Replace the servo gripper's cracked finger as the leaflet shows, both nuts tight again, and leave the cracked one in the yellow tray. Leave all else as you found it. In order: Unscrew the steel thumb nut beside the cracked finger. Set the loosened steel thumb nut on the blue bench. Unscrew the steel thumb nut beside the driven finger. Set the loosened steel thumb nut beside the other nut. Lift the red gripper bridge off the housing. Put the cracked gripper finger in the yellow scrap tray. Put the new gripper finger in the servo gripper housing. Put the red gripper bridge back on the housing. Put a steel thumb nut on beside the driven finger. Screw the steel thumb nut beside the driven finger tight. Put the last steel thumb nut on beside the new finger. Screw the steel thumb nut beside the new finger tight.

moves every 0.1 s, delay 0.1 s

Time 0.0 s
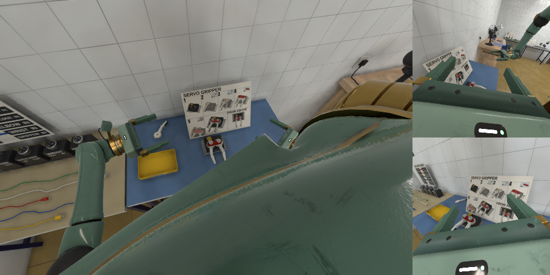C560 R568649346425507566565489575110e612575294 L462616322587508549549504413110e433606226 E465560

hold
B499500496
B498500487
B497500475
B495500463
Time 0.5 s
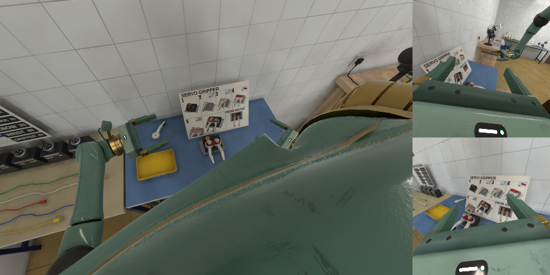C560 R568649346425507566565489575110e612575294 L462616322587508549549504413110e433606226 E465560

B493500451
B491500440
B490501432
B489501426
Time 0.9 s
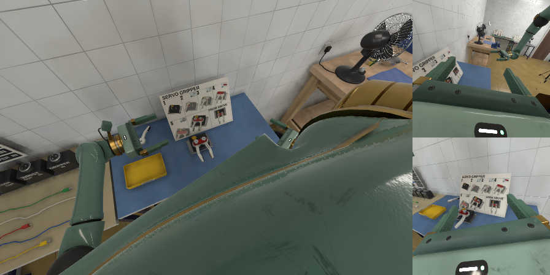C560 R568650346425507566565489575110e610575297 L462616322587508549549504413110e433606224 E465560

B489501423
B489500422
B489500422
R500500500 B489501425
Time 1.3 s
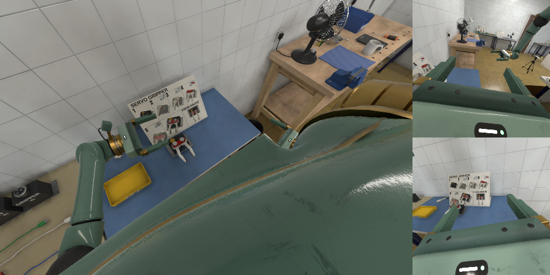C560 R568650346425507566565489575110e612575294 L462616322587508549549504413110e433606226 E465560

B490501432
B491500439
B493500448
B495500460
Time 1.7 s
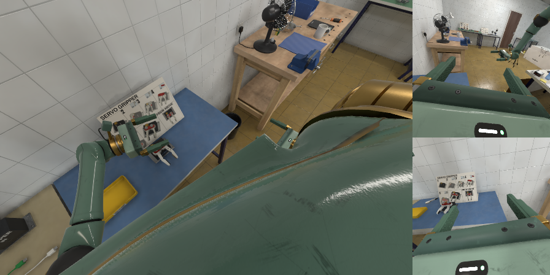C560 R568650347425507566565489575110e612575295 L462616323587508549549504413110e433606226 E465560

B496500473
B498500486
hold
hold
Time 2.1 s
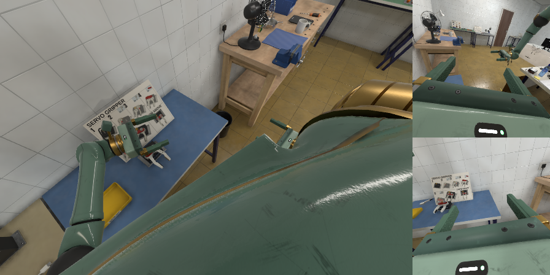C560 R568650347425507566565489575110e612575295 L462616323587508549549504413110e433606226 E465560

hold
hold
hold
E503498
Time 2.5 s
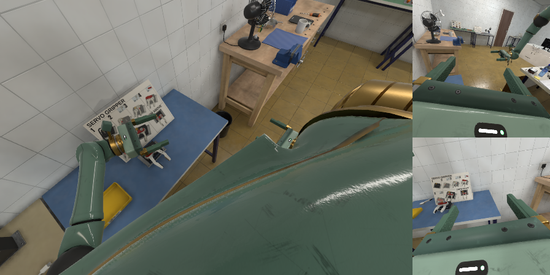C560 R568650346425507566565489575110e612575294 L462616322587508549549504413110e433606226 E465560

E520488
E549471
E584451
E613435
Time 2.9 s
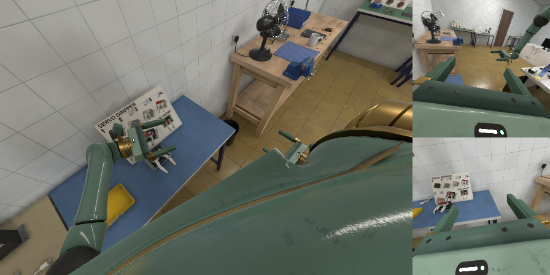C556 R581651337433507574573489567110e618577280 L472617325592508539539504408110e433608233 E472556

E630425
E630425
E615433
E585451
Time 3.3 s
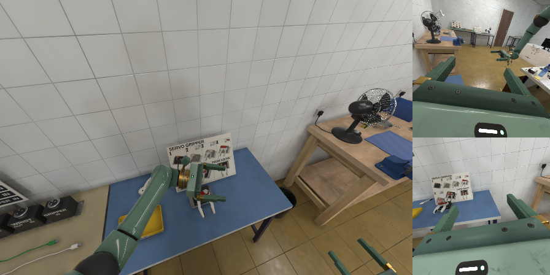C537 R627659272486507599598489515110e627584203 L531625322598508481481504402110e447615267 E505537

hold
hold
hold
hold
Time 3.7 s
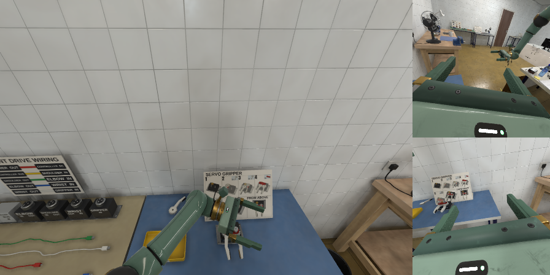C531 R633661250502507600599489498110e622587183 L546627315594508465465504406110e454618275 E515531

hold
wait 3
L500499500504501500500
L499497501511503500500
L498496502519506501500e495494513
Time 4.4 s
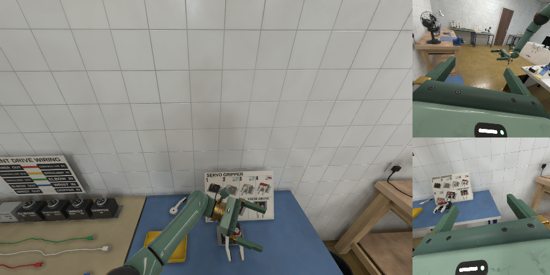C531 R633661249503507600599489498110e622587182 L547627315593510464463511408110e454617276 E515531

L497495503527509501500e492491520
L496495504535512500500e490488524
L493495506542516500500e489484528
L489495509548520501500e487479532
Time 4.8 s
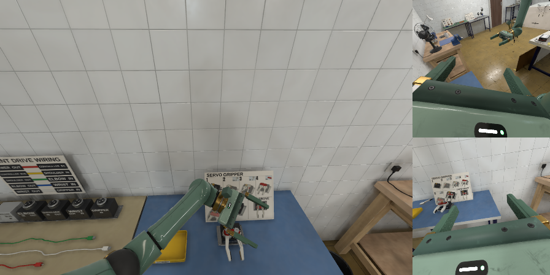C531 R633661249503507600599489498110e622587182 L545625317586531459448552432110e450612286 E515531

L484497513552525502500e485475534
L478498518556529503500e483470536
L472499523558534505500e480465536
L466498529558539507500e478461534
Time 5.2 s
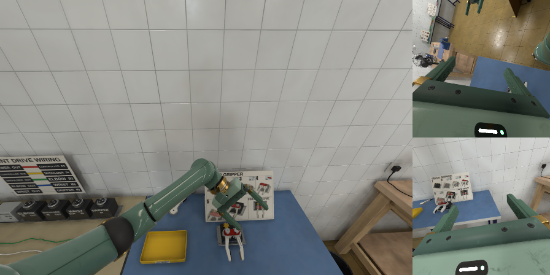C531 R633661249503507600599489498110e621587182 L538624323569563464433575501110e445604297 E515531

L459496535557543510500e477457532
L452492540553545514500e475454528
L447488543549547519500e474452524
L442484545545548524500e473451519
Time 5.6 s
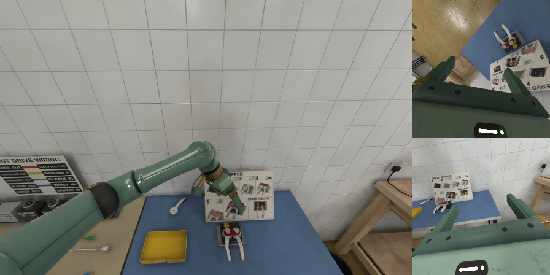C531 R633661249503507600599489498110e621587182 L516621342536593499463515592110e432581312 E515531

L439479544539546527500e472452513
L437474542534544531500e471452508
L437472537528540533500e472456503
L438470533522536534500e472461498
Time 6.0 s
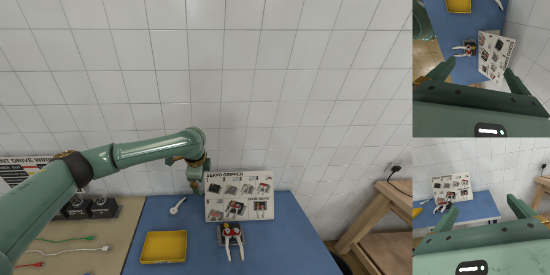C531 R633661249503507600599489498110e622587182 L493612357508595532524467592110e422566316 E515531

L442469527517532533500e474463495
L446470522513528532500e476466493
L451473517510523530500e478475491
L457476512507518526500e482478490
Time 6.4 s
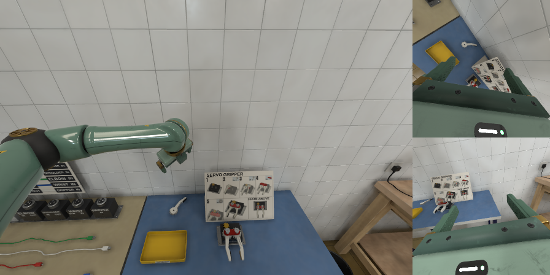C531 R633661249503507600599489498110e622587182 L467598369483581557578476557110e409548313 E515531

L465480508504514522500e484482491
L473484506503511518500e489487493
L481488504502508513500e493492495
L488492502501504508500
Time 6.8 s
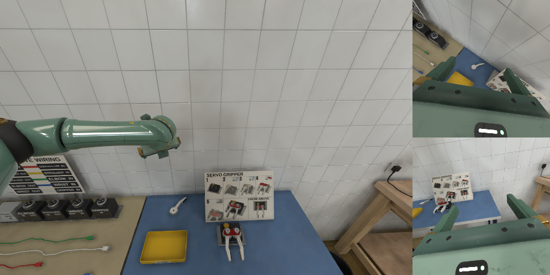C531 R633661249503507600599489498110e622587182 L455591371474572564590495542110e404543310 E515531

hold
L499500500500500501500
hold
L500500499
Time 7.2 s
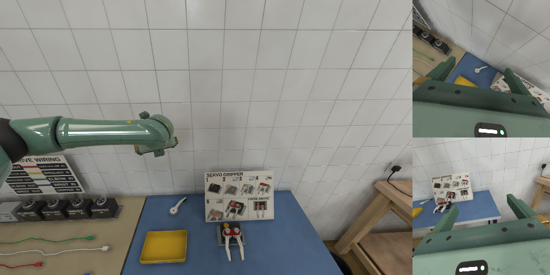C531 R633661249503507600599489498110e622587182 L453590372471571565591500540110e403542309 E515531

hold
R499500501500500501500
R498501504500500503500
R496503509500501506500
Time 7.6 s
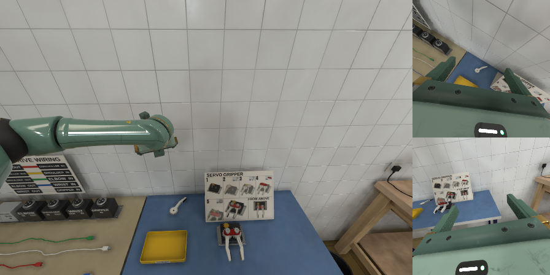C531 R633661250503507600600491498110e622587182 L453590372471571565591500540110e402542309 E515531

R494506514500501511500
R491507521500501515500
R488509527499502520500
R484509534499502523500
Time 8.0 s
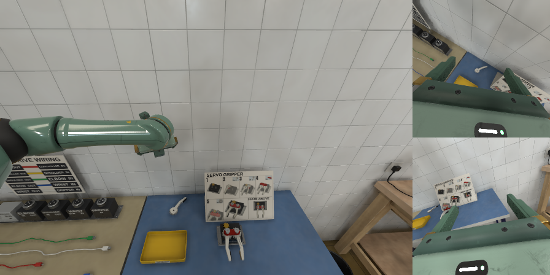C531 R630664258503508600599512496110e621590185 L453590372471571565591500541110e402542309 E515531

R479509541499501527500
R475508547499500531500
R470507554498499535500
R464504560497498537500
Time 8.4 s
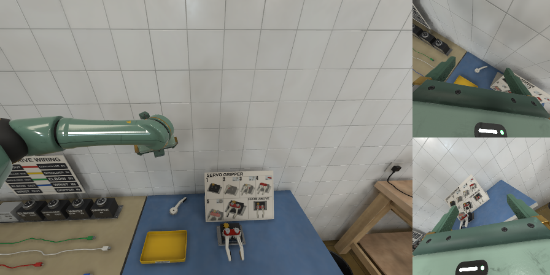C531 R621668275501509600587548495110e619595191 L453590372471571565591500541110e402542309 E515531

R457499565496497539500e498511535
R452493568494495540500
R446487570492493541500
R440480570490491540500
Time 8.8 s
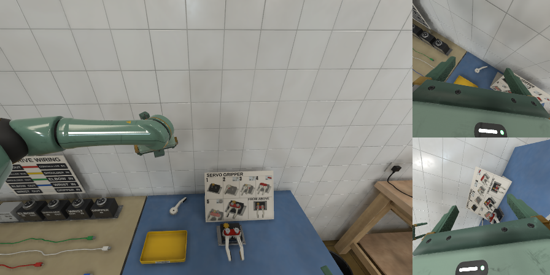C531 R599666307486513598539592493110e617602210 L453590372471571565591500541110e403542309 E515531

R434472569488489540500
R430466566485488538500
R428461560482487534500
R428459553479487530500e494484556
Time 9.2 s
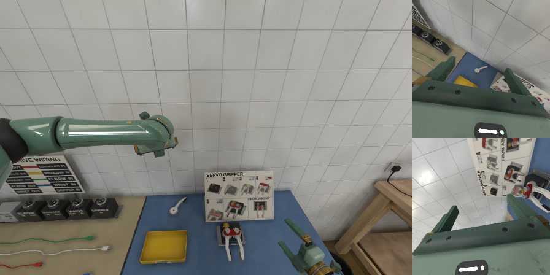C531 R574655332465518592493597479110e615602226 L453590372471571565591500541110e403542309 E515531

R431460545475488524500e491479556
R435463538472489518500e489472557
R444468530469492510500
R457474524468495502500e485459555
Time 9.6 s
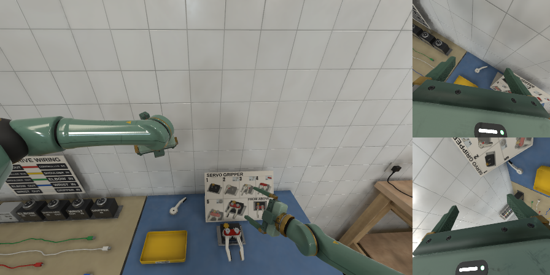C531 R543638353443538573469572438110e609591255 L453590372471571565591500541110e403542309 E515531

R470477518469498496500e484454550 L500499500
R484478514472502491500e482453544
R495479510474505488500
R503476507475507486500
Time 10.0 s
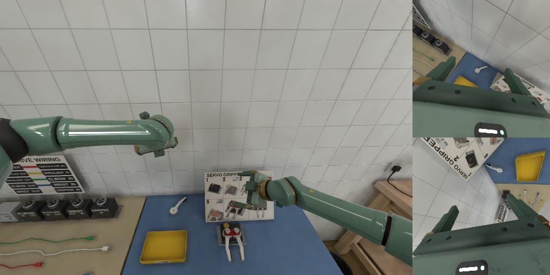C531 R534628359449569552472544415110e602572274 L453590372471571565591500541110e403542309 E515531

R508473503477508485500
R511468499480509485500
R512465496481510486500
R511462493482510487500
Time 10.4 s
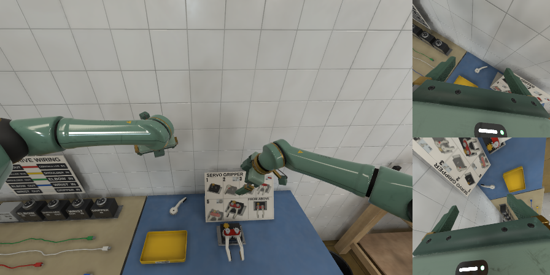C531 R539615360472590532466522408110e594553283 L453590372471571565591500541110e403542309 E515531

R510461490484510489500
R508461489486510490500
R505462487487510491500
R503463486489510492500
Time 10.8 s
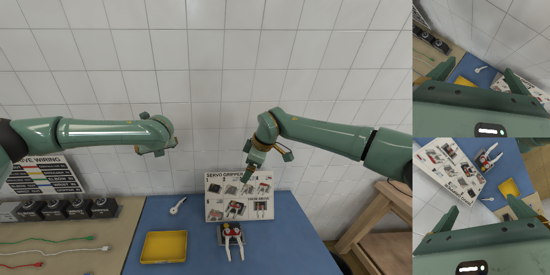C531 R542598355489598515454508411110e585538286 L453590372471571565591500541110e403542309 E515531

R501467486490509494500
R500470487492508495500
R499475489493507496500
R499479490495506497500e491490501
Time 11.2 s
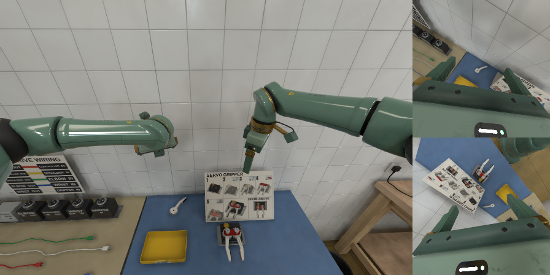C531 R542585350498600504444502417110e580528286 L453590372471571565591500541110e403542309 E515531

R499484492496504498500
R499490495497502498500
R500496497
hold
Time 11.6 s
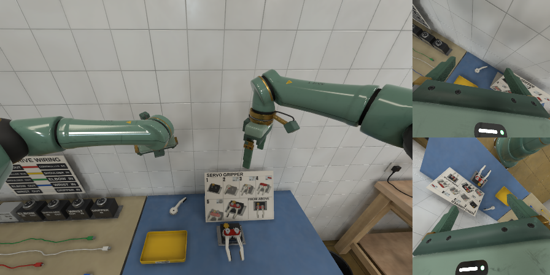C531 R541581348500600500441500420110e578526286 L453590372471571565591500541110e403542309 E515531

hold
R500499500
hold
R500500499 L500500499
R500502499e501503500 L500502499e499504500
R500506500e500506500 L500506499e499509500
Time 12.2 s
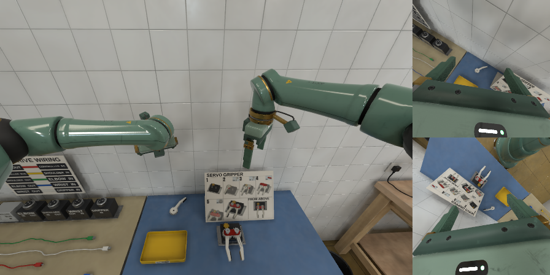C531 R542581348500600500441500420110e578526286 L453590372471571565591500540110e403542309 E515531

R500509500e500509500 L500509500e499513500
R500512499e500513500 L500512500e499517500
R500515499e501516500 L500515500e499520500
R500519499e501518500 L500518499e499522500
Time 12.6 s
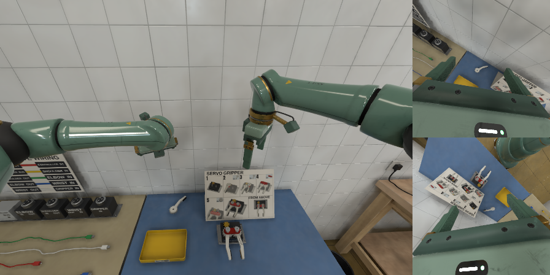C531 R542581348500600500441500420110e578525286 L453590372471571565591500541110e402542309 E515531

R500521500e501519500 L500520500e499522500
R500525499e501522501 L500525499e500525500
R500523499e501522501 L500523499e500525500
R500521500e501522501 L500521500e499524500
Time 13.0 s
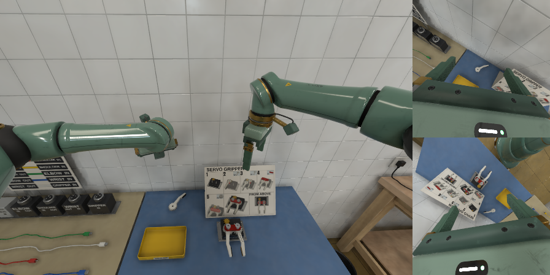C531 R541583347500600500441500420110e578527285 L453592371471571565591500541110e402546309 E515531

R500518500e501519500 L500518500e499521500
R500519499e501519500 L500520499e500522500
R500521499e501521501 L500521499e499524501
R500521500e501521501 L500521499e499524501
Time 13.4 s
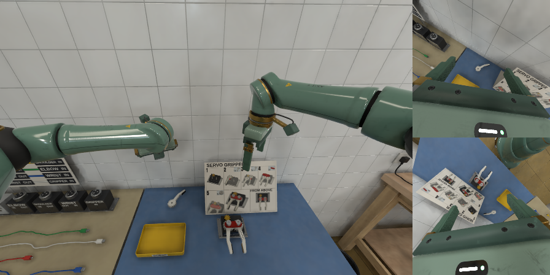C531 R541582347500600500441500420110e578527285 L453592371471571565591500540110e402547308 E515531

R500521500e502520501 L500520500e499522501
R500518499e502518501 L500518500e500520501
R500517499e501517501 L500517500e499519501
R500519499e501519501 L500520499e499522501
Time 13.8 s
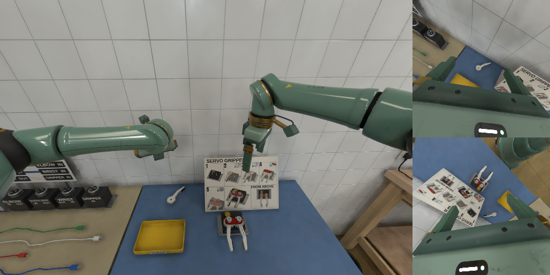C531 R541583346500600500441500420110e579526285 L453592370471571565591500540110e401547308 E515531

R500522500e502523502 L500523499e499525501
R500520500e502520502 L500520500e499522501
R500519500e502518501 L500518500e499520501
R501519499e502519501 L500519499e499521501
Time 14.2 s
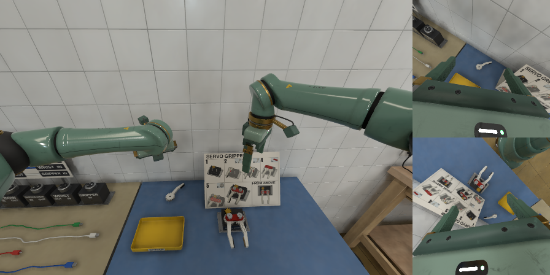C531 R541583345500600500441500420110e579526284 L452592369471571565591500541110e401548307 E515531

R500521499e503522502 L500522499e499524502
R500521500e503522502 L500521500e499524502
R500521500e503521502 L500520500e499523502
R500522499e503521502 L501521500e499524502
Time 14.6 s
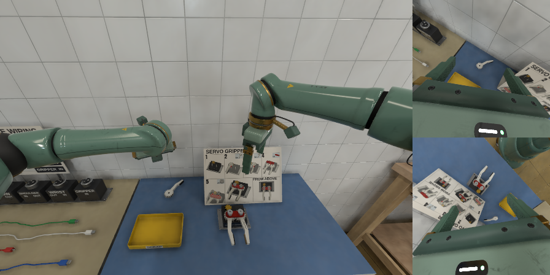C531 R540583344500600500441500419110e580526284 L452592367471571565591500541110e400549307 E515531

R500523499e503522503 L501523499e499525502
R500522499e503522503 L500522499e499524502
R500520500e503521503 L500520500e499523502
R500519500499501501500e503520503 L500520500e499522502
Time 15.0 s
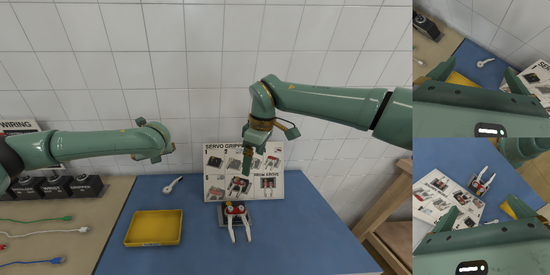C531 R540583342500600500441500419110e581526283 L451592366471571565591500540110e399550306 E515531

R500518499e503518503 L500518499e499520502
R500518499500500500500e504518502 L500518499e499520502
R500518500e504518503 L500518500e499519503
R500520500e504520503 L500520500e499522503
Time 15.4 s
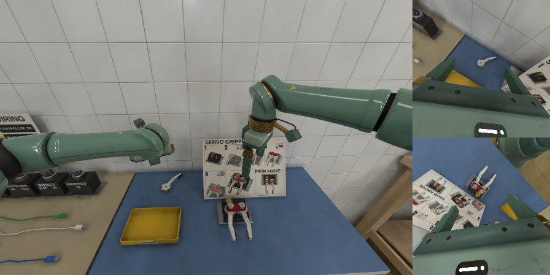C531 R539583340500600500440500420110e582526282 L451592364471571565591500541110e399550305 E515531

R500520499e504520503 L500520500e499523503
R500520499e505520503 L500520500499500500500e499523503
R500520499e504520504 L500520499e499522503
R500520500e504520504 L500520499e499522503
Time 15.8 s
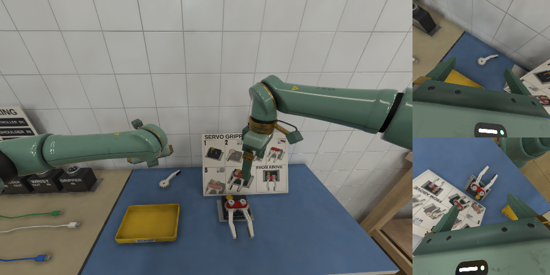C531 R539583338500600500440500420110e583524281 L450592362471571564591500540110e398550304 E515531

R500518500e504519504 L500518500e499521503
R500517499e505518504 L500517500e499520503
R501517499e505518504 L500518499e498519503
R500518499e505518504 L500518499e498520503
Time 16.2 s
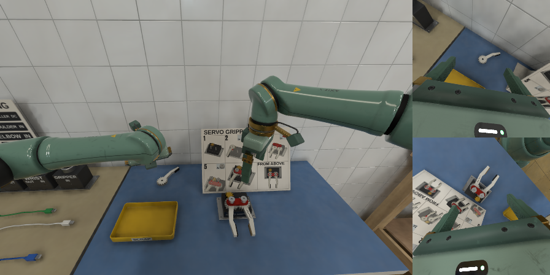C531 R538583335500600500440500420110e585525280 L450592358471571564591500540110e396552302 E515531

R500519500e504518504 L500518499e498521503
R500518500e504518504 L500517500e499520504
R500519499e505520505 L500519500e499522504
R500518499e505519504 L500518500e498522504
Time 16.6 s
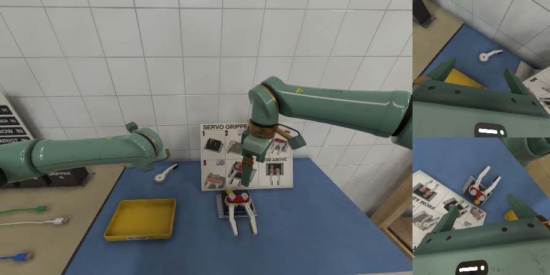C531 R537582332500600500440500420110e586525279 L449592355471571564591500540110e395552301 E515531

R500516499e505518504 L500517499e498521504
R500513499e505517504 L499513499501500500500e498519504
R500510499e504513503 L499510499e498516503
R500507499e503509502 L500507499e499512502
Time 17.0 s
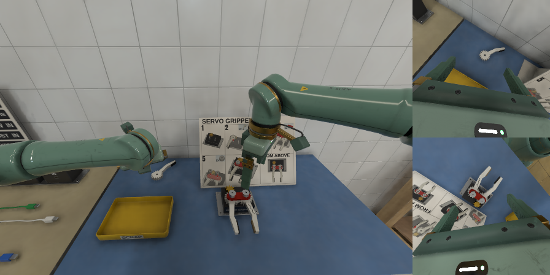C531 R536580328500600500440500420110e587523277 L448590352472571565592500540110e394551298 E515531

L500503499e500506501
hold
hold
hold
hold
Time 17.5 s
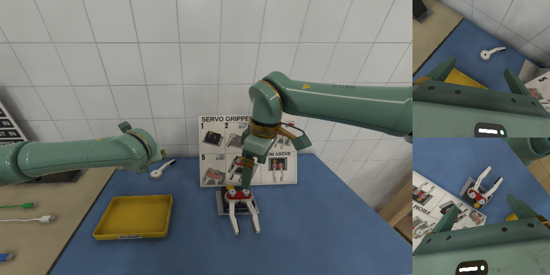C531 R536579327500600500440500420110e587523277 L447589351472571565591500540110e393552298 E515531

hold
R499505503501502500487
R499512509501505500460
R499522519500510500460
R499530527500514500460
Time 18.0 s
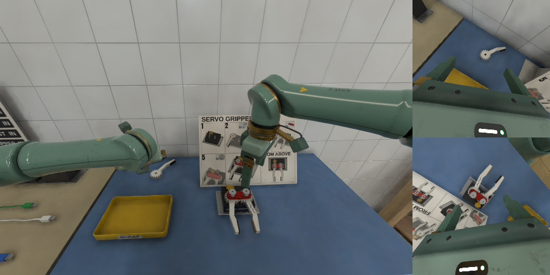C531 R536582329500600500438500422080e586525278 L447589351471571565591500540110e393552298 E515531

R499536526501514500466
R499538521501511500500
R499530511501506500500
R500520503
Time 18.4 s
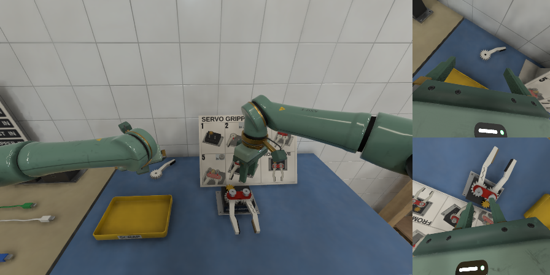C531 R535598340500600500424500436036e578537283 L447589351471571565591500540110e393552298 E515531

R500510500
hold
hold
hold
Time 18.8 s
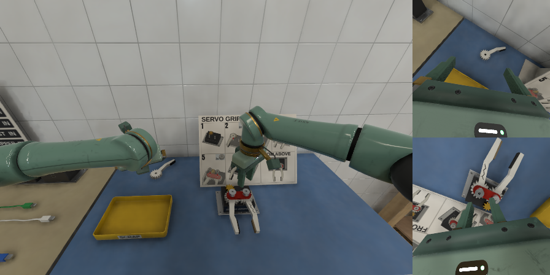C531 R535602340500600501423501436036e578538283 L447589351471571565591500540110e393552298 E515531

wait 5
R501499499
hold
R500499499
hold
hold
R502506498
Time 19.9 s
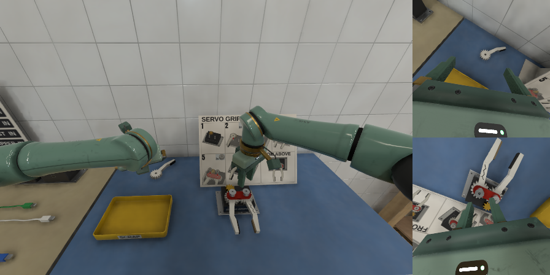C531 R536601340500600501423501436036e578538283 L447589351471571565591500540110e393552298 E515531

R504514497
R505522496499500501500
R504525496
R502523497
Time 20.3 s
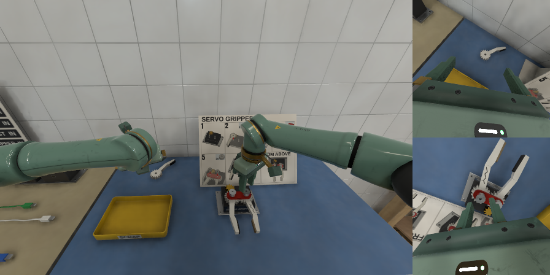C531 R537610339499600500423499436036e581543283 L447589351471571565591500540110e393552298 E515531

R501516499
R500508499
R500503499
hold
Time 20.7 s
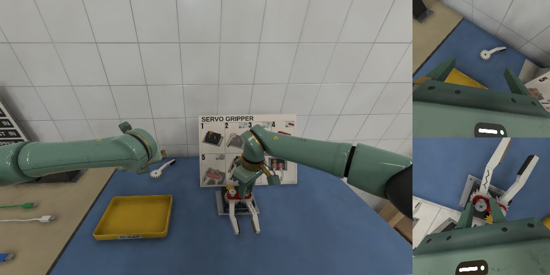C531 R538615339499600500423499436036e581546283 L447589351471571565591500540110e393552298 E515531

hold
R500499499500501500464
hold
R500499500500500500500
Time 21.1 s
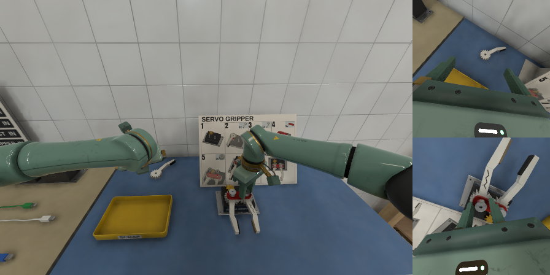C531 R538615339500600500423500437024e581546283 L447589351471571565591500540110e393552298 E515531

hold
R499499499500497500500
R499499499500482500500
R499499499500465500500
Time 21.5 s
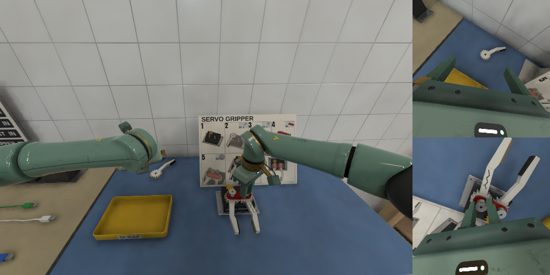C531 R538615339500600500425500433023e581546283 L447589351471571565591500540110e393552298 E515531

R499499499500453500500 L500499499
R499499499500446500500
R499499499500443500500
R499499499500443500500
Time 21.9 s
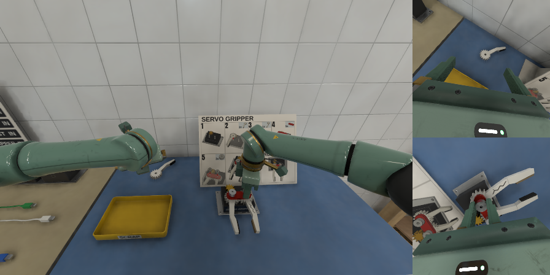C531 R538615339500600500497500400023e580544283 L447589351471571565591500540110e393552298 E515531

R499499499500443500500
R499499499500443500500
R499499499500442500500
R499499499500443501500
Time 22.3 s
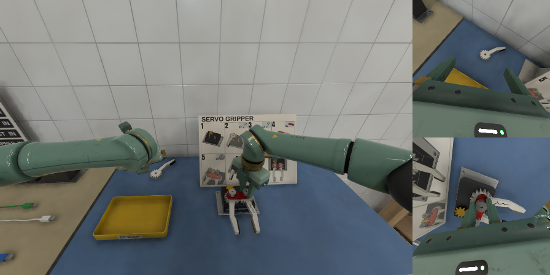C531 R538615339500600500573500431023e579542283 L447589351471571565591500540110e393552298 E515531

R499499499500443501500
R499499498500443501500
R499499498500443501500
R499499498500443501500
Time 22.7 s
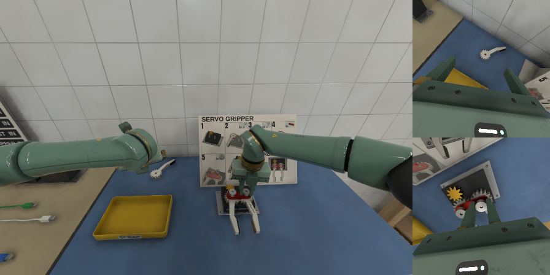C531 R538615339500600500600500507023e579541283 L448589351471571565591500540110e393552298 E515531

R500499498500443501500
R500499498500443501500
R500499498500443500500
R500499499500444500500
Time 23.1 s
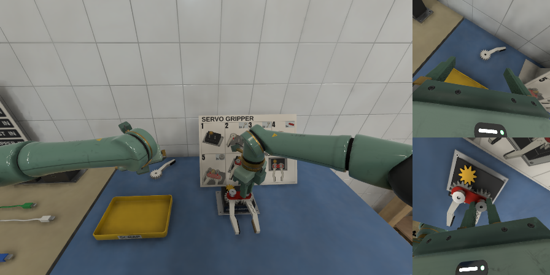C531 R538614339500600500569500572023e579540283 L448589351471571565591500540110e393552298 E515531

R500499499500443500500
R500499499500443500500
R500499499500443500500
R500499499500443500500
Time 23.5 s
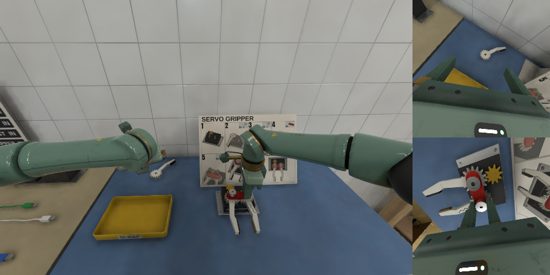C531 R538614339500600500492500600023e578540283 L448589351471571565591500540110e393552298 E515531

R500499499500443500500
R500499499500443500500
R500499499500444500500
R500499499500447500500
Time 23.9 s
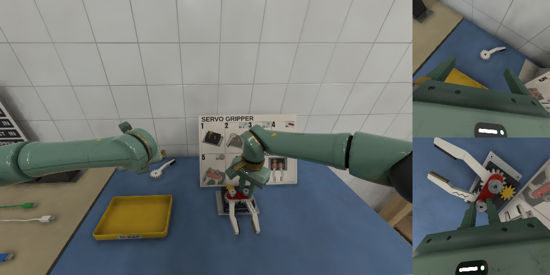C531 R538614339500600500421500561023e578539283 L447589351471571565591500540110e393552298 E515531

R500499499500466500500
R500499499500487500500
hold
hold
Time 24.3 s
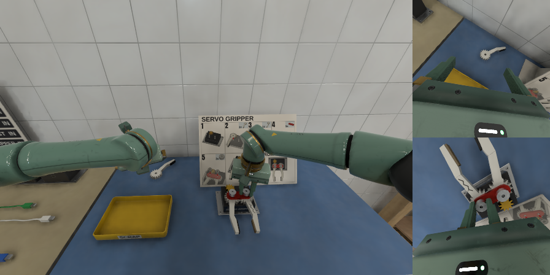C531 R538614339500600500403500525023e578538283 L447589351471571565591500540110e393552298 E515531

R500499499500523500512
R500499499500547500500
R500499499500557500500
R500499500500557500500
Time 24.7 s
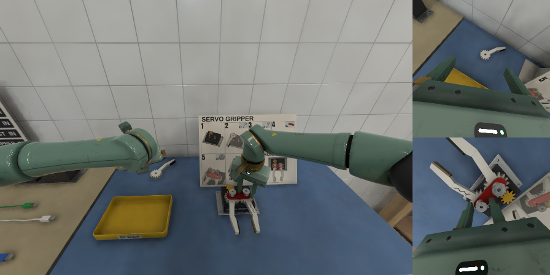C531 R538614339500600500429500571035e578539283 L448589351471571565591500540110e393552298 E515531

R500499500500557500500
R500499500500556500500
R500500499500556500500
R500500499500557500500
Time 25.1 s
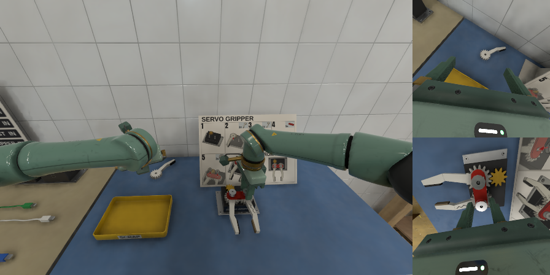C531 R538614339500600499505501600035e578539283 L448589351471571565591500540110e393552298 E515531

R500500499500557500500
R500499500500557500500
R500499499500556500500
R500499499500557500500
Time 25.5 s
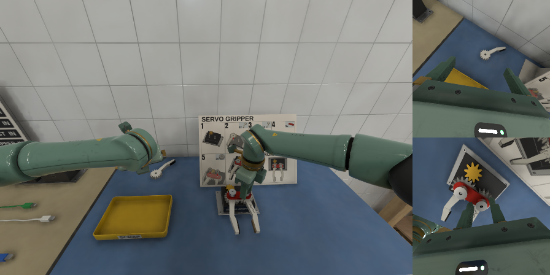C531 R538614339499600499578501563035e579540283 L448589351471571565591500540110e393552298 E515531

R500500500500557499500
R500500500500556499500
R500499500500557500500
R500499499500557500500
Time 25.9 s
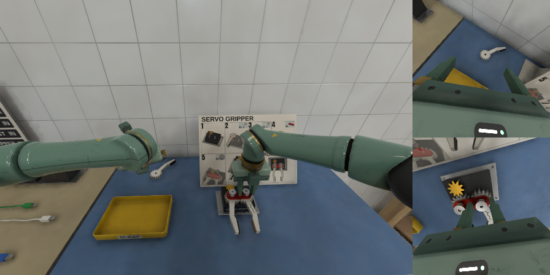C531 R538614339500600500599500484035e579541283 L448589351471571565591500540110e393552298 E515531

R500500499500557500500
R500500499500557500500
R500499499500557499500
R500499499500557499500
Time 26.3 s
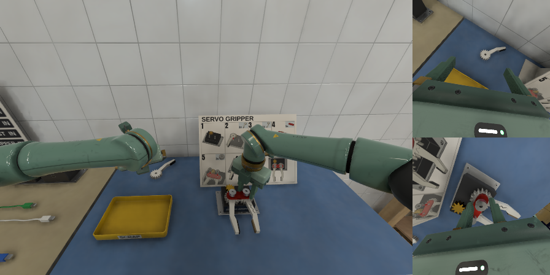C531 R538614339500600500554500416035e580543283 L448589351471571565591500540110e393552298 E515531

R499499500500556500500
R500500500500557500500
R500500500500556500500
R500499499500556500500
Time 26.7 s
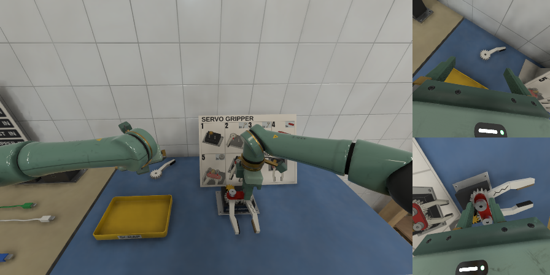C531 R538614339500600500474500403035e580544283 L447589351471571565591500540110e393552298 E515531

R500499499500551500500
R500500499500540500484
R500500500500508500500
R499499499500475500500
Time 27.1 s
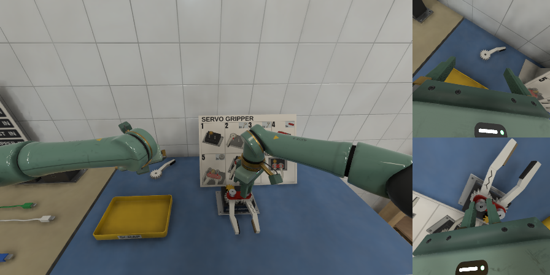C531 R538614339500600500431500428023e580545283 L447589351471571565591500540110e393552298 E515531

R499499499500455500500
R499499499500446500500
R499499499500443500500
R499499499500443500500
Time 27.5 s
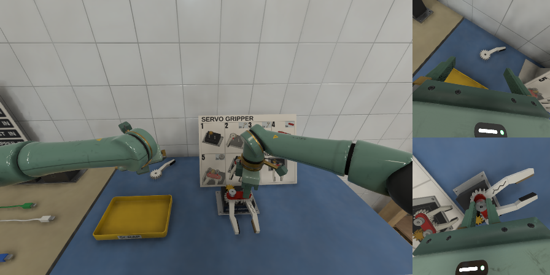C531 R538614339500600500487500401023e580544283 L447589351471571565591500540110e393552298 E515531

R499499499500443500500
R499499499500443500500
R499499499500443500500
R499499499500443500500
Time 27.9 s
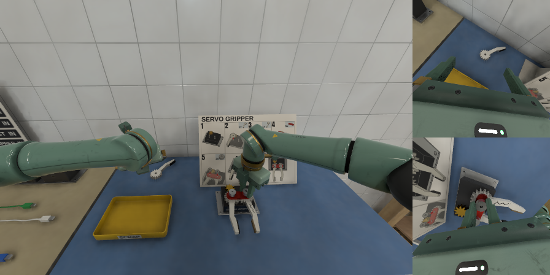C531 R538614339500600500572500431023e579542283 L447589351471571565591500540110e393552298 E515531

R500499499500443501500
R500499499500443501500
R500499499500443500500
R499499499500443500500
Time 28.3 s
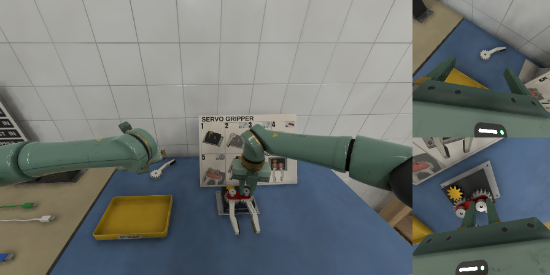C531 R538614339500600500600500508023e579541283 L448589351471571565591500540110e393552298 E515531

R499499499500443500500
R500499499500444500500
R500499499500443500500
R500499499500443500500
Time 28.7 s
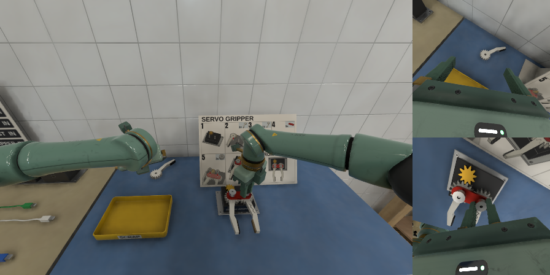C531 R538614339500600500561500579023e578540283 L448589351471571565591500540110e393552298 E515531

R500499499500443501500
R500499499500443501500
R500499499500443500500
R500499499500443500500
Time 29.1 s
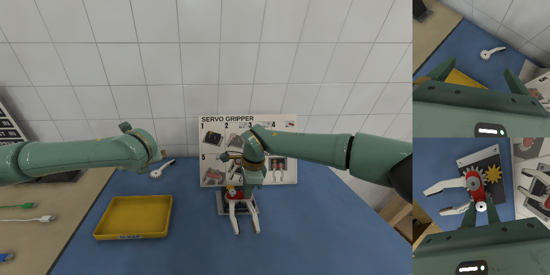C531 R538614339500600500493500600023e578539283 L448589351471571565591500540110e393552298 E515531

R500499499500443500500
R500499499500443500500
R500499499500442500500
R500499499500447500500
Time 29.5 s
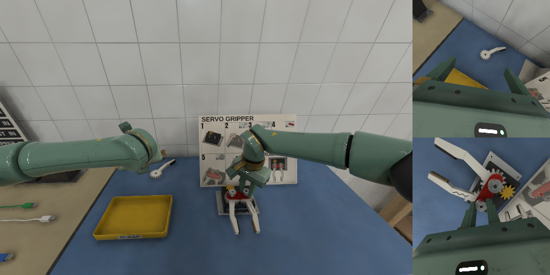C531 R538614339500600500421500561023e578539283 L448589351471571565591500540110e393552298 E515531

R500499499500466500500
hold
hold
hold
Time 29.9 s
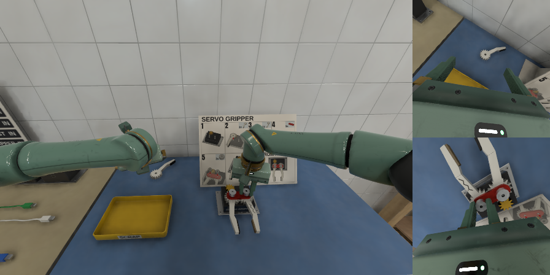C531 R538614339500600500403500525023e578538283 L448589351471571565591500540110e393552298 E515531

R500499499500523500512
R500499499500546500500
R500499499500556500500
R500499500500557500500
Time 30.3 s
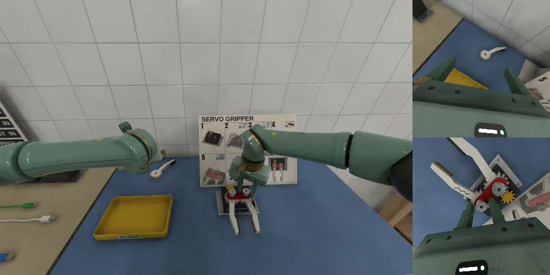C531 R538614339500600500422500563035e578538283 L448589351471571565591500540110e393552298 E515531

R500499500500557500500
R500500500500556500500
R500500499500556500500
R500499499500557500500
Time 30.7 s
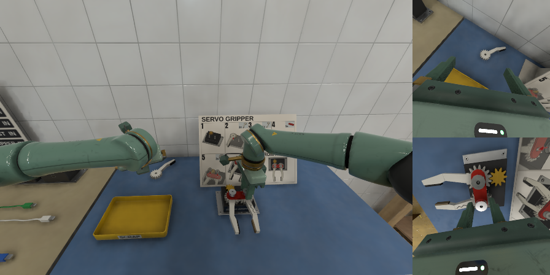C531 R538614339500600499505501600035e578539283 L448589351471571565591500540110e393552298 E515531

R500499499500557500500
R500500499500557499500
R500500499500557499500
R500499500500557500500
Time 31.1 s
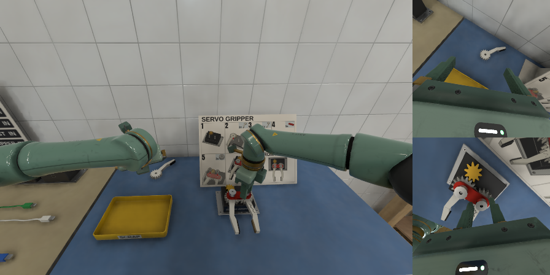C531 R538614339500600499571501570035e579540283 L447589351471571565591500540110e393552298 E515531

R500499500500556500500
R500499500500557500500
R500500499500557499500
R500500499500557499500
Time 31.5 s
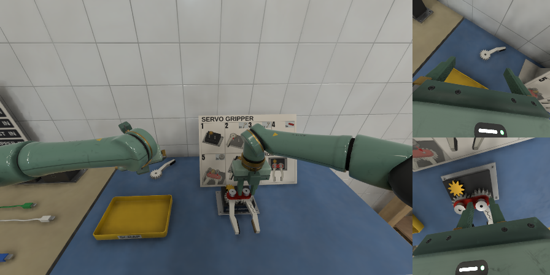C531 R538614339499600499600501494035e579541283 L448589351471571565591500540110e393552298 E515531

R500499499500557500500
R500499500500557500500
R500500500500556500500
R499500499500556500500
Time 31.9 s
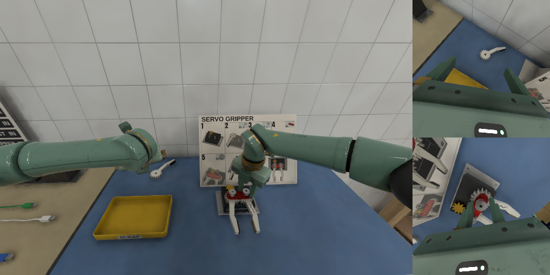C531 R538614339499600500555500416035e580542283 L447589351471571565591500540110e393552298 E515531

R500499499500557500500
R500499500500557499500
R500500499500557500500
R500500499500555500500
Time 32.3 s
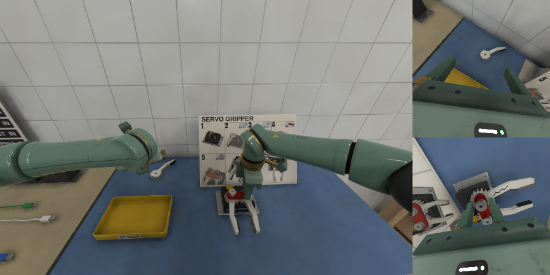C531 R538614339500600500474500403035e580544283 L448589351471571565591500540110e393552298 E515531

R500499499499551500500
R500499500500540500484
R499499500500509500500
R499499499500475500500
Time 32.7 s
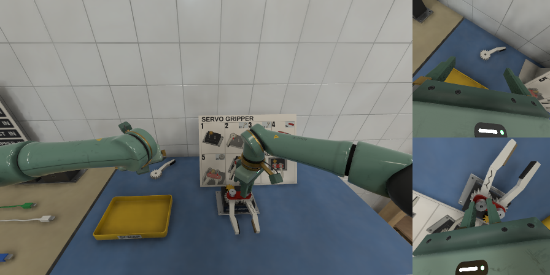C531 R538614339500600500431500428024e580545283 L447589351471571565591500540110e393552298 E515531

R500499499500454500500
R500499499500446500500
R500499499500444500500
R500499499500443500500
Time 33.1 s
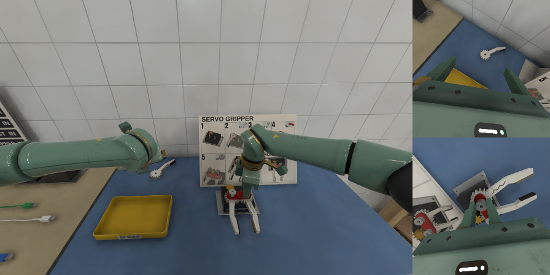C531 R538614339500600500497500400024e580543283 L448589351471571565591500540110e393552298 E515531

R500499499500443500500
R500499499500444500500
R500499499500444500500
R500499499500443500500
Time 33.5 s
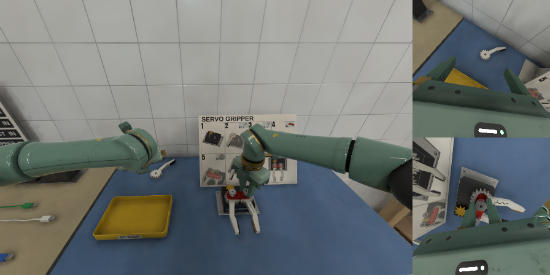C531 R538614339500600500564500423024e579542283 L448589351471571565591500540110e393552298 E515531

R500499499500442501500
R500499499500443501500
R500499499500444500500
R500499499500443500500
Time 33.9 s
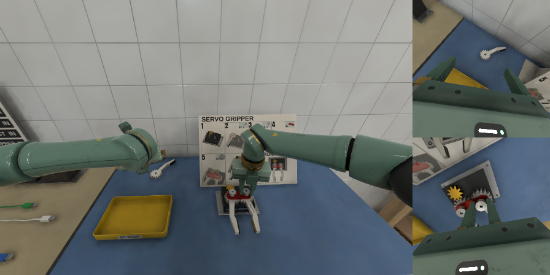C531 R538614339500600499600500497024e579541283 L448589351471571565591500540110e393552298 E515531

R500499499500442500500
R500499499500442501500
R500499499500443501500
R500499499500443500500
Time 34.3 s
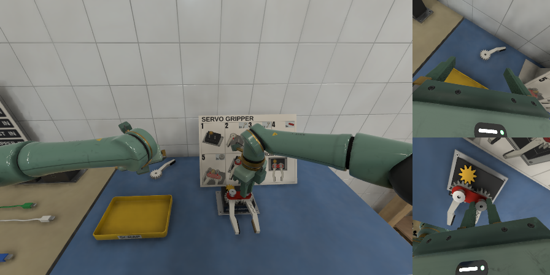C531 R538614339500600500569501573024e579540283 L448589351471571565591500540110e393552298 E515531

R500499499500444500500
R500499499500443500500
R500499499500443500500
R500499499500443501500
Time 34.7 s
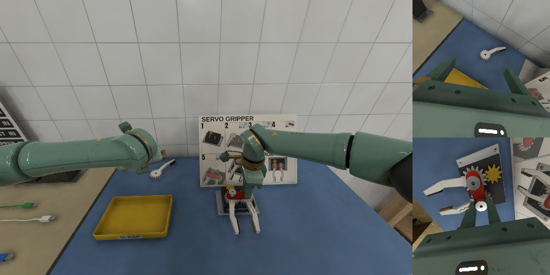C531 R538614339500600500482500598024e578539283 L448589351471571565591500540110e393552298 E515531

R500499499500443501500
R500499499500443500500
R500499499500443500500
R500499499500447500500
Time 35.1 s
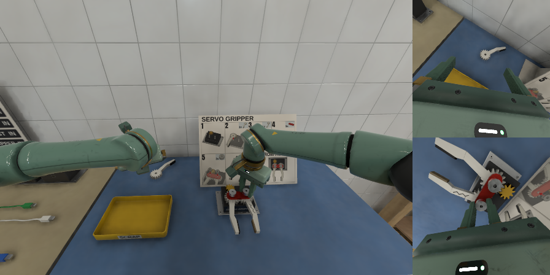C531 R538614339500600500415500552024e578538283 L448589351471571565591500540110e393552298 E515531

R500499499500467500500
R500499499500487500500
hold
hold
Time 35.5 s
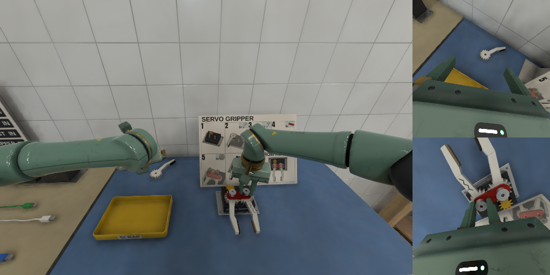C531 R538614339500600500403500525024e578538283 L448589351471571565591500540110e393552298 E515531

R500499499500523500511
R500499499500546500500
R500499499500555500500
R500500499500555500500
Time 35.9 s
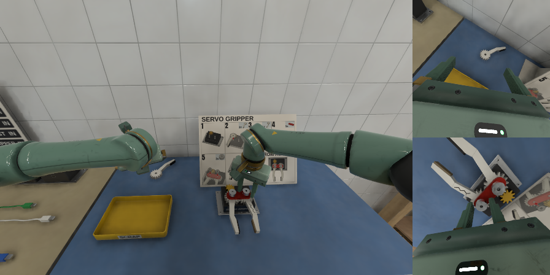C531 R538614339500600499429500570035e578538283 L448589351471571565591500540110e393552298 E515531

R500500500500555500500
R500499500500555500500
R500499500500555500500
R500499499500555500500
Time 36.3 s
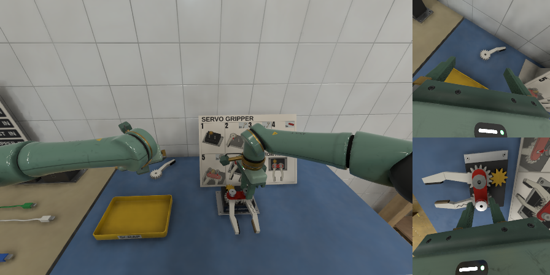C531 R538614339499600499491501600035e578539283 L448589351471571565591500540110e393552298 E515531

R500500499500556499500
R500500499500555499500
R499499499500555500500
R500499500500555500500
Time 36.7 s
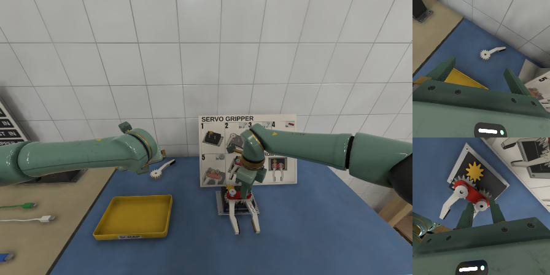C531 R538614339500600499567501574035e578540283 L448589351471571565591500540110e393552298 E515531

R500500500500555500500
R500500499500555500500
R500499499500555500500
R500499500500555499500
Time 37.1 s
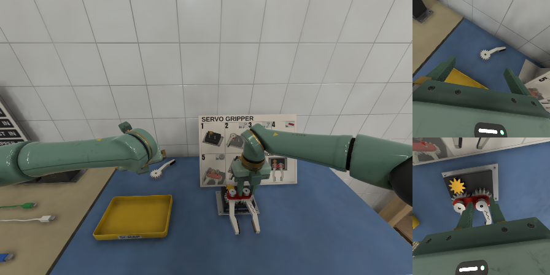C531 R537614339499600500600501492035e579541283 L448589351471571565591500540110e393552298 E515531

R500499500500555499500
R500499499500556500500
R500500499500555500500
R500500499500555500500
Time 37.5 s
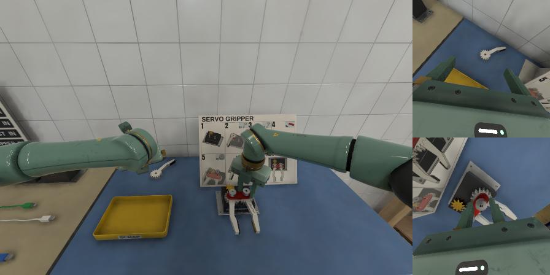C531 R538614339500600500563500422035e580542283 L448589351471571565591500540110e393552298 E515531

R500500500500555500500
R500499500500556500500
R500499499500556500500
R500499499500553500500
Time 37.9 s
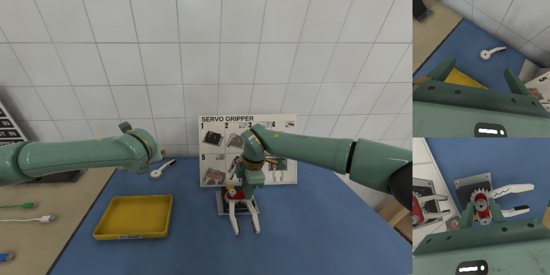C531 R538614339499600500497500400035e580543283 L448589351471571565591500540110e393552298 E515531

R500499500499544500500
R500500499499531500484
R500500499500506500500
R500500499500482500500
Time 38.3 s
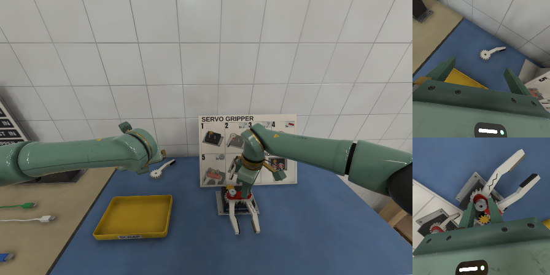C531 R538614339500600500444499417023e580544283 L448589351471571565591500540110e393552298 E515531

R499499499500462500500
R499499499500450500500
R499499499500446500500
R499499499500444500500
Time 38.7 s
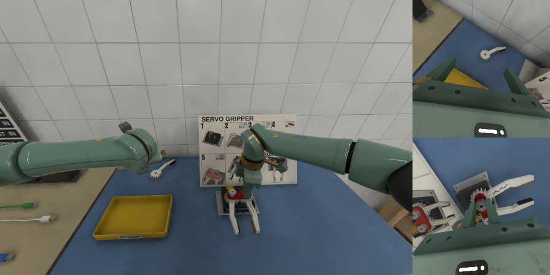C531 R538614339500600499499499400023e580543283 L447589351471571565591500540110e393552298 E515531

R500499499500445500500
R500499499500445501500
R500499499500445501500
R500499499500445500500
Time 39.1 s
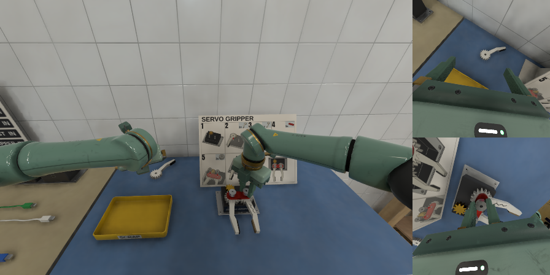C531 R538614339500600499579500438023e579541283 L447589351471571565591500540110e393552298 E515531

R499499499501444500500
R499499499501445500500
R500499499500446501500
R500499499500445501500
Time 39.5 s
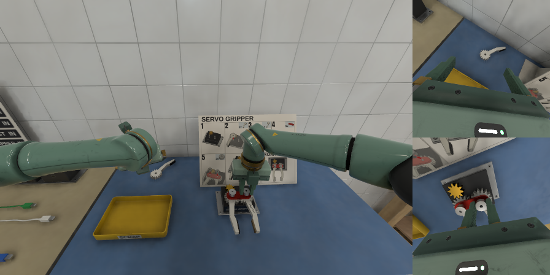C531 R538614339500600500600500505023e579540283 L447589351471571565591500540110e393552298 E515531

R500499499500445500500
R500499499500445500500
R500499499500445500500
R500499499500445500500
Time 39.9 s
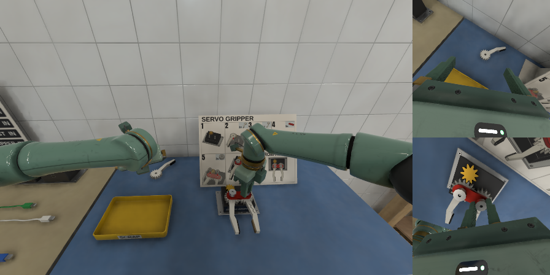C531 R538613339500600500556500583023e578539283 L448589351471571565591500540110e393552298 E515531

R500499499500445500500
R500499499500445500500
R500499499500445501500
R500499499500445500500
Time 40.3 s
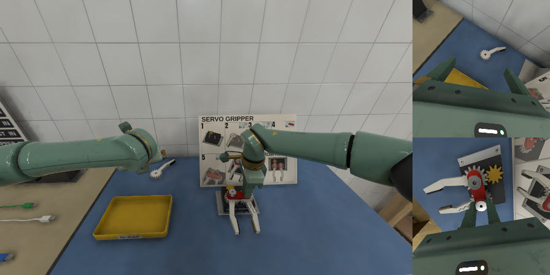C531 R538613339500600500479500598023e578539283 L448589351471571565591500540110e393552298 E515531

R500499499500444500500
R500499499500445500500
R500499499500445500500
R500499499500449500500
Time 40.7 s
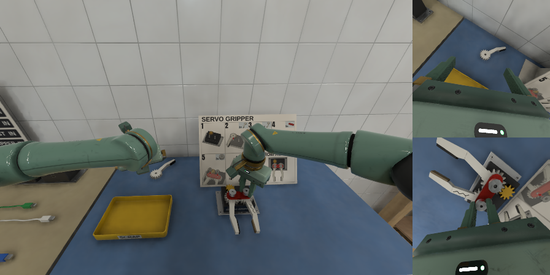C531 R538613339500600500420500560023e578538283 L448589351471571565591500540110e393552298 E515531

R500499499500468500500
R500499499500488500500
hold
hold
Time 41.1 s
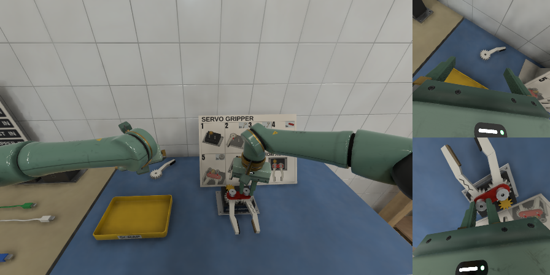C531 R538613339500600500403500525023e578538283 L448589351471571565591500540110e393552298 E515531

hold
R500497499
R500495499
R500494499
R500494500
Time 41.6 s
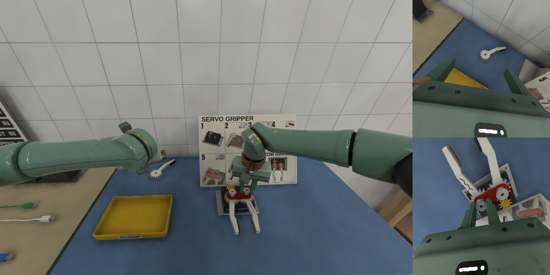C531 R538612339500600500403500525023e578537283 L448589351471571565591500540110e393552298 E515531

R500494500
R500494500
R500495499
hold
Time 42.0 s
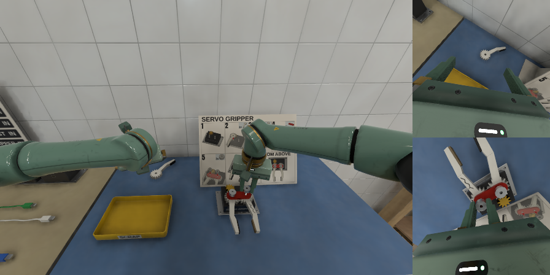C531 R538610339500600500403500525023e578536282 L448589351471571565591500540110e393552298 E515531

hold
hold
R500495500500506500500
R501490499500514500500
R508488493500527499500
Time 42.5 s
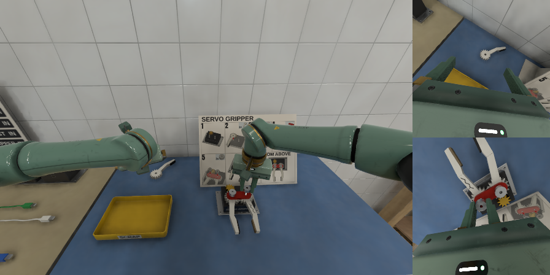C531 R538608339499600500405500531023e579534282 L447589351471571565591500540110e393552298 E515531

R517490487500540499500
R526494482500549500500
R530498477499552501500
R533499475499555500500
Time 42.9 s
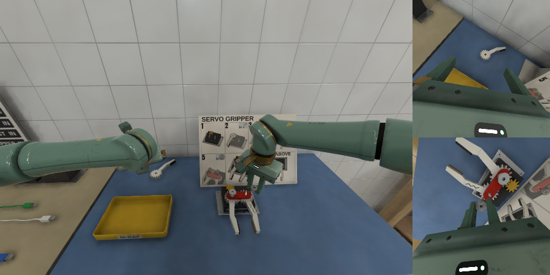C531 R546605333500600500439500579023e590531277 L448589351472571565592500540110e393552298 E515531

R532500476500555500500
R527508479500555500500
R521517484500555500500
R512526490499556500500
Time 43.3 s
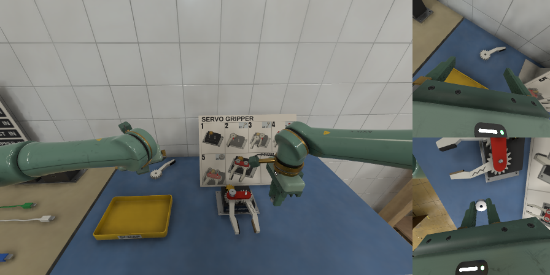C531 R557607325500600500505500600023e601531272 L447589351472571565592500540110e393552298 E515531

R506531495499556500500
R502534498500554499500
R500535498500550499500
R499531499501542500500
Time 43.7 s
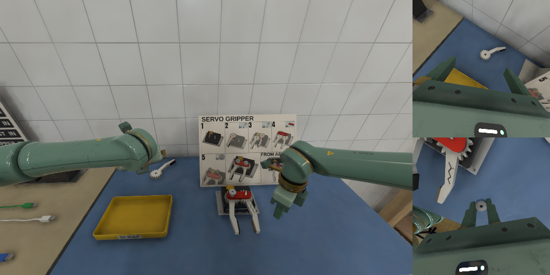C531 R560621322500600499582500558023e604542272 L447589351471571565591500540110e393552298 E515531

R500523500501531500500
R500514500501518500500
R500508499
R500504499500501500500
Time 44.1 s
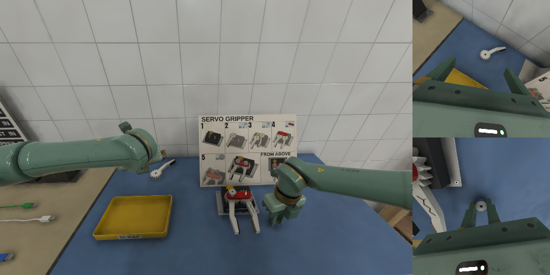C531 R560630322500600500597500522023e604548272 L447589351471571565591500540110e393552298 E515531

hold
hold
R500500499500500500515
hold
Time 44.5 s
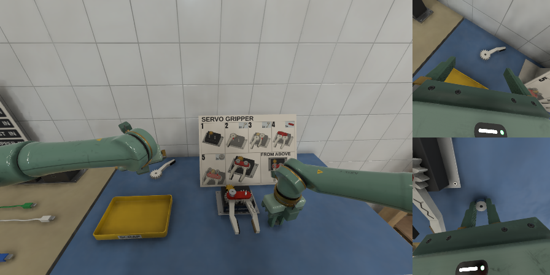C531 R560631322500600500598500522034e604548272 L448589351471571565591500540110e393552298 E515531

R500500500
hold
R500497500500503500500
R500492499500509500500
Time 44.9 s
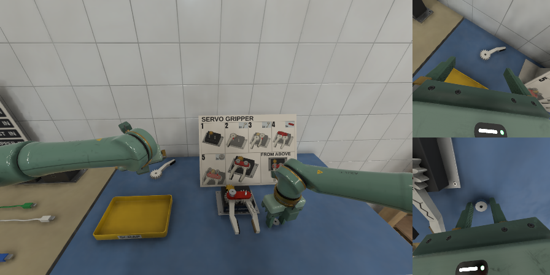C531 R560631322500600500598500521038e604548272 L448589351471571565591500540110e393552298 E515531

R500483499500519500500
R500474500500530500500
R499466500500540500500
R498461501500547499500
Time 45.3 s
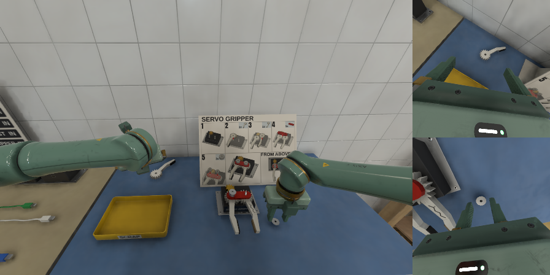C531 R560621322500600500598500480038e606543271 L447589351471571565591500540110e393552298 E515531

R495463502500551499500e498482500
R489469505500553500500e492486504
R480478509500552500500
R471487513500552500500
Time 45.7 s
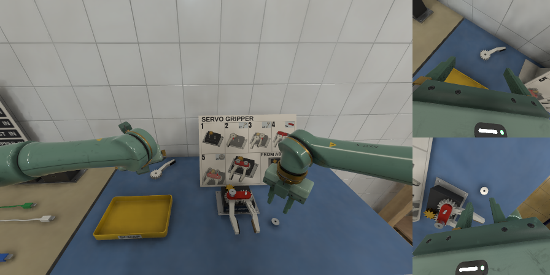C531 R557609324500600500564500423038e605539271 L447589351471571565591500540110e393553298 E515531

R465495515500552500500
R462498517500552500500
R461500518500552500500
R460500518501552500500
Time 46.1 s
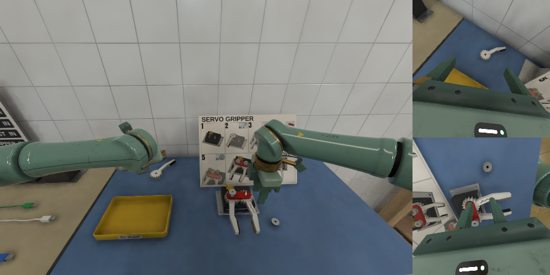C531 R542607331500600499493500400038e593540278 L448589351471571565591500540110e393553298 E515531

R463500516501549500500
R467500515501545500500
R476502511501535500500
R488506505501519500500
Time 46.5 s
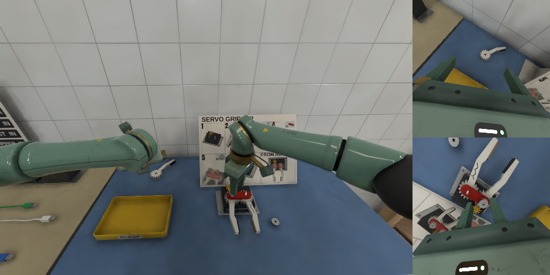C531 R527607338501600499431500428038e576544284 L448589351471571565591500540110e393553298 E515531

R496507502501507501500
hold
R500500500500500500500
hold
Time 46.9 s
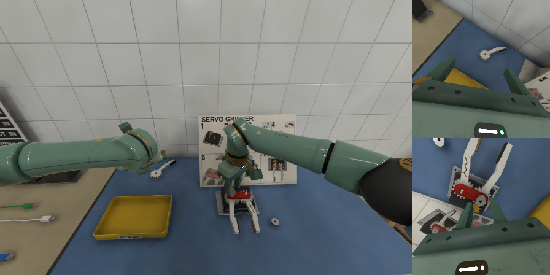C531 R525609339500600500423500436038e572546285 L448589351471571565591500540110e393553298 E515531

hold
hold
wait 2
R501505499
R502511499
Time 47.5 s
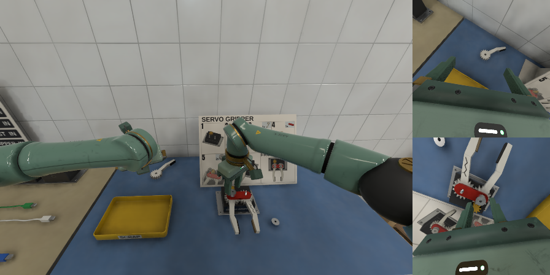C531 R525609339500600500423500436038e572546285 L448589351471571565591500540110e393553298 E515531

R502514500
R501513500
R499507499
R500502499
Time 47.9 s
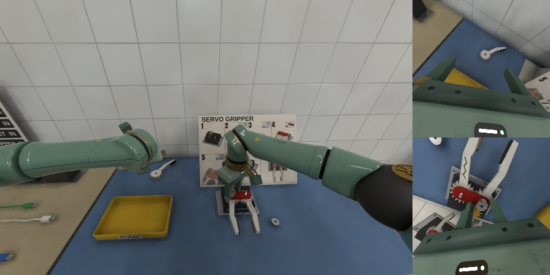C531 R526615339500600499423500436038e572550285 L448589351471571565591500540110e393553298 E515531

R500500499501500501500
R500500499501500501462
R500499500500500500500
R500499500
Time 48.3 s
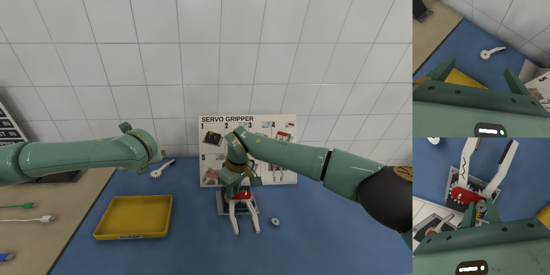C531 R526615338500600500423500436024e573550284 L448589351471571565591500540110e393553298 E515531

hold
R500499500500497500500
R500499500500483500500
R500499500500466500500
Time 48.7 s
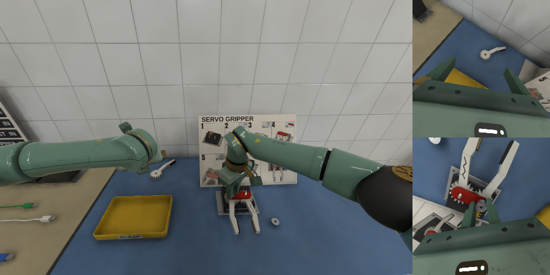C531 R526615338500600500426500433024e572550285 L448589351471571565591500540110e393553298 E515531

R500499500500453500500
R500499500500446500500
R500499500500444500500
R500499500500443500500
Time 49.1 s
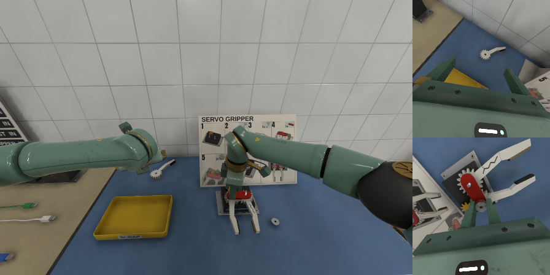C531 R526615339500600500498500400024e572548285 L448589351471571565591500540110e393553298 E515531

R500499500500443500500
R500499500500444500500
R500499500501444500500
R500499499501443500500
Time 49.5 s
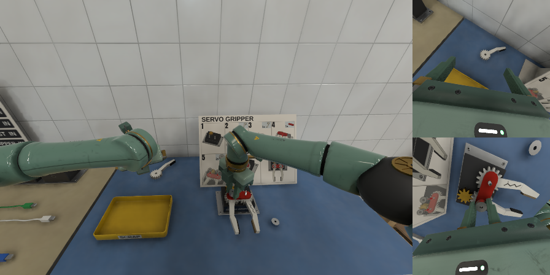C531 R526615339500600500565500424024e571546285 L448589351471571565591500540110e393553298 E515531

R500499499500443500500
R500499499500443500500
R500499499500443500500
R501499499500444500500
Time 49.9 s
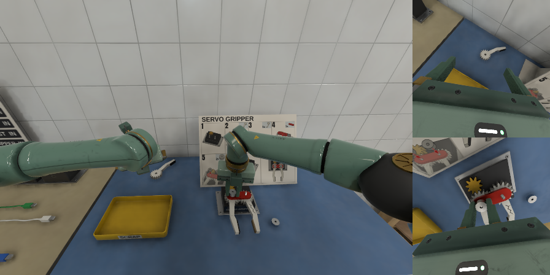C531 R526615339500600500600500498023e571544285 L448589351471571565591500540110e393553298 E515531

R501499499500444500500
R501499499500443500500
R501499499500443500500
R501499499500443500500
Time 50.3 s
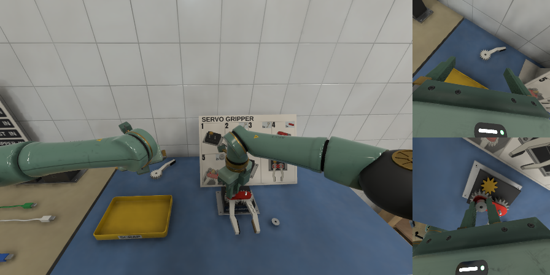C531 R526615339500600500561500579023e570542285 L448589351472571565591500540110e393553298 E515531

R501499499500443500500
R501499499500443500500
R501499500500443500500
R502499500500443500500
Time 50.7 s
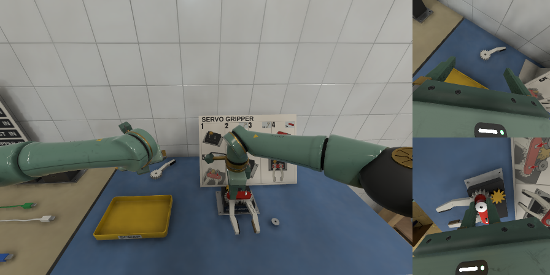C531 R526615339500600500481500598023e570541285 L448589351471571565591500540110e393553298 E515531

R502499500500444500500
R502499500500443500500
R501499500500444500500
R501499500500448500500
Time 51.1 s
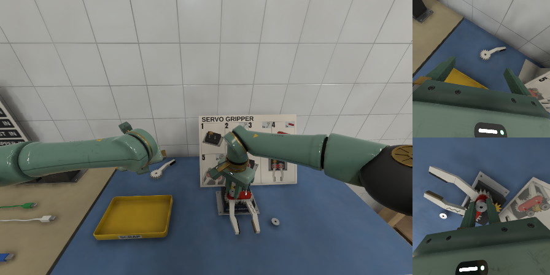C531 R526615338500600500420500560023e570541285 L448589351472571565591500540110e393553298 E515531

R501499500501467500500
R501499500501487500500
R501499500500498500500
hold
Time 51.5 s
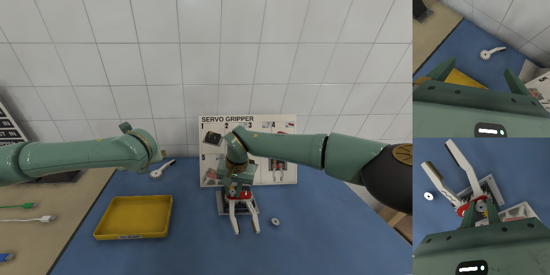C531 R526615338500600500403500525023e570540285 L448589351471571565591500540110e393553298 E515531

hold
R501499500500523500512
R501499500500547500500
R501499500500557500500
R500499500500557500500
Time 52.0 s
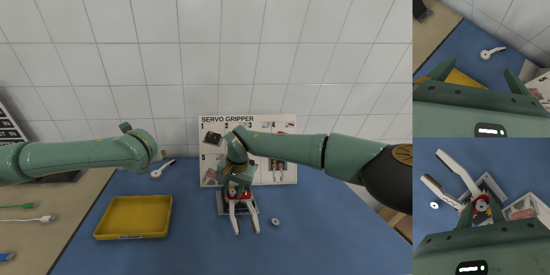C531 R526615339500600500422500563035e570541285 L448589351471571565591500540110e393553298 E515531

R500499499500557500500
R500500499500557500500
R500500499500557500500
R499499500500557500500
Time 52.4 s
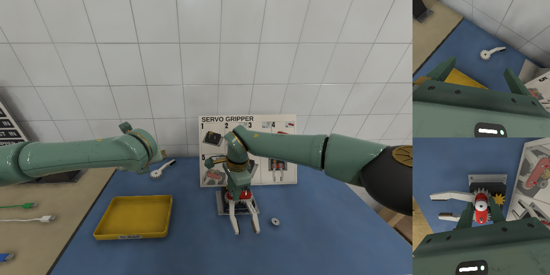C531 R526615339500600500495500600035e570541285 L448589351471571565591500540110e393553298 E515531

R499499500501557500500
R500500499501557500500
R501500499500557500500
R500499499500556500500
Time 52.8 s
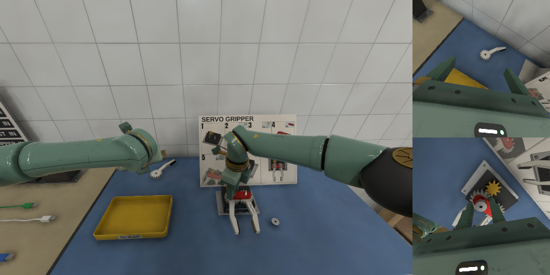C531 R526615339500600500571500571035e570542285 L448589351471571565591500540110e393553298 E515531

R499499499500557500500
R500500499500557500500
R500500500500557500500e502506500
R500499500500557500500
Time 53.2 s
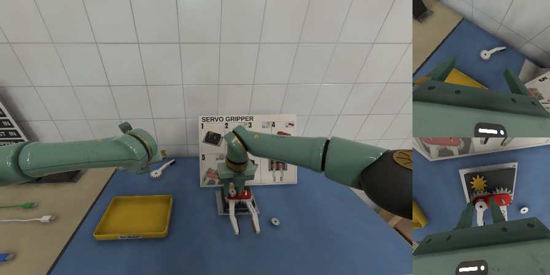C531 R526615339500600500600500505035e571543285 L448589351471571565591500540110e393553298 E515531

R500499500500557500500
R500499499500557500500
R500500499500557500500
R500500499500557500500
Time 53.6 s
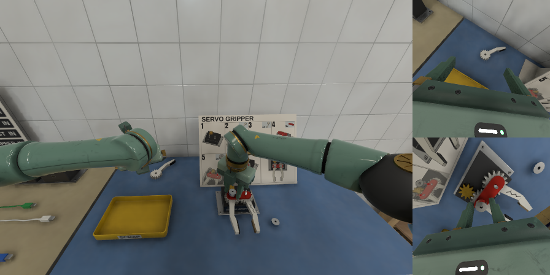C531 R526614339500600500571500429035e571545285 L448589351472571565591500540110e393552298 E515531

R500499500500556500500
R500499500500557500500
R500500499500557500500
R500500499500556500500
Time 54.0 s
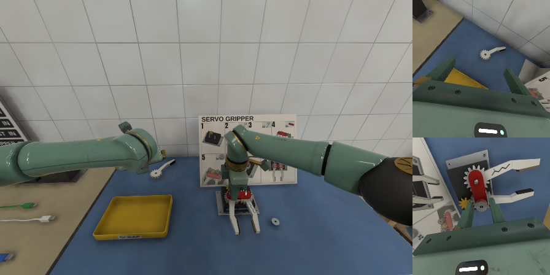C531 R526614339500600500484500401035e572547285 L448589351471571565591500540110e393552298 E515531

R500499500500550500500
R500499500500540500484
R500499499500509500500
R501500499500475500500
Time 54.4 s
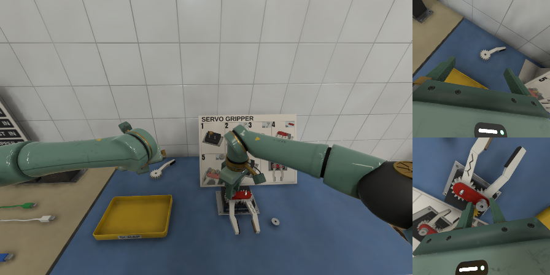C531 R526614339500600500428500431024e572548285 L448589351471571565591500540110e393552298 E515531

R501500500500454500500
R500500500500446500500
R500499500500443500500
R500499500501443500500
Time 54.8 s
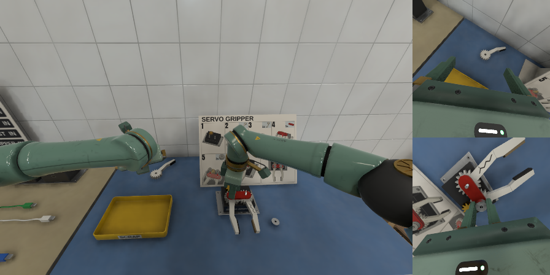C531 R526614339500600500487500401023e572546285 L448589351471571565591500540110e393552298 E515531

R500499500501443500500
R500499500500444500500
R500499500500443500500
R500499500501443500500
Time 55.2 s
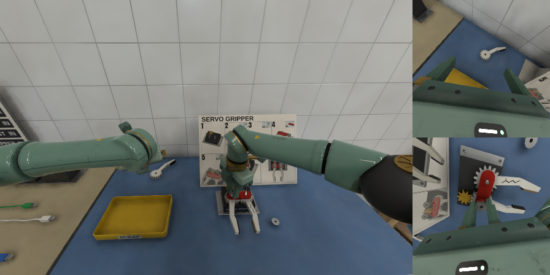C531 R526614339500600500565500424023e571544285 L448589351471571565591500540110e393552298 E515531

R501499499501443500500
R501499499501443500500
R501499499500443500500
R501499499500443500500
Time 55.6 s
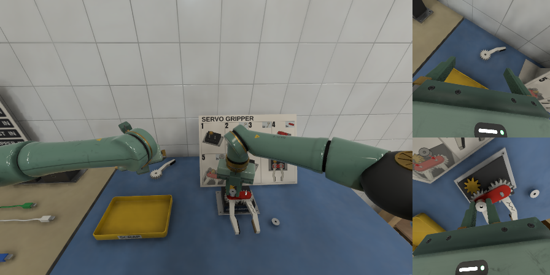C531 R526614338500600500599500487023e571543284 L448589351472571565591500540110e393552298 E515531

R501499499500444500500
R501499499500444500500
R501499499500443500500
R501499499501443500500
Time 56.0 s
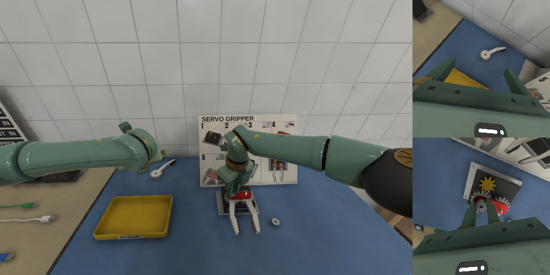C531 R526614338500600500569501573023e570542285 L448589351472571565591500540110e393552298 E515531

R501499500501444500500
R501499500500444500500
R501499500500443499500
R501499500500443499500
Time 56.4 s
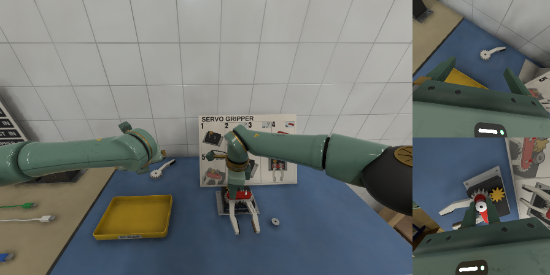C531 R526614339499600500493500600023e570541285 L448589351471571565591500540110e393552298 E515531

R501499500500443500500
R501499500500444500500
R501499500501443500500
R501499500501447500500
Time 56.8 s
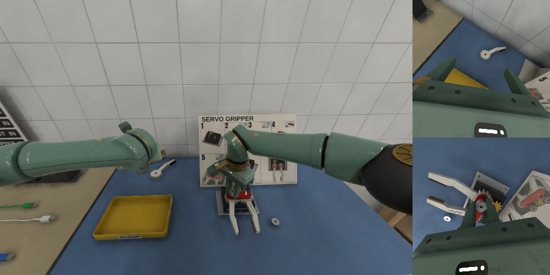C531 R526614338500600500421500561023e570540285 L448589351471571565591500540110e393552298 E515531

R501499500500466500500
R501499500500487500500
hold
hold
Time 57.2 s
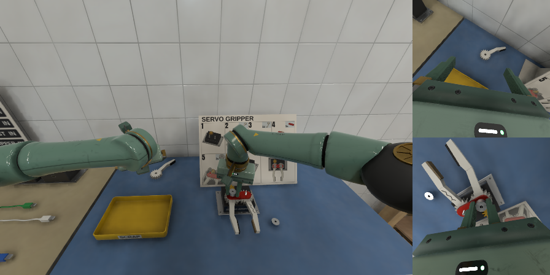C531 R526614338499600500403500524023e570540285 L448589351472571565591500540110e393552298 E515531

R501499500500524500512
R501499500500547500500
R500500500500557500500
R500500499500557500500
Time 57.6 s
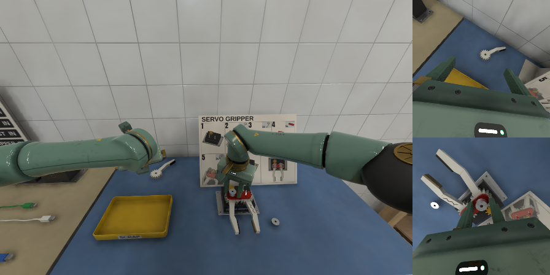C531 R526614339499600500416500555035e570540285 L448589351471571565591500540110e393552298 E515531

R500500499500557500500
R500499499500557500500
R500499499500557500500
R500499500500556500500
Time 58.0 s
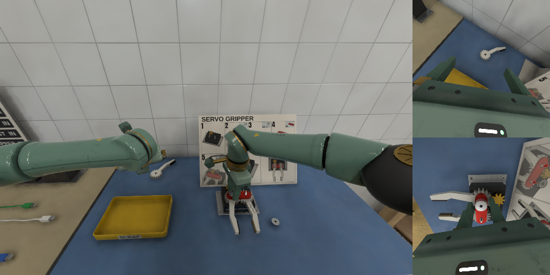C531 R526614338500600500485500599035e570541285 L447589351471571565591500540110e393552298 E515531

R500499500500557500500
R500499500500556500500
R500500499500556500500
R500500499500557500500e503506500
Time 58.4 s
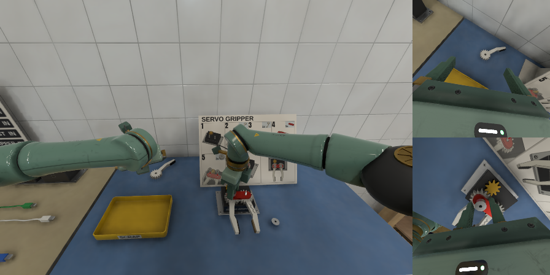C531 R526614339500600500570500571035e570541285 L448589351471571565591500540110e393552298 E515531

R499500499500557500500
R499500499500558500500
R500499500500557500500
R500499500500557500500
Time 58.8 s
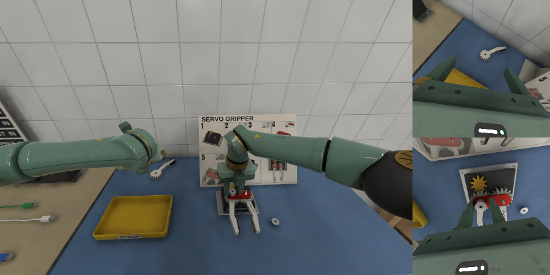C531 R526614338499600500600501494035e571543285 L448589351471571565591500540110e393552298 E515531

R500499499500556500500
R500499499500556500500
R500500500500556500500
R500500499500558500500
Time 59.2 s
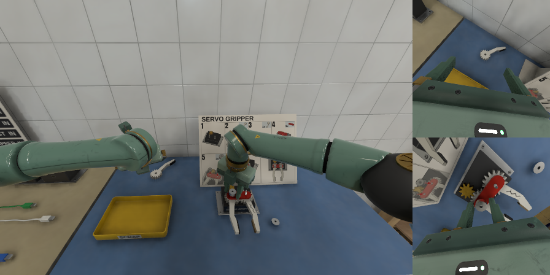C531 R526614338499600500571501430035e572544285 L447589351471571565591500540110e393552298 E515531

R500499499500558500500
R500499500500556500500
R501500500499557500500
R500500499499556500500
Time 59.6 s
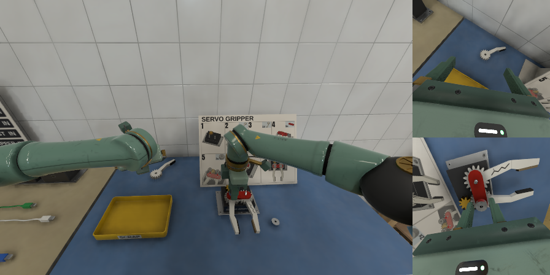C531 R526614339500600500485500401035e572547285 L447589351471571565591500540110e393552298 E515531

R500499499500551500500
R500499499500540500484
R500499500500509500500
R500500500500475500500
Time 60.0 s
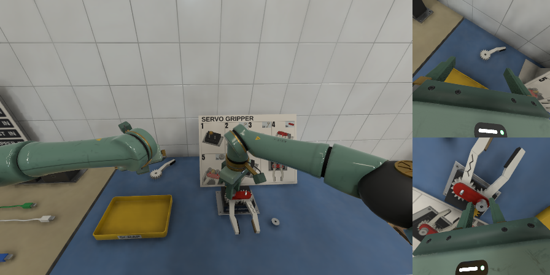C531 R526614338500600500430500429033e572548285 L447589351471571565591500540110e393552298 E515531

R500500500501454500500
R500500500501445500500
R500500500500443500500
R500500500500443500500
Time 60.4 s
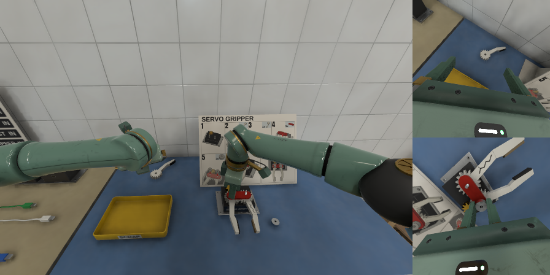C531 R526614338500600500487500401024e572546285 L447589351471571565591500540110e393552298 E515531

R500500500501443500500
R500500500501443500500
R500500500500444500500
R500500499500444500500
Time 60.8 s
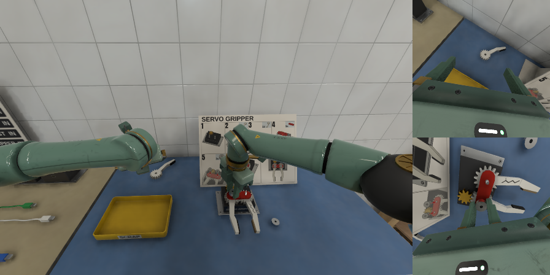C531 R526614339500600500557500418024e572544285 L448589351471571565591500540110e393552298 E515531

R500500499501443500500
R500500499501443500500
R501500499500443500500
R501500499500443500500
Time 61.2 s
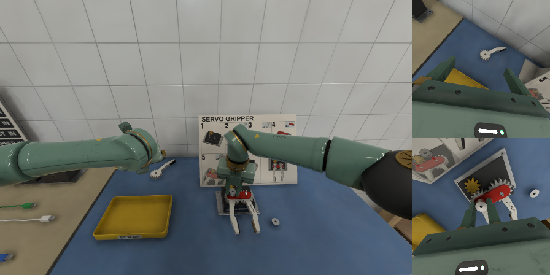C531 R526614339499600500600501498024e571543285 L448589351471571565591500540110e393552298 E515531

R501500499500444500500
R501500499500443500500
R501500499500443499500
R501500499500443500500
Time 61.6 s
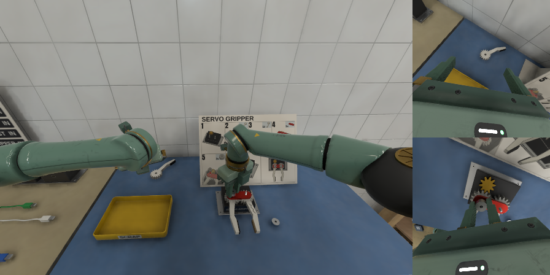C531 R526614338499600500576501565024e571542285 L448589351472571565591500540110e393552298 E515531

R501500499500443500500
R501500499500444500500
R502499500500443500500
R502499500501443500500
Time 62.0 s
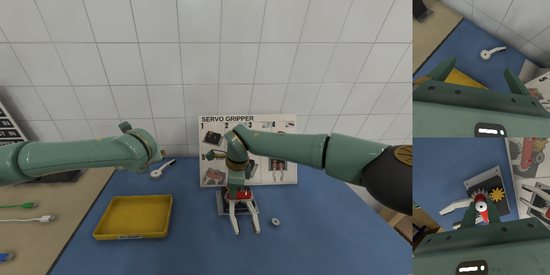C531 R526614338499600500492500600024e570540285 L448589351472571565591500540110e393552298 E515531

R502499500501443500500
R501500500500443499500
R501500500500444499500
R501499500500447500500
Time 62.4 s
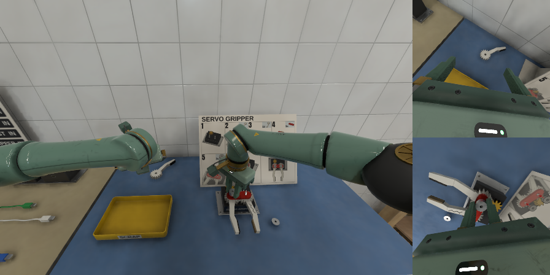C531 R526614338500600500421500561024e569540285 L448589351471571565591500540110e393552298 E515531

R501500500500466500500
R501500500501487500500
hold
hold
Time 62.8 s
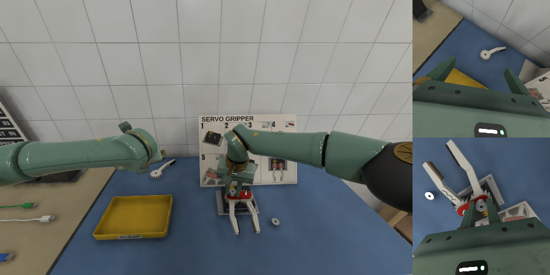C531 R526614338500600500403500524024e570539285 L448589351472571565591500540110e393552298 E515531

R501500500500523500511
R501500500500546500500
R500499500500556500500
R500499500500556500500
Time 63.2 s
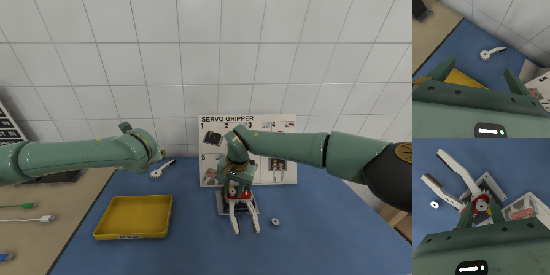C531 R526614338500600500415500553035e570540284 L447589351471571565591500540110e393552298 E515531

R500499499500555500500
R500500499500555500500
R500500499500555500500
R500499500500556500500
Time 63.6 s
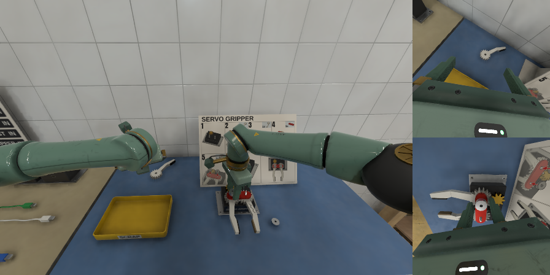C531 R526614338500600500492500600035e570540285 L447589351471571565591500540110e393552298 E515531

R500499500500555500500
R499499499501555500500
R500499499501555500500
R500499499500555500500
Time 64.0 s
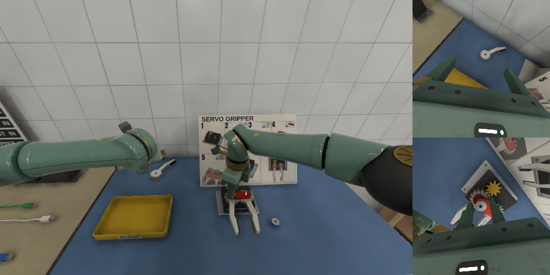C531 R526614338500600500559500581035e570541285 L447589351471571565591500540110e393552298 E515531

R500500500500555500500
R500500500500555500500
R500499499500555500500e503506500
R500499499500555500500
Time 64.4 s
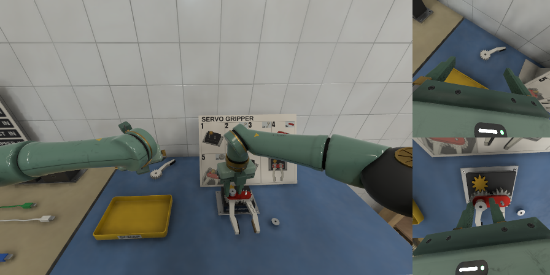C531 R526614339500600500600500503035e571543285 L448589351471571565591500540110e393552298 E515531

R500500499500555500500
R500500500500556500500
R500500499500556500500
R500499500500556500500
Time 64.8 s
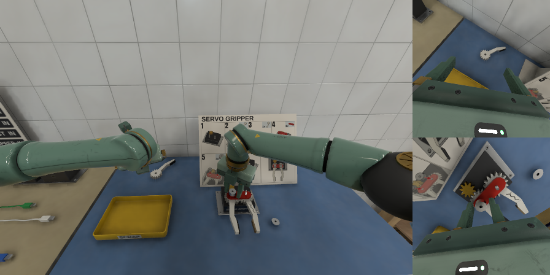C531 R526614338500600500570500429035e572544285 L447589351472571565591500540110e393552298 E515531

R500499500500555500500
R500499500500555500500
R500500499500555500500
R500500499500553500500
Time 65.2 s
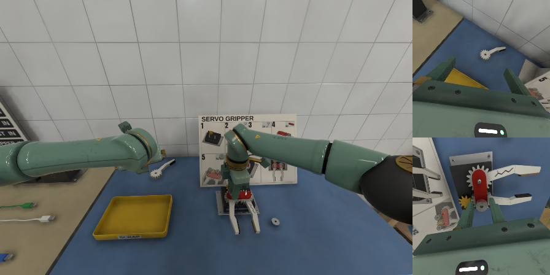C531 R526613339500600500497500400035e572546285 L447589351471571565591500540110e393552298 E515531

R500500499500544500500
R500499499500530500484
R500499499500506500500
R500499500500482500500
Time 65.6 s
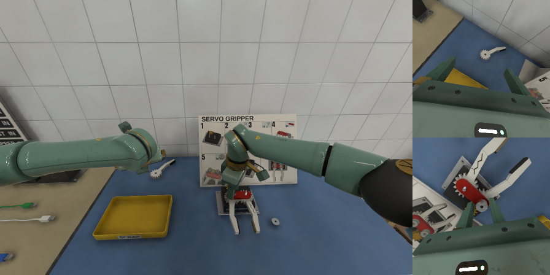C531 R526614338500600500445500416023e572547284 L447589351471571565591500540110e393552298 E515531

R500499500500462500500
R500499500500450500500
R500499500500445500500
R500499500501445500500
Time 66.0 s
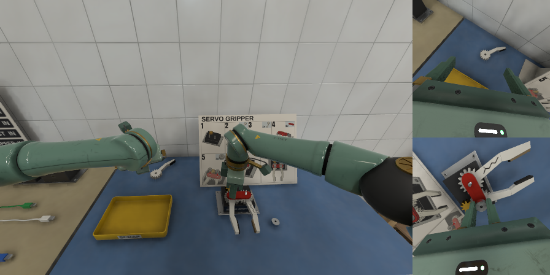C531 R526614338500600500490500401023e572546285 L447589351471571565591500540110e393552298 E515531

R500499500501445500500
R500499500500445500500
R500499499500444500500
R500499499501444500500
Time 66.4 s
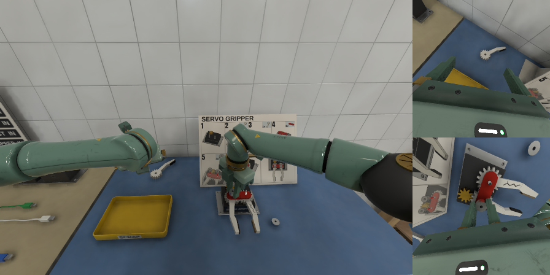C531 R526614338500600500565500424023e571544285 L447589351471571565591500540110e393552298 E515531

R500499499500445500500
R500499499500445500500
R501499499500445500500
R501499499500445500500
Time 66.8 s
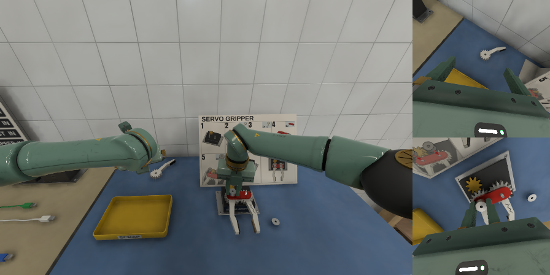C531 R526613338500600500600500506023e571542285 L448589351471571565591500540110e393552298 E515531

R501499499500446500500
R501499499500446500500
R501499499500445500500
R501499499500444500500
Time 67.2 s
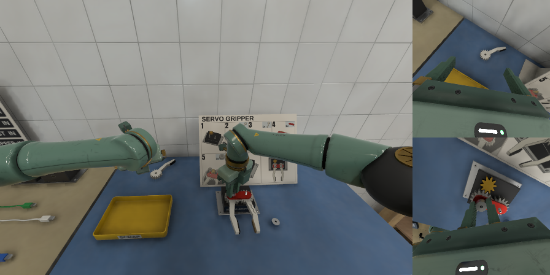C531 R526613338500600500565500576023e570541285 L448589351472571565591500540110e393552298 E515531

R501499499500445500500
R501499499500445500500
R501499500500445500500
R501499500500445500500
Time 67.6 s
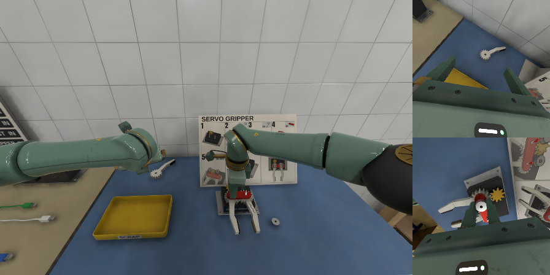C531 R526613338500600500488500599023e570540284 L447589351471571565591500540110e393552298 E515531

R501499500500445500500
R501499500501445500500
R501499500501445500500
R501499500500448500500
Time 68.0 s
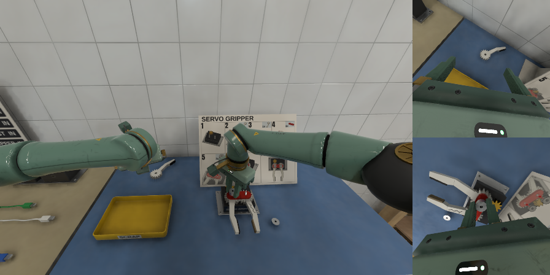C531 R526613338499600500420499560023e570539284 L447589351472571565591500540110e393552298 E515531

R501499500500467499500
hold
hold
R501499500500500500500
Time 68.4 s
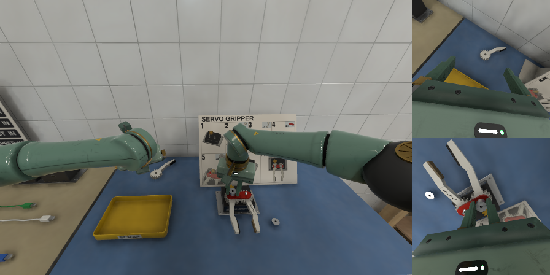C531 R526613338500600500403500525023e570539285 L448589351472571565591500540110e393552298 E515531

hold
hold
hold
R501497500
R501495500
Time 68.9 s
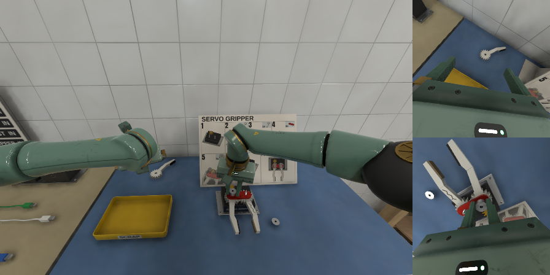C531 R526613338500600500403500524023e570539285 L448589351472571565591500540110e393552298 E515531

R501494500
R501493500
R501493500
R501494500
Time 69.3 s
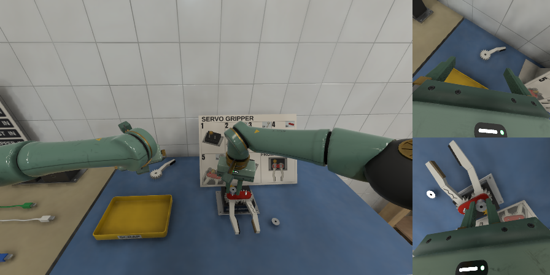C531 R526611338500600500403500524023e570538284 L447589351472571565591500540110e393552298 E515531

hold
R499498499
hold
hold
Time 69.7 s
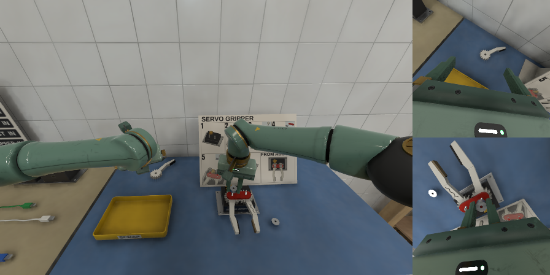C531 R526610338500600500403500525023e570537284 L447589351471571565591500540110e393552298 E515531

hold
R500494500500502500500
R503488499500504500500
R515487498500508500500
R530490496500511500500
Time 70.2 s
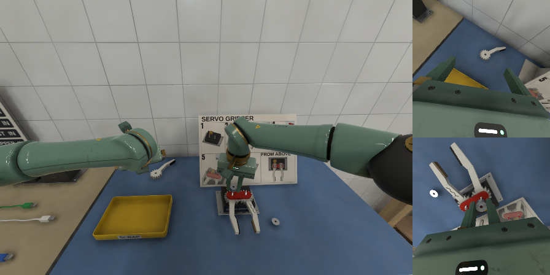C531 R526608338500600500404500527023e570536284 L447589351471571565591500540110e393552298 E515531

R542495495500513500500
R550498495500515500500
R551501494500516500500
R548505494499515500500
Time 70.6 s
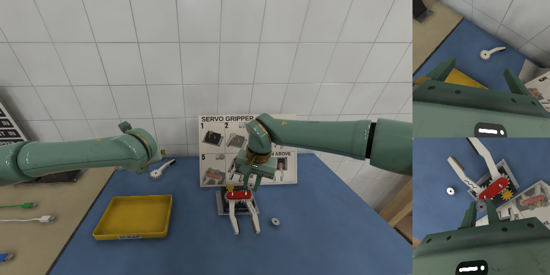C531 R545605336500600501412499548023e588532279 L447589351472571565592500540110e393552298 E515531

R538518495499516500500
R525533497500517500500
R512542498500516499500
R503543499500514500500
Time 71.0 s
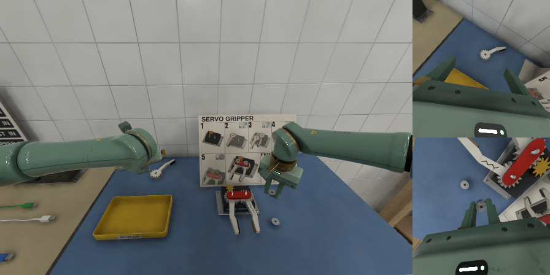C531 R559615335499600500426500567023e595539277 L447589351472571565591500540110e393552298 E515531

R500537499501511500500
R500526500501508500500
R499516499
R499509499
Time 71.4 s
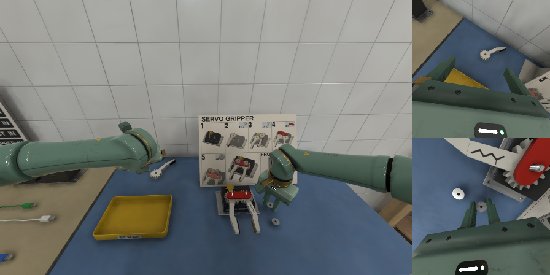C531 R560630335500600500437500578023e594547278 L447589351471571565591500540110e393552298 E515531

R500503500
hold
hold
R500501500500500500515
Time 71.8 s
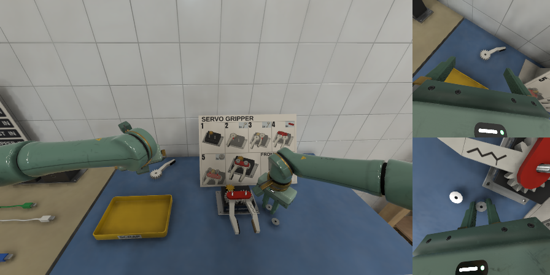C531 R560631335500600500437500578023e594548278 L447589351471571565591500540110e393552298 E515531

hold
hold
R500499499
R500498499
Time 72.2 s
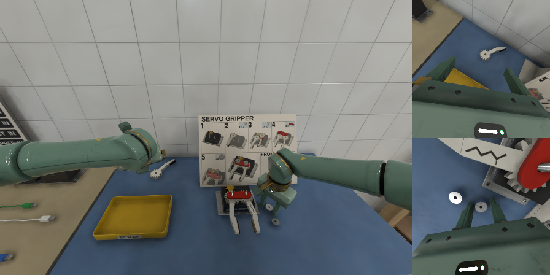C531 R560631335500600500437500578038e593548278 L447589351471571565591500540110e393552298 E515531

R500493499500502500500
R500487500500505500500
R500475500500509500500
R500464500500512500500
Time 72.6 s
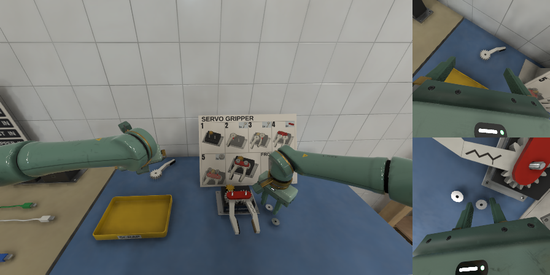C531 R560628335500600500441500581038e594546278 L447589351471571565591500540110e393552298 E515531

R498458499500515500500
R494459500500516500500
R482466502499517500500
R469477504499518499503
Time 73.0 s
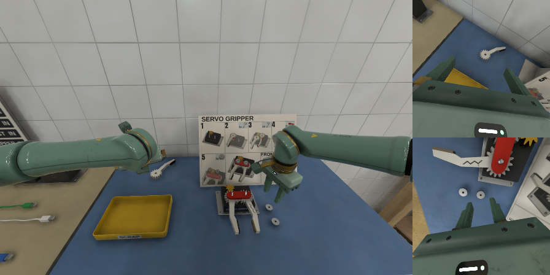C531 R558611335499600501460499592038e595537276 L447589351471571565591500540110e393552298 E515531

R457489506500518499500
R452496507500517500500
R455500505500515500500
R462501504500513500500
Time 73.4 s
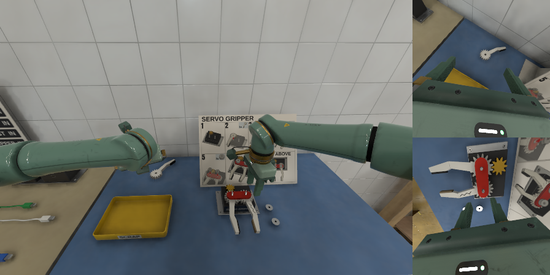C531 R538607338500600499487501599041e579535282 L447589351471571565591500540110e393552298 E515531

R477506502501509501500
R491509501501504501500
R499507500
R500502500500500500500
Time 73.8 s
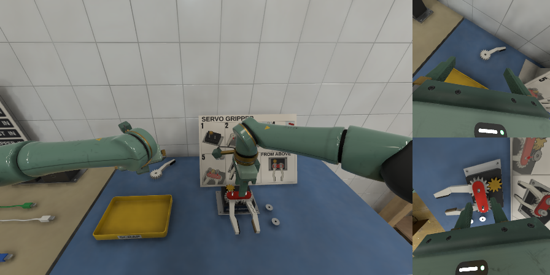C531 R531610339500600500496500600041e574538284 L447589351471571565591500540110e393552298 E515531

hold
hold
hold
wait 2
R500503499 L500499499500500500460
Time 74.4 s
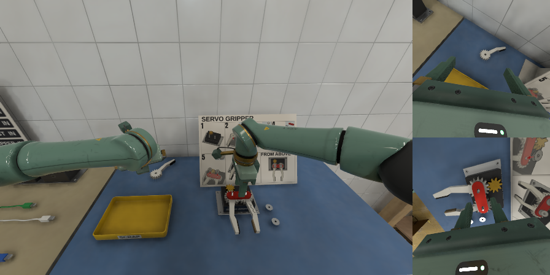C531 R532610339500600500496500600041e574538284 L447589351471571565591500540110e393552298 E515531

R501507498501500500500 L500499499500500500460
R501512499 L500500500500500500460
R501514499 L500500500500500500471
R500513499
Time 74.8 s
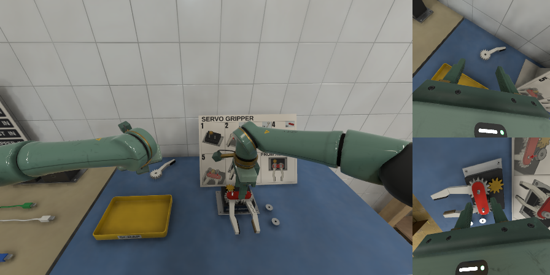C531 R532613339500600500496500600041e575540284 L447589351471571565591500540044e393552298 E515531

R500509499
hold
hold
R500500500500500500480
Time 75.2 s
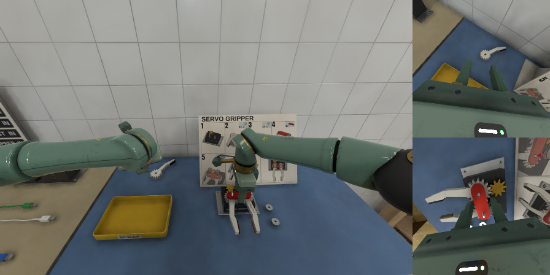C531 R532617339500600500496500600041e575542284 L447589351471571564591500540041e393552298 E515531

hold
hold
hold
R500499499
R500496499
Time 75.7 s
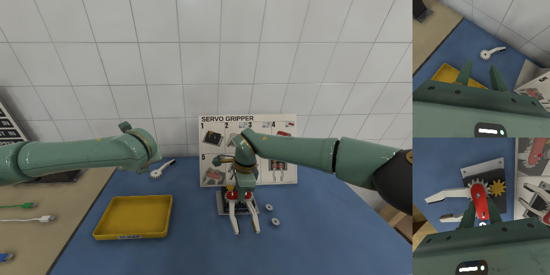C531 R532617339500600500496500600027e574542284 L447589351471571564591500540041e393552298 E515531

R500492499
R500490500
R500489500 L500499499
R500489499
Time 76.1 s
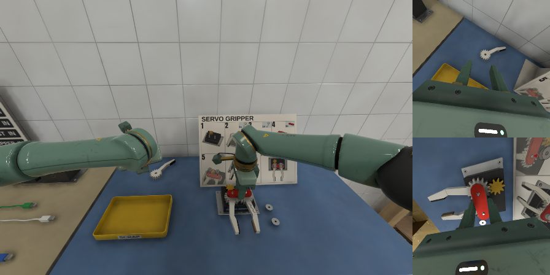C531 R532613339500600500496500600027e575540284 L447589351471571564591500540041e393552298 E515531

R500488499
R503482499
R509478498
R527484496
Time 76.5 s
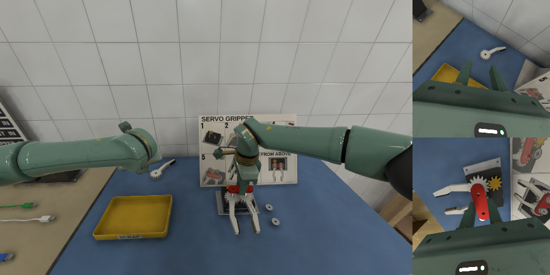C531 R534606338500600500496500600027e577535283 L447589351472571564591500540041e393552298 E515531

R544493495
R554498493
R554499493
R554500493
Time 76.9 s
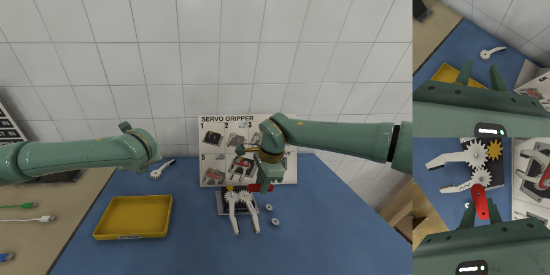C531 R554605336499600501496499600027e592533277 L447589351472571565592500540041e393552298 E515531

R554501493
R555501493
R555501493
R555500493
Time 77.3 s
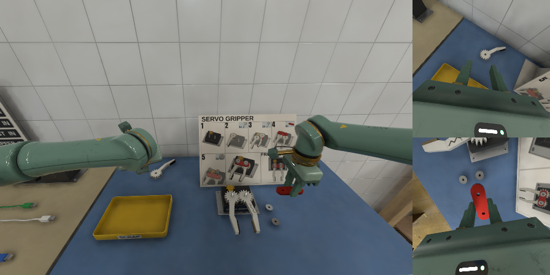C531 R577605333499600500496500600027e606533269 L447589351472571565592500540041e393552298 E515531

R555500493
R555500493
R553501493
R550500493
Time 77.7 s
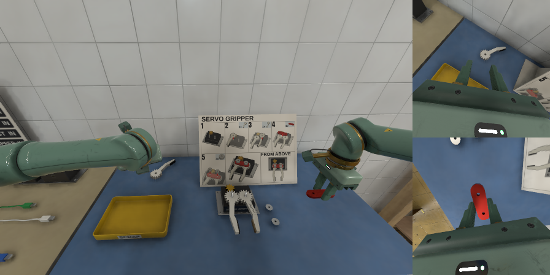C531 R598606331499600500496499600027e613533263 L447589351472571565592500540041e393552298 E515531

R545500494
R533500496
R521500497
R509499498
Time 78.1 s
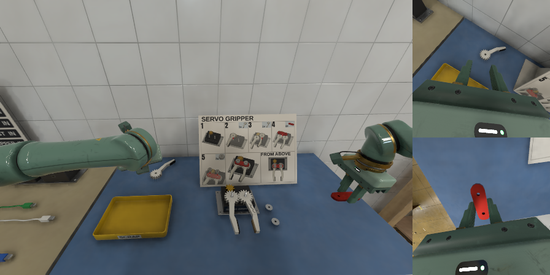C531 R614606328499600500496500600027e618535258 L447589351471571565591500540041e393552298 E515531

hold
hold
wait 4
R500500500 L500499499
hold
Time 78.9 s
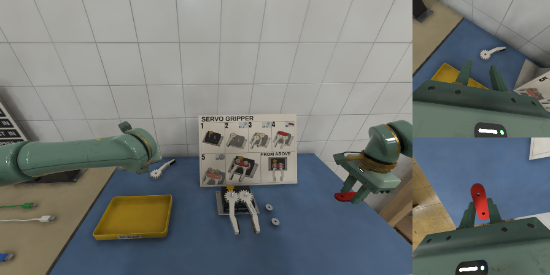C531 R616606328500600500496500600027e618535258 L447589351471571564591500540041e393552298 E515531

hold
hold
L506500498
L515501496500501500500
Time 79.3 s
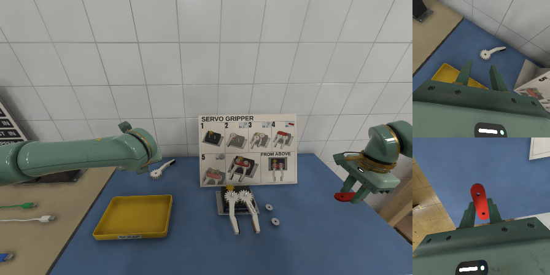C531 R616606328500600500496500600027e618535258 L448589351471571564591500540041e393552298 E515531

L528503493500502500500
L540505490499502500500
L548506488499503500500
L553506488499503500500
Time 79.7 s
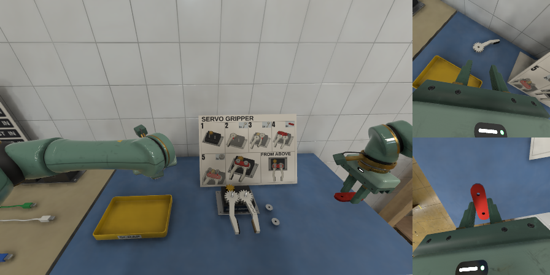C531 R616606328500600500496500600027e618535258 L464591347474571565593500537041e406552307 E515531

L554506487499503499500
L554506487499503499500
L554506487499503499500
L554506487498503499500
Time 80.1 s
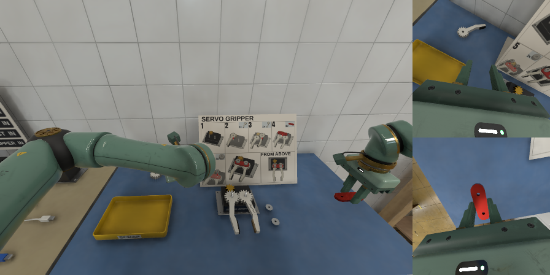C531 R616606328500600500496500600027e618535258 L487594342477572565594500534041e429549315 E515531

L554507487498504499500e553503504
L554507487499504499500e550507501
L554507486499503499500e551508497
L554506487499503499500e550509494
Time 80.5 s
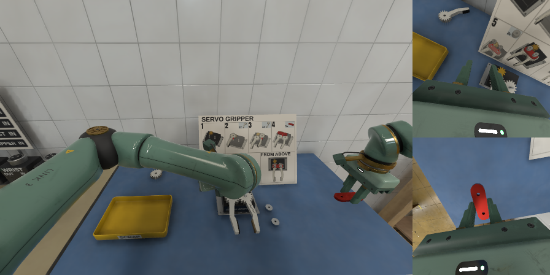C531 R616606328500600500496500600027e618535258 L508597338480574564595500530041e446550316 E515531

L554505487499504499500e548510490
L552507487499504499500e546513487
L548511489499503499500
L540516491499503499500
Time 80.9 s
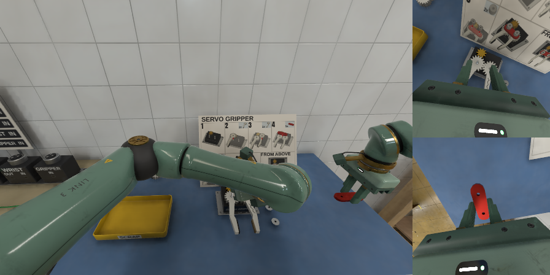C531 R616606328500600500496500600027e618535258 L533601332482575564597501526041e471556311 E515531

L524517494
L508515497
L499509500
hold
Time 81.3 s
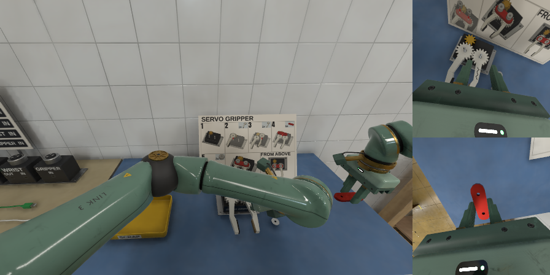C531 R616606328500600500496500600027e618535258 L539607331484575564597501524041e477560307 E515531

hold
hold
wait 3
L500503499
L499508499
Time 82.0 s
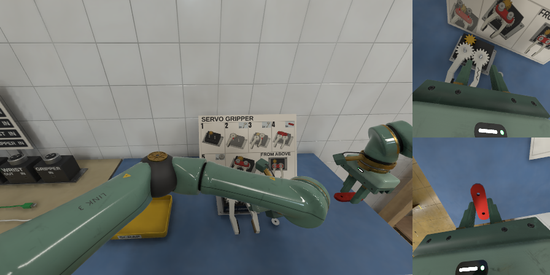C531 R616606328500600500496500600027e618535258 L539607331484575564597500524041e476561308 E515531

L499515500
L499519500501500499500
L499519500
L499517500
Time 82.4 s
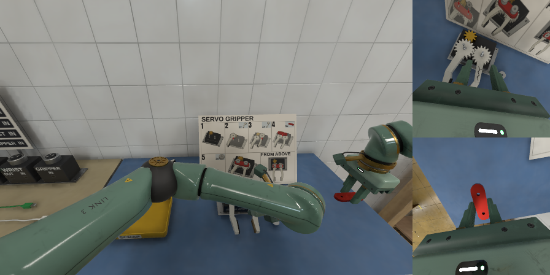C531 R616606328500600500496500600027e618535258 L538614331484575564597500524041e476566306 E515531

L499514499
L500510499
L500505499
hold
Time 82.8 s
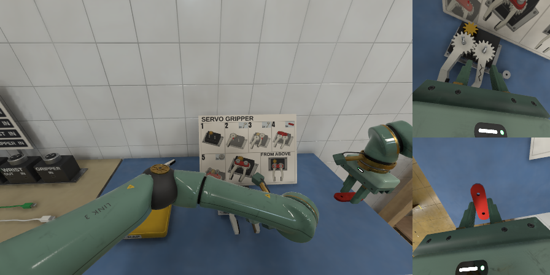C531 R616606328500600500496500600027e618535258 L538619331485575564597500524041e476569306 E515531

hold
L500499500500500500460
hold
hold
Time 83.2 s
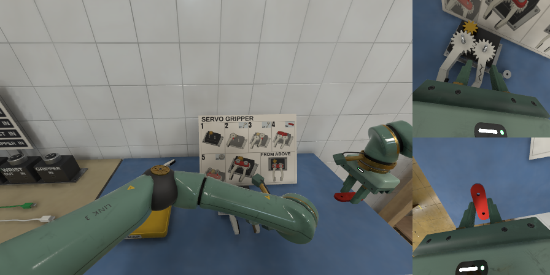C531 R616606328500600500496500600027e618535258 L538620331485575564597500524023e476569306 E515531

hold
hold
hold
L499496500
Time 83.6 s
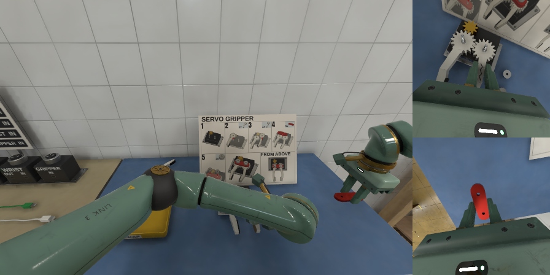C531 R616606328500600500496500600027e618535258 L538620331484575564597500524015e476569306 E515531

L499493500
L499490501
L500489501
L500485501
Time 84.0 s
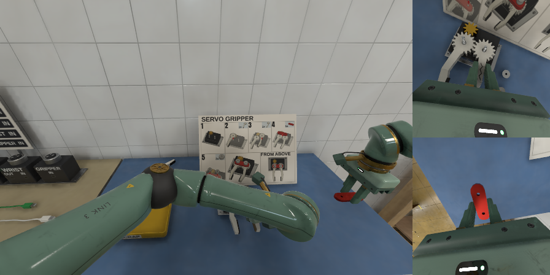C531 R616606328500600500496500600027e618535258 L538617331485575564597500524015e476567306 E515531

L498481501
L489477500501497500500
L477476499500494500500
L459484501500488501500
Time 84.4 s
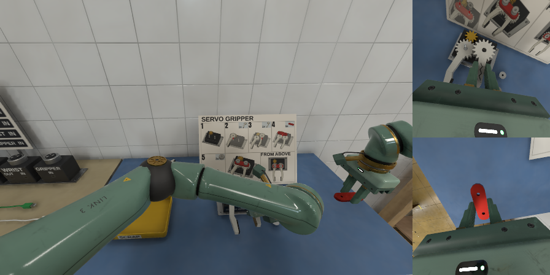C531 R616607328500600500496500600027e618535258 L535609331484575564597499526015e472561309 E515531

L449495501499485501500
L444499501499484501500
L444500500499483501500e467480510
L444500499499483501500e467481508
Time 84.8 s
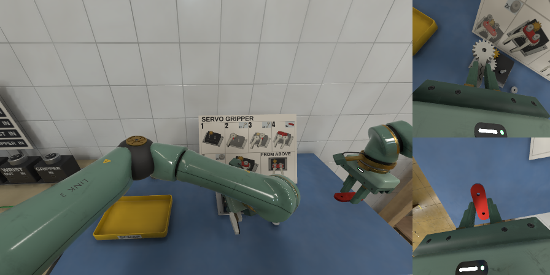C531 R616606328500600500496500600027e618535258 L515606331472575559590499544015e459551314 E515531

L443499499500483501500e466481506
L443499499499483500500
L444500499499483500500
L444501499499483500500
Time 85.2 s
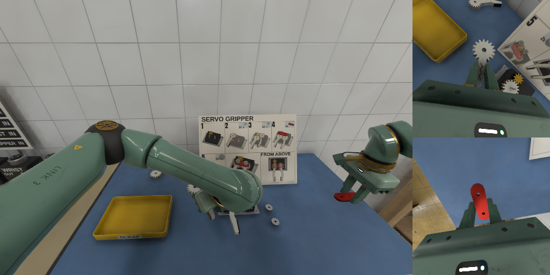C531 R616607328500600500496500600027e618535258 L494606331460576552579499562015e448546316 E515531

L445502499500482501500
L446505498500483501500e462497496
L447509498499484500500
L448514498499485500500
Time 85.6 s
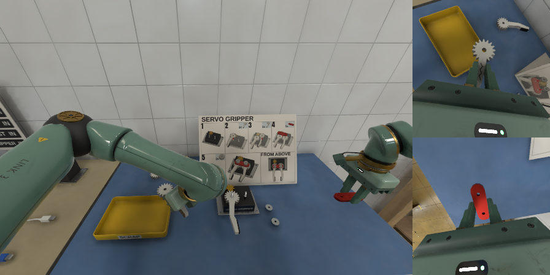C531 R616607328500600500496500600027e618535258 L469608331448576539559499581015e427543315 E515531

L449517498500486500500
L455519498500487500500
L462519498499489500500
L477517499500493500500
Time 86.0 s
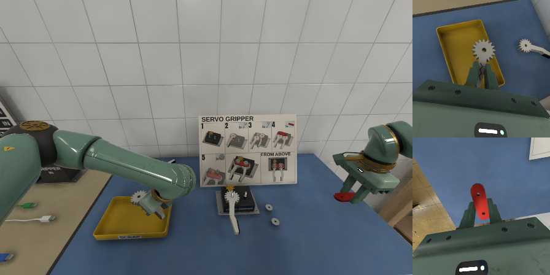C531 R616607328500600500496500600027e618535258 L451615330443577529544499590015e415546311 E515531

L491514500
Le499511499
L500502499
hold
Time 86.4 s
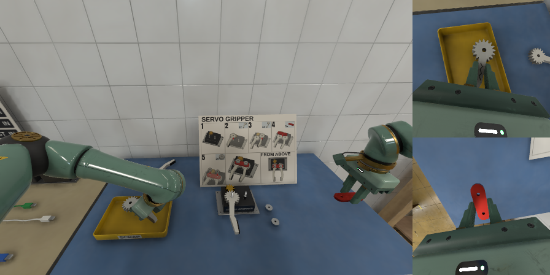C531 R616607328500600500496500600027e618535258 L444621330441577525538499593015e411551309 E515531

hold
hold
hold
L502500499500500501500
L503501498
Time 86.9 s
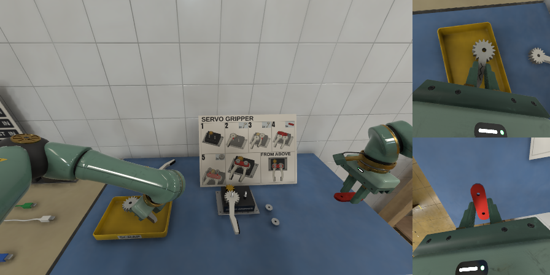C531 R616606328500600500496500600027e618535258 L444621330441577525538499592015e411551309 E515531

L503502498500500502500
L503503498
L503504499
L502504499
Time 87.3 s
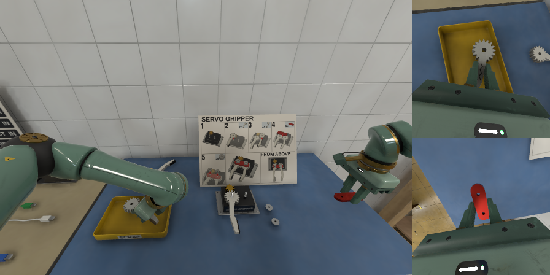C531 R616606328500600500496500600027e618535258 L446622329439575525538500592015e413552310 E515531

L501504499500501500500
L500504499
L500505499
L500505499
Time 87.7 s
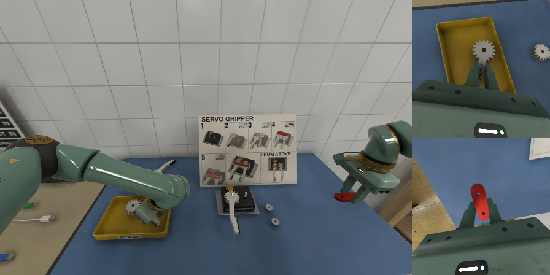C531 R616606328500600500496500600027e618535258 L446624329439575525539500592015e414553311 E515531

L500505499
L500504500
L500504500
L500505500
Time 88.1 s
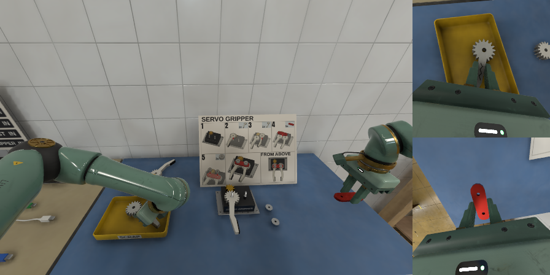C531 R616606328500600500496500600027e618535258 L446626329439575525539500592015e414555310 E515531

L499505499
L499505499
L500504500
L501504500
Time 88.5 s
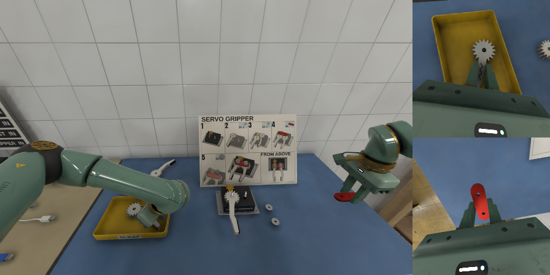C531 R616606328500600500496500600027e618535258 L446629329439575525539500592015e414557310 E515531

L500505499
L500499499500500500500
hold
hold
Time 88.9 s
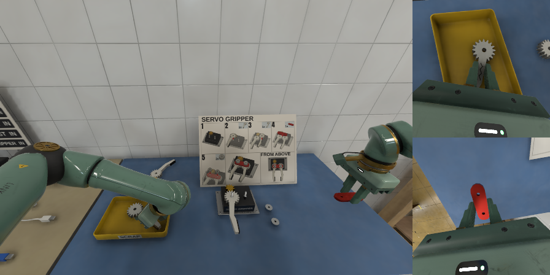C531 R616607328500600500496500600027e618535258 L446629329439575526539500592015e415557311 E515531

hold
hold
hold
L500500499500500500517
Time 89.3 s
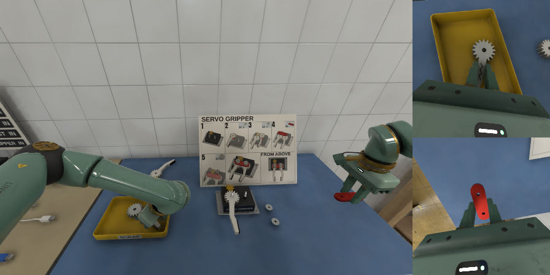C531 R616606328500600500496500600027e618535258 L446629329439575526539500592015e415557310 E515531

hold
hold
hold
L499496500
L499491500
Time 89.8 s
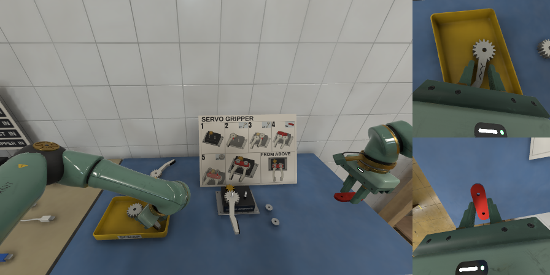C531 R616606328500600500496500600027e618535258 L446629329439575526539500592032e415556310 E515531

L500481500
L500470502500499499500
L500469510502493496500
L500482523504483489500
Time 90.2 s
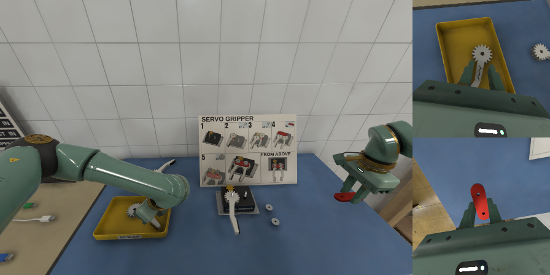C531 R616606328500600500496500600027e618535258 L446621330440575526539499592032e413551310 E515531

L500495533506476484503
L500500538507473481500
L501501540507473481500
L502500541508473481500
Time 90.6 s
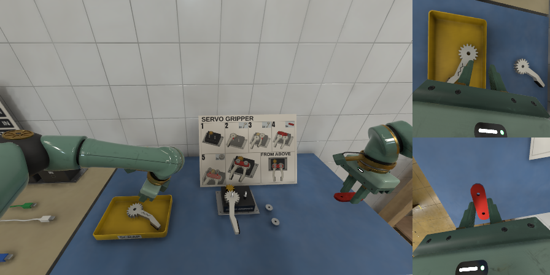C531 R616606328500600500496500600027e618535258 L446617344452587513501486599035e409550308 E515531

L502501541508473481503
L501500542508473480500
L502500542508473480500
L502500543508473480500
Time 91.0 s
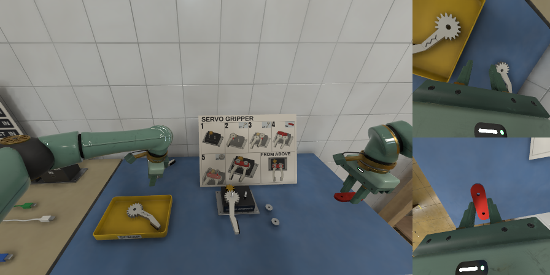C531 R616606328500600500496500600027e618535258 L447617362474596507458482589038e410553309 E515531

L502500543508473481503
L502499544508472481500
L502499541508474482500
L502500538508476483500
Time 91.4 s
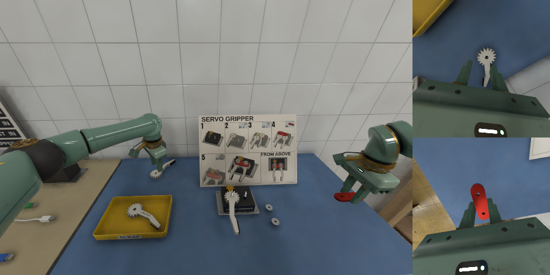C531 R616606328500600500496500600027e618535258 L448617380498599512423491563041e415555311 E515531

L501504529506481487500
L500509516503490493500
L500510506
L501506501
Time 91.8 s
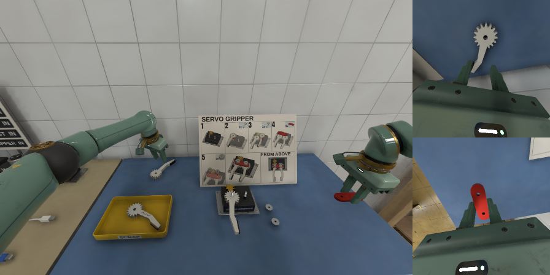C531 R616606328500600500496500600027e618535258 L448619390509598518411500545041e419558312 E515531

hold
hold
hold
hold
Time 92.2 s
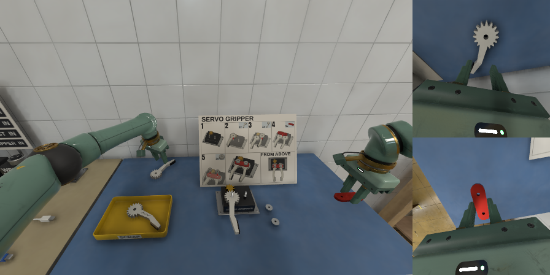C531 R616606328500600500496500600027e618535258 L448620390509598519411500545041e419559312 E515531

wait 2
L500506498501500500500
L500513497
L501521497
L501524498
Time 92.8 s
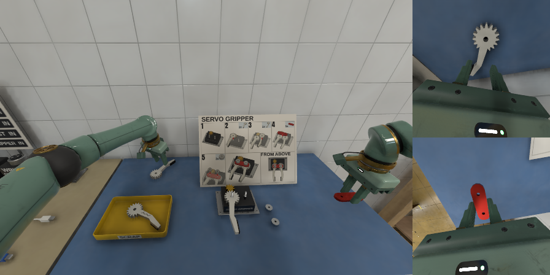C531 R616606328500600500496500600027e618535258 L448624390509598520411499545041e419561311 E515531

L501521498
L500513499
L500506500
hold
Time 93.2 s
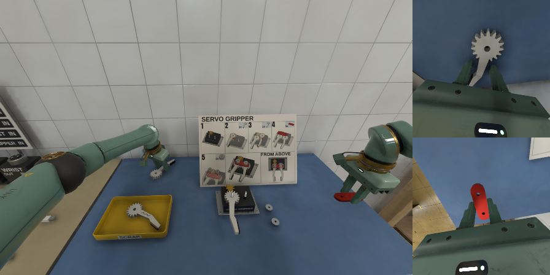C531 R616606328500600500496500600027e618535258 L448632389509598520411499545041e421564311 E515531

L500501499500499500500
hold
L500501499500500500460
hold
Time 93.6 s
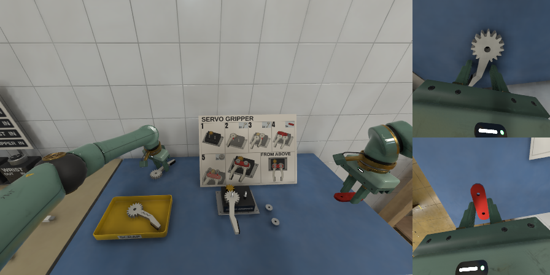C531 R616606328500600500496500600027e618535258 L448632389509598520410500544041e420564311 E515531

hold
hold
L500501500
hold
hold
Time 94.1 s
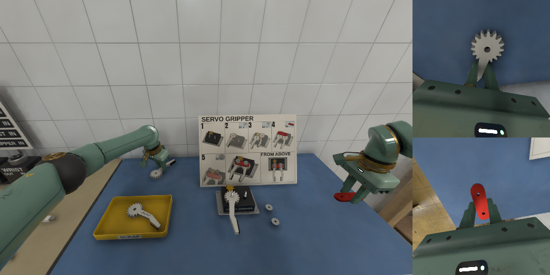C531 R616606328500600500496500600027e618535258 L448632389509598520410500544015e420564311 E515531

L500495500
L500487499
L500473498
L499463493
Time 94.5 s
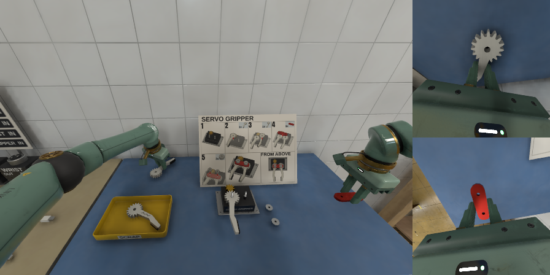C531 R616606328500600500496500600027e618535258 L448627389509598520410499544015e418562311 E515531

L500468477e469481491
L502479459
L508486449
L514487449499502500500
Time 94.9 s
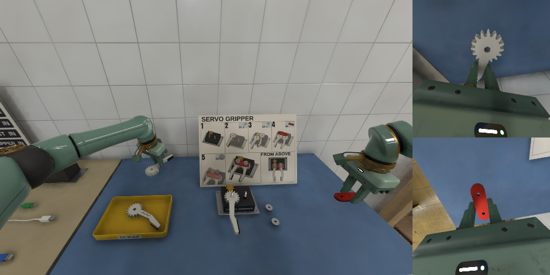C531 R616606328500600500496500600027e618535258 L450616375509597521410499544015e403556305 E515531

L522488458499513500500
L529489468498526500500
L536490475498533500500
L542490478499534500500
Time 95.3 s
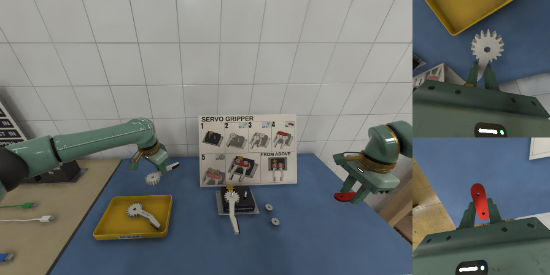C531 R616606328500600500496500600027e618535258 L459612362514598517424499565015e399554303 E515531

L545491479500533500500
L547492480500533500500
L545494481500534500500
L541495482500533500500
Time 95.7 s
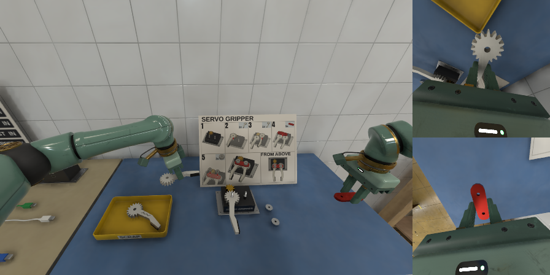C531 R616606328500600500496500600027e618535258 L481609353520598507470499595015e410555309 E515531

L540497482500533499500
L540498481500533499500
L541499481500533500500
L542499481500533500500
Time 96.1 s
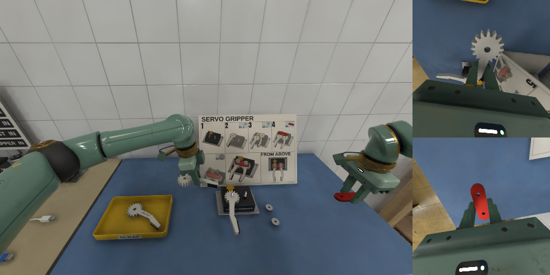C531 R616606328500600500496500600027e618535258 L498608345521598497519499598015e423557313 E515531

L542499481500534500500
L542499481500533499500
L541499482500532499500
L541499482501533500500
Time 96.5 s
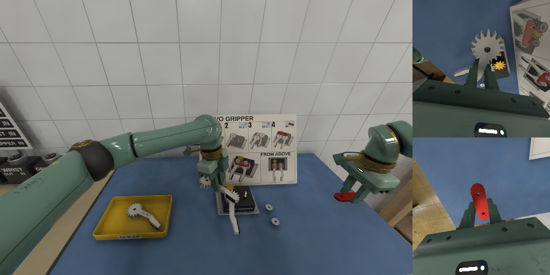C531 R616606328500600500496500600027e618535258 L516608338517598486564500577015e441559315 E515531

L541499481501534500500
L541499482501533500500
L536500484500530500500
L530501486500526499500
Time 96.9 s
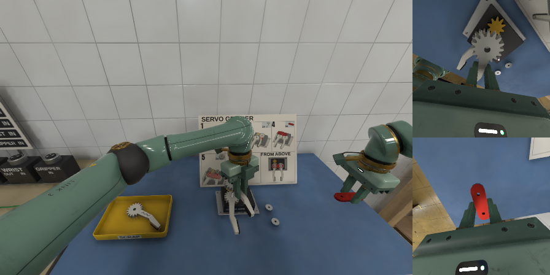C531 R616606328500600500496500600027e618535258 L531608331509598481590500543015e457559314 E515531

L520504491501517499500
L510507496
L502505499501501500500
L500501499
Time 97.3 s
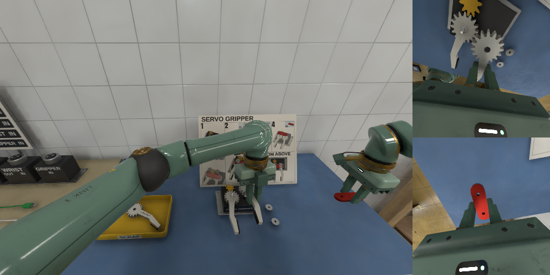C531 R616606328500600500496500600027e618535258 L539610328505598479597500524015e470560310 E515531

L500499500500500500500
hold
hold
L499499499
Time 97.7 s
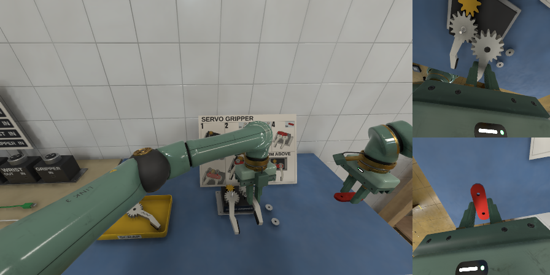C531 R616606328500600500496500600027e618535258 L539610328505598479597500524015e470561310 E515531

hold
hold
hold
L500501500
L499503500
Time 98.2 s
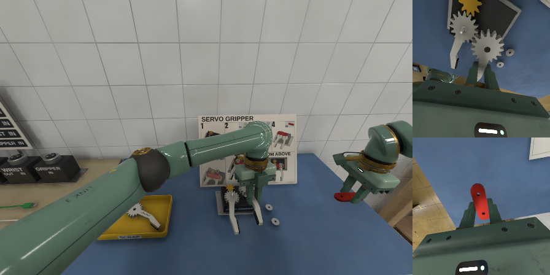C531 R616606328500600500496500600027e618535258 L539611328505598479597500524015e470561310 E515531

L499504499
L499504499
L499504500
L500505500
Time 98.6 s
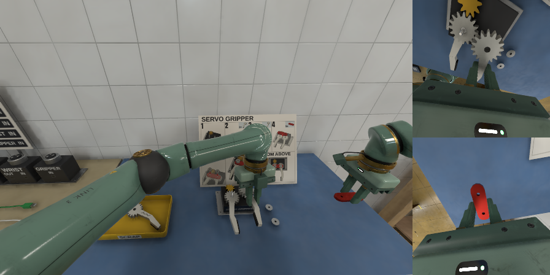C531 R616606328500600500496500600027e618535258 L539612328505598480597500524015e470562310 E515531

L500505499
L500504499
L499504500
L499505500
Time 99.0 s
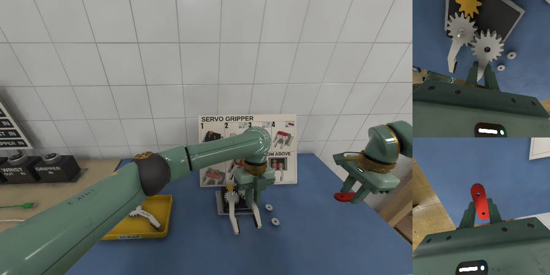C531 R616606328500600500496500600027e618535258 L539615328505598479597500524015e470563310 E515531

L500504499
L500503499
L500503499
hold
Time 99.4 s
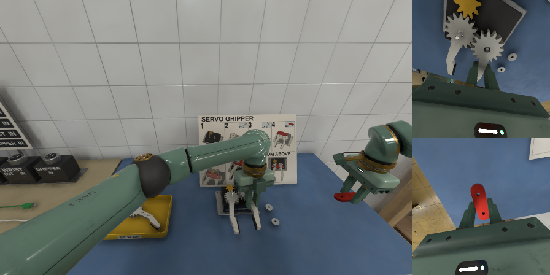C531 R616606328500600500496500600027e618535258 L539617328505598479597500524015e470564309 E515531

L500502500
L500503500
L499503499
L499504499
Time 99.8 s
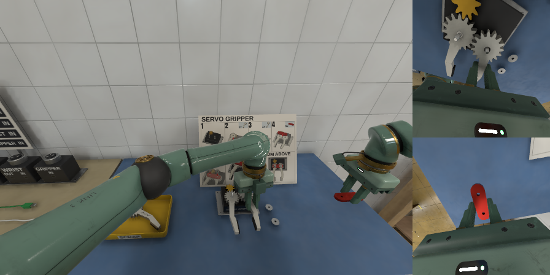C531 R616606328500600500496500600027e618535258 L539618328505598479597500524015e470565309 E515531

L500504500
L500497500
hold
L499497499
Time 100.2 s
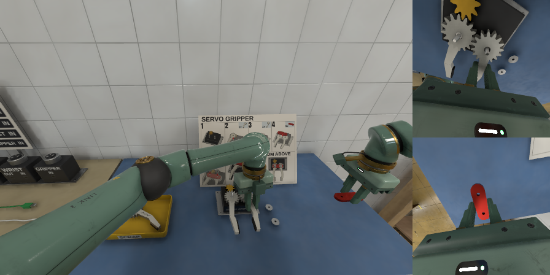C531 R616606328500600500496500600027e618535258 L539618328505598479597500524015e470566309 E515531

hold
hold
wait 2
L500501500
L500503500
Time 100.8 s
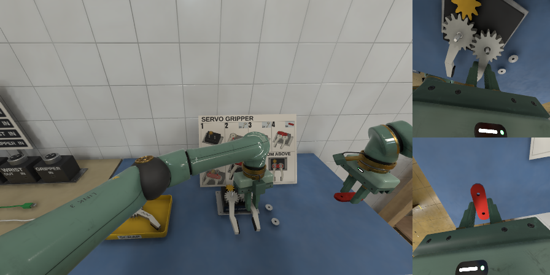C531 R616606328500600500496500600027e618535258 L539619328505598480597500524015e470565309 E515531

L500504499
L499504499
L499504500
L500503500
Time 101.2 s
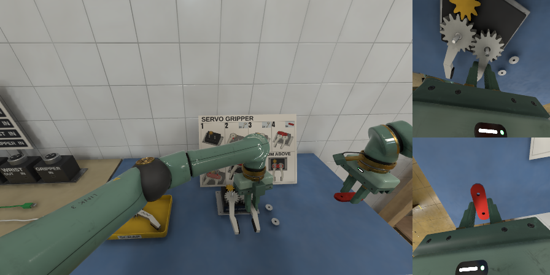C531 R616606328500600500496500600027e618535258 L539620328505598480597500524015e470567309 E515531

L500501499500499500500
hold
hold
L499500500499500500519
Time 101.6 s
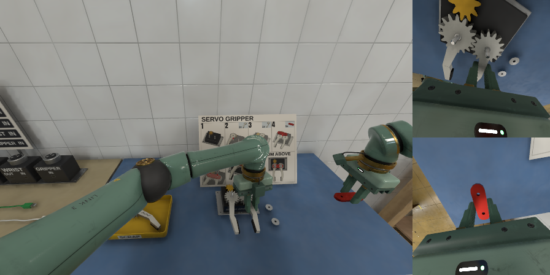C531 R616606328500600500496500600027e618535258 L539621328505598480597500524015e470567309 E515531

hold
hold
hold
L500499499
L500494499
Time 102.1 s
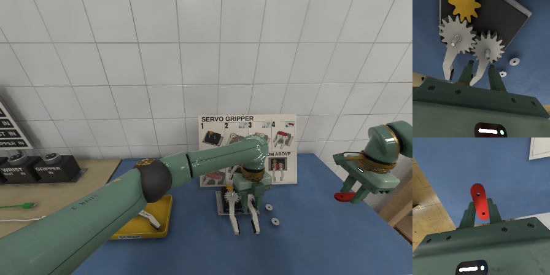C531 R616606328500600500496500600027e618535258 L539621328505598479597500524034e471567309 E515531

L500487499
L497477500
L493469501501500500500
L482473505507500502500
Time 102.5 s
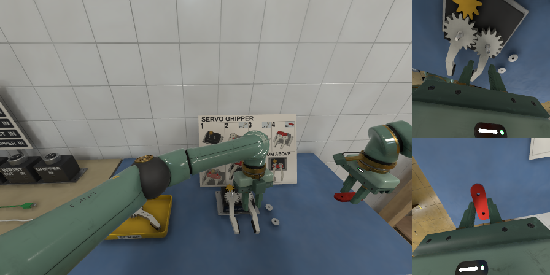C531 R616606328500600500496500600027e618535258 L538614328505598479597500524034e468562311 E515531

L469484510513500503500
L459492513517500504500
L455494514517500505500
R494499500 L454494514517500505500
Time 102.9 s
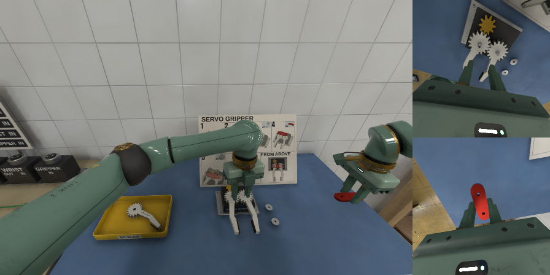C531 R616606328500600500496500600027e618535258 L525608332501600499597499525034e452558315 E515531

R486499501 L455494514518500505500
R471499503 L455494514518501505500
R459499505 L454494515517501505500
R450499505 L454493515517500505500
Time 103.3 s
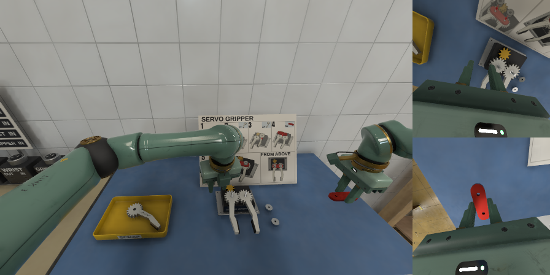C531 R607606329500600500496500600027e616534260 L505605339495597525597499524034e435556316 E515531

R446499506 L455493514518499505500
R445498506 L455493514518500505500
R444499506 L455493514517500505500
R444499506 L456492513517500505500
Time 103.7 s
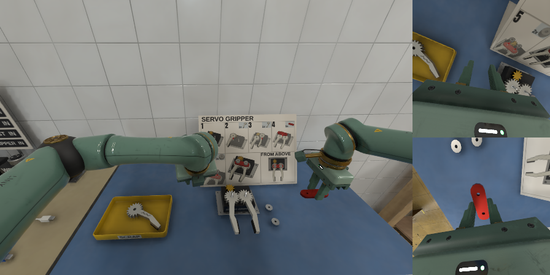C531 R585606332500600500496500600027e607534268 L486602345488586549597500524034e419555312 E515531

R444499506 L456492513518500505500
R445499505 L459492512517500504500
R443499506 L463492511515500504500
R443499506 L472494508511499503500
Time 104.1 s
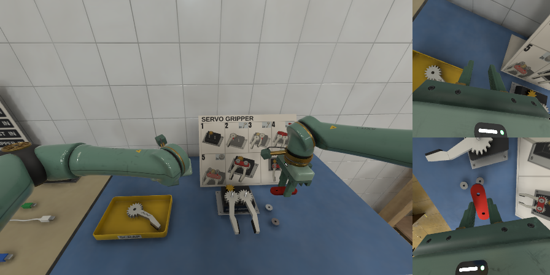C531 R564606335500600500496500600027e598534274 L470599350484573567597500524034e407556307 E515531

R445499506500500500500 L483496505507499502500
R448500506 L492498502
R453501505
R468506503500500501500
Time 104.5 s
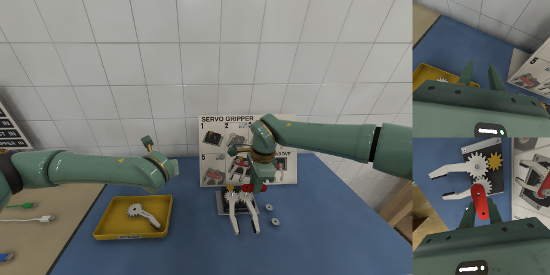C531 R538606338500600499496501600027e578536283 L462598352481564574597500524034e400557303 E515531

R486510502
R497508501
R500503500
hold
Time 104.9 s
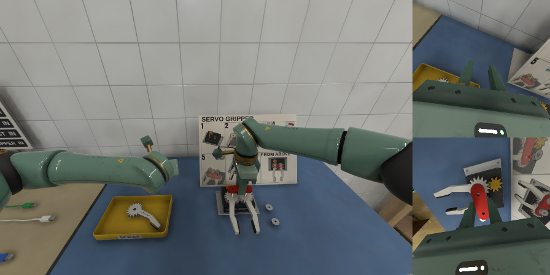C531 R532609339500600499496501600027e575538284 L462598352481564574597500524034e400557303 E515531

hold
hold
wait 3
R500501499
R501503499
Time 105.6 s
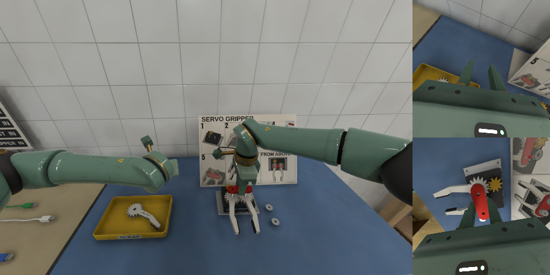C531 R532610339500600499496501600027e575538284 L462598352481564574597500524034e401557303 E515531

R501505499500500499500
R500505499
R500505499
R500505500
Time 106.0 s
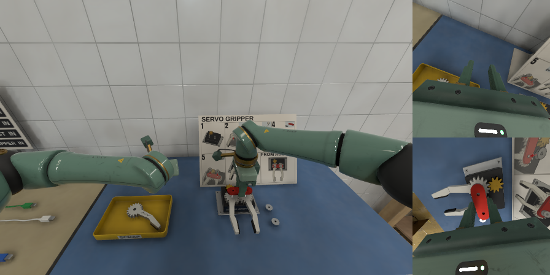C531 R532612339501600499496501600027e575540284 L462598352481564574597500524034e401557303 E515531

R500505500
R500505499
R500505499
R500505499
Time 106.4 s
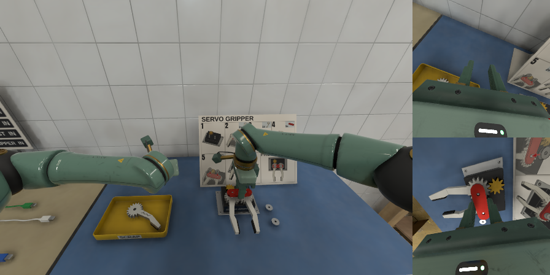C531 R532614339500600499496501600027e574541284 L462598352481564574597500524034e401557303 E515531

R500505500
R500505500
R500505499
R500504499
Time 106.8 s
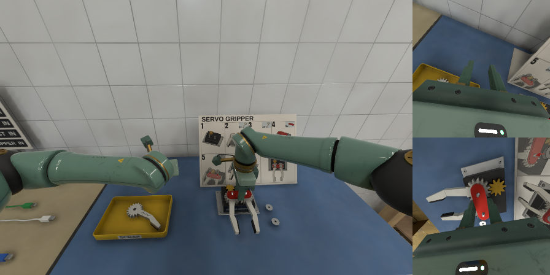C531 R532617339501600499496501600027e574543284 L462598352481564574597500524034e401557303 E515531

R500502499
hold
hold
R500500500
hold
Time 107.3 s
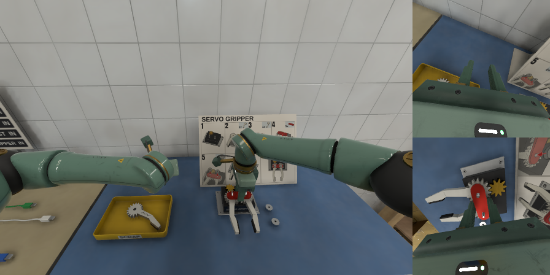C531 R532617339501600499496501600027e574543284 L462598352481564574597500524034e401557303 E515531

hold
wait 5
R500499500500500500515
hold
hold
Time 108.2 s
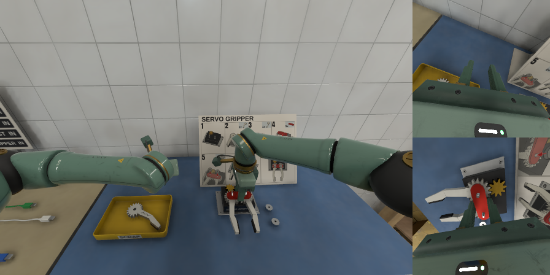C531 R532617339501600499496501600042e574543284 L462598352481564574597500524034e401557303 E515531

R500500499
R500499499
R500495499500498500500
R501490499500495501500
R504481499500491501500
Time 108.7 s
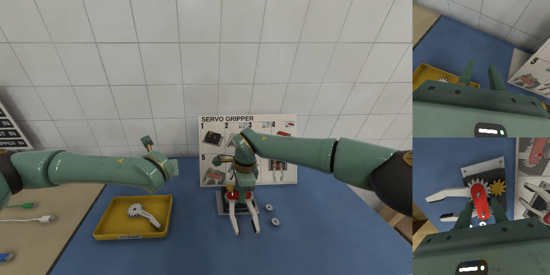C531 R532616339501600499495501600042e574542284 L462598352481564574597500524034e401557303 E515531

R510474498500488501500
R524479496500485500500 L500499499
R539490494500483500497
R548498494500482500500
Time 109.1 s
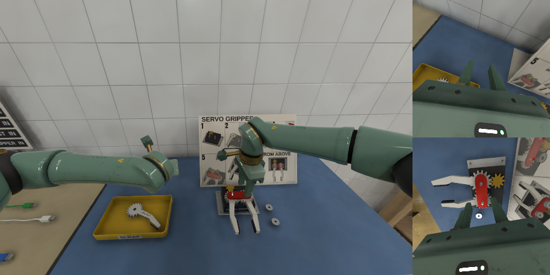C531 R539608338500600500475500597041e584536281 L462598352481564574597500524034e401557303 E515531

R548501494500482500500
R539510494499482500500
R529520495499482500500
R516531497500484500500
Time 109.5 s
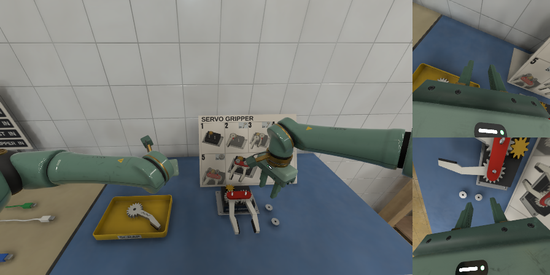C531 R557610335499600499450500587039e595537277 L462597352481564574597500524034e400557303 E515531

R505535498500486500500
R500529498500491500500
R500517499500495500500
R500508500
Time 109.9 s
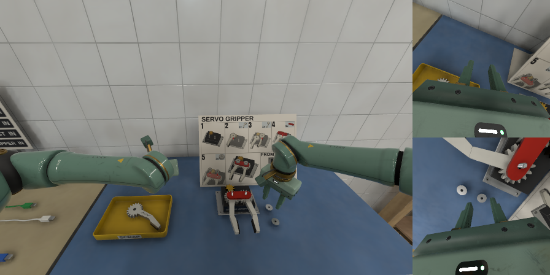C531 R560622335499600499436500577039e595543277 L462598352481564574597500524034e401556303 E515531

hold
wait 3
R500499499
hold
hold
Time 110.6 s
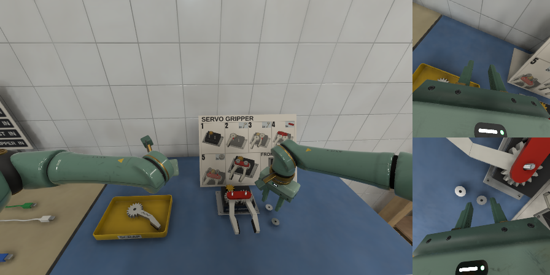C531 R560624335499600499435500576039e595544277 L462598352481564574597500524034e401557303 E515531

R499502500501500499500
R499506500
R499511499
R499514499
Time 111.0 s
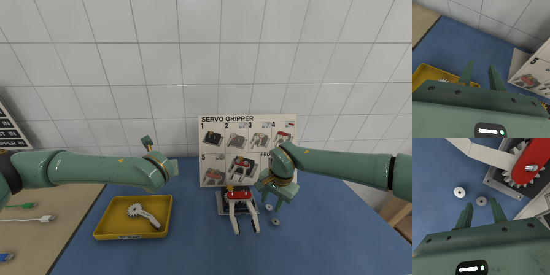C531 R560627335500600500435500576039e594545278 L462598352481564574597500524034e401557303 E515531

R499513500
R500508500
hold
R500501499
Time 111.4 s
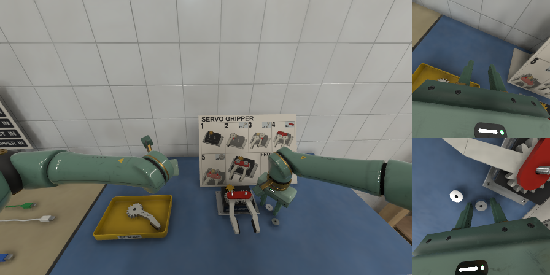C531 R560631335500600500435500576039e593548278 L462598352481564574597500524034e401557303 E515531

hold
R500500500501500500480
R500499500
R500499499500500500500
hold
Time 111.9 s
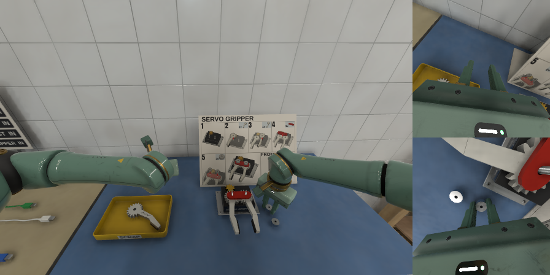C531 R560631335500600501435500576023e594548278 L462598352481564574597500524034e401557303 E515531

R500499500
hold
hold
hold
R500493499500498500500
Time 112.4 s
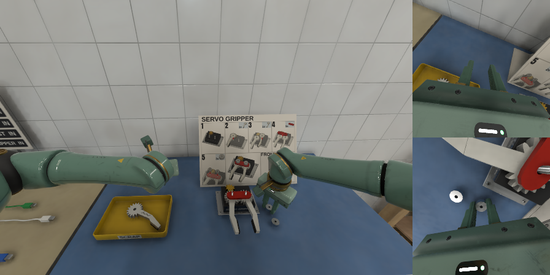C531 R560631335500600500435500576023e594548278 L462598352481564574597500524034e401557303 E515531

R500484499500495500500
R500471500500491500500
R499460500500488500500
R495454500500485500500
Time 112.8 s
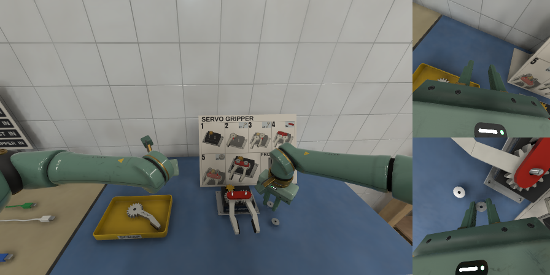C531 R560622335500600501428500569023e595541277 L462598352481564574597500524034e401556303 E515531

R488456500499482500500
R473469502499482500500
R458483504500482499500
R449493505500483499500
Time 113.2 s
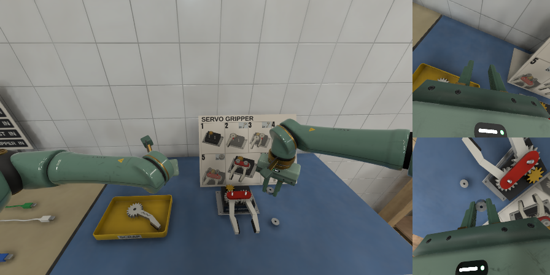C531 R551607336500600500413500549023e588533279 L462597352481564574597500524034e400557303 E515531

R447497505500483500500
R450501504500484501500
R458503504501486501500
R475508502501490500500
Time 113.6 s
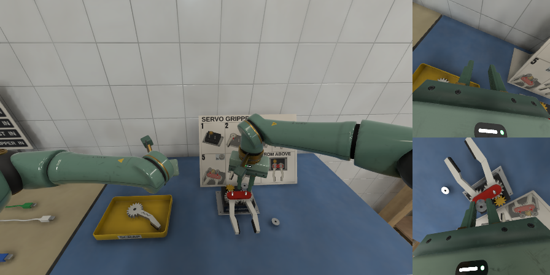C531 R530606338500600500404500526023e572535284 L462598352481564574597500524034e401556303 E515531

R490512500501495500500
R499509500
hold
R500499500500500500500
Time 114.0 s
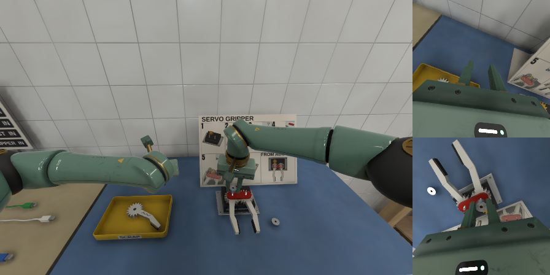C531 R526610339500600500402500520023e570538284 L462598352481564574597500524034e401556303 E515531

R500499499
hold
hold
hold
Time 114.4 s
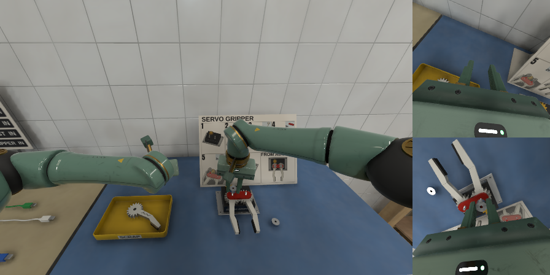C531 R526610338500600500402500520023e570538284 L462598352481564574597500524034e401557303 E515531

hold
R500500499
R500502499
R500504499
R500505499
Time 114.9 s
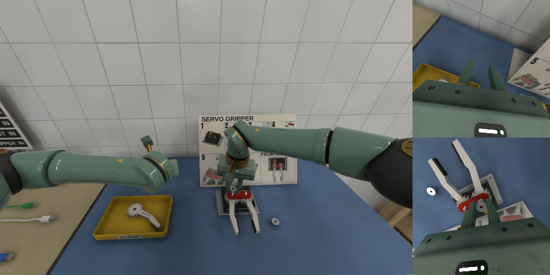C531 R526611338500600500402500520023e570538284 L462598352481564574597500524034e401557303 E515531

R500505499
R500505499
R500505500
R500505500
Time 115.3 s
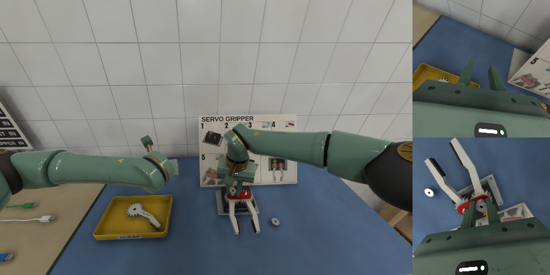C531 R526613338500600500402500520023e570539284 L462598352481564574597500524034e401557303 E515531

R500504499500500501500
R500499499500500500500
hold
hold
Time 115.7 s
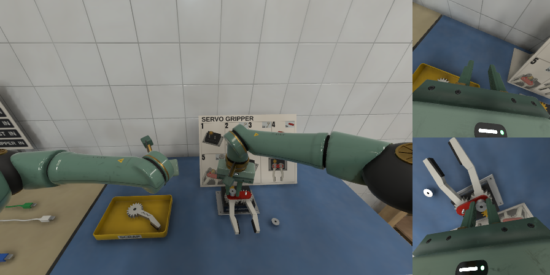C531 R526614338500600500402500520023e570540284 L462598352481564574597500524034e401556303 E515531

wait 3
R500500499
R501500499500502501500
R501500499500516501500
R500500499499533500500
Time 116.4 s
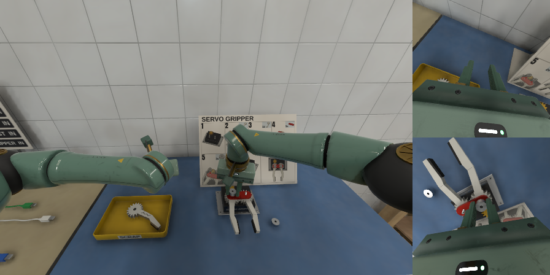C531 R526614338499600501404499529023e570540284 L462598352481564574597500524034e401557303 E515531

R500500499499546500500
R500500499500553500500
R501500499500556500500
R501500499500557500500
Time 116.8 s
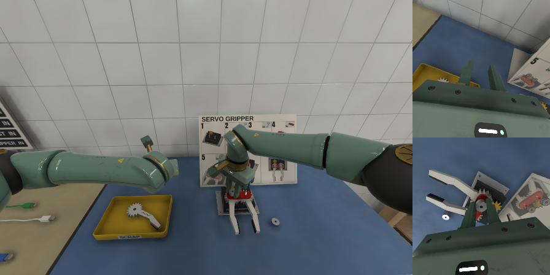C531 R526614338500600500440500580023e570540284 L462598352481564574597500524034e401557303 E515531

R501500499500557500500
R501500499500556500500
R501500499500557500500
R501500499500558500500
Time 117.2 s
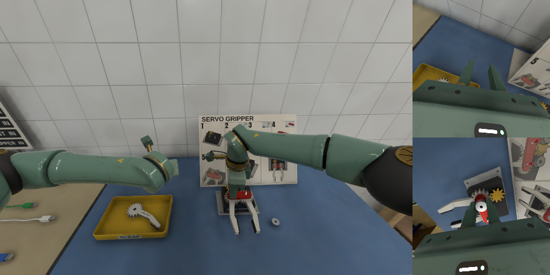C531 R526614338500600500519500598023e571541284 L462598352481564574597500524034e401557303 E515531

R501500499500557501500
R501500499500557501500
R501500499499556500500
R501500499499557500500
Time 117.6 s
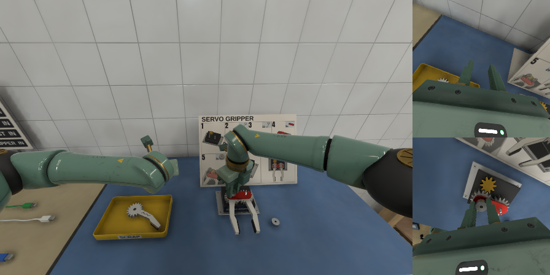C531 R526614338499600501586500552023e571542284 L462598352481564574597500524034e401557303 E515531

R500500499499557500500
R500500499500557500500
R500500499500558500500
R500500498499557500500
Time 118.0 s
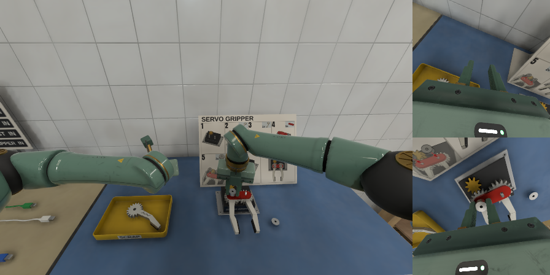C531 R526614339500600501592501461023e571544285 L462598352481564574597500524034e401556303 E515531

R500500499499557500500
R500500499500557500500
R500500499500556500500
R500500499500557501500
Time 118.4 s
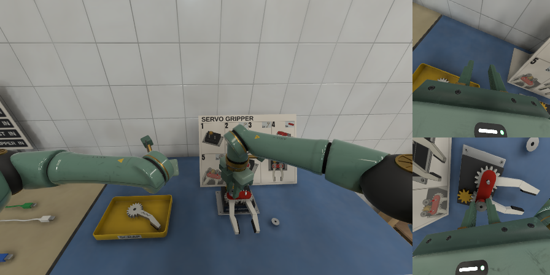C531 R526614338500600500533500405023e572545285 L462598352481564574597500524034e401557303 E515531

R500500499500557501500
R500500499499557500500
R500500499499557500500
R500500499500554501500
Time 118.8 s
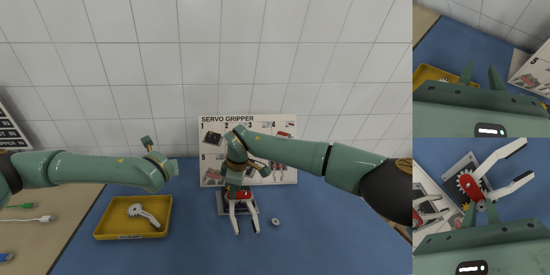C531 R526614338500600500452500413023e572547285 L462598352481564574597500524034e401557303 E515531

R500500499500534501500
hold
hold
hold
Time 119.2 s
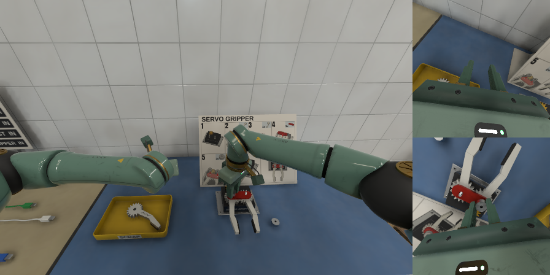C531 R526614338500600500428500431023e573548284 L462598352481564574597500524034e401557303 E515531

R500500499500477500512
R500500499500454500500
R500500499500444500500
R500499500500443500500
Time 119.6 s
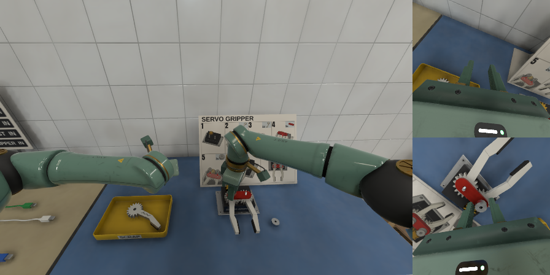C531 R526614338499600500473500404035e572547284 L462598352481564574597500524034e401557303 E515531

R500499500500443500500
R500499500501444500500
R500500500501444500500
R500499500501443500500
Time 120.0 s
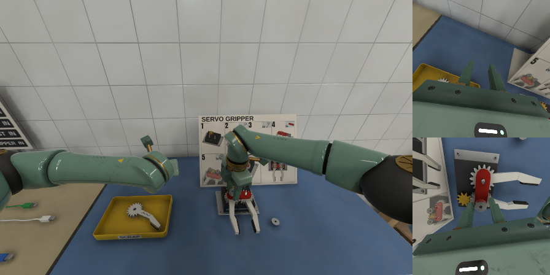C531 R526614338499600500553501415035e572545285 L462598352481564574597500524034e401557303 E515531

R500499499500443500500
R500499499500444500500
R500500500500443500500
R500500500501443500500
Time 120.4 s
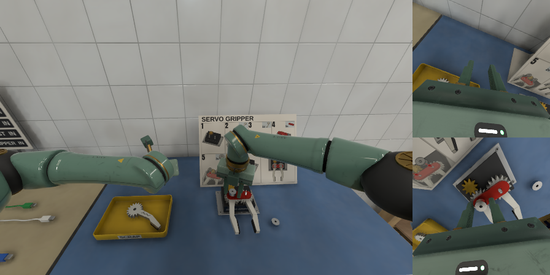C531 R526614338499600500596501473035e571543285 L462598352481564574597500524034e401557303 E515531

R500499499501443500500
R500499499501444500500
R500499500500444500500
R500500499500443500500
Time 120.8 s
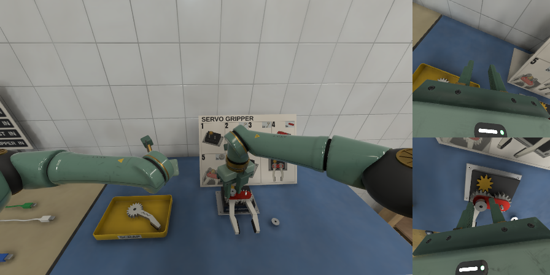C531 R526614338499600500578500562035e571542285 L462597352481564574597500524034e401557303 E515531

R500500499500443500500
R500499500500443500500
R500499500501443500500
R500499500501443500500
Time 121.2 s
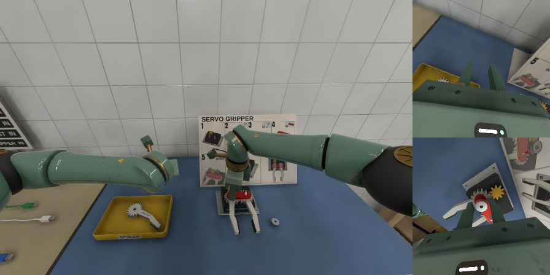C531 R526614338499600500506500600035e570541285 L462598352481564574597500524034e401557303 E515531

R500499499500444500500
R500499499500444500500
R500500499500443500500
R500500500500443500500
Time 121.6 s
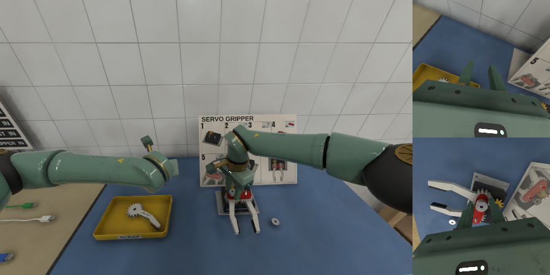C531 R526614338499600500430499571035e570540284 L462598352481564574597500524034e401557303 E515531

R500500500500449500500
R500499500500461500484
R500499499500492500500
R500499499500525500500
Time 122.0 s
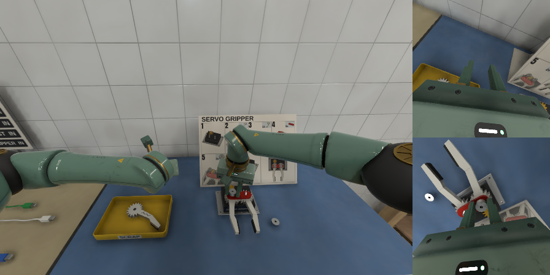C531 R526614338499600500404499529024e570540284 L462598352481564574597500524034e401557303 E515531

R500499499500545500500
R500499499500554500500
R500500499500557500500
R500500499500557500500
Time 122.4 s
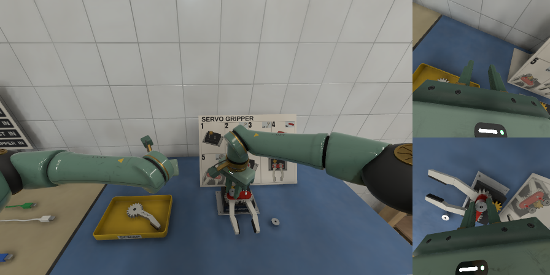C531 R526614338499600500449499586024e570540284 L462598352481564574597500524034e401557303 E515531

R500500499500556500500
R500500499499557500500
R500500499499557500500
R500500499500557500500
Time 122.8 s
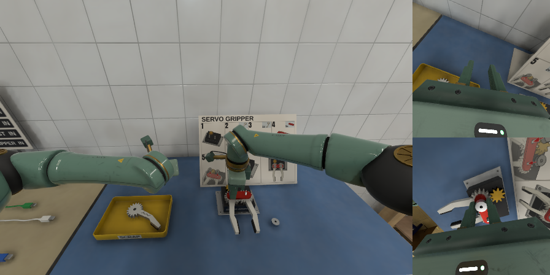C531 R526614338500600500519500598024e570541285 L462598352481564574597500524034e401557303 E515531

R500499499500557500500e503505500
R500499499500557500500
R500499499500556500500
R500500499500556500500
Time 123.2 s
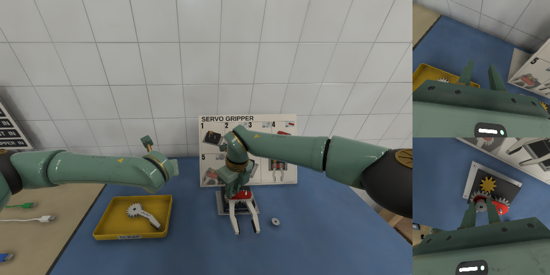C531 R526614338500600500591500543024e571543284 L462597352481564574597500524034e401556303 E515531

R500500499500557500500
R500500499500557500500
R500500499500557501500
R500500499500557501500
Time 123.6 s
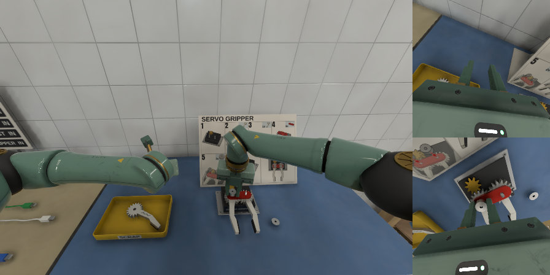C531 R526614338500600500596500471024e571543285 L462597352481564574597500524034e401556303 E515531

R500500499499557500500
R500499499499557500500
R500499499500558500500
R500499499500557500500
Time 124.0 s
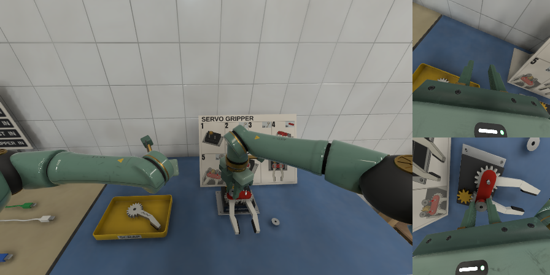C531 R526614338500600500542500409024e572545284 L462597352481564574597500524034e401556303 E515531

R500499499500557500500
R500500499500557501500
R500500499500557501500
R500499499500552500500
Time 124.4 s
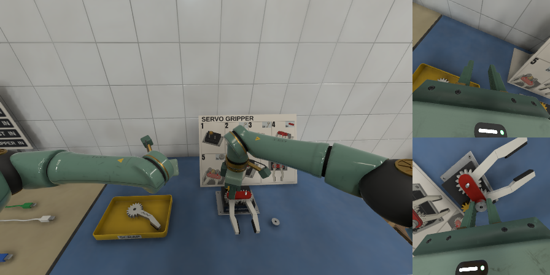C531 R526614338500600500461500408024e572547284 L462597352481564574597500524034e401556303 E515531

R500499499499534500500
hold
R500499499500502500500
hold
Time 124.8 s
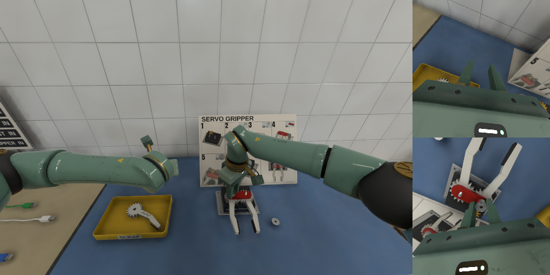C531 R526614338500600500428500431024e572548284 L462597352481564574597500524034e401556303 E515531

hold
R500499499500477500511
R500499499500454500500
R500499499500443500500
R500500500500443500500
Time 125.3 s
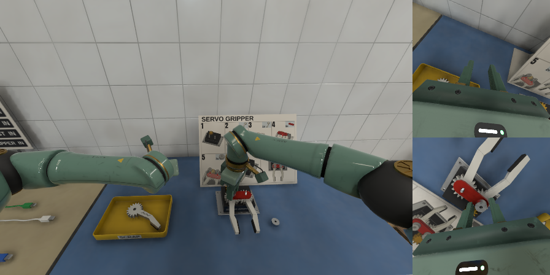C531 R526614338500600500463500407035e572547285 L462597352481564574597500524034e401556303 E515531

R500500500501443500500
R500499499501444500500
R501499499500443500500
R500499500500443500500
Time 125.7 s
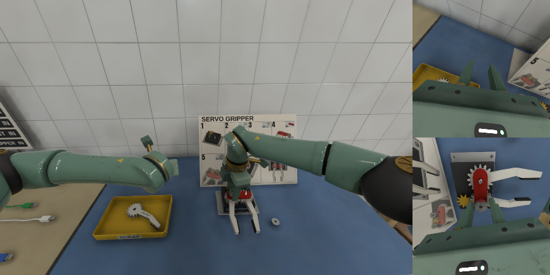C531 R526615338500600500535500406035e572545285 L462597352481564574597500524034e401556303 E515531

R500499500500443500500
R500499500500443500500
R500500499501444500500
R500500499501443500500
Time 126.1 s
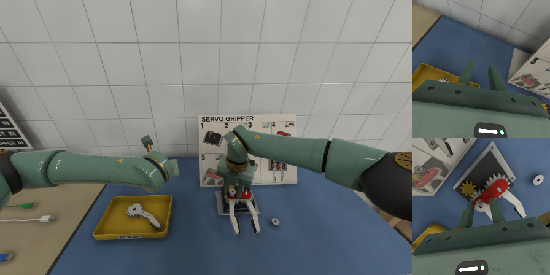C531 R526614338500600500596500473035e571543285 L462597352481564574597500524034e401556303 E515531

R500499500500443500500
R500499500500443500500
R500500499500444500500
R500499499500443500500
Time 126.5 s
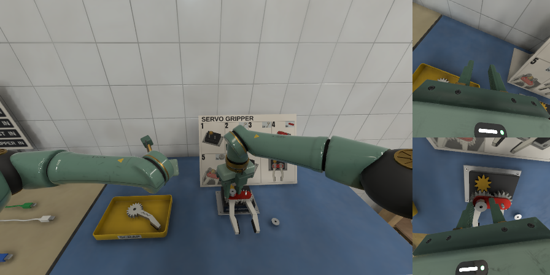C531 R526615338500600500584500554035e571542285 L462597352481564574597500524034e401556303 E515531

R500499500500443500500
R500499500500443500500
R500500499500444500500
R500499499501443500500
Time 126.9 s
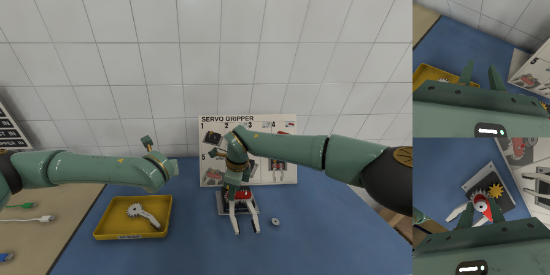C531 R526614338500600500527500596035e570541285 L462597352481564574597500524034e401556303 E515531

R500499500501443500500
R500499500500443500500
R500500499499442500500
R500500499500444500500
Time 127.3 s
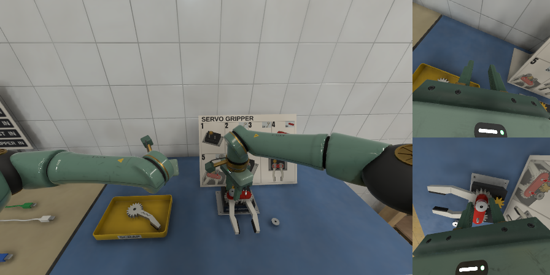C531 R526614338500600500446499584035e570540285 L462597352481564574597500524034e401556303 E515531

R500500499500450500500
R500499500500460500484
R500499500500492500500
R500499499500525500500
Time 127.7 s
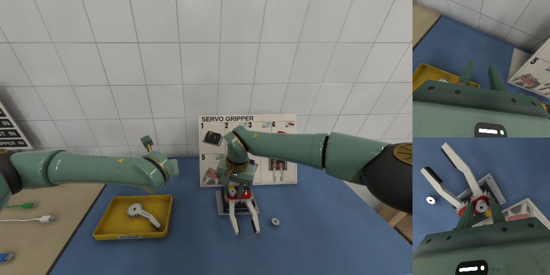C531 R526615338500600500404500527035e570540285 L462597352481564574597500524034e401556303 E515531

R500500499500546500500
R500500500500554500500
R501500499500556500500
R501500499500556500500
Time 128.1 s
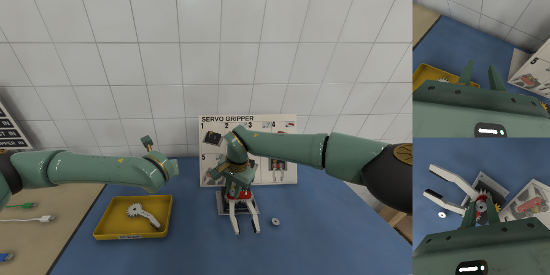C531 R526614338500600500440500580023e570540285 L462597352481564574597500524034e401556303 E515531

R501500499500557500500
R501500499500557500500
R501500499500558500500
R501500499500557500500
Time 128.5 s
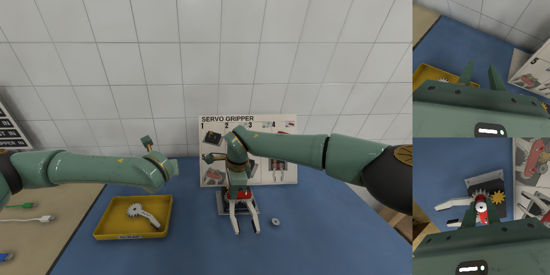C531 R526614338500600500519500598023e570541285 L462597352481564574597500524034e401556303 E515531

R501500499500557500500
R501500499499557500500
R501500499499557501500
R501500499500557500500e504506499
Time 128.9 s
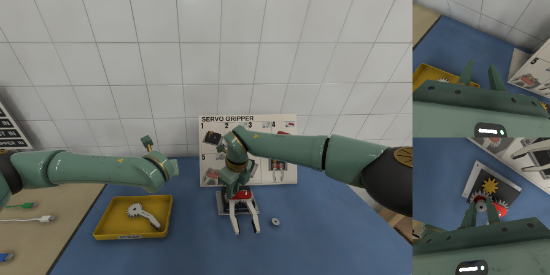C531 R526615338500600500586500552023e570542285 L462597352481564574597500524034e401556303 E515531

R501500498500557500500
R500500498500557500500
R500500498499557500500
R500500498499556500500
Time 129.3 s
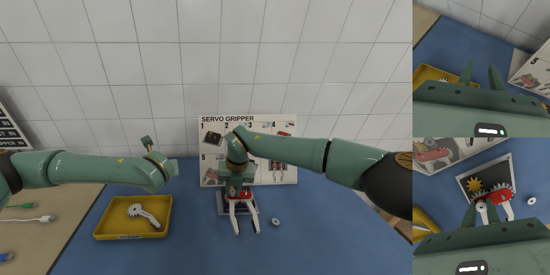C531 R526615338500600501595500470023e571544284 L462597352481564574597500524034e401556303 E515531

R500500498500556500500
R500500499500557500500
R500500499499557501500
R500500499499557501500
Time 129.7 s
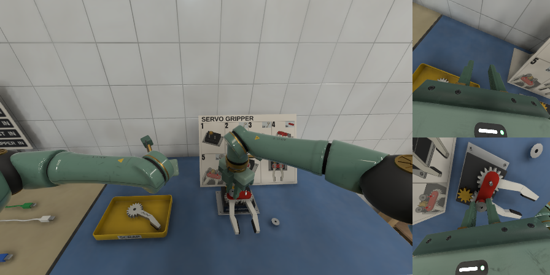C531 R526615338500600500542500409023e572546285 L462597352481564574597500524034e401556303 E515531

R500500499500557500500
R500500499500557500500
R500500499499556500500
R500500499499553500500
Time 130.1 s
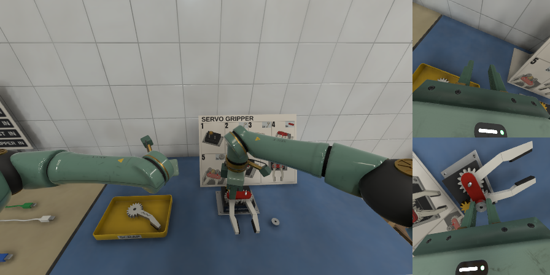C531 R526615338500600500461500408023e572548284 L462597352481564574597500524034e401556303 E515531

R500500499500534500500
hold
hold
hold
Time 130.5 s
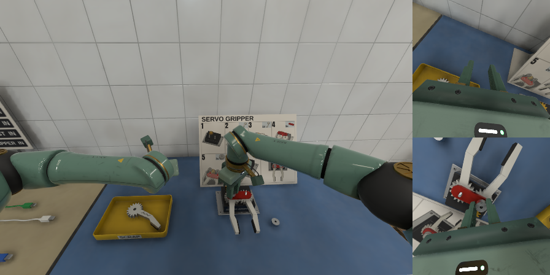C531 R526615338500600500428500431023e572548284 L462597352481564574597500524034e401556303 E515531

R500500499500477500512
R500500499500454500500
R500499500500444500500
R500499500500443500500
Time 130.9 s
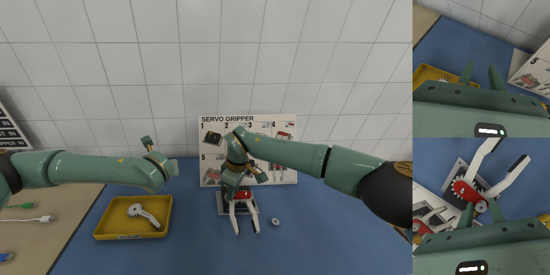C531 R526615338500600500454500411035e572548284 L462597352481564574597500524034e401557303 E515531

R500499500500443500500
R500499499500443500500
R500499499501443500500
R500499500501444500500
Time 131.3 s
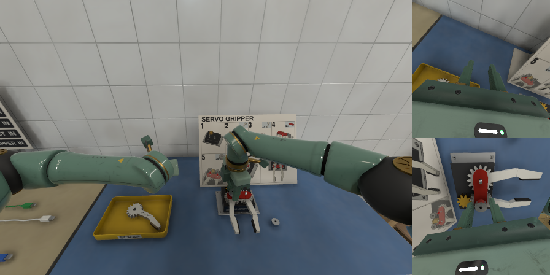C531 R526615338500600500535500406035e572545285 L462597352481564574597500524034e401556303 E515531

R500500500500444500500
R499500500500443500500
R500499499500443500500
R500499499500443500500
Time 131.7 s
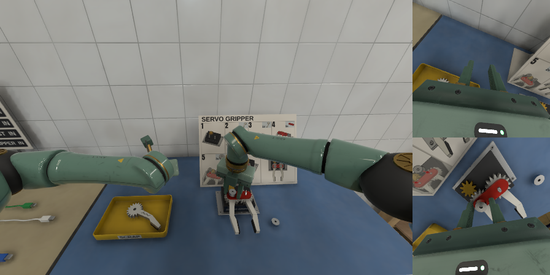C531 R526615338500600500596500473035e571543285 L462597352481564574597500524034e401557303 E515531

R500499500500443500500
R500499500500443500500
R500500499501444500500
R500500499501443500500
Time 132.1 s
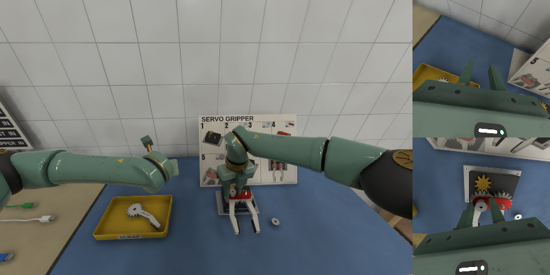C531 R526615338500600500584500554035e571542285 L462597352481564574597500524034e401556303 E515531

R500499499500443500500
R500499500500443500500
R500500500500444500500
R500500499500443500500
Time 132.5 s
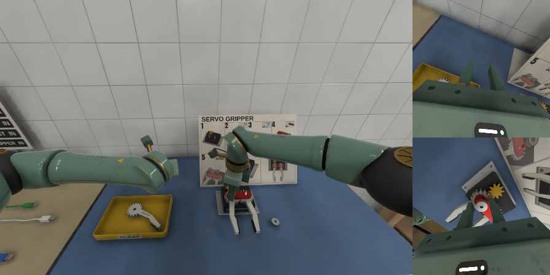C531 R526615338500600500527500596035e570541285 L462597352481564574597500524034e401556303 E515531

R500499499500443500500
R500499500500443500500
R500499500500444500500
R500499499500445500500
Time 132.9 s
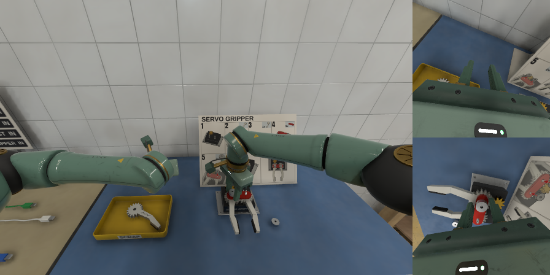C531 R526615338499600500438500578035e570540285 L462597352481564574597500524034e401556303 E515531

R500499499500449500500
R500500500500459500465
R500500500500492500500
R500500499500525500500
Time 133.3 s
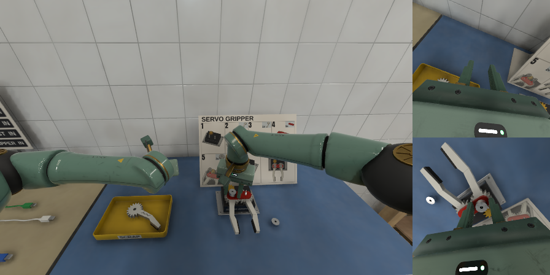C531 R526615338499600500403499525024e570540285 L462597352481564574597500524034e401556303 E515531

R501500499500546500500
R501500499500554500500
R501500499500557500500
R501500499500557500500
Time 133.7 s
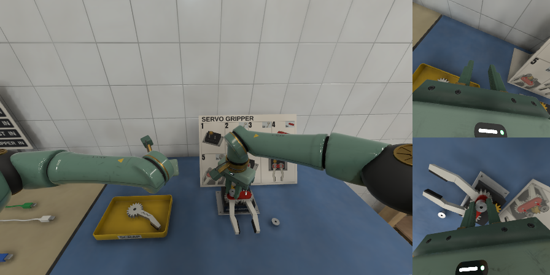C531 R526615338499600500440499580024e570540285 L462598352481564574597500524034e401557303 E515531

R501500499500557500500
R501500499499556500500
R501500499499557500500
R501500499500557500500
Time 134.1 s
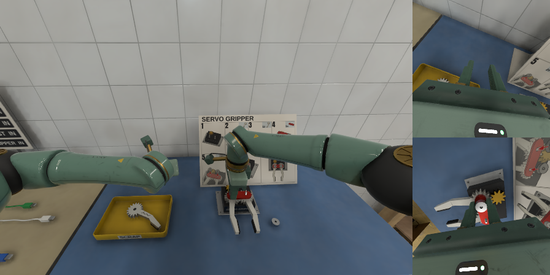C531 R526615338500600500519500598024e570541285 L462597352481564574597500524034e401556303 E515531

R501500499500557500500
R501500499499558500500
R501500499499557500500
R500500499500557500500
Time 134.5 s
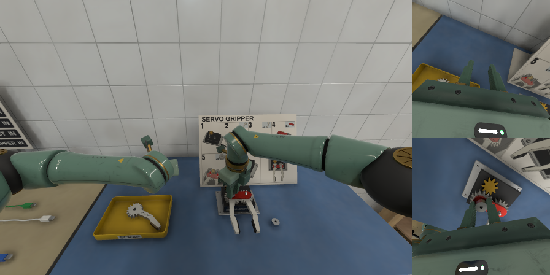C531 R526615339500600500586500551024e570542285 L462597352481564574597500524034e401556303 E515531

R500500499500557500500
R500500499500555501500e504507500
R500500499500543501500
R500500499500530500500
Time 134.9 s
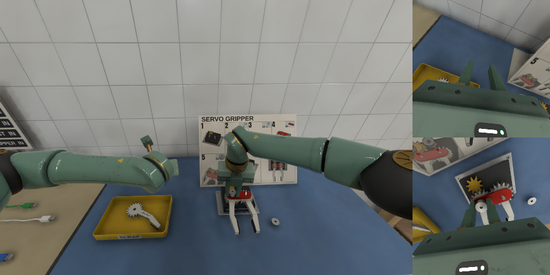C531 R526615338500600500597500474024e571544285 L462598352481564574597500524034e401556303 E515531

R500500499500525500500
R500500499500524500500
R500500499500524501500
R500500499500523501500
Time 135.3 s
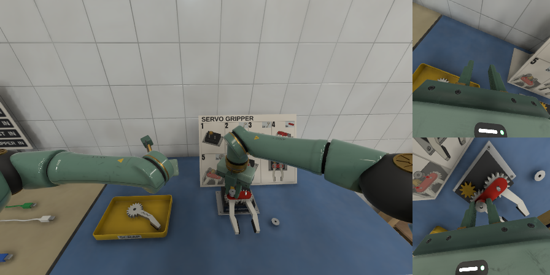C531 R526615338500600500580500440024e571545285 L462597352481564574597500524034e401556303 E515531

R500500499500523500500
R500500499500524500500
R500500499500524500500
R500500499500523500500
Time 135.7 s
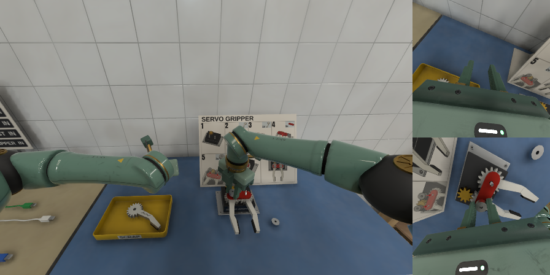C531 R526615338500600500559500419024e571545285 L462597352481564574597500524034e401556303 E515531

R501500499500518500500
R501500499500512500500
R500500499500509500500
R500500499500507500500
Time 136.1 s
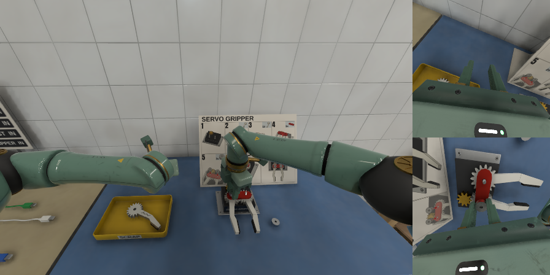C531 R526615338500600500536500407023e572546285 L462597352481564574597500524034e401556303 E515531

R500500499500507501500
R500499499500508501500
R501499499500514500500
R501499499500520500500
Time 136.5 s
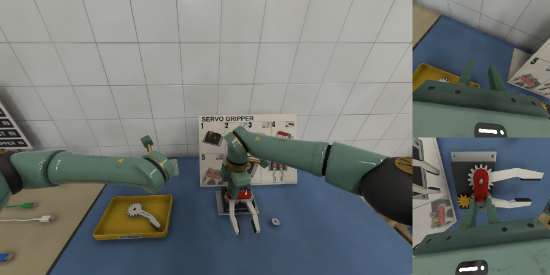C531 R526615338499600500523501403022e572546284 L462597352481564574597500524034e401556303 E515531

R500499499500518500500
R500499499500513500500
R500499499500495500500
hold
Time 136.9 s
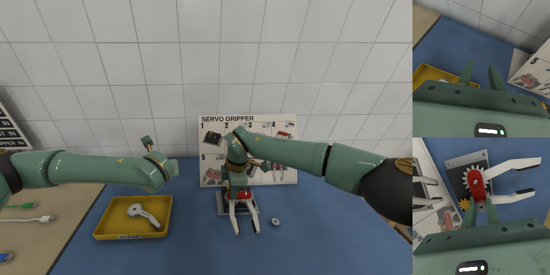C531 R526615338499600500503500400022e572546284 L462597352481564574597500524034e401556303 E515531

hold
hold
hold
R500499499500498500516
hold
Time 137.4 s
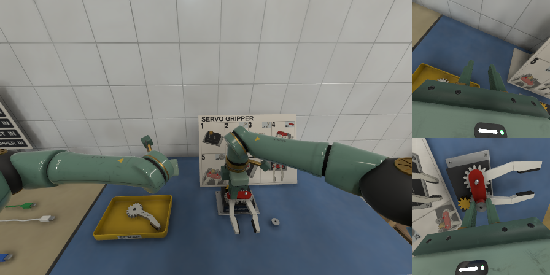C531 R526615338499600500510500401031e572546284 L462597352481564574597500524034e401556303 E515531

hold
hold
R500497500500497500500
R500492500500492500500
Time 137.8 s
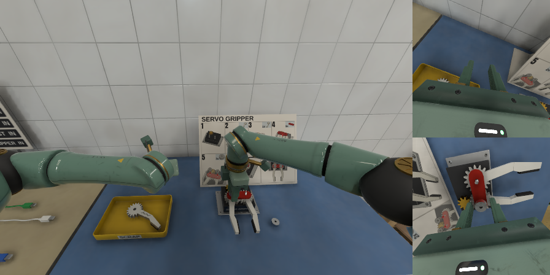C531 R526615338499600500513500401038e572546284 L462597352481564574597500524034e401556303 E515531

R503485498500482500500
R507478496500470499500
R518479491500461499500
R531488485500454500500
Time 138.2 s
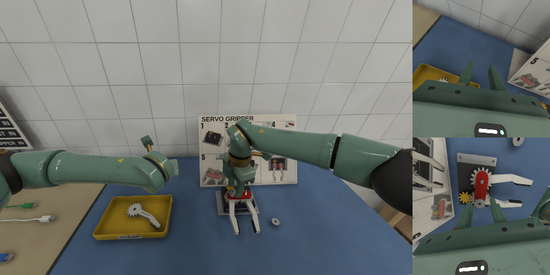C531 R529607337500600500551500414038e577540283 L462597352481564574597500524034e401556303 E515531

R541496481500450500500
R545500479500449500500
R545500479500449500500
R544501480499449500500
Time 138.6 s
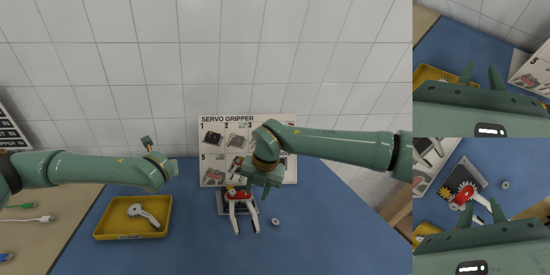C531 R545606329500600501592501462038e590536278 L462597352481564574597500524034e400556303 E515531

R539507482499449499500
R529517486500450499500
R518526491500452500500
R509533495499455500500
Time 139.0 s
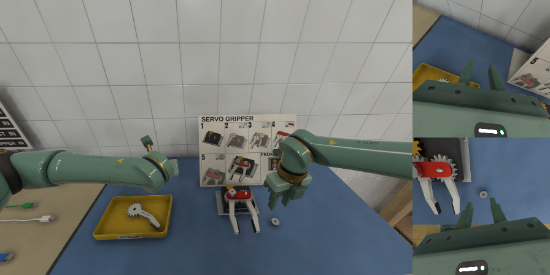C531 R560613323500600501590500543038e605536270 L462597352481564574597500524034e401557303 E515531

R503531498500466500500
R500522499500480500500
R499512499500491500500
hold
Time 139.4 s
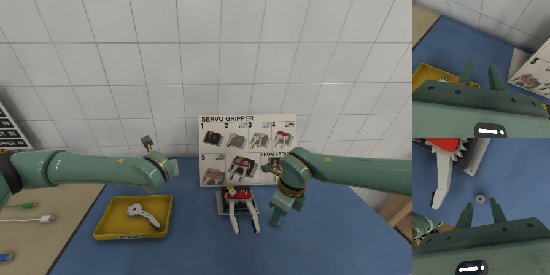C531 R561623322499600500570500571038e604541271 L462597352481564574597500524034e401556303 E515531

hold
hold
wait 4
R500503499500501500500
R500508499500502499500
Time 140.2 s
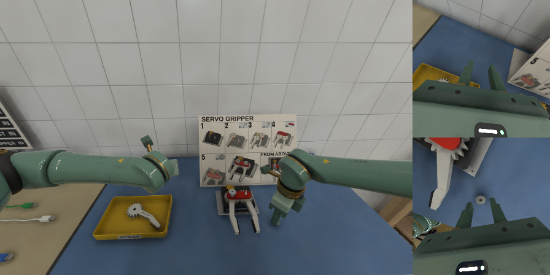C531 R561623322499600500571500571038e604542271 L462597352481564574597500524034e401556303 E515531

R499513499
R499516499
R500515499
R500510500
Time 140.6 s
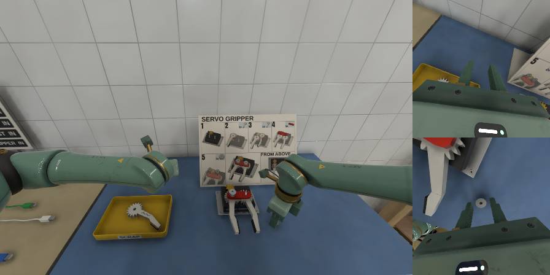C531 R561629322500600500572500570038e603545272 L462597352481564574597500524034e401556303 E515531

R500505499
hold
hold
hold
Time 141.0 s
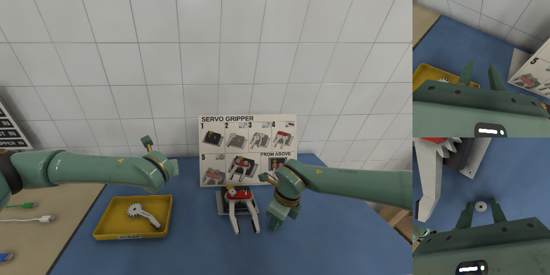C531 R561631322500600500572500570038e603546272 L462597352481564574597500524034e401556303 E515531

R499499500501500500481
hold
hold
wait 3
R500495499500495500500
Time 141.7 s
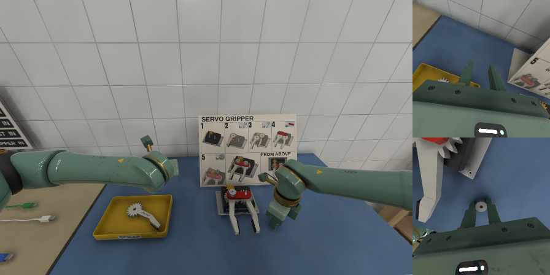C531 R560631322500600501572499570024e603546272 L462597352481564574597500524034e401556303 E515531

R500488499500487500500
R500478500500476500500
R501469500499466500500
R500462500499456500500
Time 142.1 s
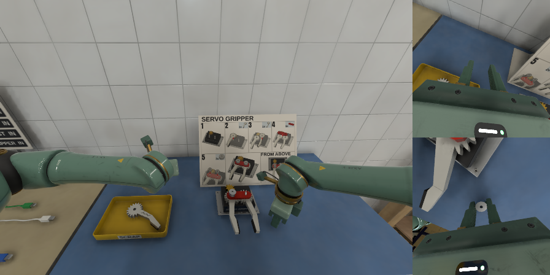C531 R560625322500600501552499586024e604540271 L462597352481564574597500524034e401556303 E515531

R498460501500451500500
R494464504500450499500
R488470508499449499500
R478482516499449499500
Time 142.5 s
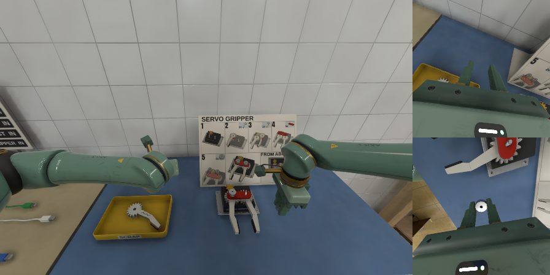C531 R559609323500600501483499599024e601530271 L462597352481564574597500524034e400557303 E515531

R470492522500449500500
R465497526500448500500
R466499526500449500500
R470503522501453500500
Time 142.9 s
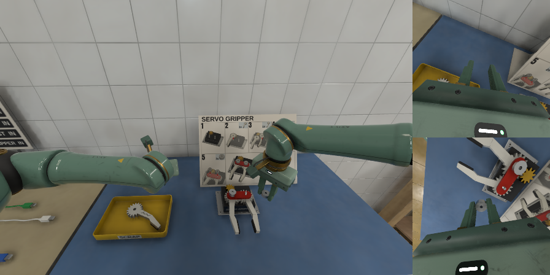C531 R546606333500600500420500560024e586531279 L462597352481564574597500524034e401556303 E515531

R476506517501460500500
R487509510501474500500
R496510503500487500500
R500506500500495500500
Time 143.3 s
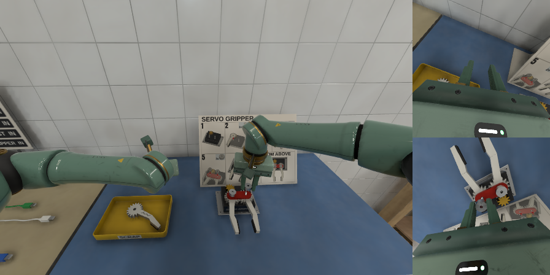C531 R538608339500600500401500517024e578534282 L462597352481564574597500524034e401556303 E515531

R500502499
hold
hold
hold
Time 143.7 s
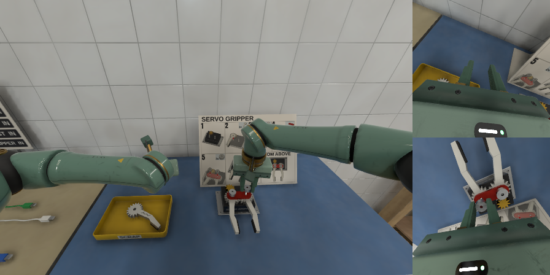C531 R538610339500600500401500513024e578535282 L462597352481564574597500524034e401556303 E515531

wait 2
R500500499
R499502499501500501500
R499503499
R499504499
R500504499
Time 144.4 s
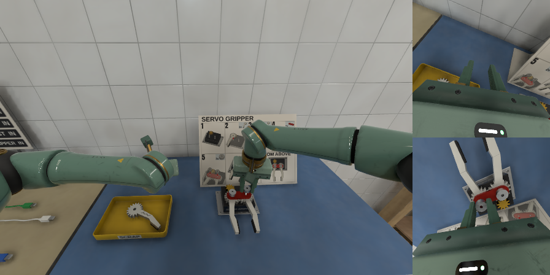C531 R538611339499600501401499513024e578536282 L462597352481564574597500524034e401556303 E515531

R500504500
R500504500
R500504500
R500504499
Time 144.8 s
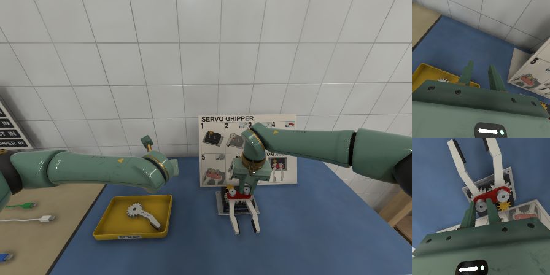C531 R538613339499600501401499513024e578537283 L462597352481564574597500524034e401556303 E515531

R500504499
hold
R500499500
hold
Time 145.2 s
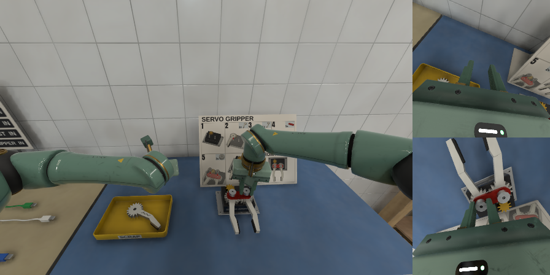C531 R538614339499600501401499513024e578538283 L462597352481564574597500524034e401557303 E515531

hold
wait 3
R500500500
R500500500500503500500
R500500500500517500500
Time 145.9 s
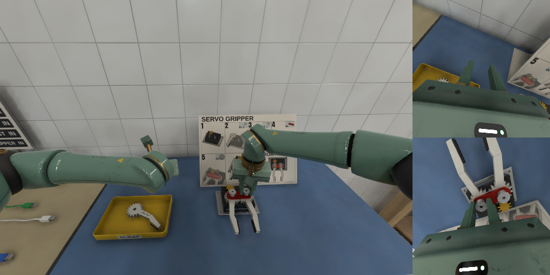C531 R538614339499600501401499513024e578538283 L462597352481564574597500524034e401556303 E515531

R500501500500534500500
R500501500500547501500
R500501500500553501500
R500501500500556501500
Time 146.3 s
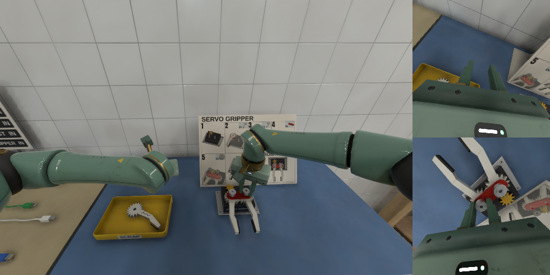C531 R538614339499600501415499553024e578538283 L462597352481564574597500524034e401557303 E515531

R500501500500557500500
R500501500499558500500
R500501500500558501500
R500501500500557501500
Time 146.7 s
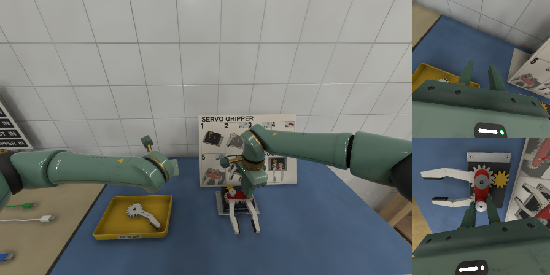C531 R538614339500600500493500600024e579539283 L462597352481564574597500524034e401557303 E515531

R500501500500557501500
R500501500500557500500
R500501500500558500500
R500501500500557500500
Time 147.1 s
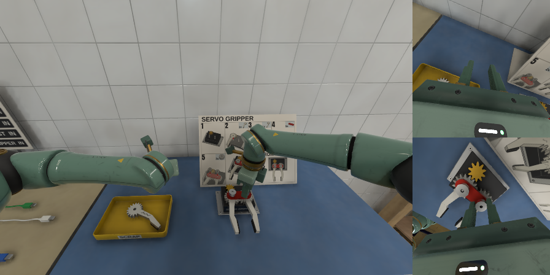C531 R538614339499600501561500579024e579540283 L462597352481564574597500524034e401557303 E515531

R500501500500557501500
R500501500500557501500
R500501500499557501500
R500500500499557500500
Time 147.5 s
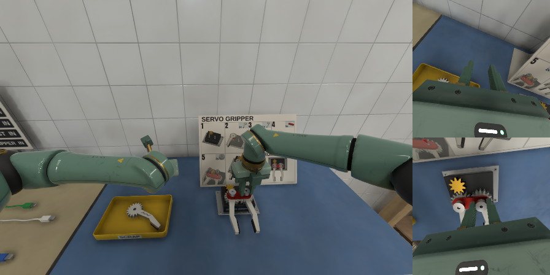C531 R538614339499600501600501497024e579541283 L462597352481564574597500524034e401557303 E515531

R500500500500557500500
R500500500500557500500
R500500500500557501500
R500500500500557501500
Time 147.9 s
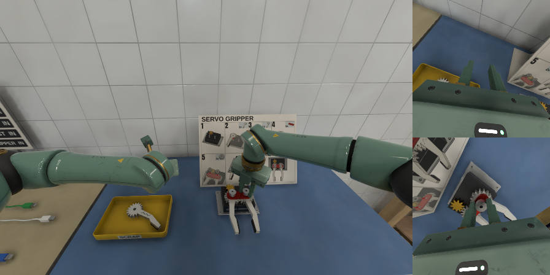C531 R538614339500600500572501430024e580542283 L462597352481564574597500524034e401556303 E515531

R500500500500557501500
R500500500500556500500
R500500500499557500500
R499501500499557501500
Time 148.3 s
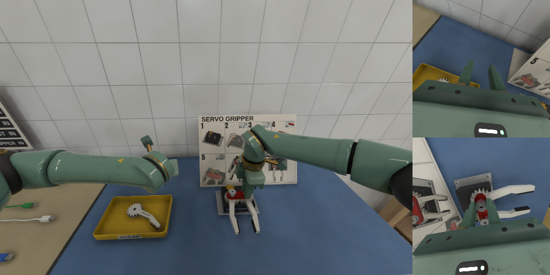C531 R538614339500600501486501401024e580544283 L462597352481564574597500524034e401557303 E515531

R499500500500553501500
R500500500500534500500
R500500499500512500500
hold
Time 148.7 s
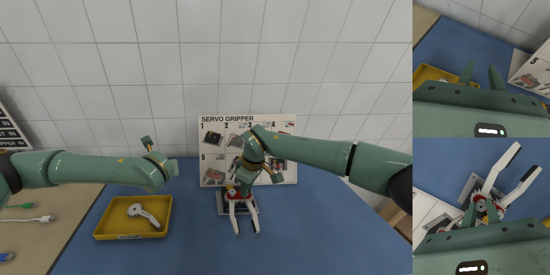C531 R538614339499600500433500426023e581545283 L462597352481564574597500524034e401556303 E515531

hold
R500500500500477500512
R500500500500454500500
R500500499500443500500
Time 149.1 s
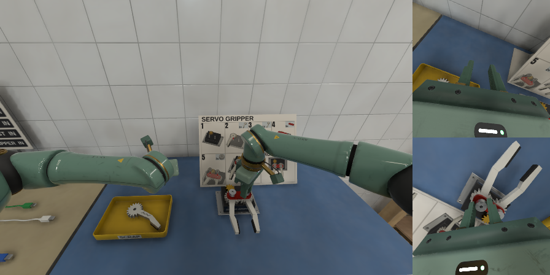C531 R538614339499600501441500419036e581545283 L462597352481564574597500524034e401556303 E515531

R500500499501443499500
R500499499501443500500
R500499500500444500500
R500500500500443499500
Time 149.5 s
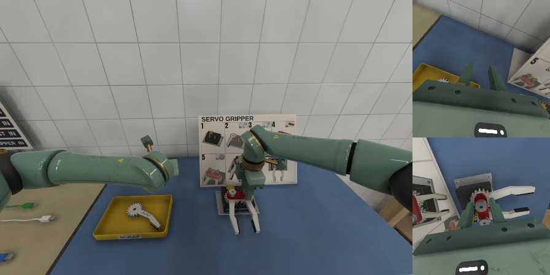C531 R538614339499600500530501405035e580543283 L462597352481564574597500524034e401556303 E515531

R500500500501443499500
R500499499501443500500
R500499499500443500500
R500499500500443500500
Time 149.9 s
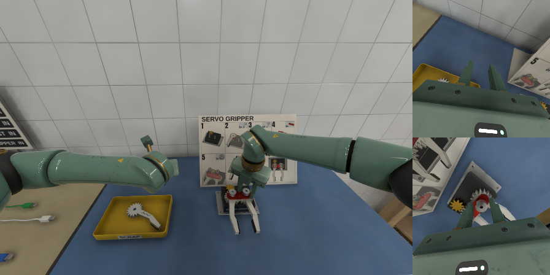C531 R538614339499600501591501459035e579541283 L462597352481564574597500524034e401556303 E515531

R500499500500444500500
R500499499501443500500
R500500499501443500500
R500500500501443500500
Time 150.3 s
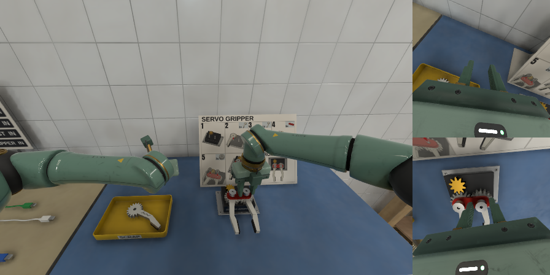C531 R537614339499600501592500540035e579540283 L462597352481564574597500524034e401556303 E515531

R500499500500443500500
R500499499500443499500
R500500499501443499500
R500500499500443500500
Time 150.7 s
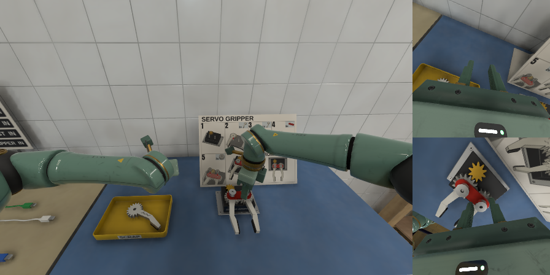C531 R538614339499600500542500591035e579540283 L462597352481564574597500524034e401556303 E515531

R500499500500443500500
R500499500500443500500
R500499499500443500500
R500499499500443500500
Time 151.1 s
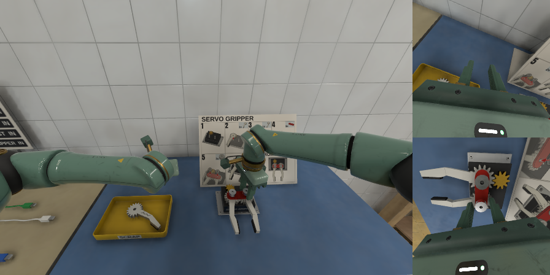C531 R538614339499600500450499587035e578539283 L462597352481564574597500524034e401556303 E515531

R500500500501444500500
R500500500501449500500
R500499499500460499484
R500499499500492499500
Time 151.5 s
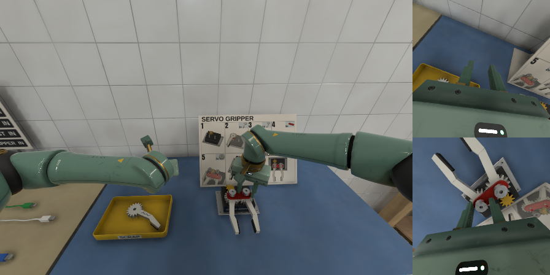C531 R538614339499600501404499528035e578538283 L462597352481564574597500524034e401556303 E515531

R500499500500525500500
R500499500500546501500
R500499500500554501500
R500500500500556500500
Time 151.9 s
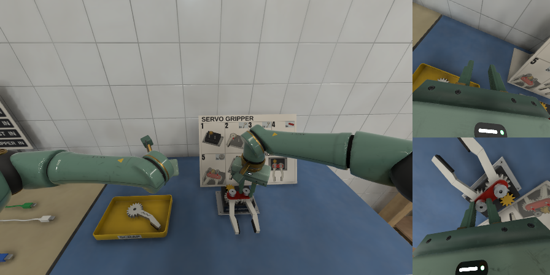C531 R538614339499600500421499562024e578539283 L462597352481564574597500524034e401556303 E515531

R500500500500557500500
R500500500500557501500
R500500500500557501500
R500500500500556500500
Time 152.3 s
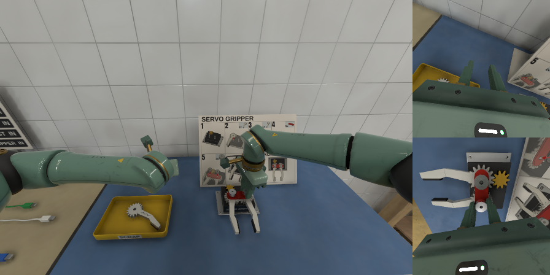C531 R538614339499600501483499599024e579539283 L462597352481564574597500524034e401556303 E515531

R500500500500556500500
R500500500500557501500
R500500500500557501500
R500500500499557500500
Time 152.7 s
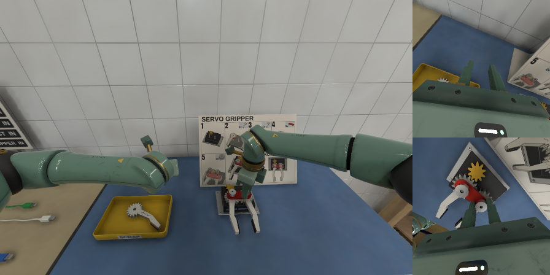C531 R538615339499600501569500572024e579540283 L462597352481564574597500524034e401557303 E515531

R500500500499557500500
R500500500500557501500
R500500500500557501500
R500500500500556500500
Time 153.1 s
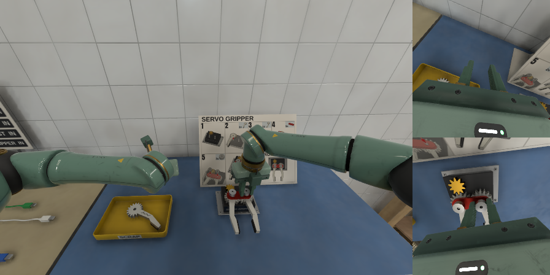C531 R538615339499600500600500506024e579541283 L462597352481564574597500524034e401557303 E515531

R500500500500557500500
R500500500500557501500
R500500500500557501500
R500500500500557501500
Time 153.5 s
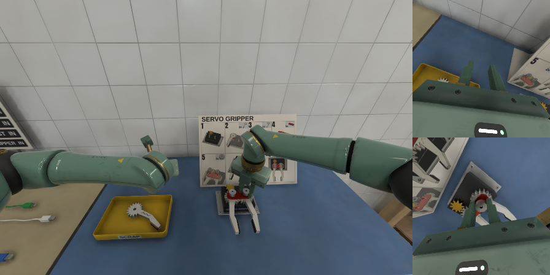C531 R538615339499600501572501431024e580542283 L462597352481564574597500524034e401556303 E515531

R500500500500557500500
R500500500499556500500
R500500500499557501500
R500500500500557501500
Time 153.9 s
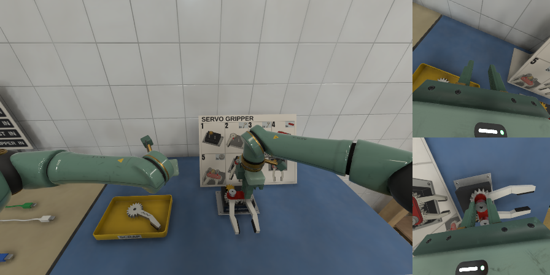C531 R538615339500600500497500400024e580544283 L462597352481564574597500524034e401557303 E515531

R500500500500553500500
R500500500500534500500
hold
hold
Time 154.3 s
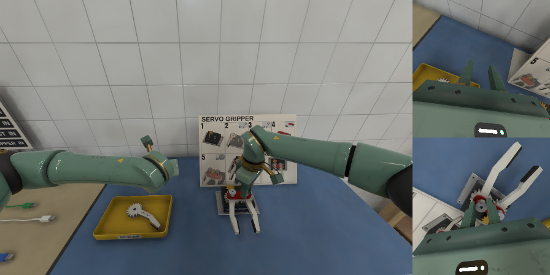C531 R538615339500600500432500427024e581545283 L462597352481564574597500524034e401557303 E515531

hold
R500500500500477500511
R500500500500454500500
R499499499500444500500
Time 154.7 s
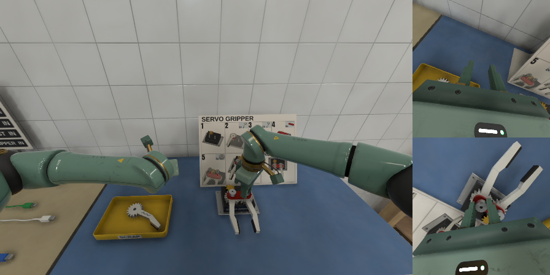C531 R538615339500600500450500414035e580545283 L462597352481564574597500524034e401557303 E515531

R499499499501443500500
R500499499501443500500
R500500499500444500500
R500500500500443499500
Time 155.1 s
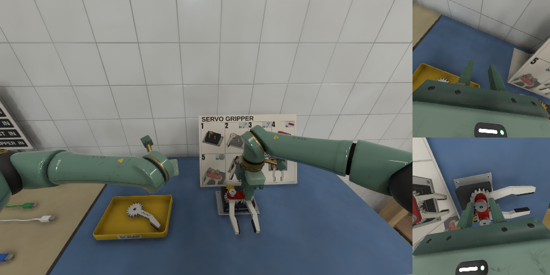C531 R538615339499600501520501402035e580543283 L462597352481564574597500524034e401556303 E515531

R500499500501443500500
R500498500501443500500
R501499499500443500500
R500500499500443499500
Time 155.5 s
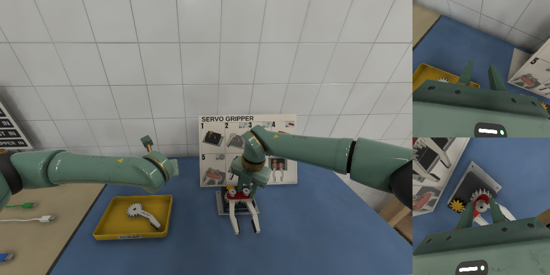C531 R538615339499600501586501449035e580542283 L462597352481564574597500524034e401556303 E515531

R500500500501443500500
R500499500501443500500
R500499499501443500500
R500499499500443500500
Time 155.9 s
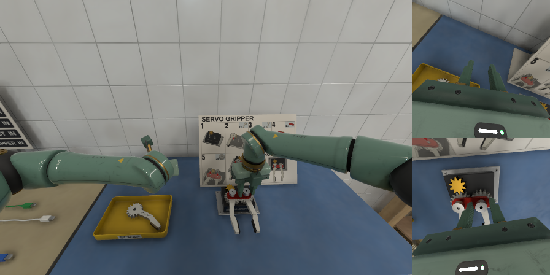C531 R538615339499600501592500540035e579541283 L462597352481564574597500524034e401556303 E515531

R500499500500443499500
R500500500501443499500
R500500499501443500500
R500500499500444500500
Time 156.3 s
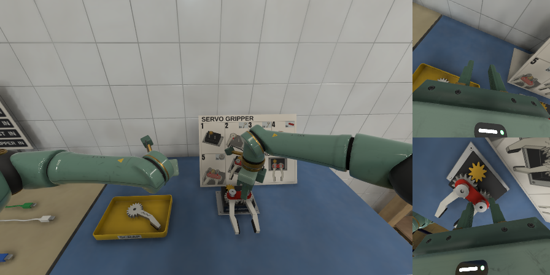C531 R538615339500600501541499591035e579540283 L462597352481564574597500524034e401556303 E515531

R500499499500444500500
R500499500500443500500
R500499500500443499500
R500499499500443499500
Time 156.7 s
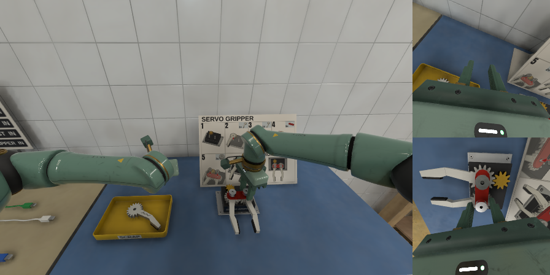C531 R538615339499600500451499587035e578539283 L462597352481564574597500524034e401556303 E515531

R500499499500444500500
R500500500500449500500
R500500500501460500484
R499499499500491500500
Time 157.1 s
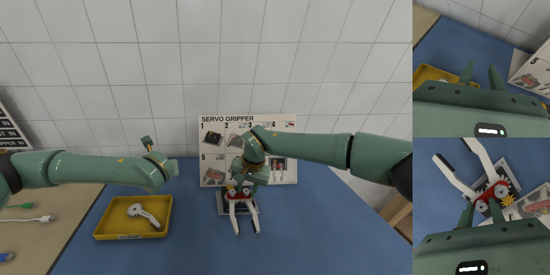C531 R538615339499600500406499535035e578539283 L462597352481564574597500524034e401556303 E515531

R500499499500525500500
R500499499500546500500
R500499499500554500500
R500499499500557500500
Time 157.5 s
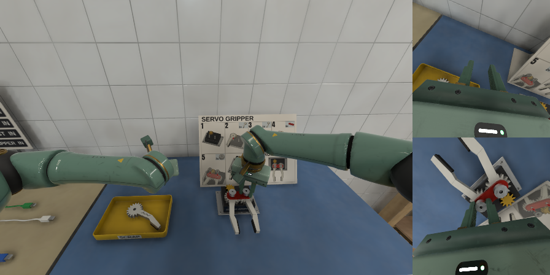C531 R538615339499600501415499553023e578539283 L462597352481564574597500524034e401556303 E515531

R500499500500557501500
R500499500500556501500
R500499500500557501500
R500499500500557501500
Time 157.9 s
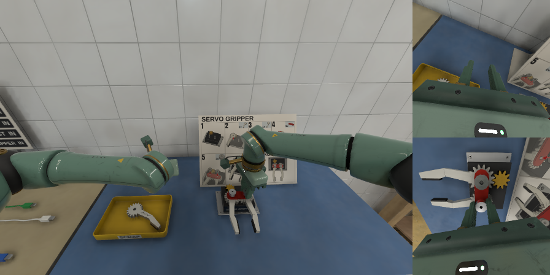C531 R538615339499600501493499600023e579540283 L462597352481564574597500524034e401556303 E515531

R500499500500557500500
R500499500500557500500
R500499500500557500500
R500499500500556501500
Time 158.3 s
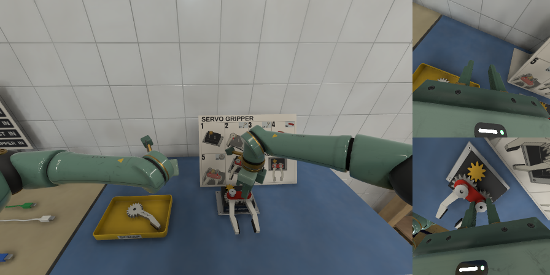C531 R538615339500600501562500578023e579540283 L462597352481564574597500524034e401556303 E515531

R500499500500557501500
R500499500500557501500
R500499500499557501500
R500499500499557501500
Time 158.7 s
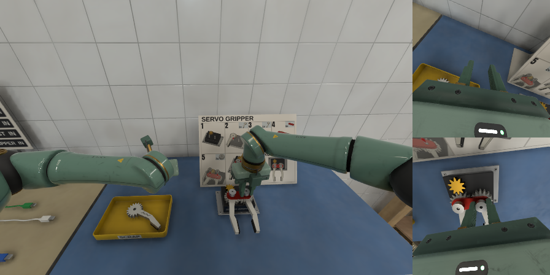C531 R538615339499600501600501497023e580542283 L462597352481564574597500524034e401556303 E515531

R500499500500557500500
R500499500500557500500
R500499500500557500500
R500499500500557500500
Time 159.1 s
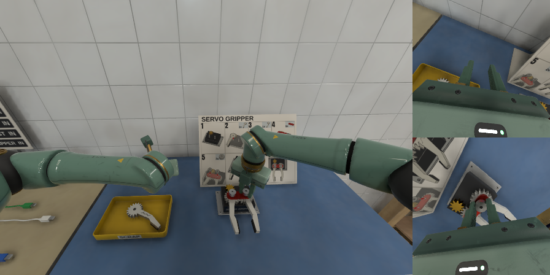C531 R538615339499600501565501424023e580543283 L462597352481564574597500524034e401556303 E515531

R500499500500558501500e501501500
R500499500500557501500
R500499500499556501500
R500499500499556501500
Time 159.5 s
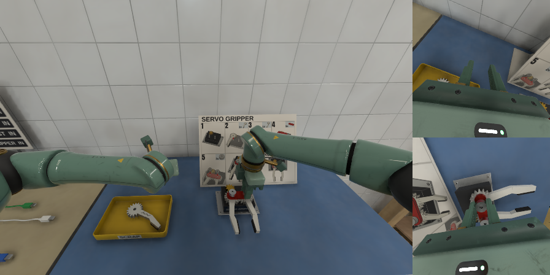C531 R538615339499600501496501400023e580543283 L462597352481564574597500524034e401556303 E515531

R500499500500552500500
R500499500500534500500
R500499500500513500500
hold
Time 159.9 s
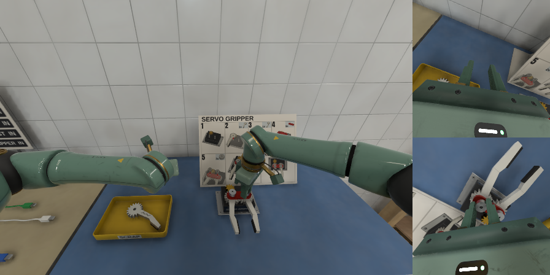C531 R538615339499600501433500426023e581545283 L462597352481564574597500524034e401556303 E515531

hold
R500499500500476500512
R500499500500453500500
R500500499500444500500
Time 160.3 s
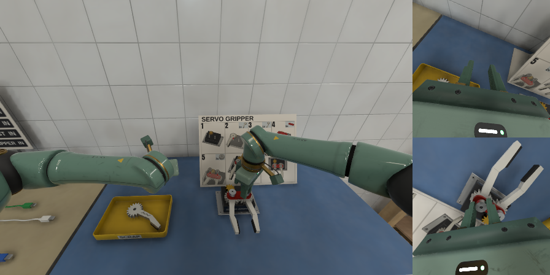C531 R538615339499600501450500413035e580544283 L462597352481564574597500524034e401556303 E515531

R499500498500444500500
R499500499501443499500
R500499499501443499500
R500499500500442500500
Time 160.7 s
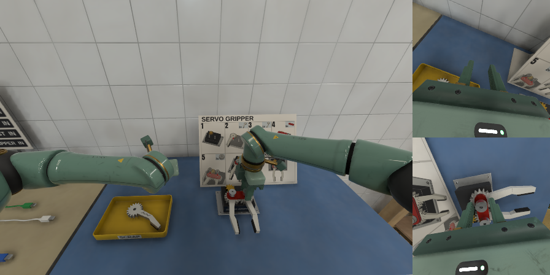C531 R538615339499600500519501402035e580543283 L462597352481564574597500524034e401556303 E515531

R500499500500443500500
R500500499500444500500
R500500499501443500500
R500499499501443500500
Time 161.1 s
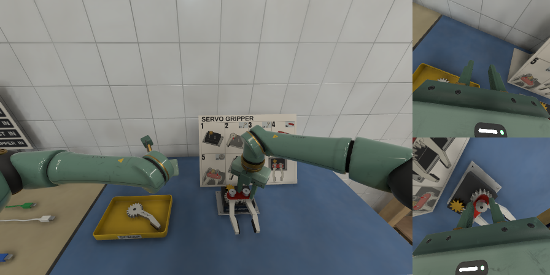C531 R538615339499600500586501449035e579542283 L462597352481564574597500524034e401556303 E515531

R501499500501443500500
R500499500500443499500
R500499500500444499500
R500499499501443500500
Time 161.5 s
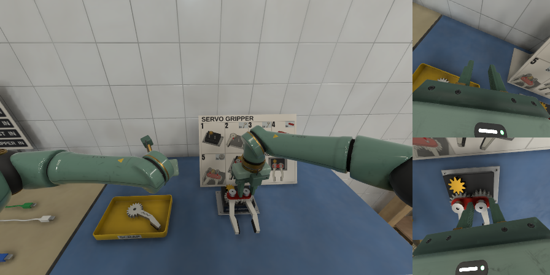C531 R537615339500600500592500540035e578540283 L462597352481564574597500524034e401556303 E515531

R500500499501443500500
R500500500500444500500
R500499500500443500500
R500499499500443500500
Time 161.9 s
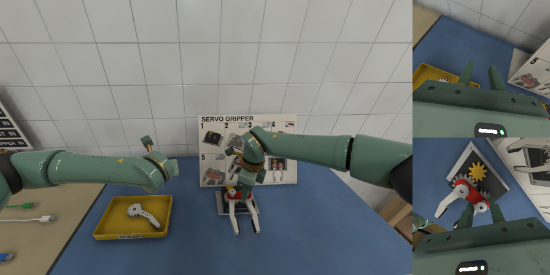C531 R538615339499600500532500595035e579540283 L462597352481564574597500524034e401556303 E515531

R500499499500443500500
R500500499501443499500
R500500500501444499500
R500499500500444500500
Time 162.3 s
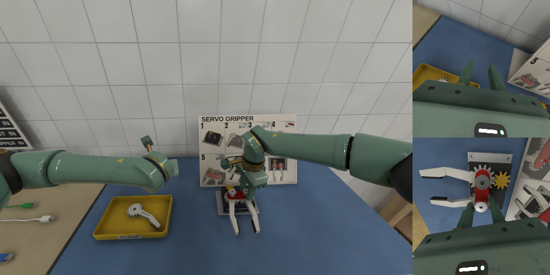C531 R538615339499600501459499591035e578539283 L462597352481564574597500524034e401556303 E515531

R500499500500444500500
R500499499500448500500
R500499499500460500465
R500499500500492500500
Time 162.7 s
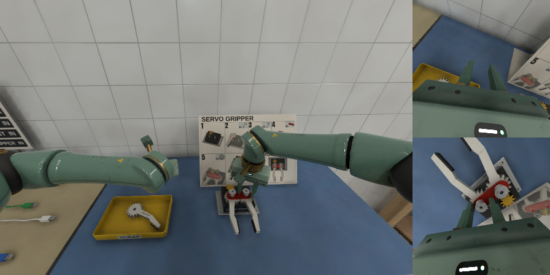C531 R538615339499600500404499527035e578539283 L462597352481564574597500524034e401556303 E515531

R500500500500525500500
R500500500500546500500
R500500500500555500500
R500500500500557500500
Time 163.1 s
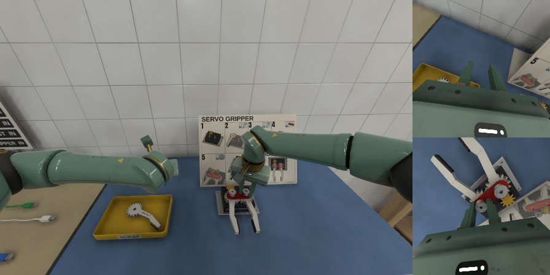C531 R538615339499600501421499562024e578539283 L462597352481564574597500524034e401557303 E515531

R500500500500557500500
R500500500499556500500
R500500500499556501500
R500500500500556501500
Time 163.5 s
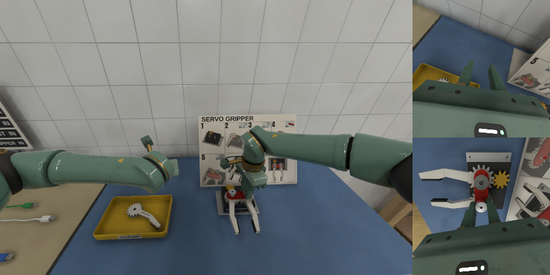C531 R538615339500600500493500600024e578540283 L462597352481564574597500524034e401557303 E515531

R500500500500557500500
R500500500500558500500
R500500500500557501500
R500500500500557501500
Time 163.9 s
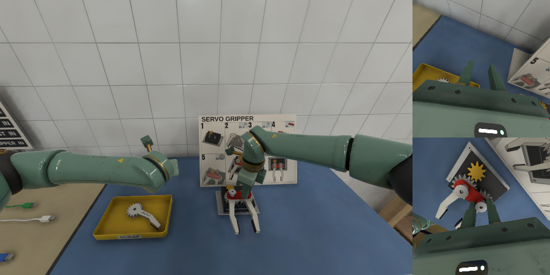C531 R538615339500600501570500572024e579540283 L462597352481564574597500524034e401556303 E515531

R500500500499557501500
R500500500499557501500
R500500500500555501500
R500500500500543500500
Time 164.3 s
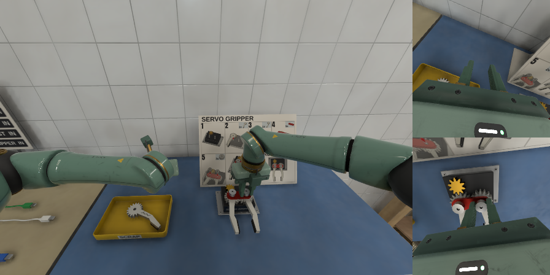C531 R538615339499600500600501507024e579541283 L462597352481564574597500524034e401556303 E515531

R500500500500531500500
R500500500500526501500
R500500500500524501500
R500500500500524500500
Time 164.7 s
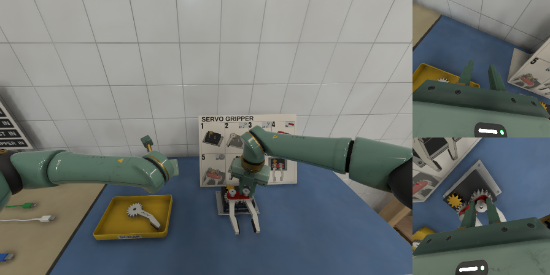C531 R538615339500600500588501452024e580542283 L462597352481564574597500524034e401556303 E515531

R500500500500523500500
R499500499500518501500
R499500499500512501500
R499500499500509500500
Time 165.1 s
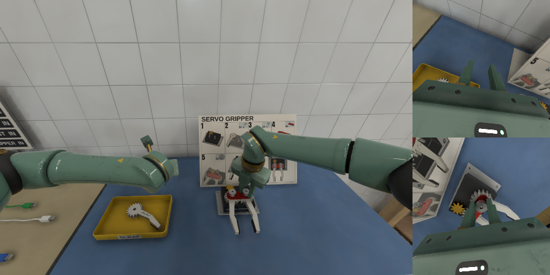C531 R538615339499600501571501429024e580542283 L462597352481564574597500524034e401556303 E515531

R500500500500508500500
R500500500500508500500
R500500500500509500500
R499500499500514500500
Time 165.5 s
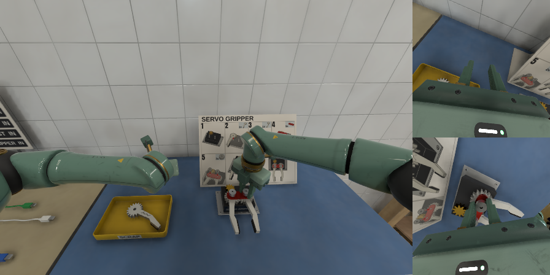C531 R538615339500600500563501422023e580543283 L462597352481564574597500524034e401556303 E515531

R499500499500520501500
R500500500500523501500
R500499500500524500500
R500499500500524500500
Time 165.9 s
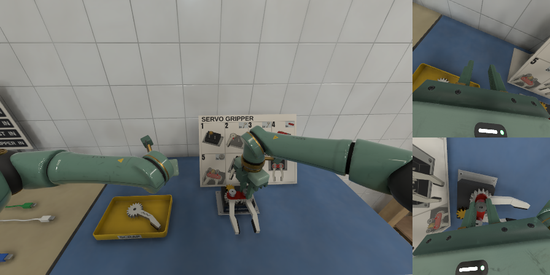C531 R538615339499600500541501409022e580543283 L462597352481564574597500524034e401556303 E515531

R500500500500494500500
hold
hold
hold
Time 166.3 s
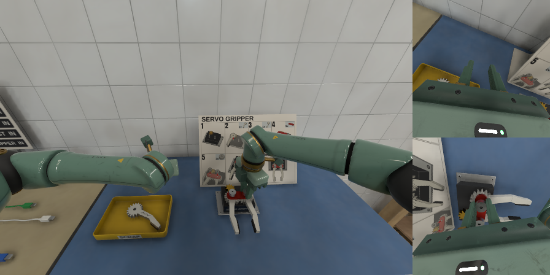C531 R538615339499600500537500407022e580543283 L462597352481564574597500524034e401557303 E515531

hold
R500500499500498500516
hold
hold
R500499500
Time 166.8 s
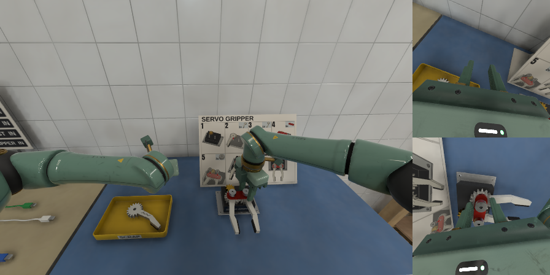C531 R538615339499600500538500407038e580543283 L462597352481564574597500524034e401556303 E515531

R500497500
R500492499
R500484499501500500514
R501474500504497499500
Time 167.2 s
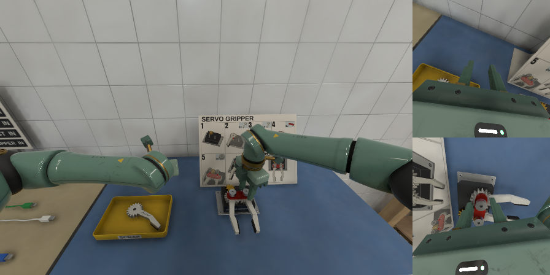C531 R538612339499600501538501408047e580541282 L462597352481564574597500524034e401556303 E515531

R503469500507494497513
R510473499510491495500
R516480497512489494500
R520487496513488494500
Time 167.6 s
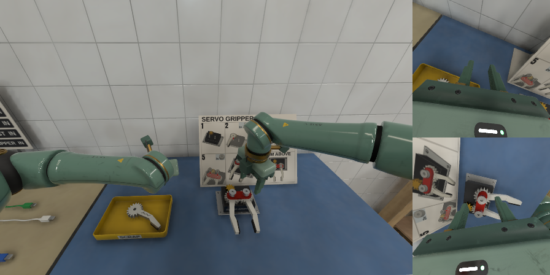C531 R540602339504599512548509413060e584534280 L462597352481564574597500524034e401556303 E515531

R521490495513488494500
R522492494513488494500
R523493494513489495500
R523492494512489495500
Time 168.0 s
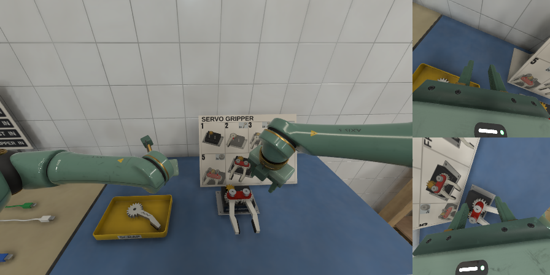C531 R551598337508593535565522427060e599527272 L462597352481564574597500524034e401556303 E515531

R522492494512489494500
R522492494513489494500
R522492494513488494500
R522491494513488494500
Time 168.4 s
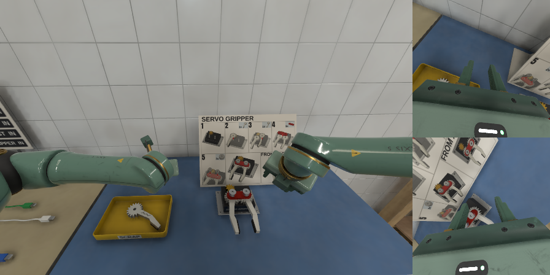C531 R560594334509584553578527444060e610525264 L462597352481564574597500524034e401557303 E515531

R522492493512489494500
R519492494511490495500
R516494495510491496500e518501479
R512495496508494497500
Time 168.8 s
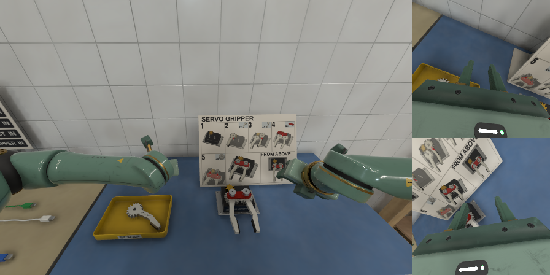C531 R568591332505573568588529462060e619526254 L462597352481564574597500524034e400557303 E515531

R507497497504496498500
hold
hold
hold
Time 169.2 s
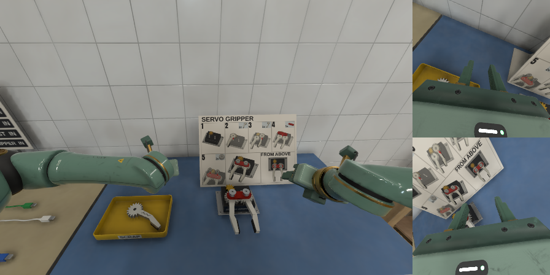C531 R570591331504571570590529466060e621526251 L462598352481564574597500524034e401557303 E515531

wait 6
R500499499501500500500
hold
hold
hold
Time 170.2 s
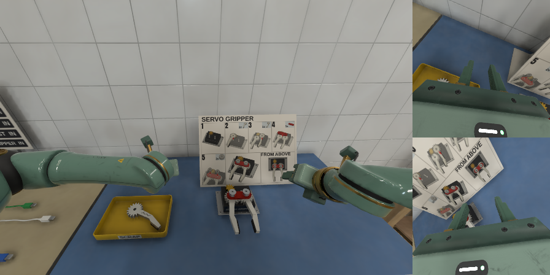C531 R570591331504570571589529466060e621527251 L462598352481564574597500524034e401557303 E515531

hold
hold
hold
hold
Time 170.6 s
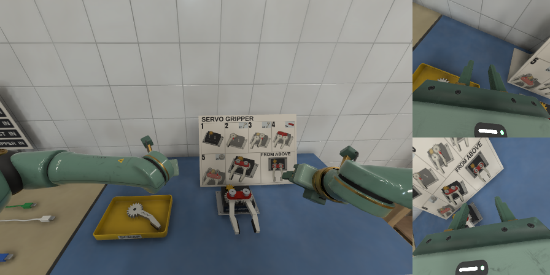C531 R570591331504570571589529466060e621527251 L462598352481564574597500524034e401557303 E515531

done
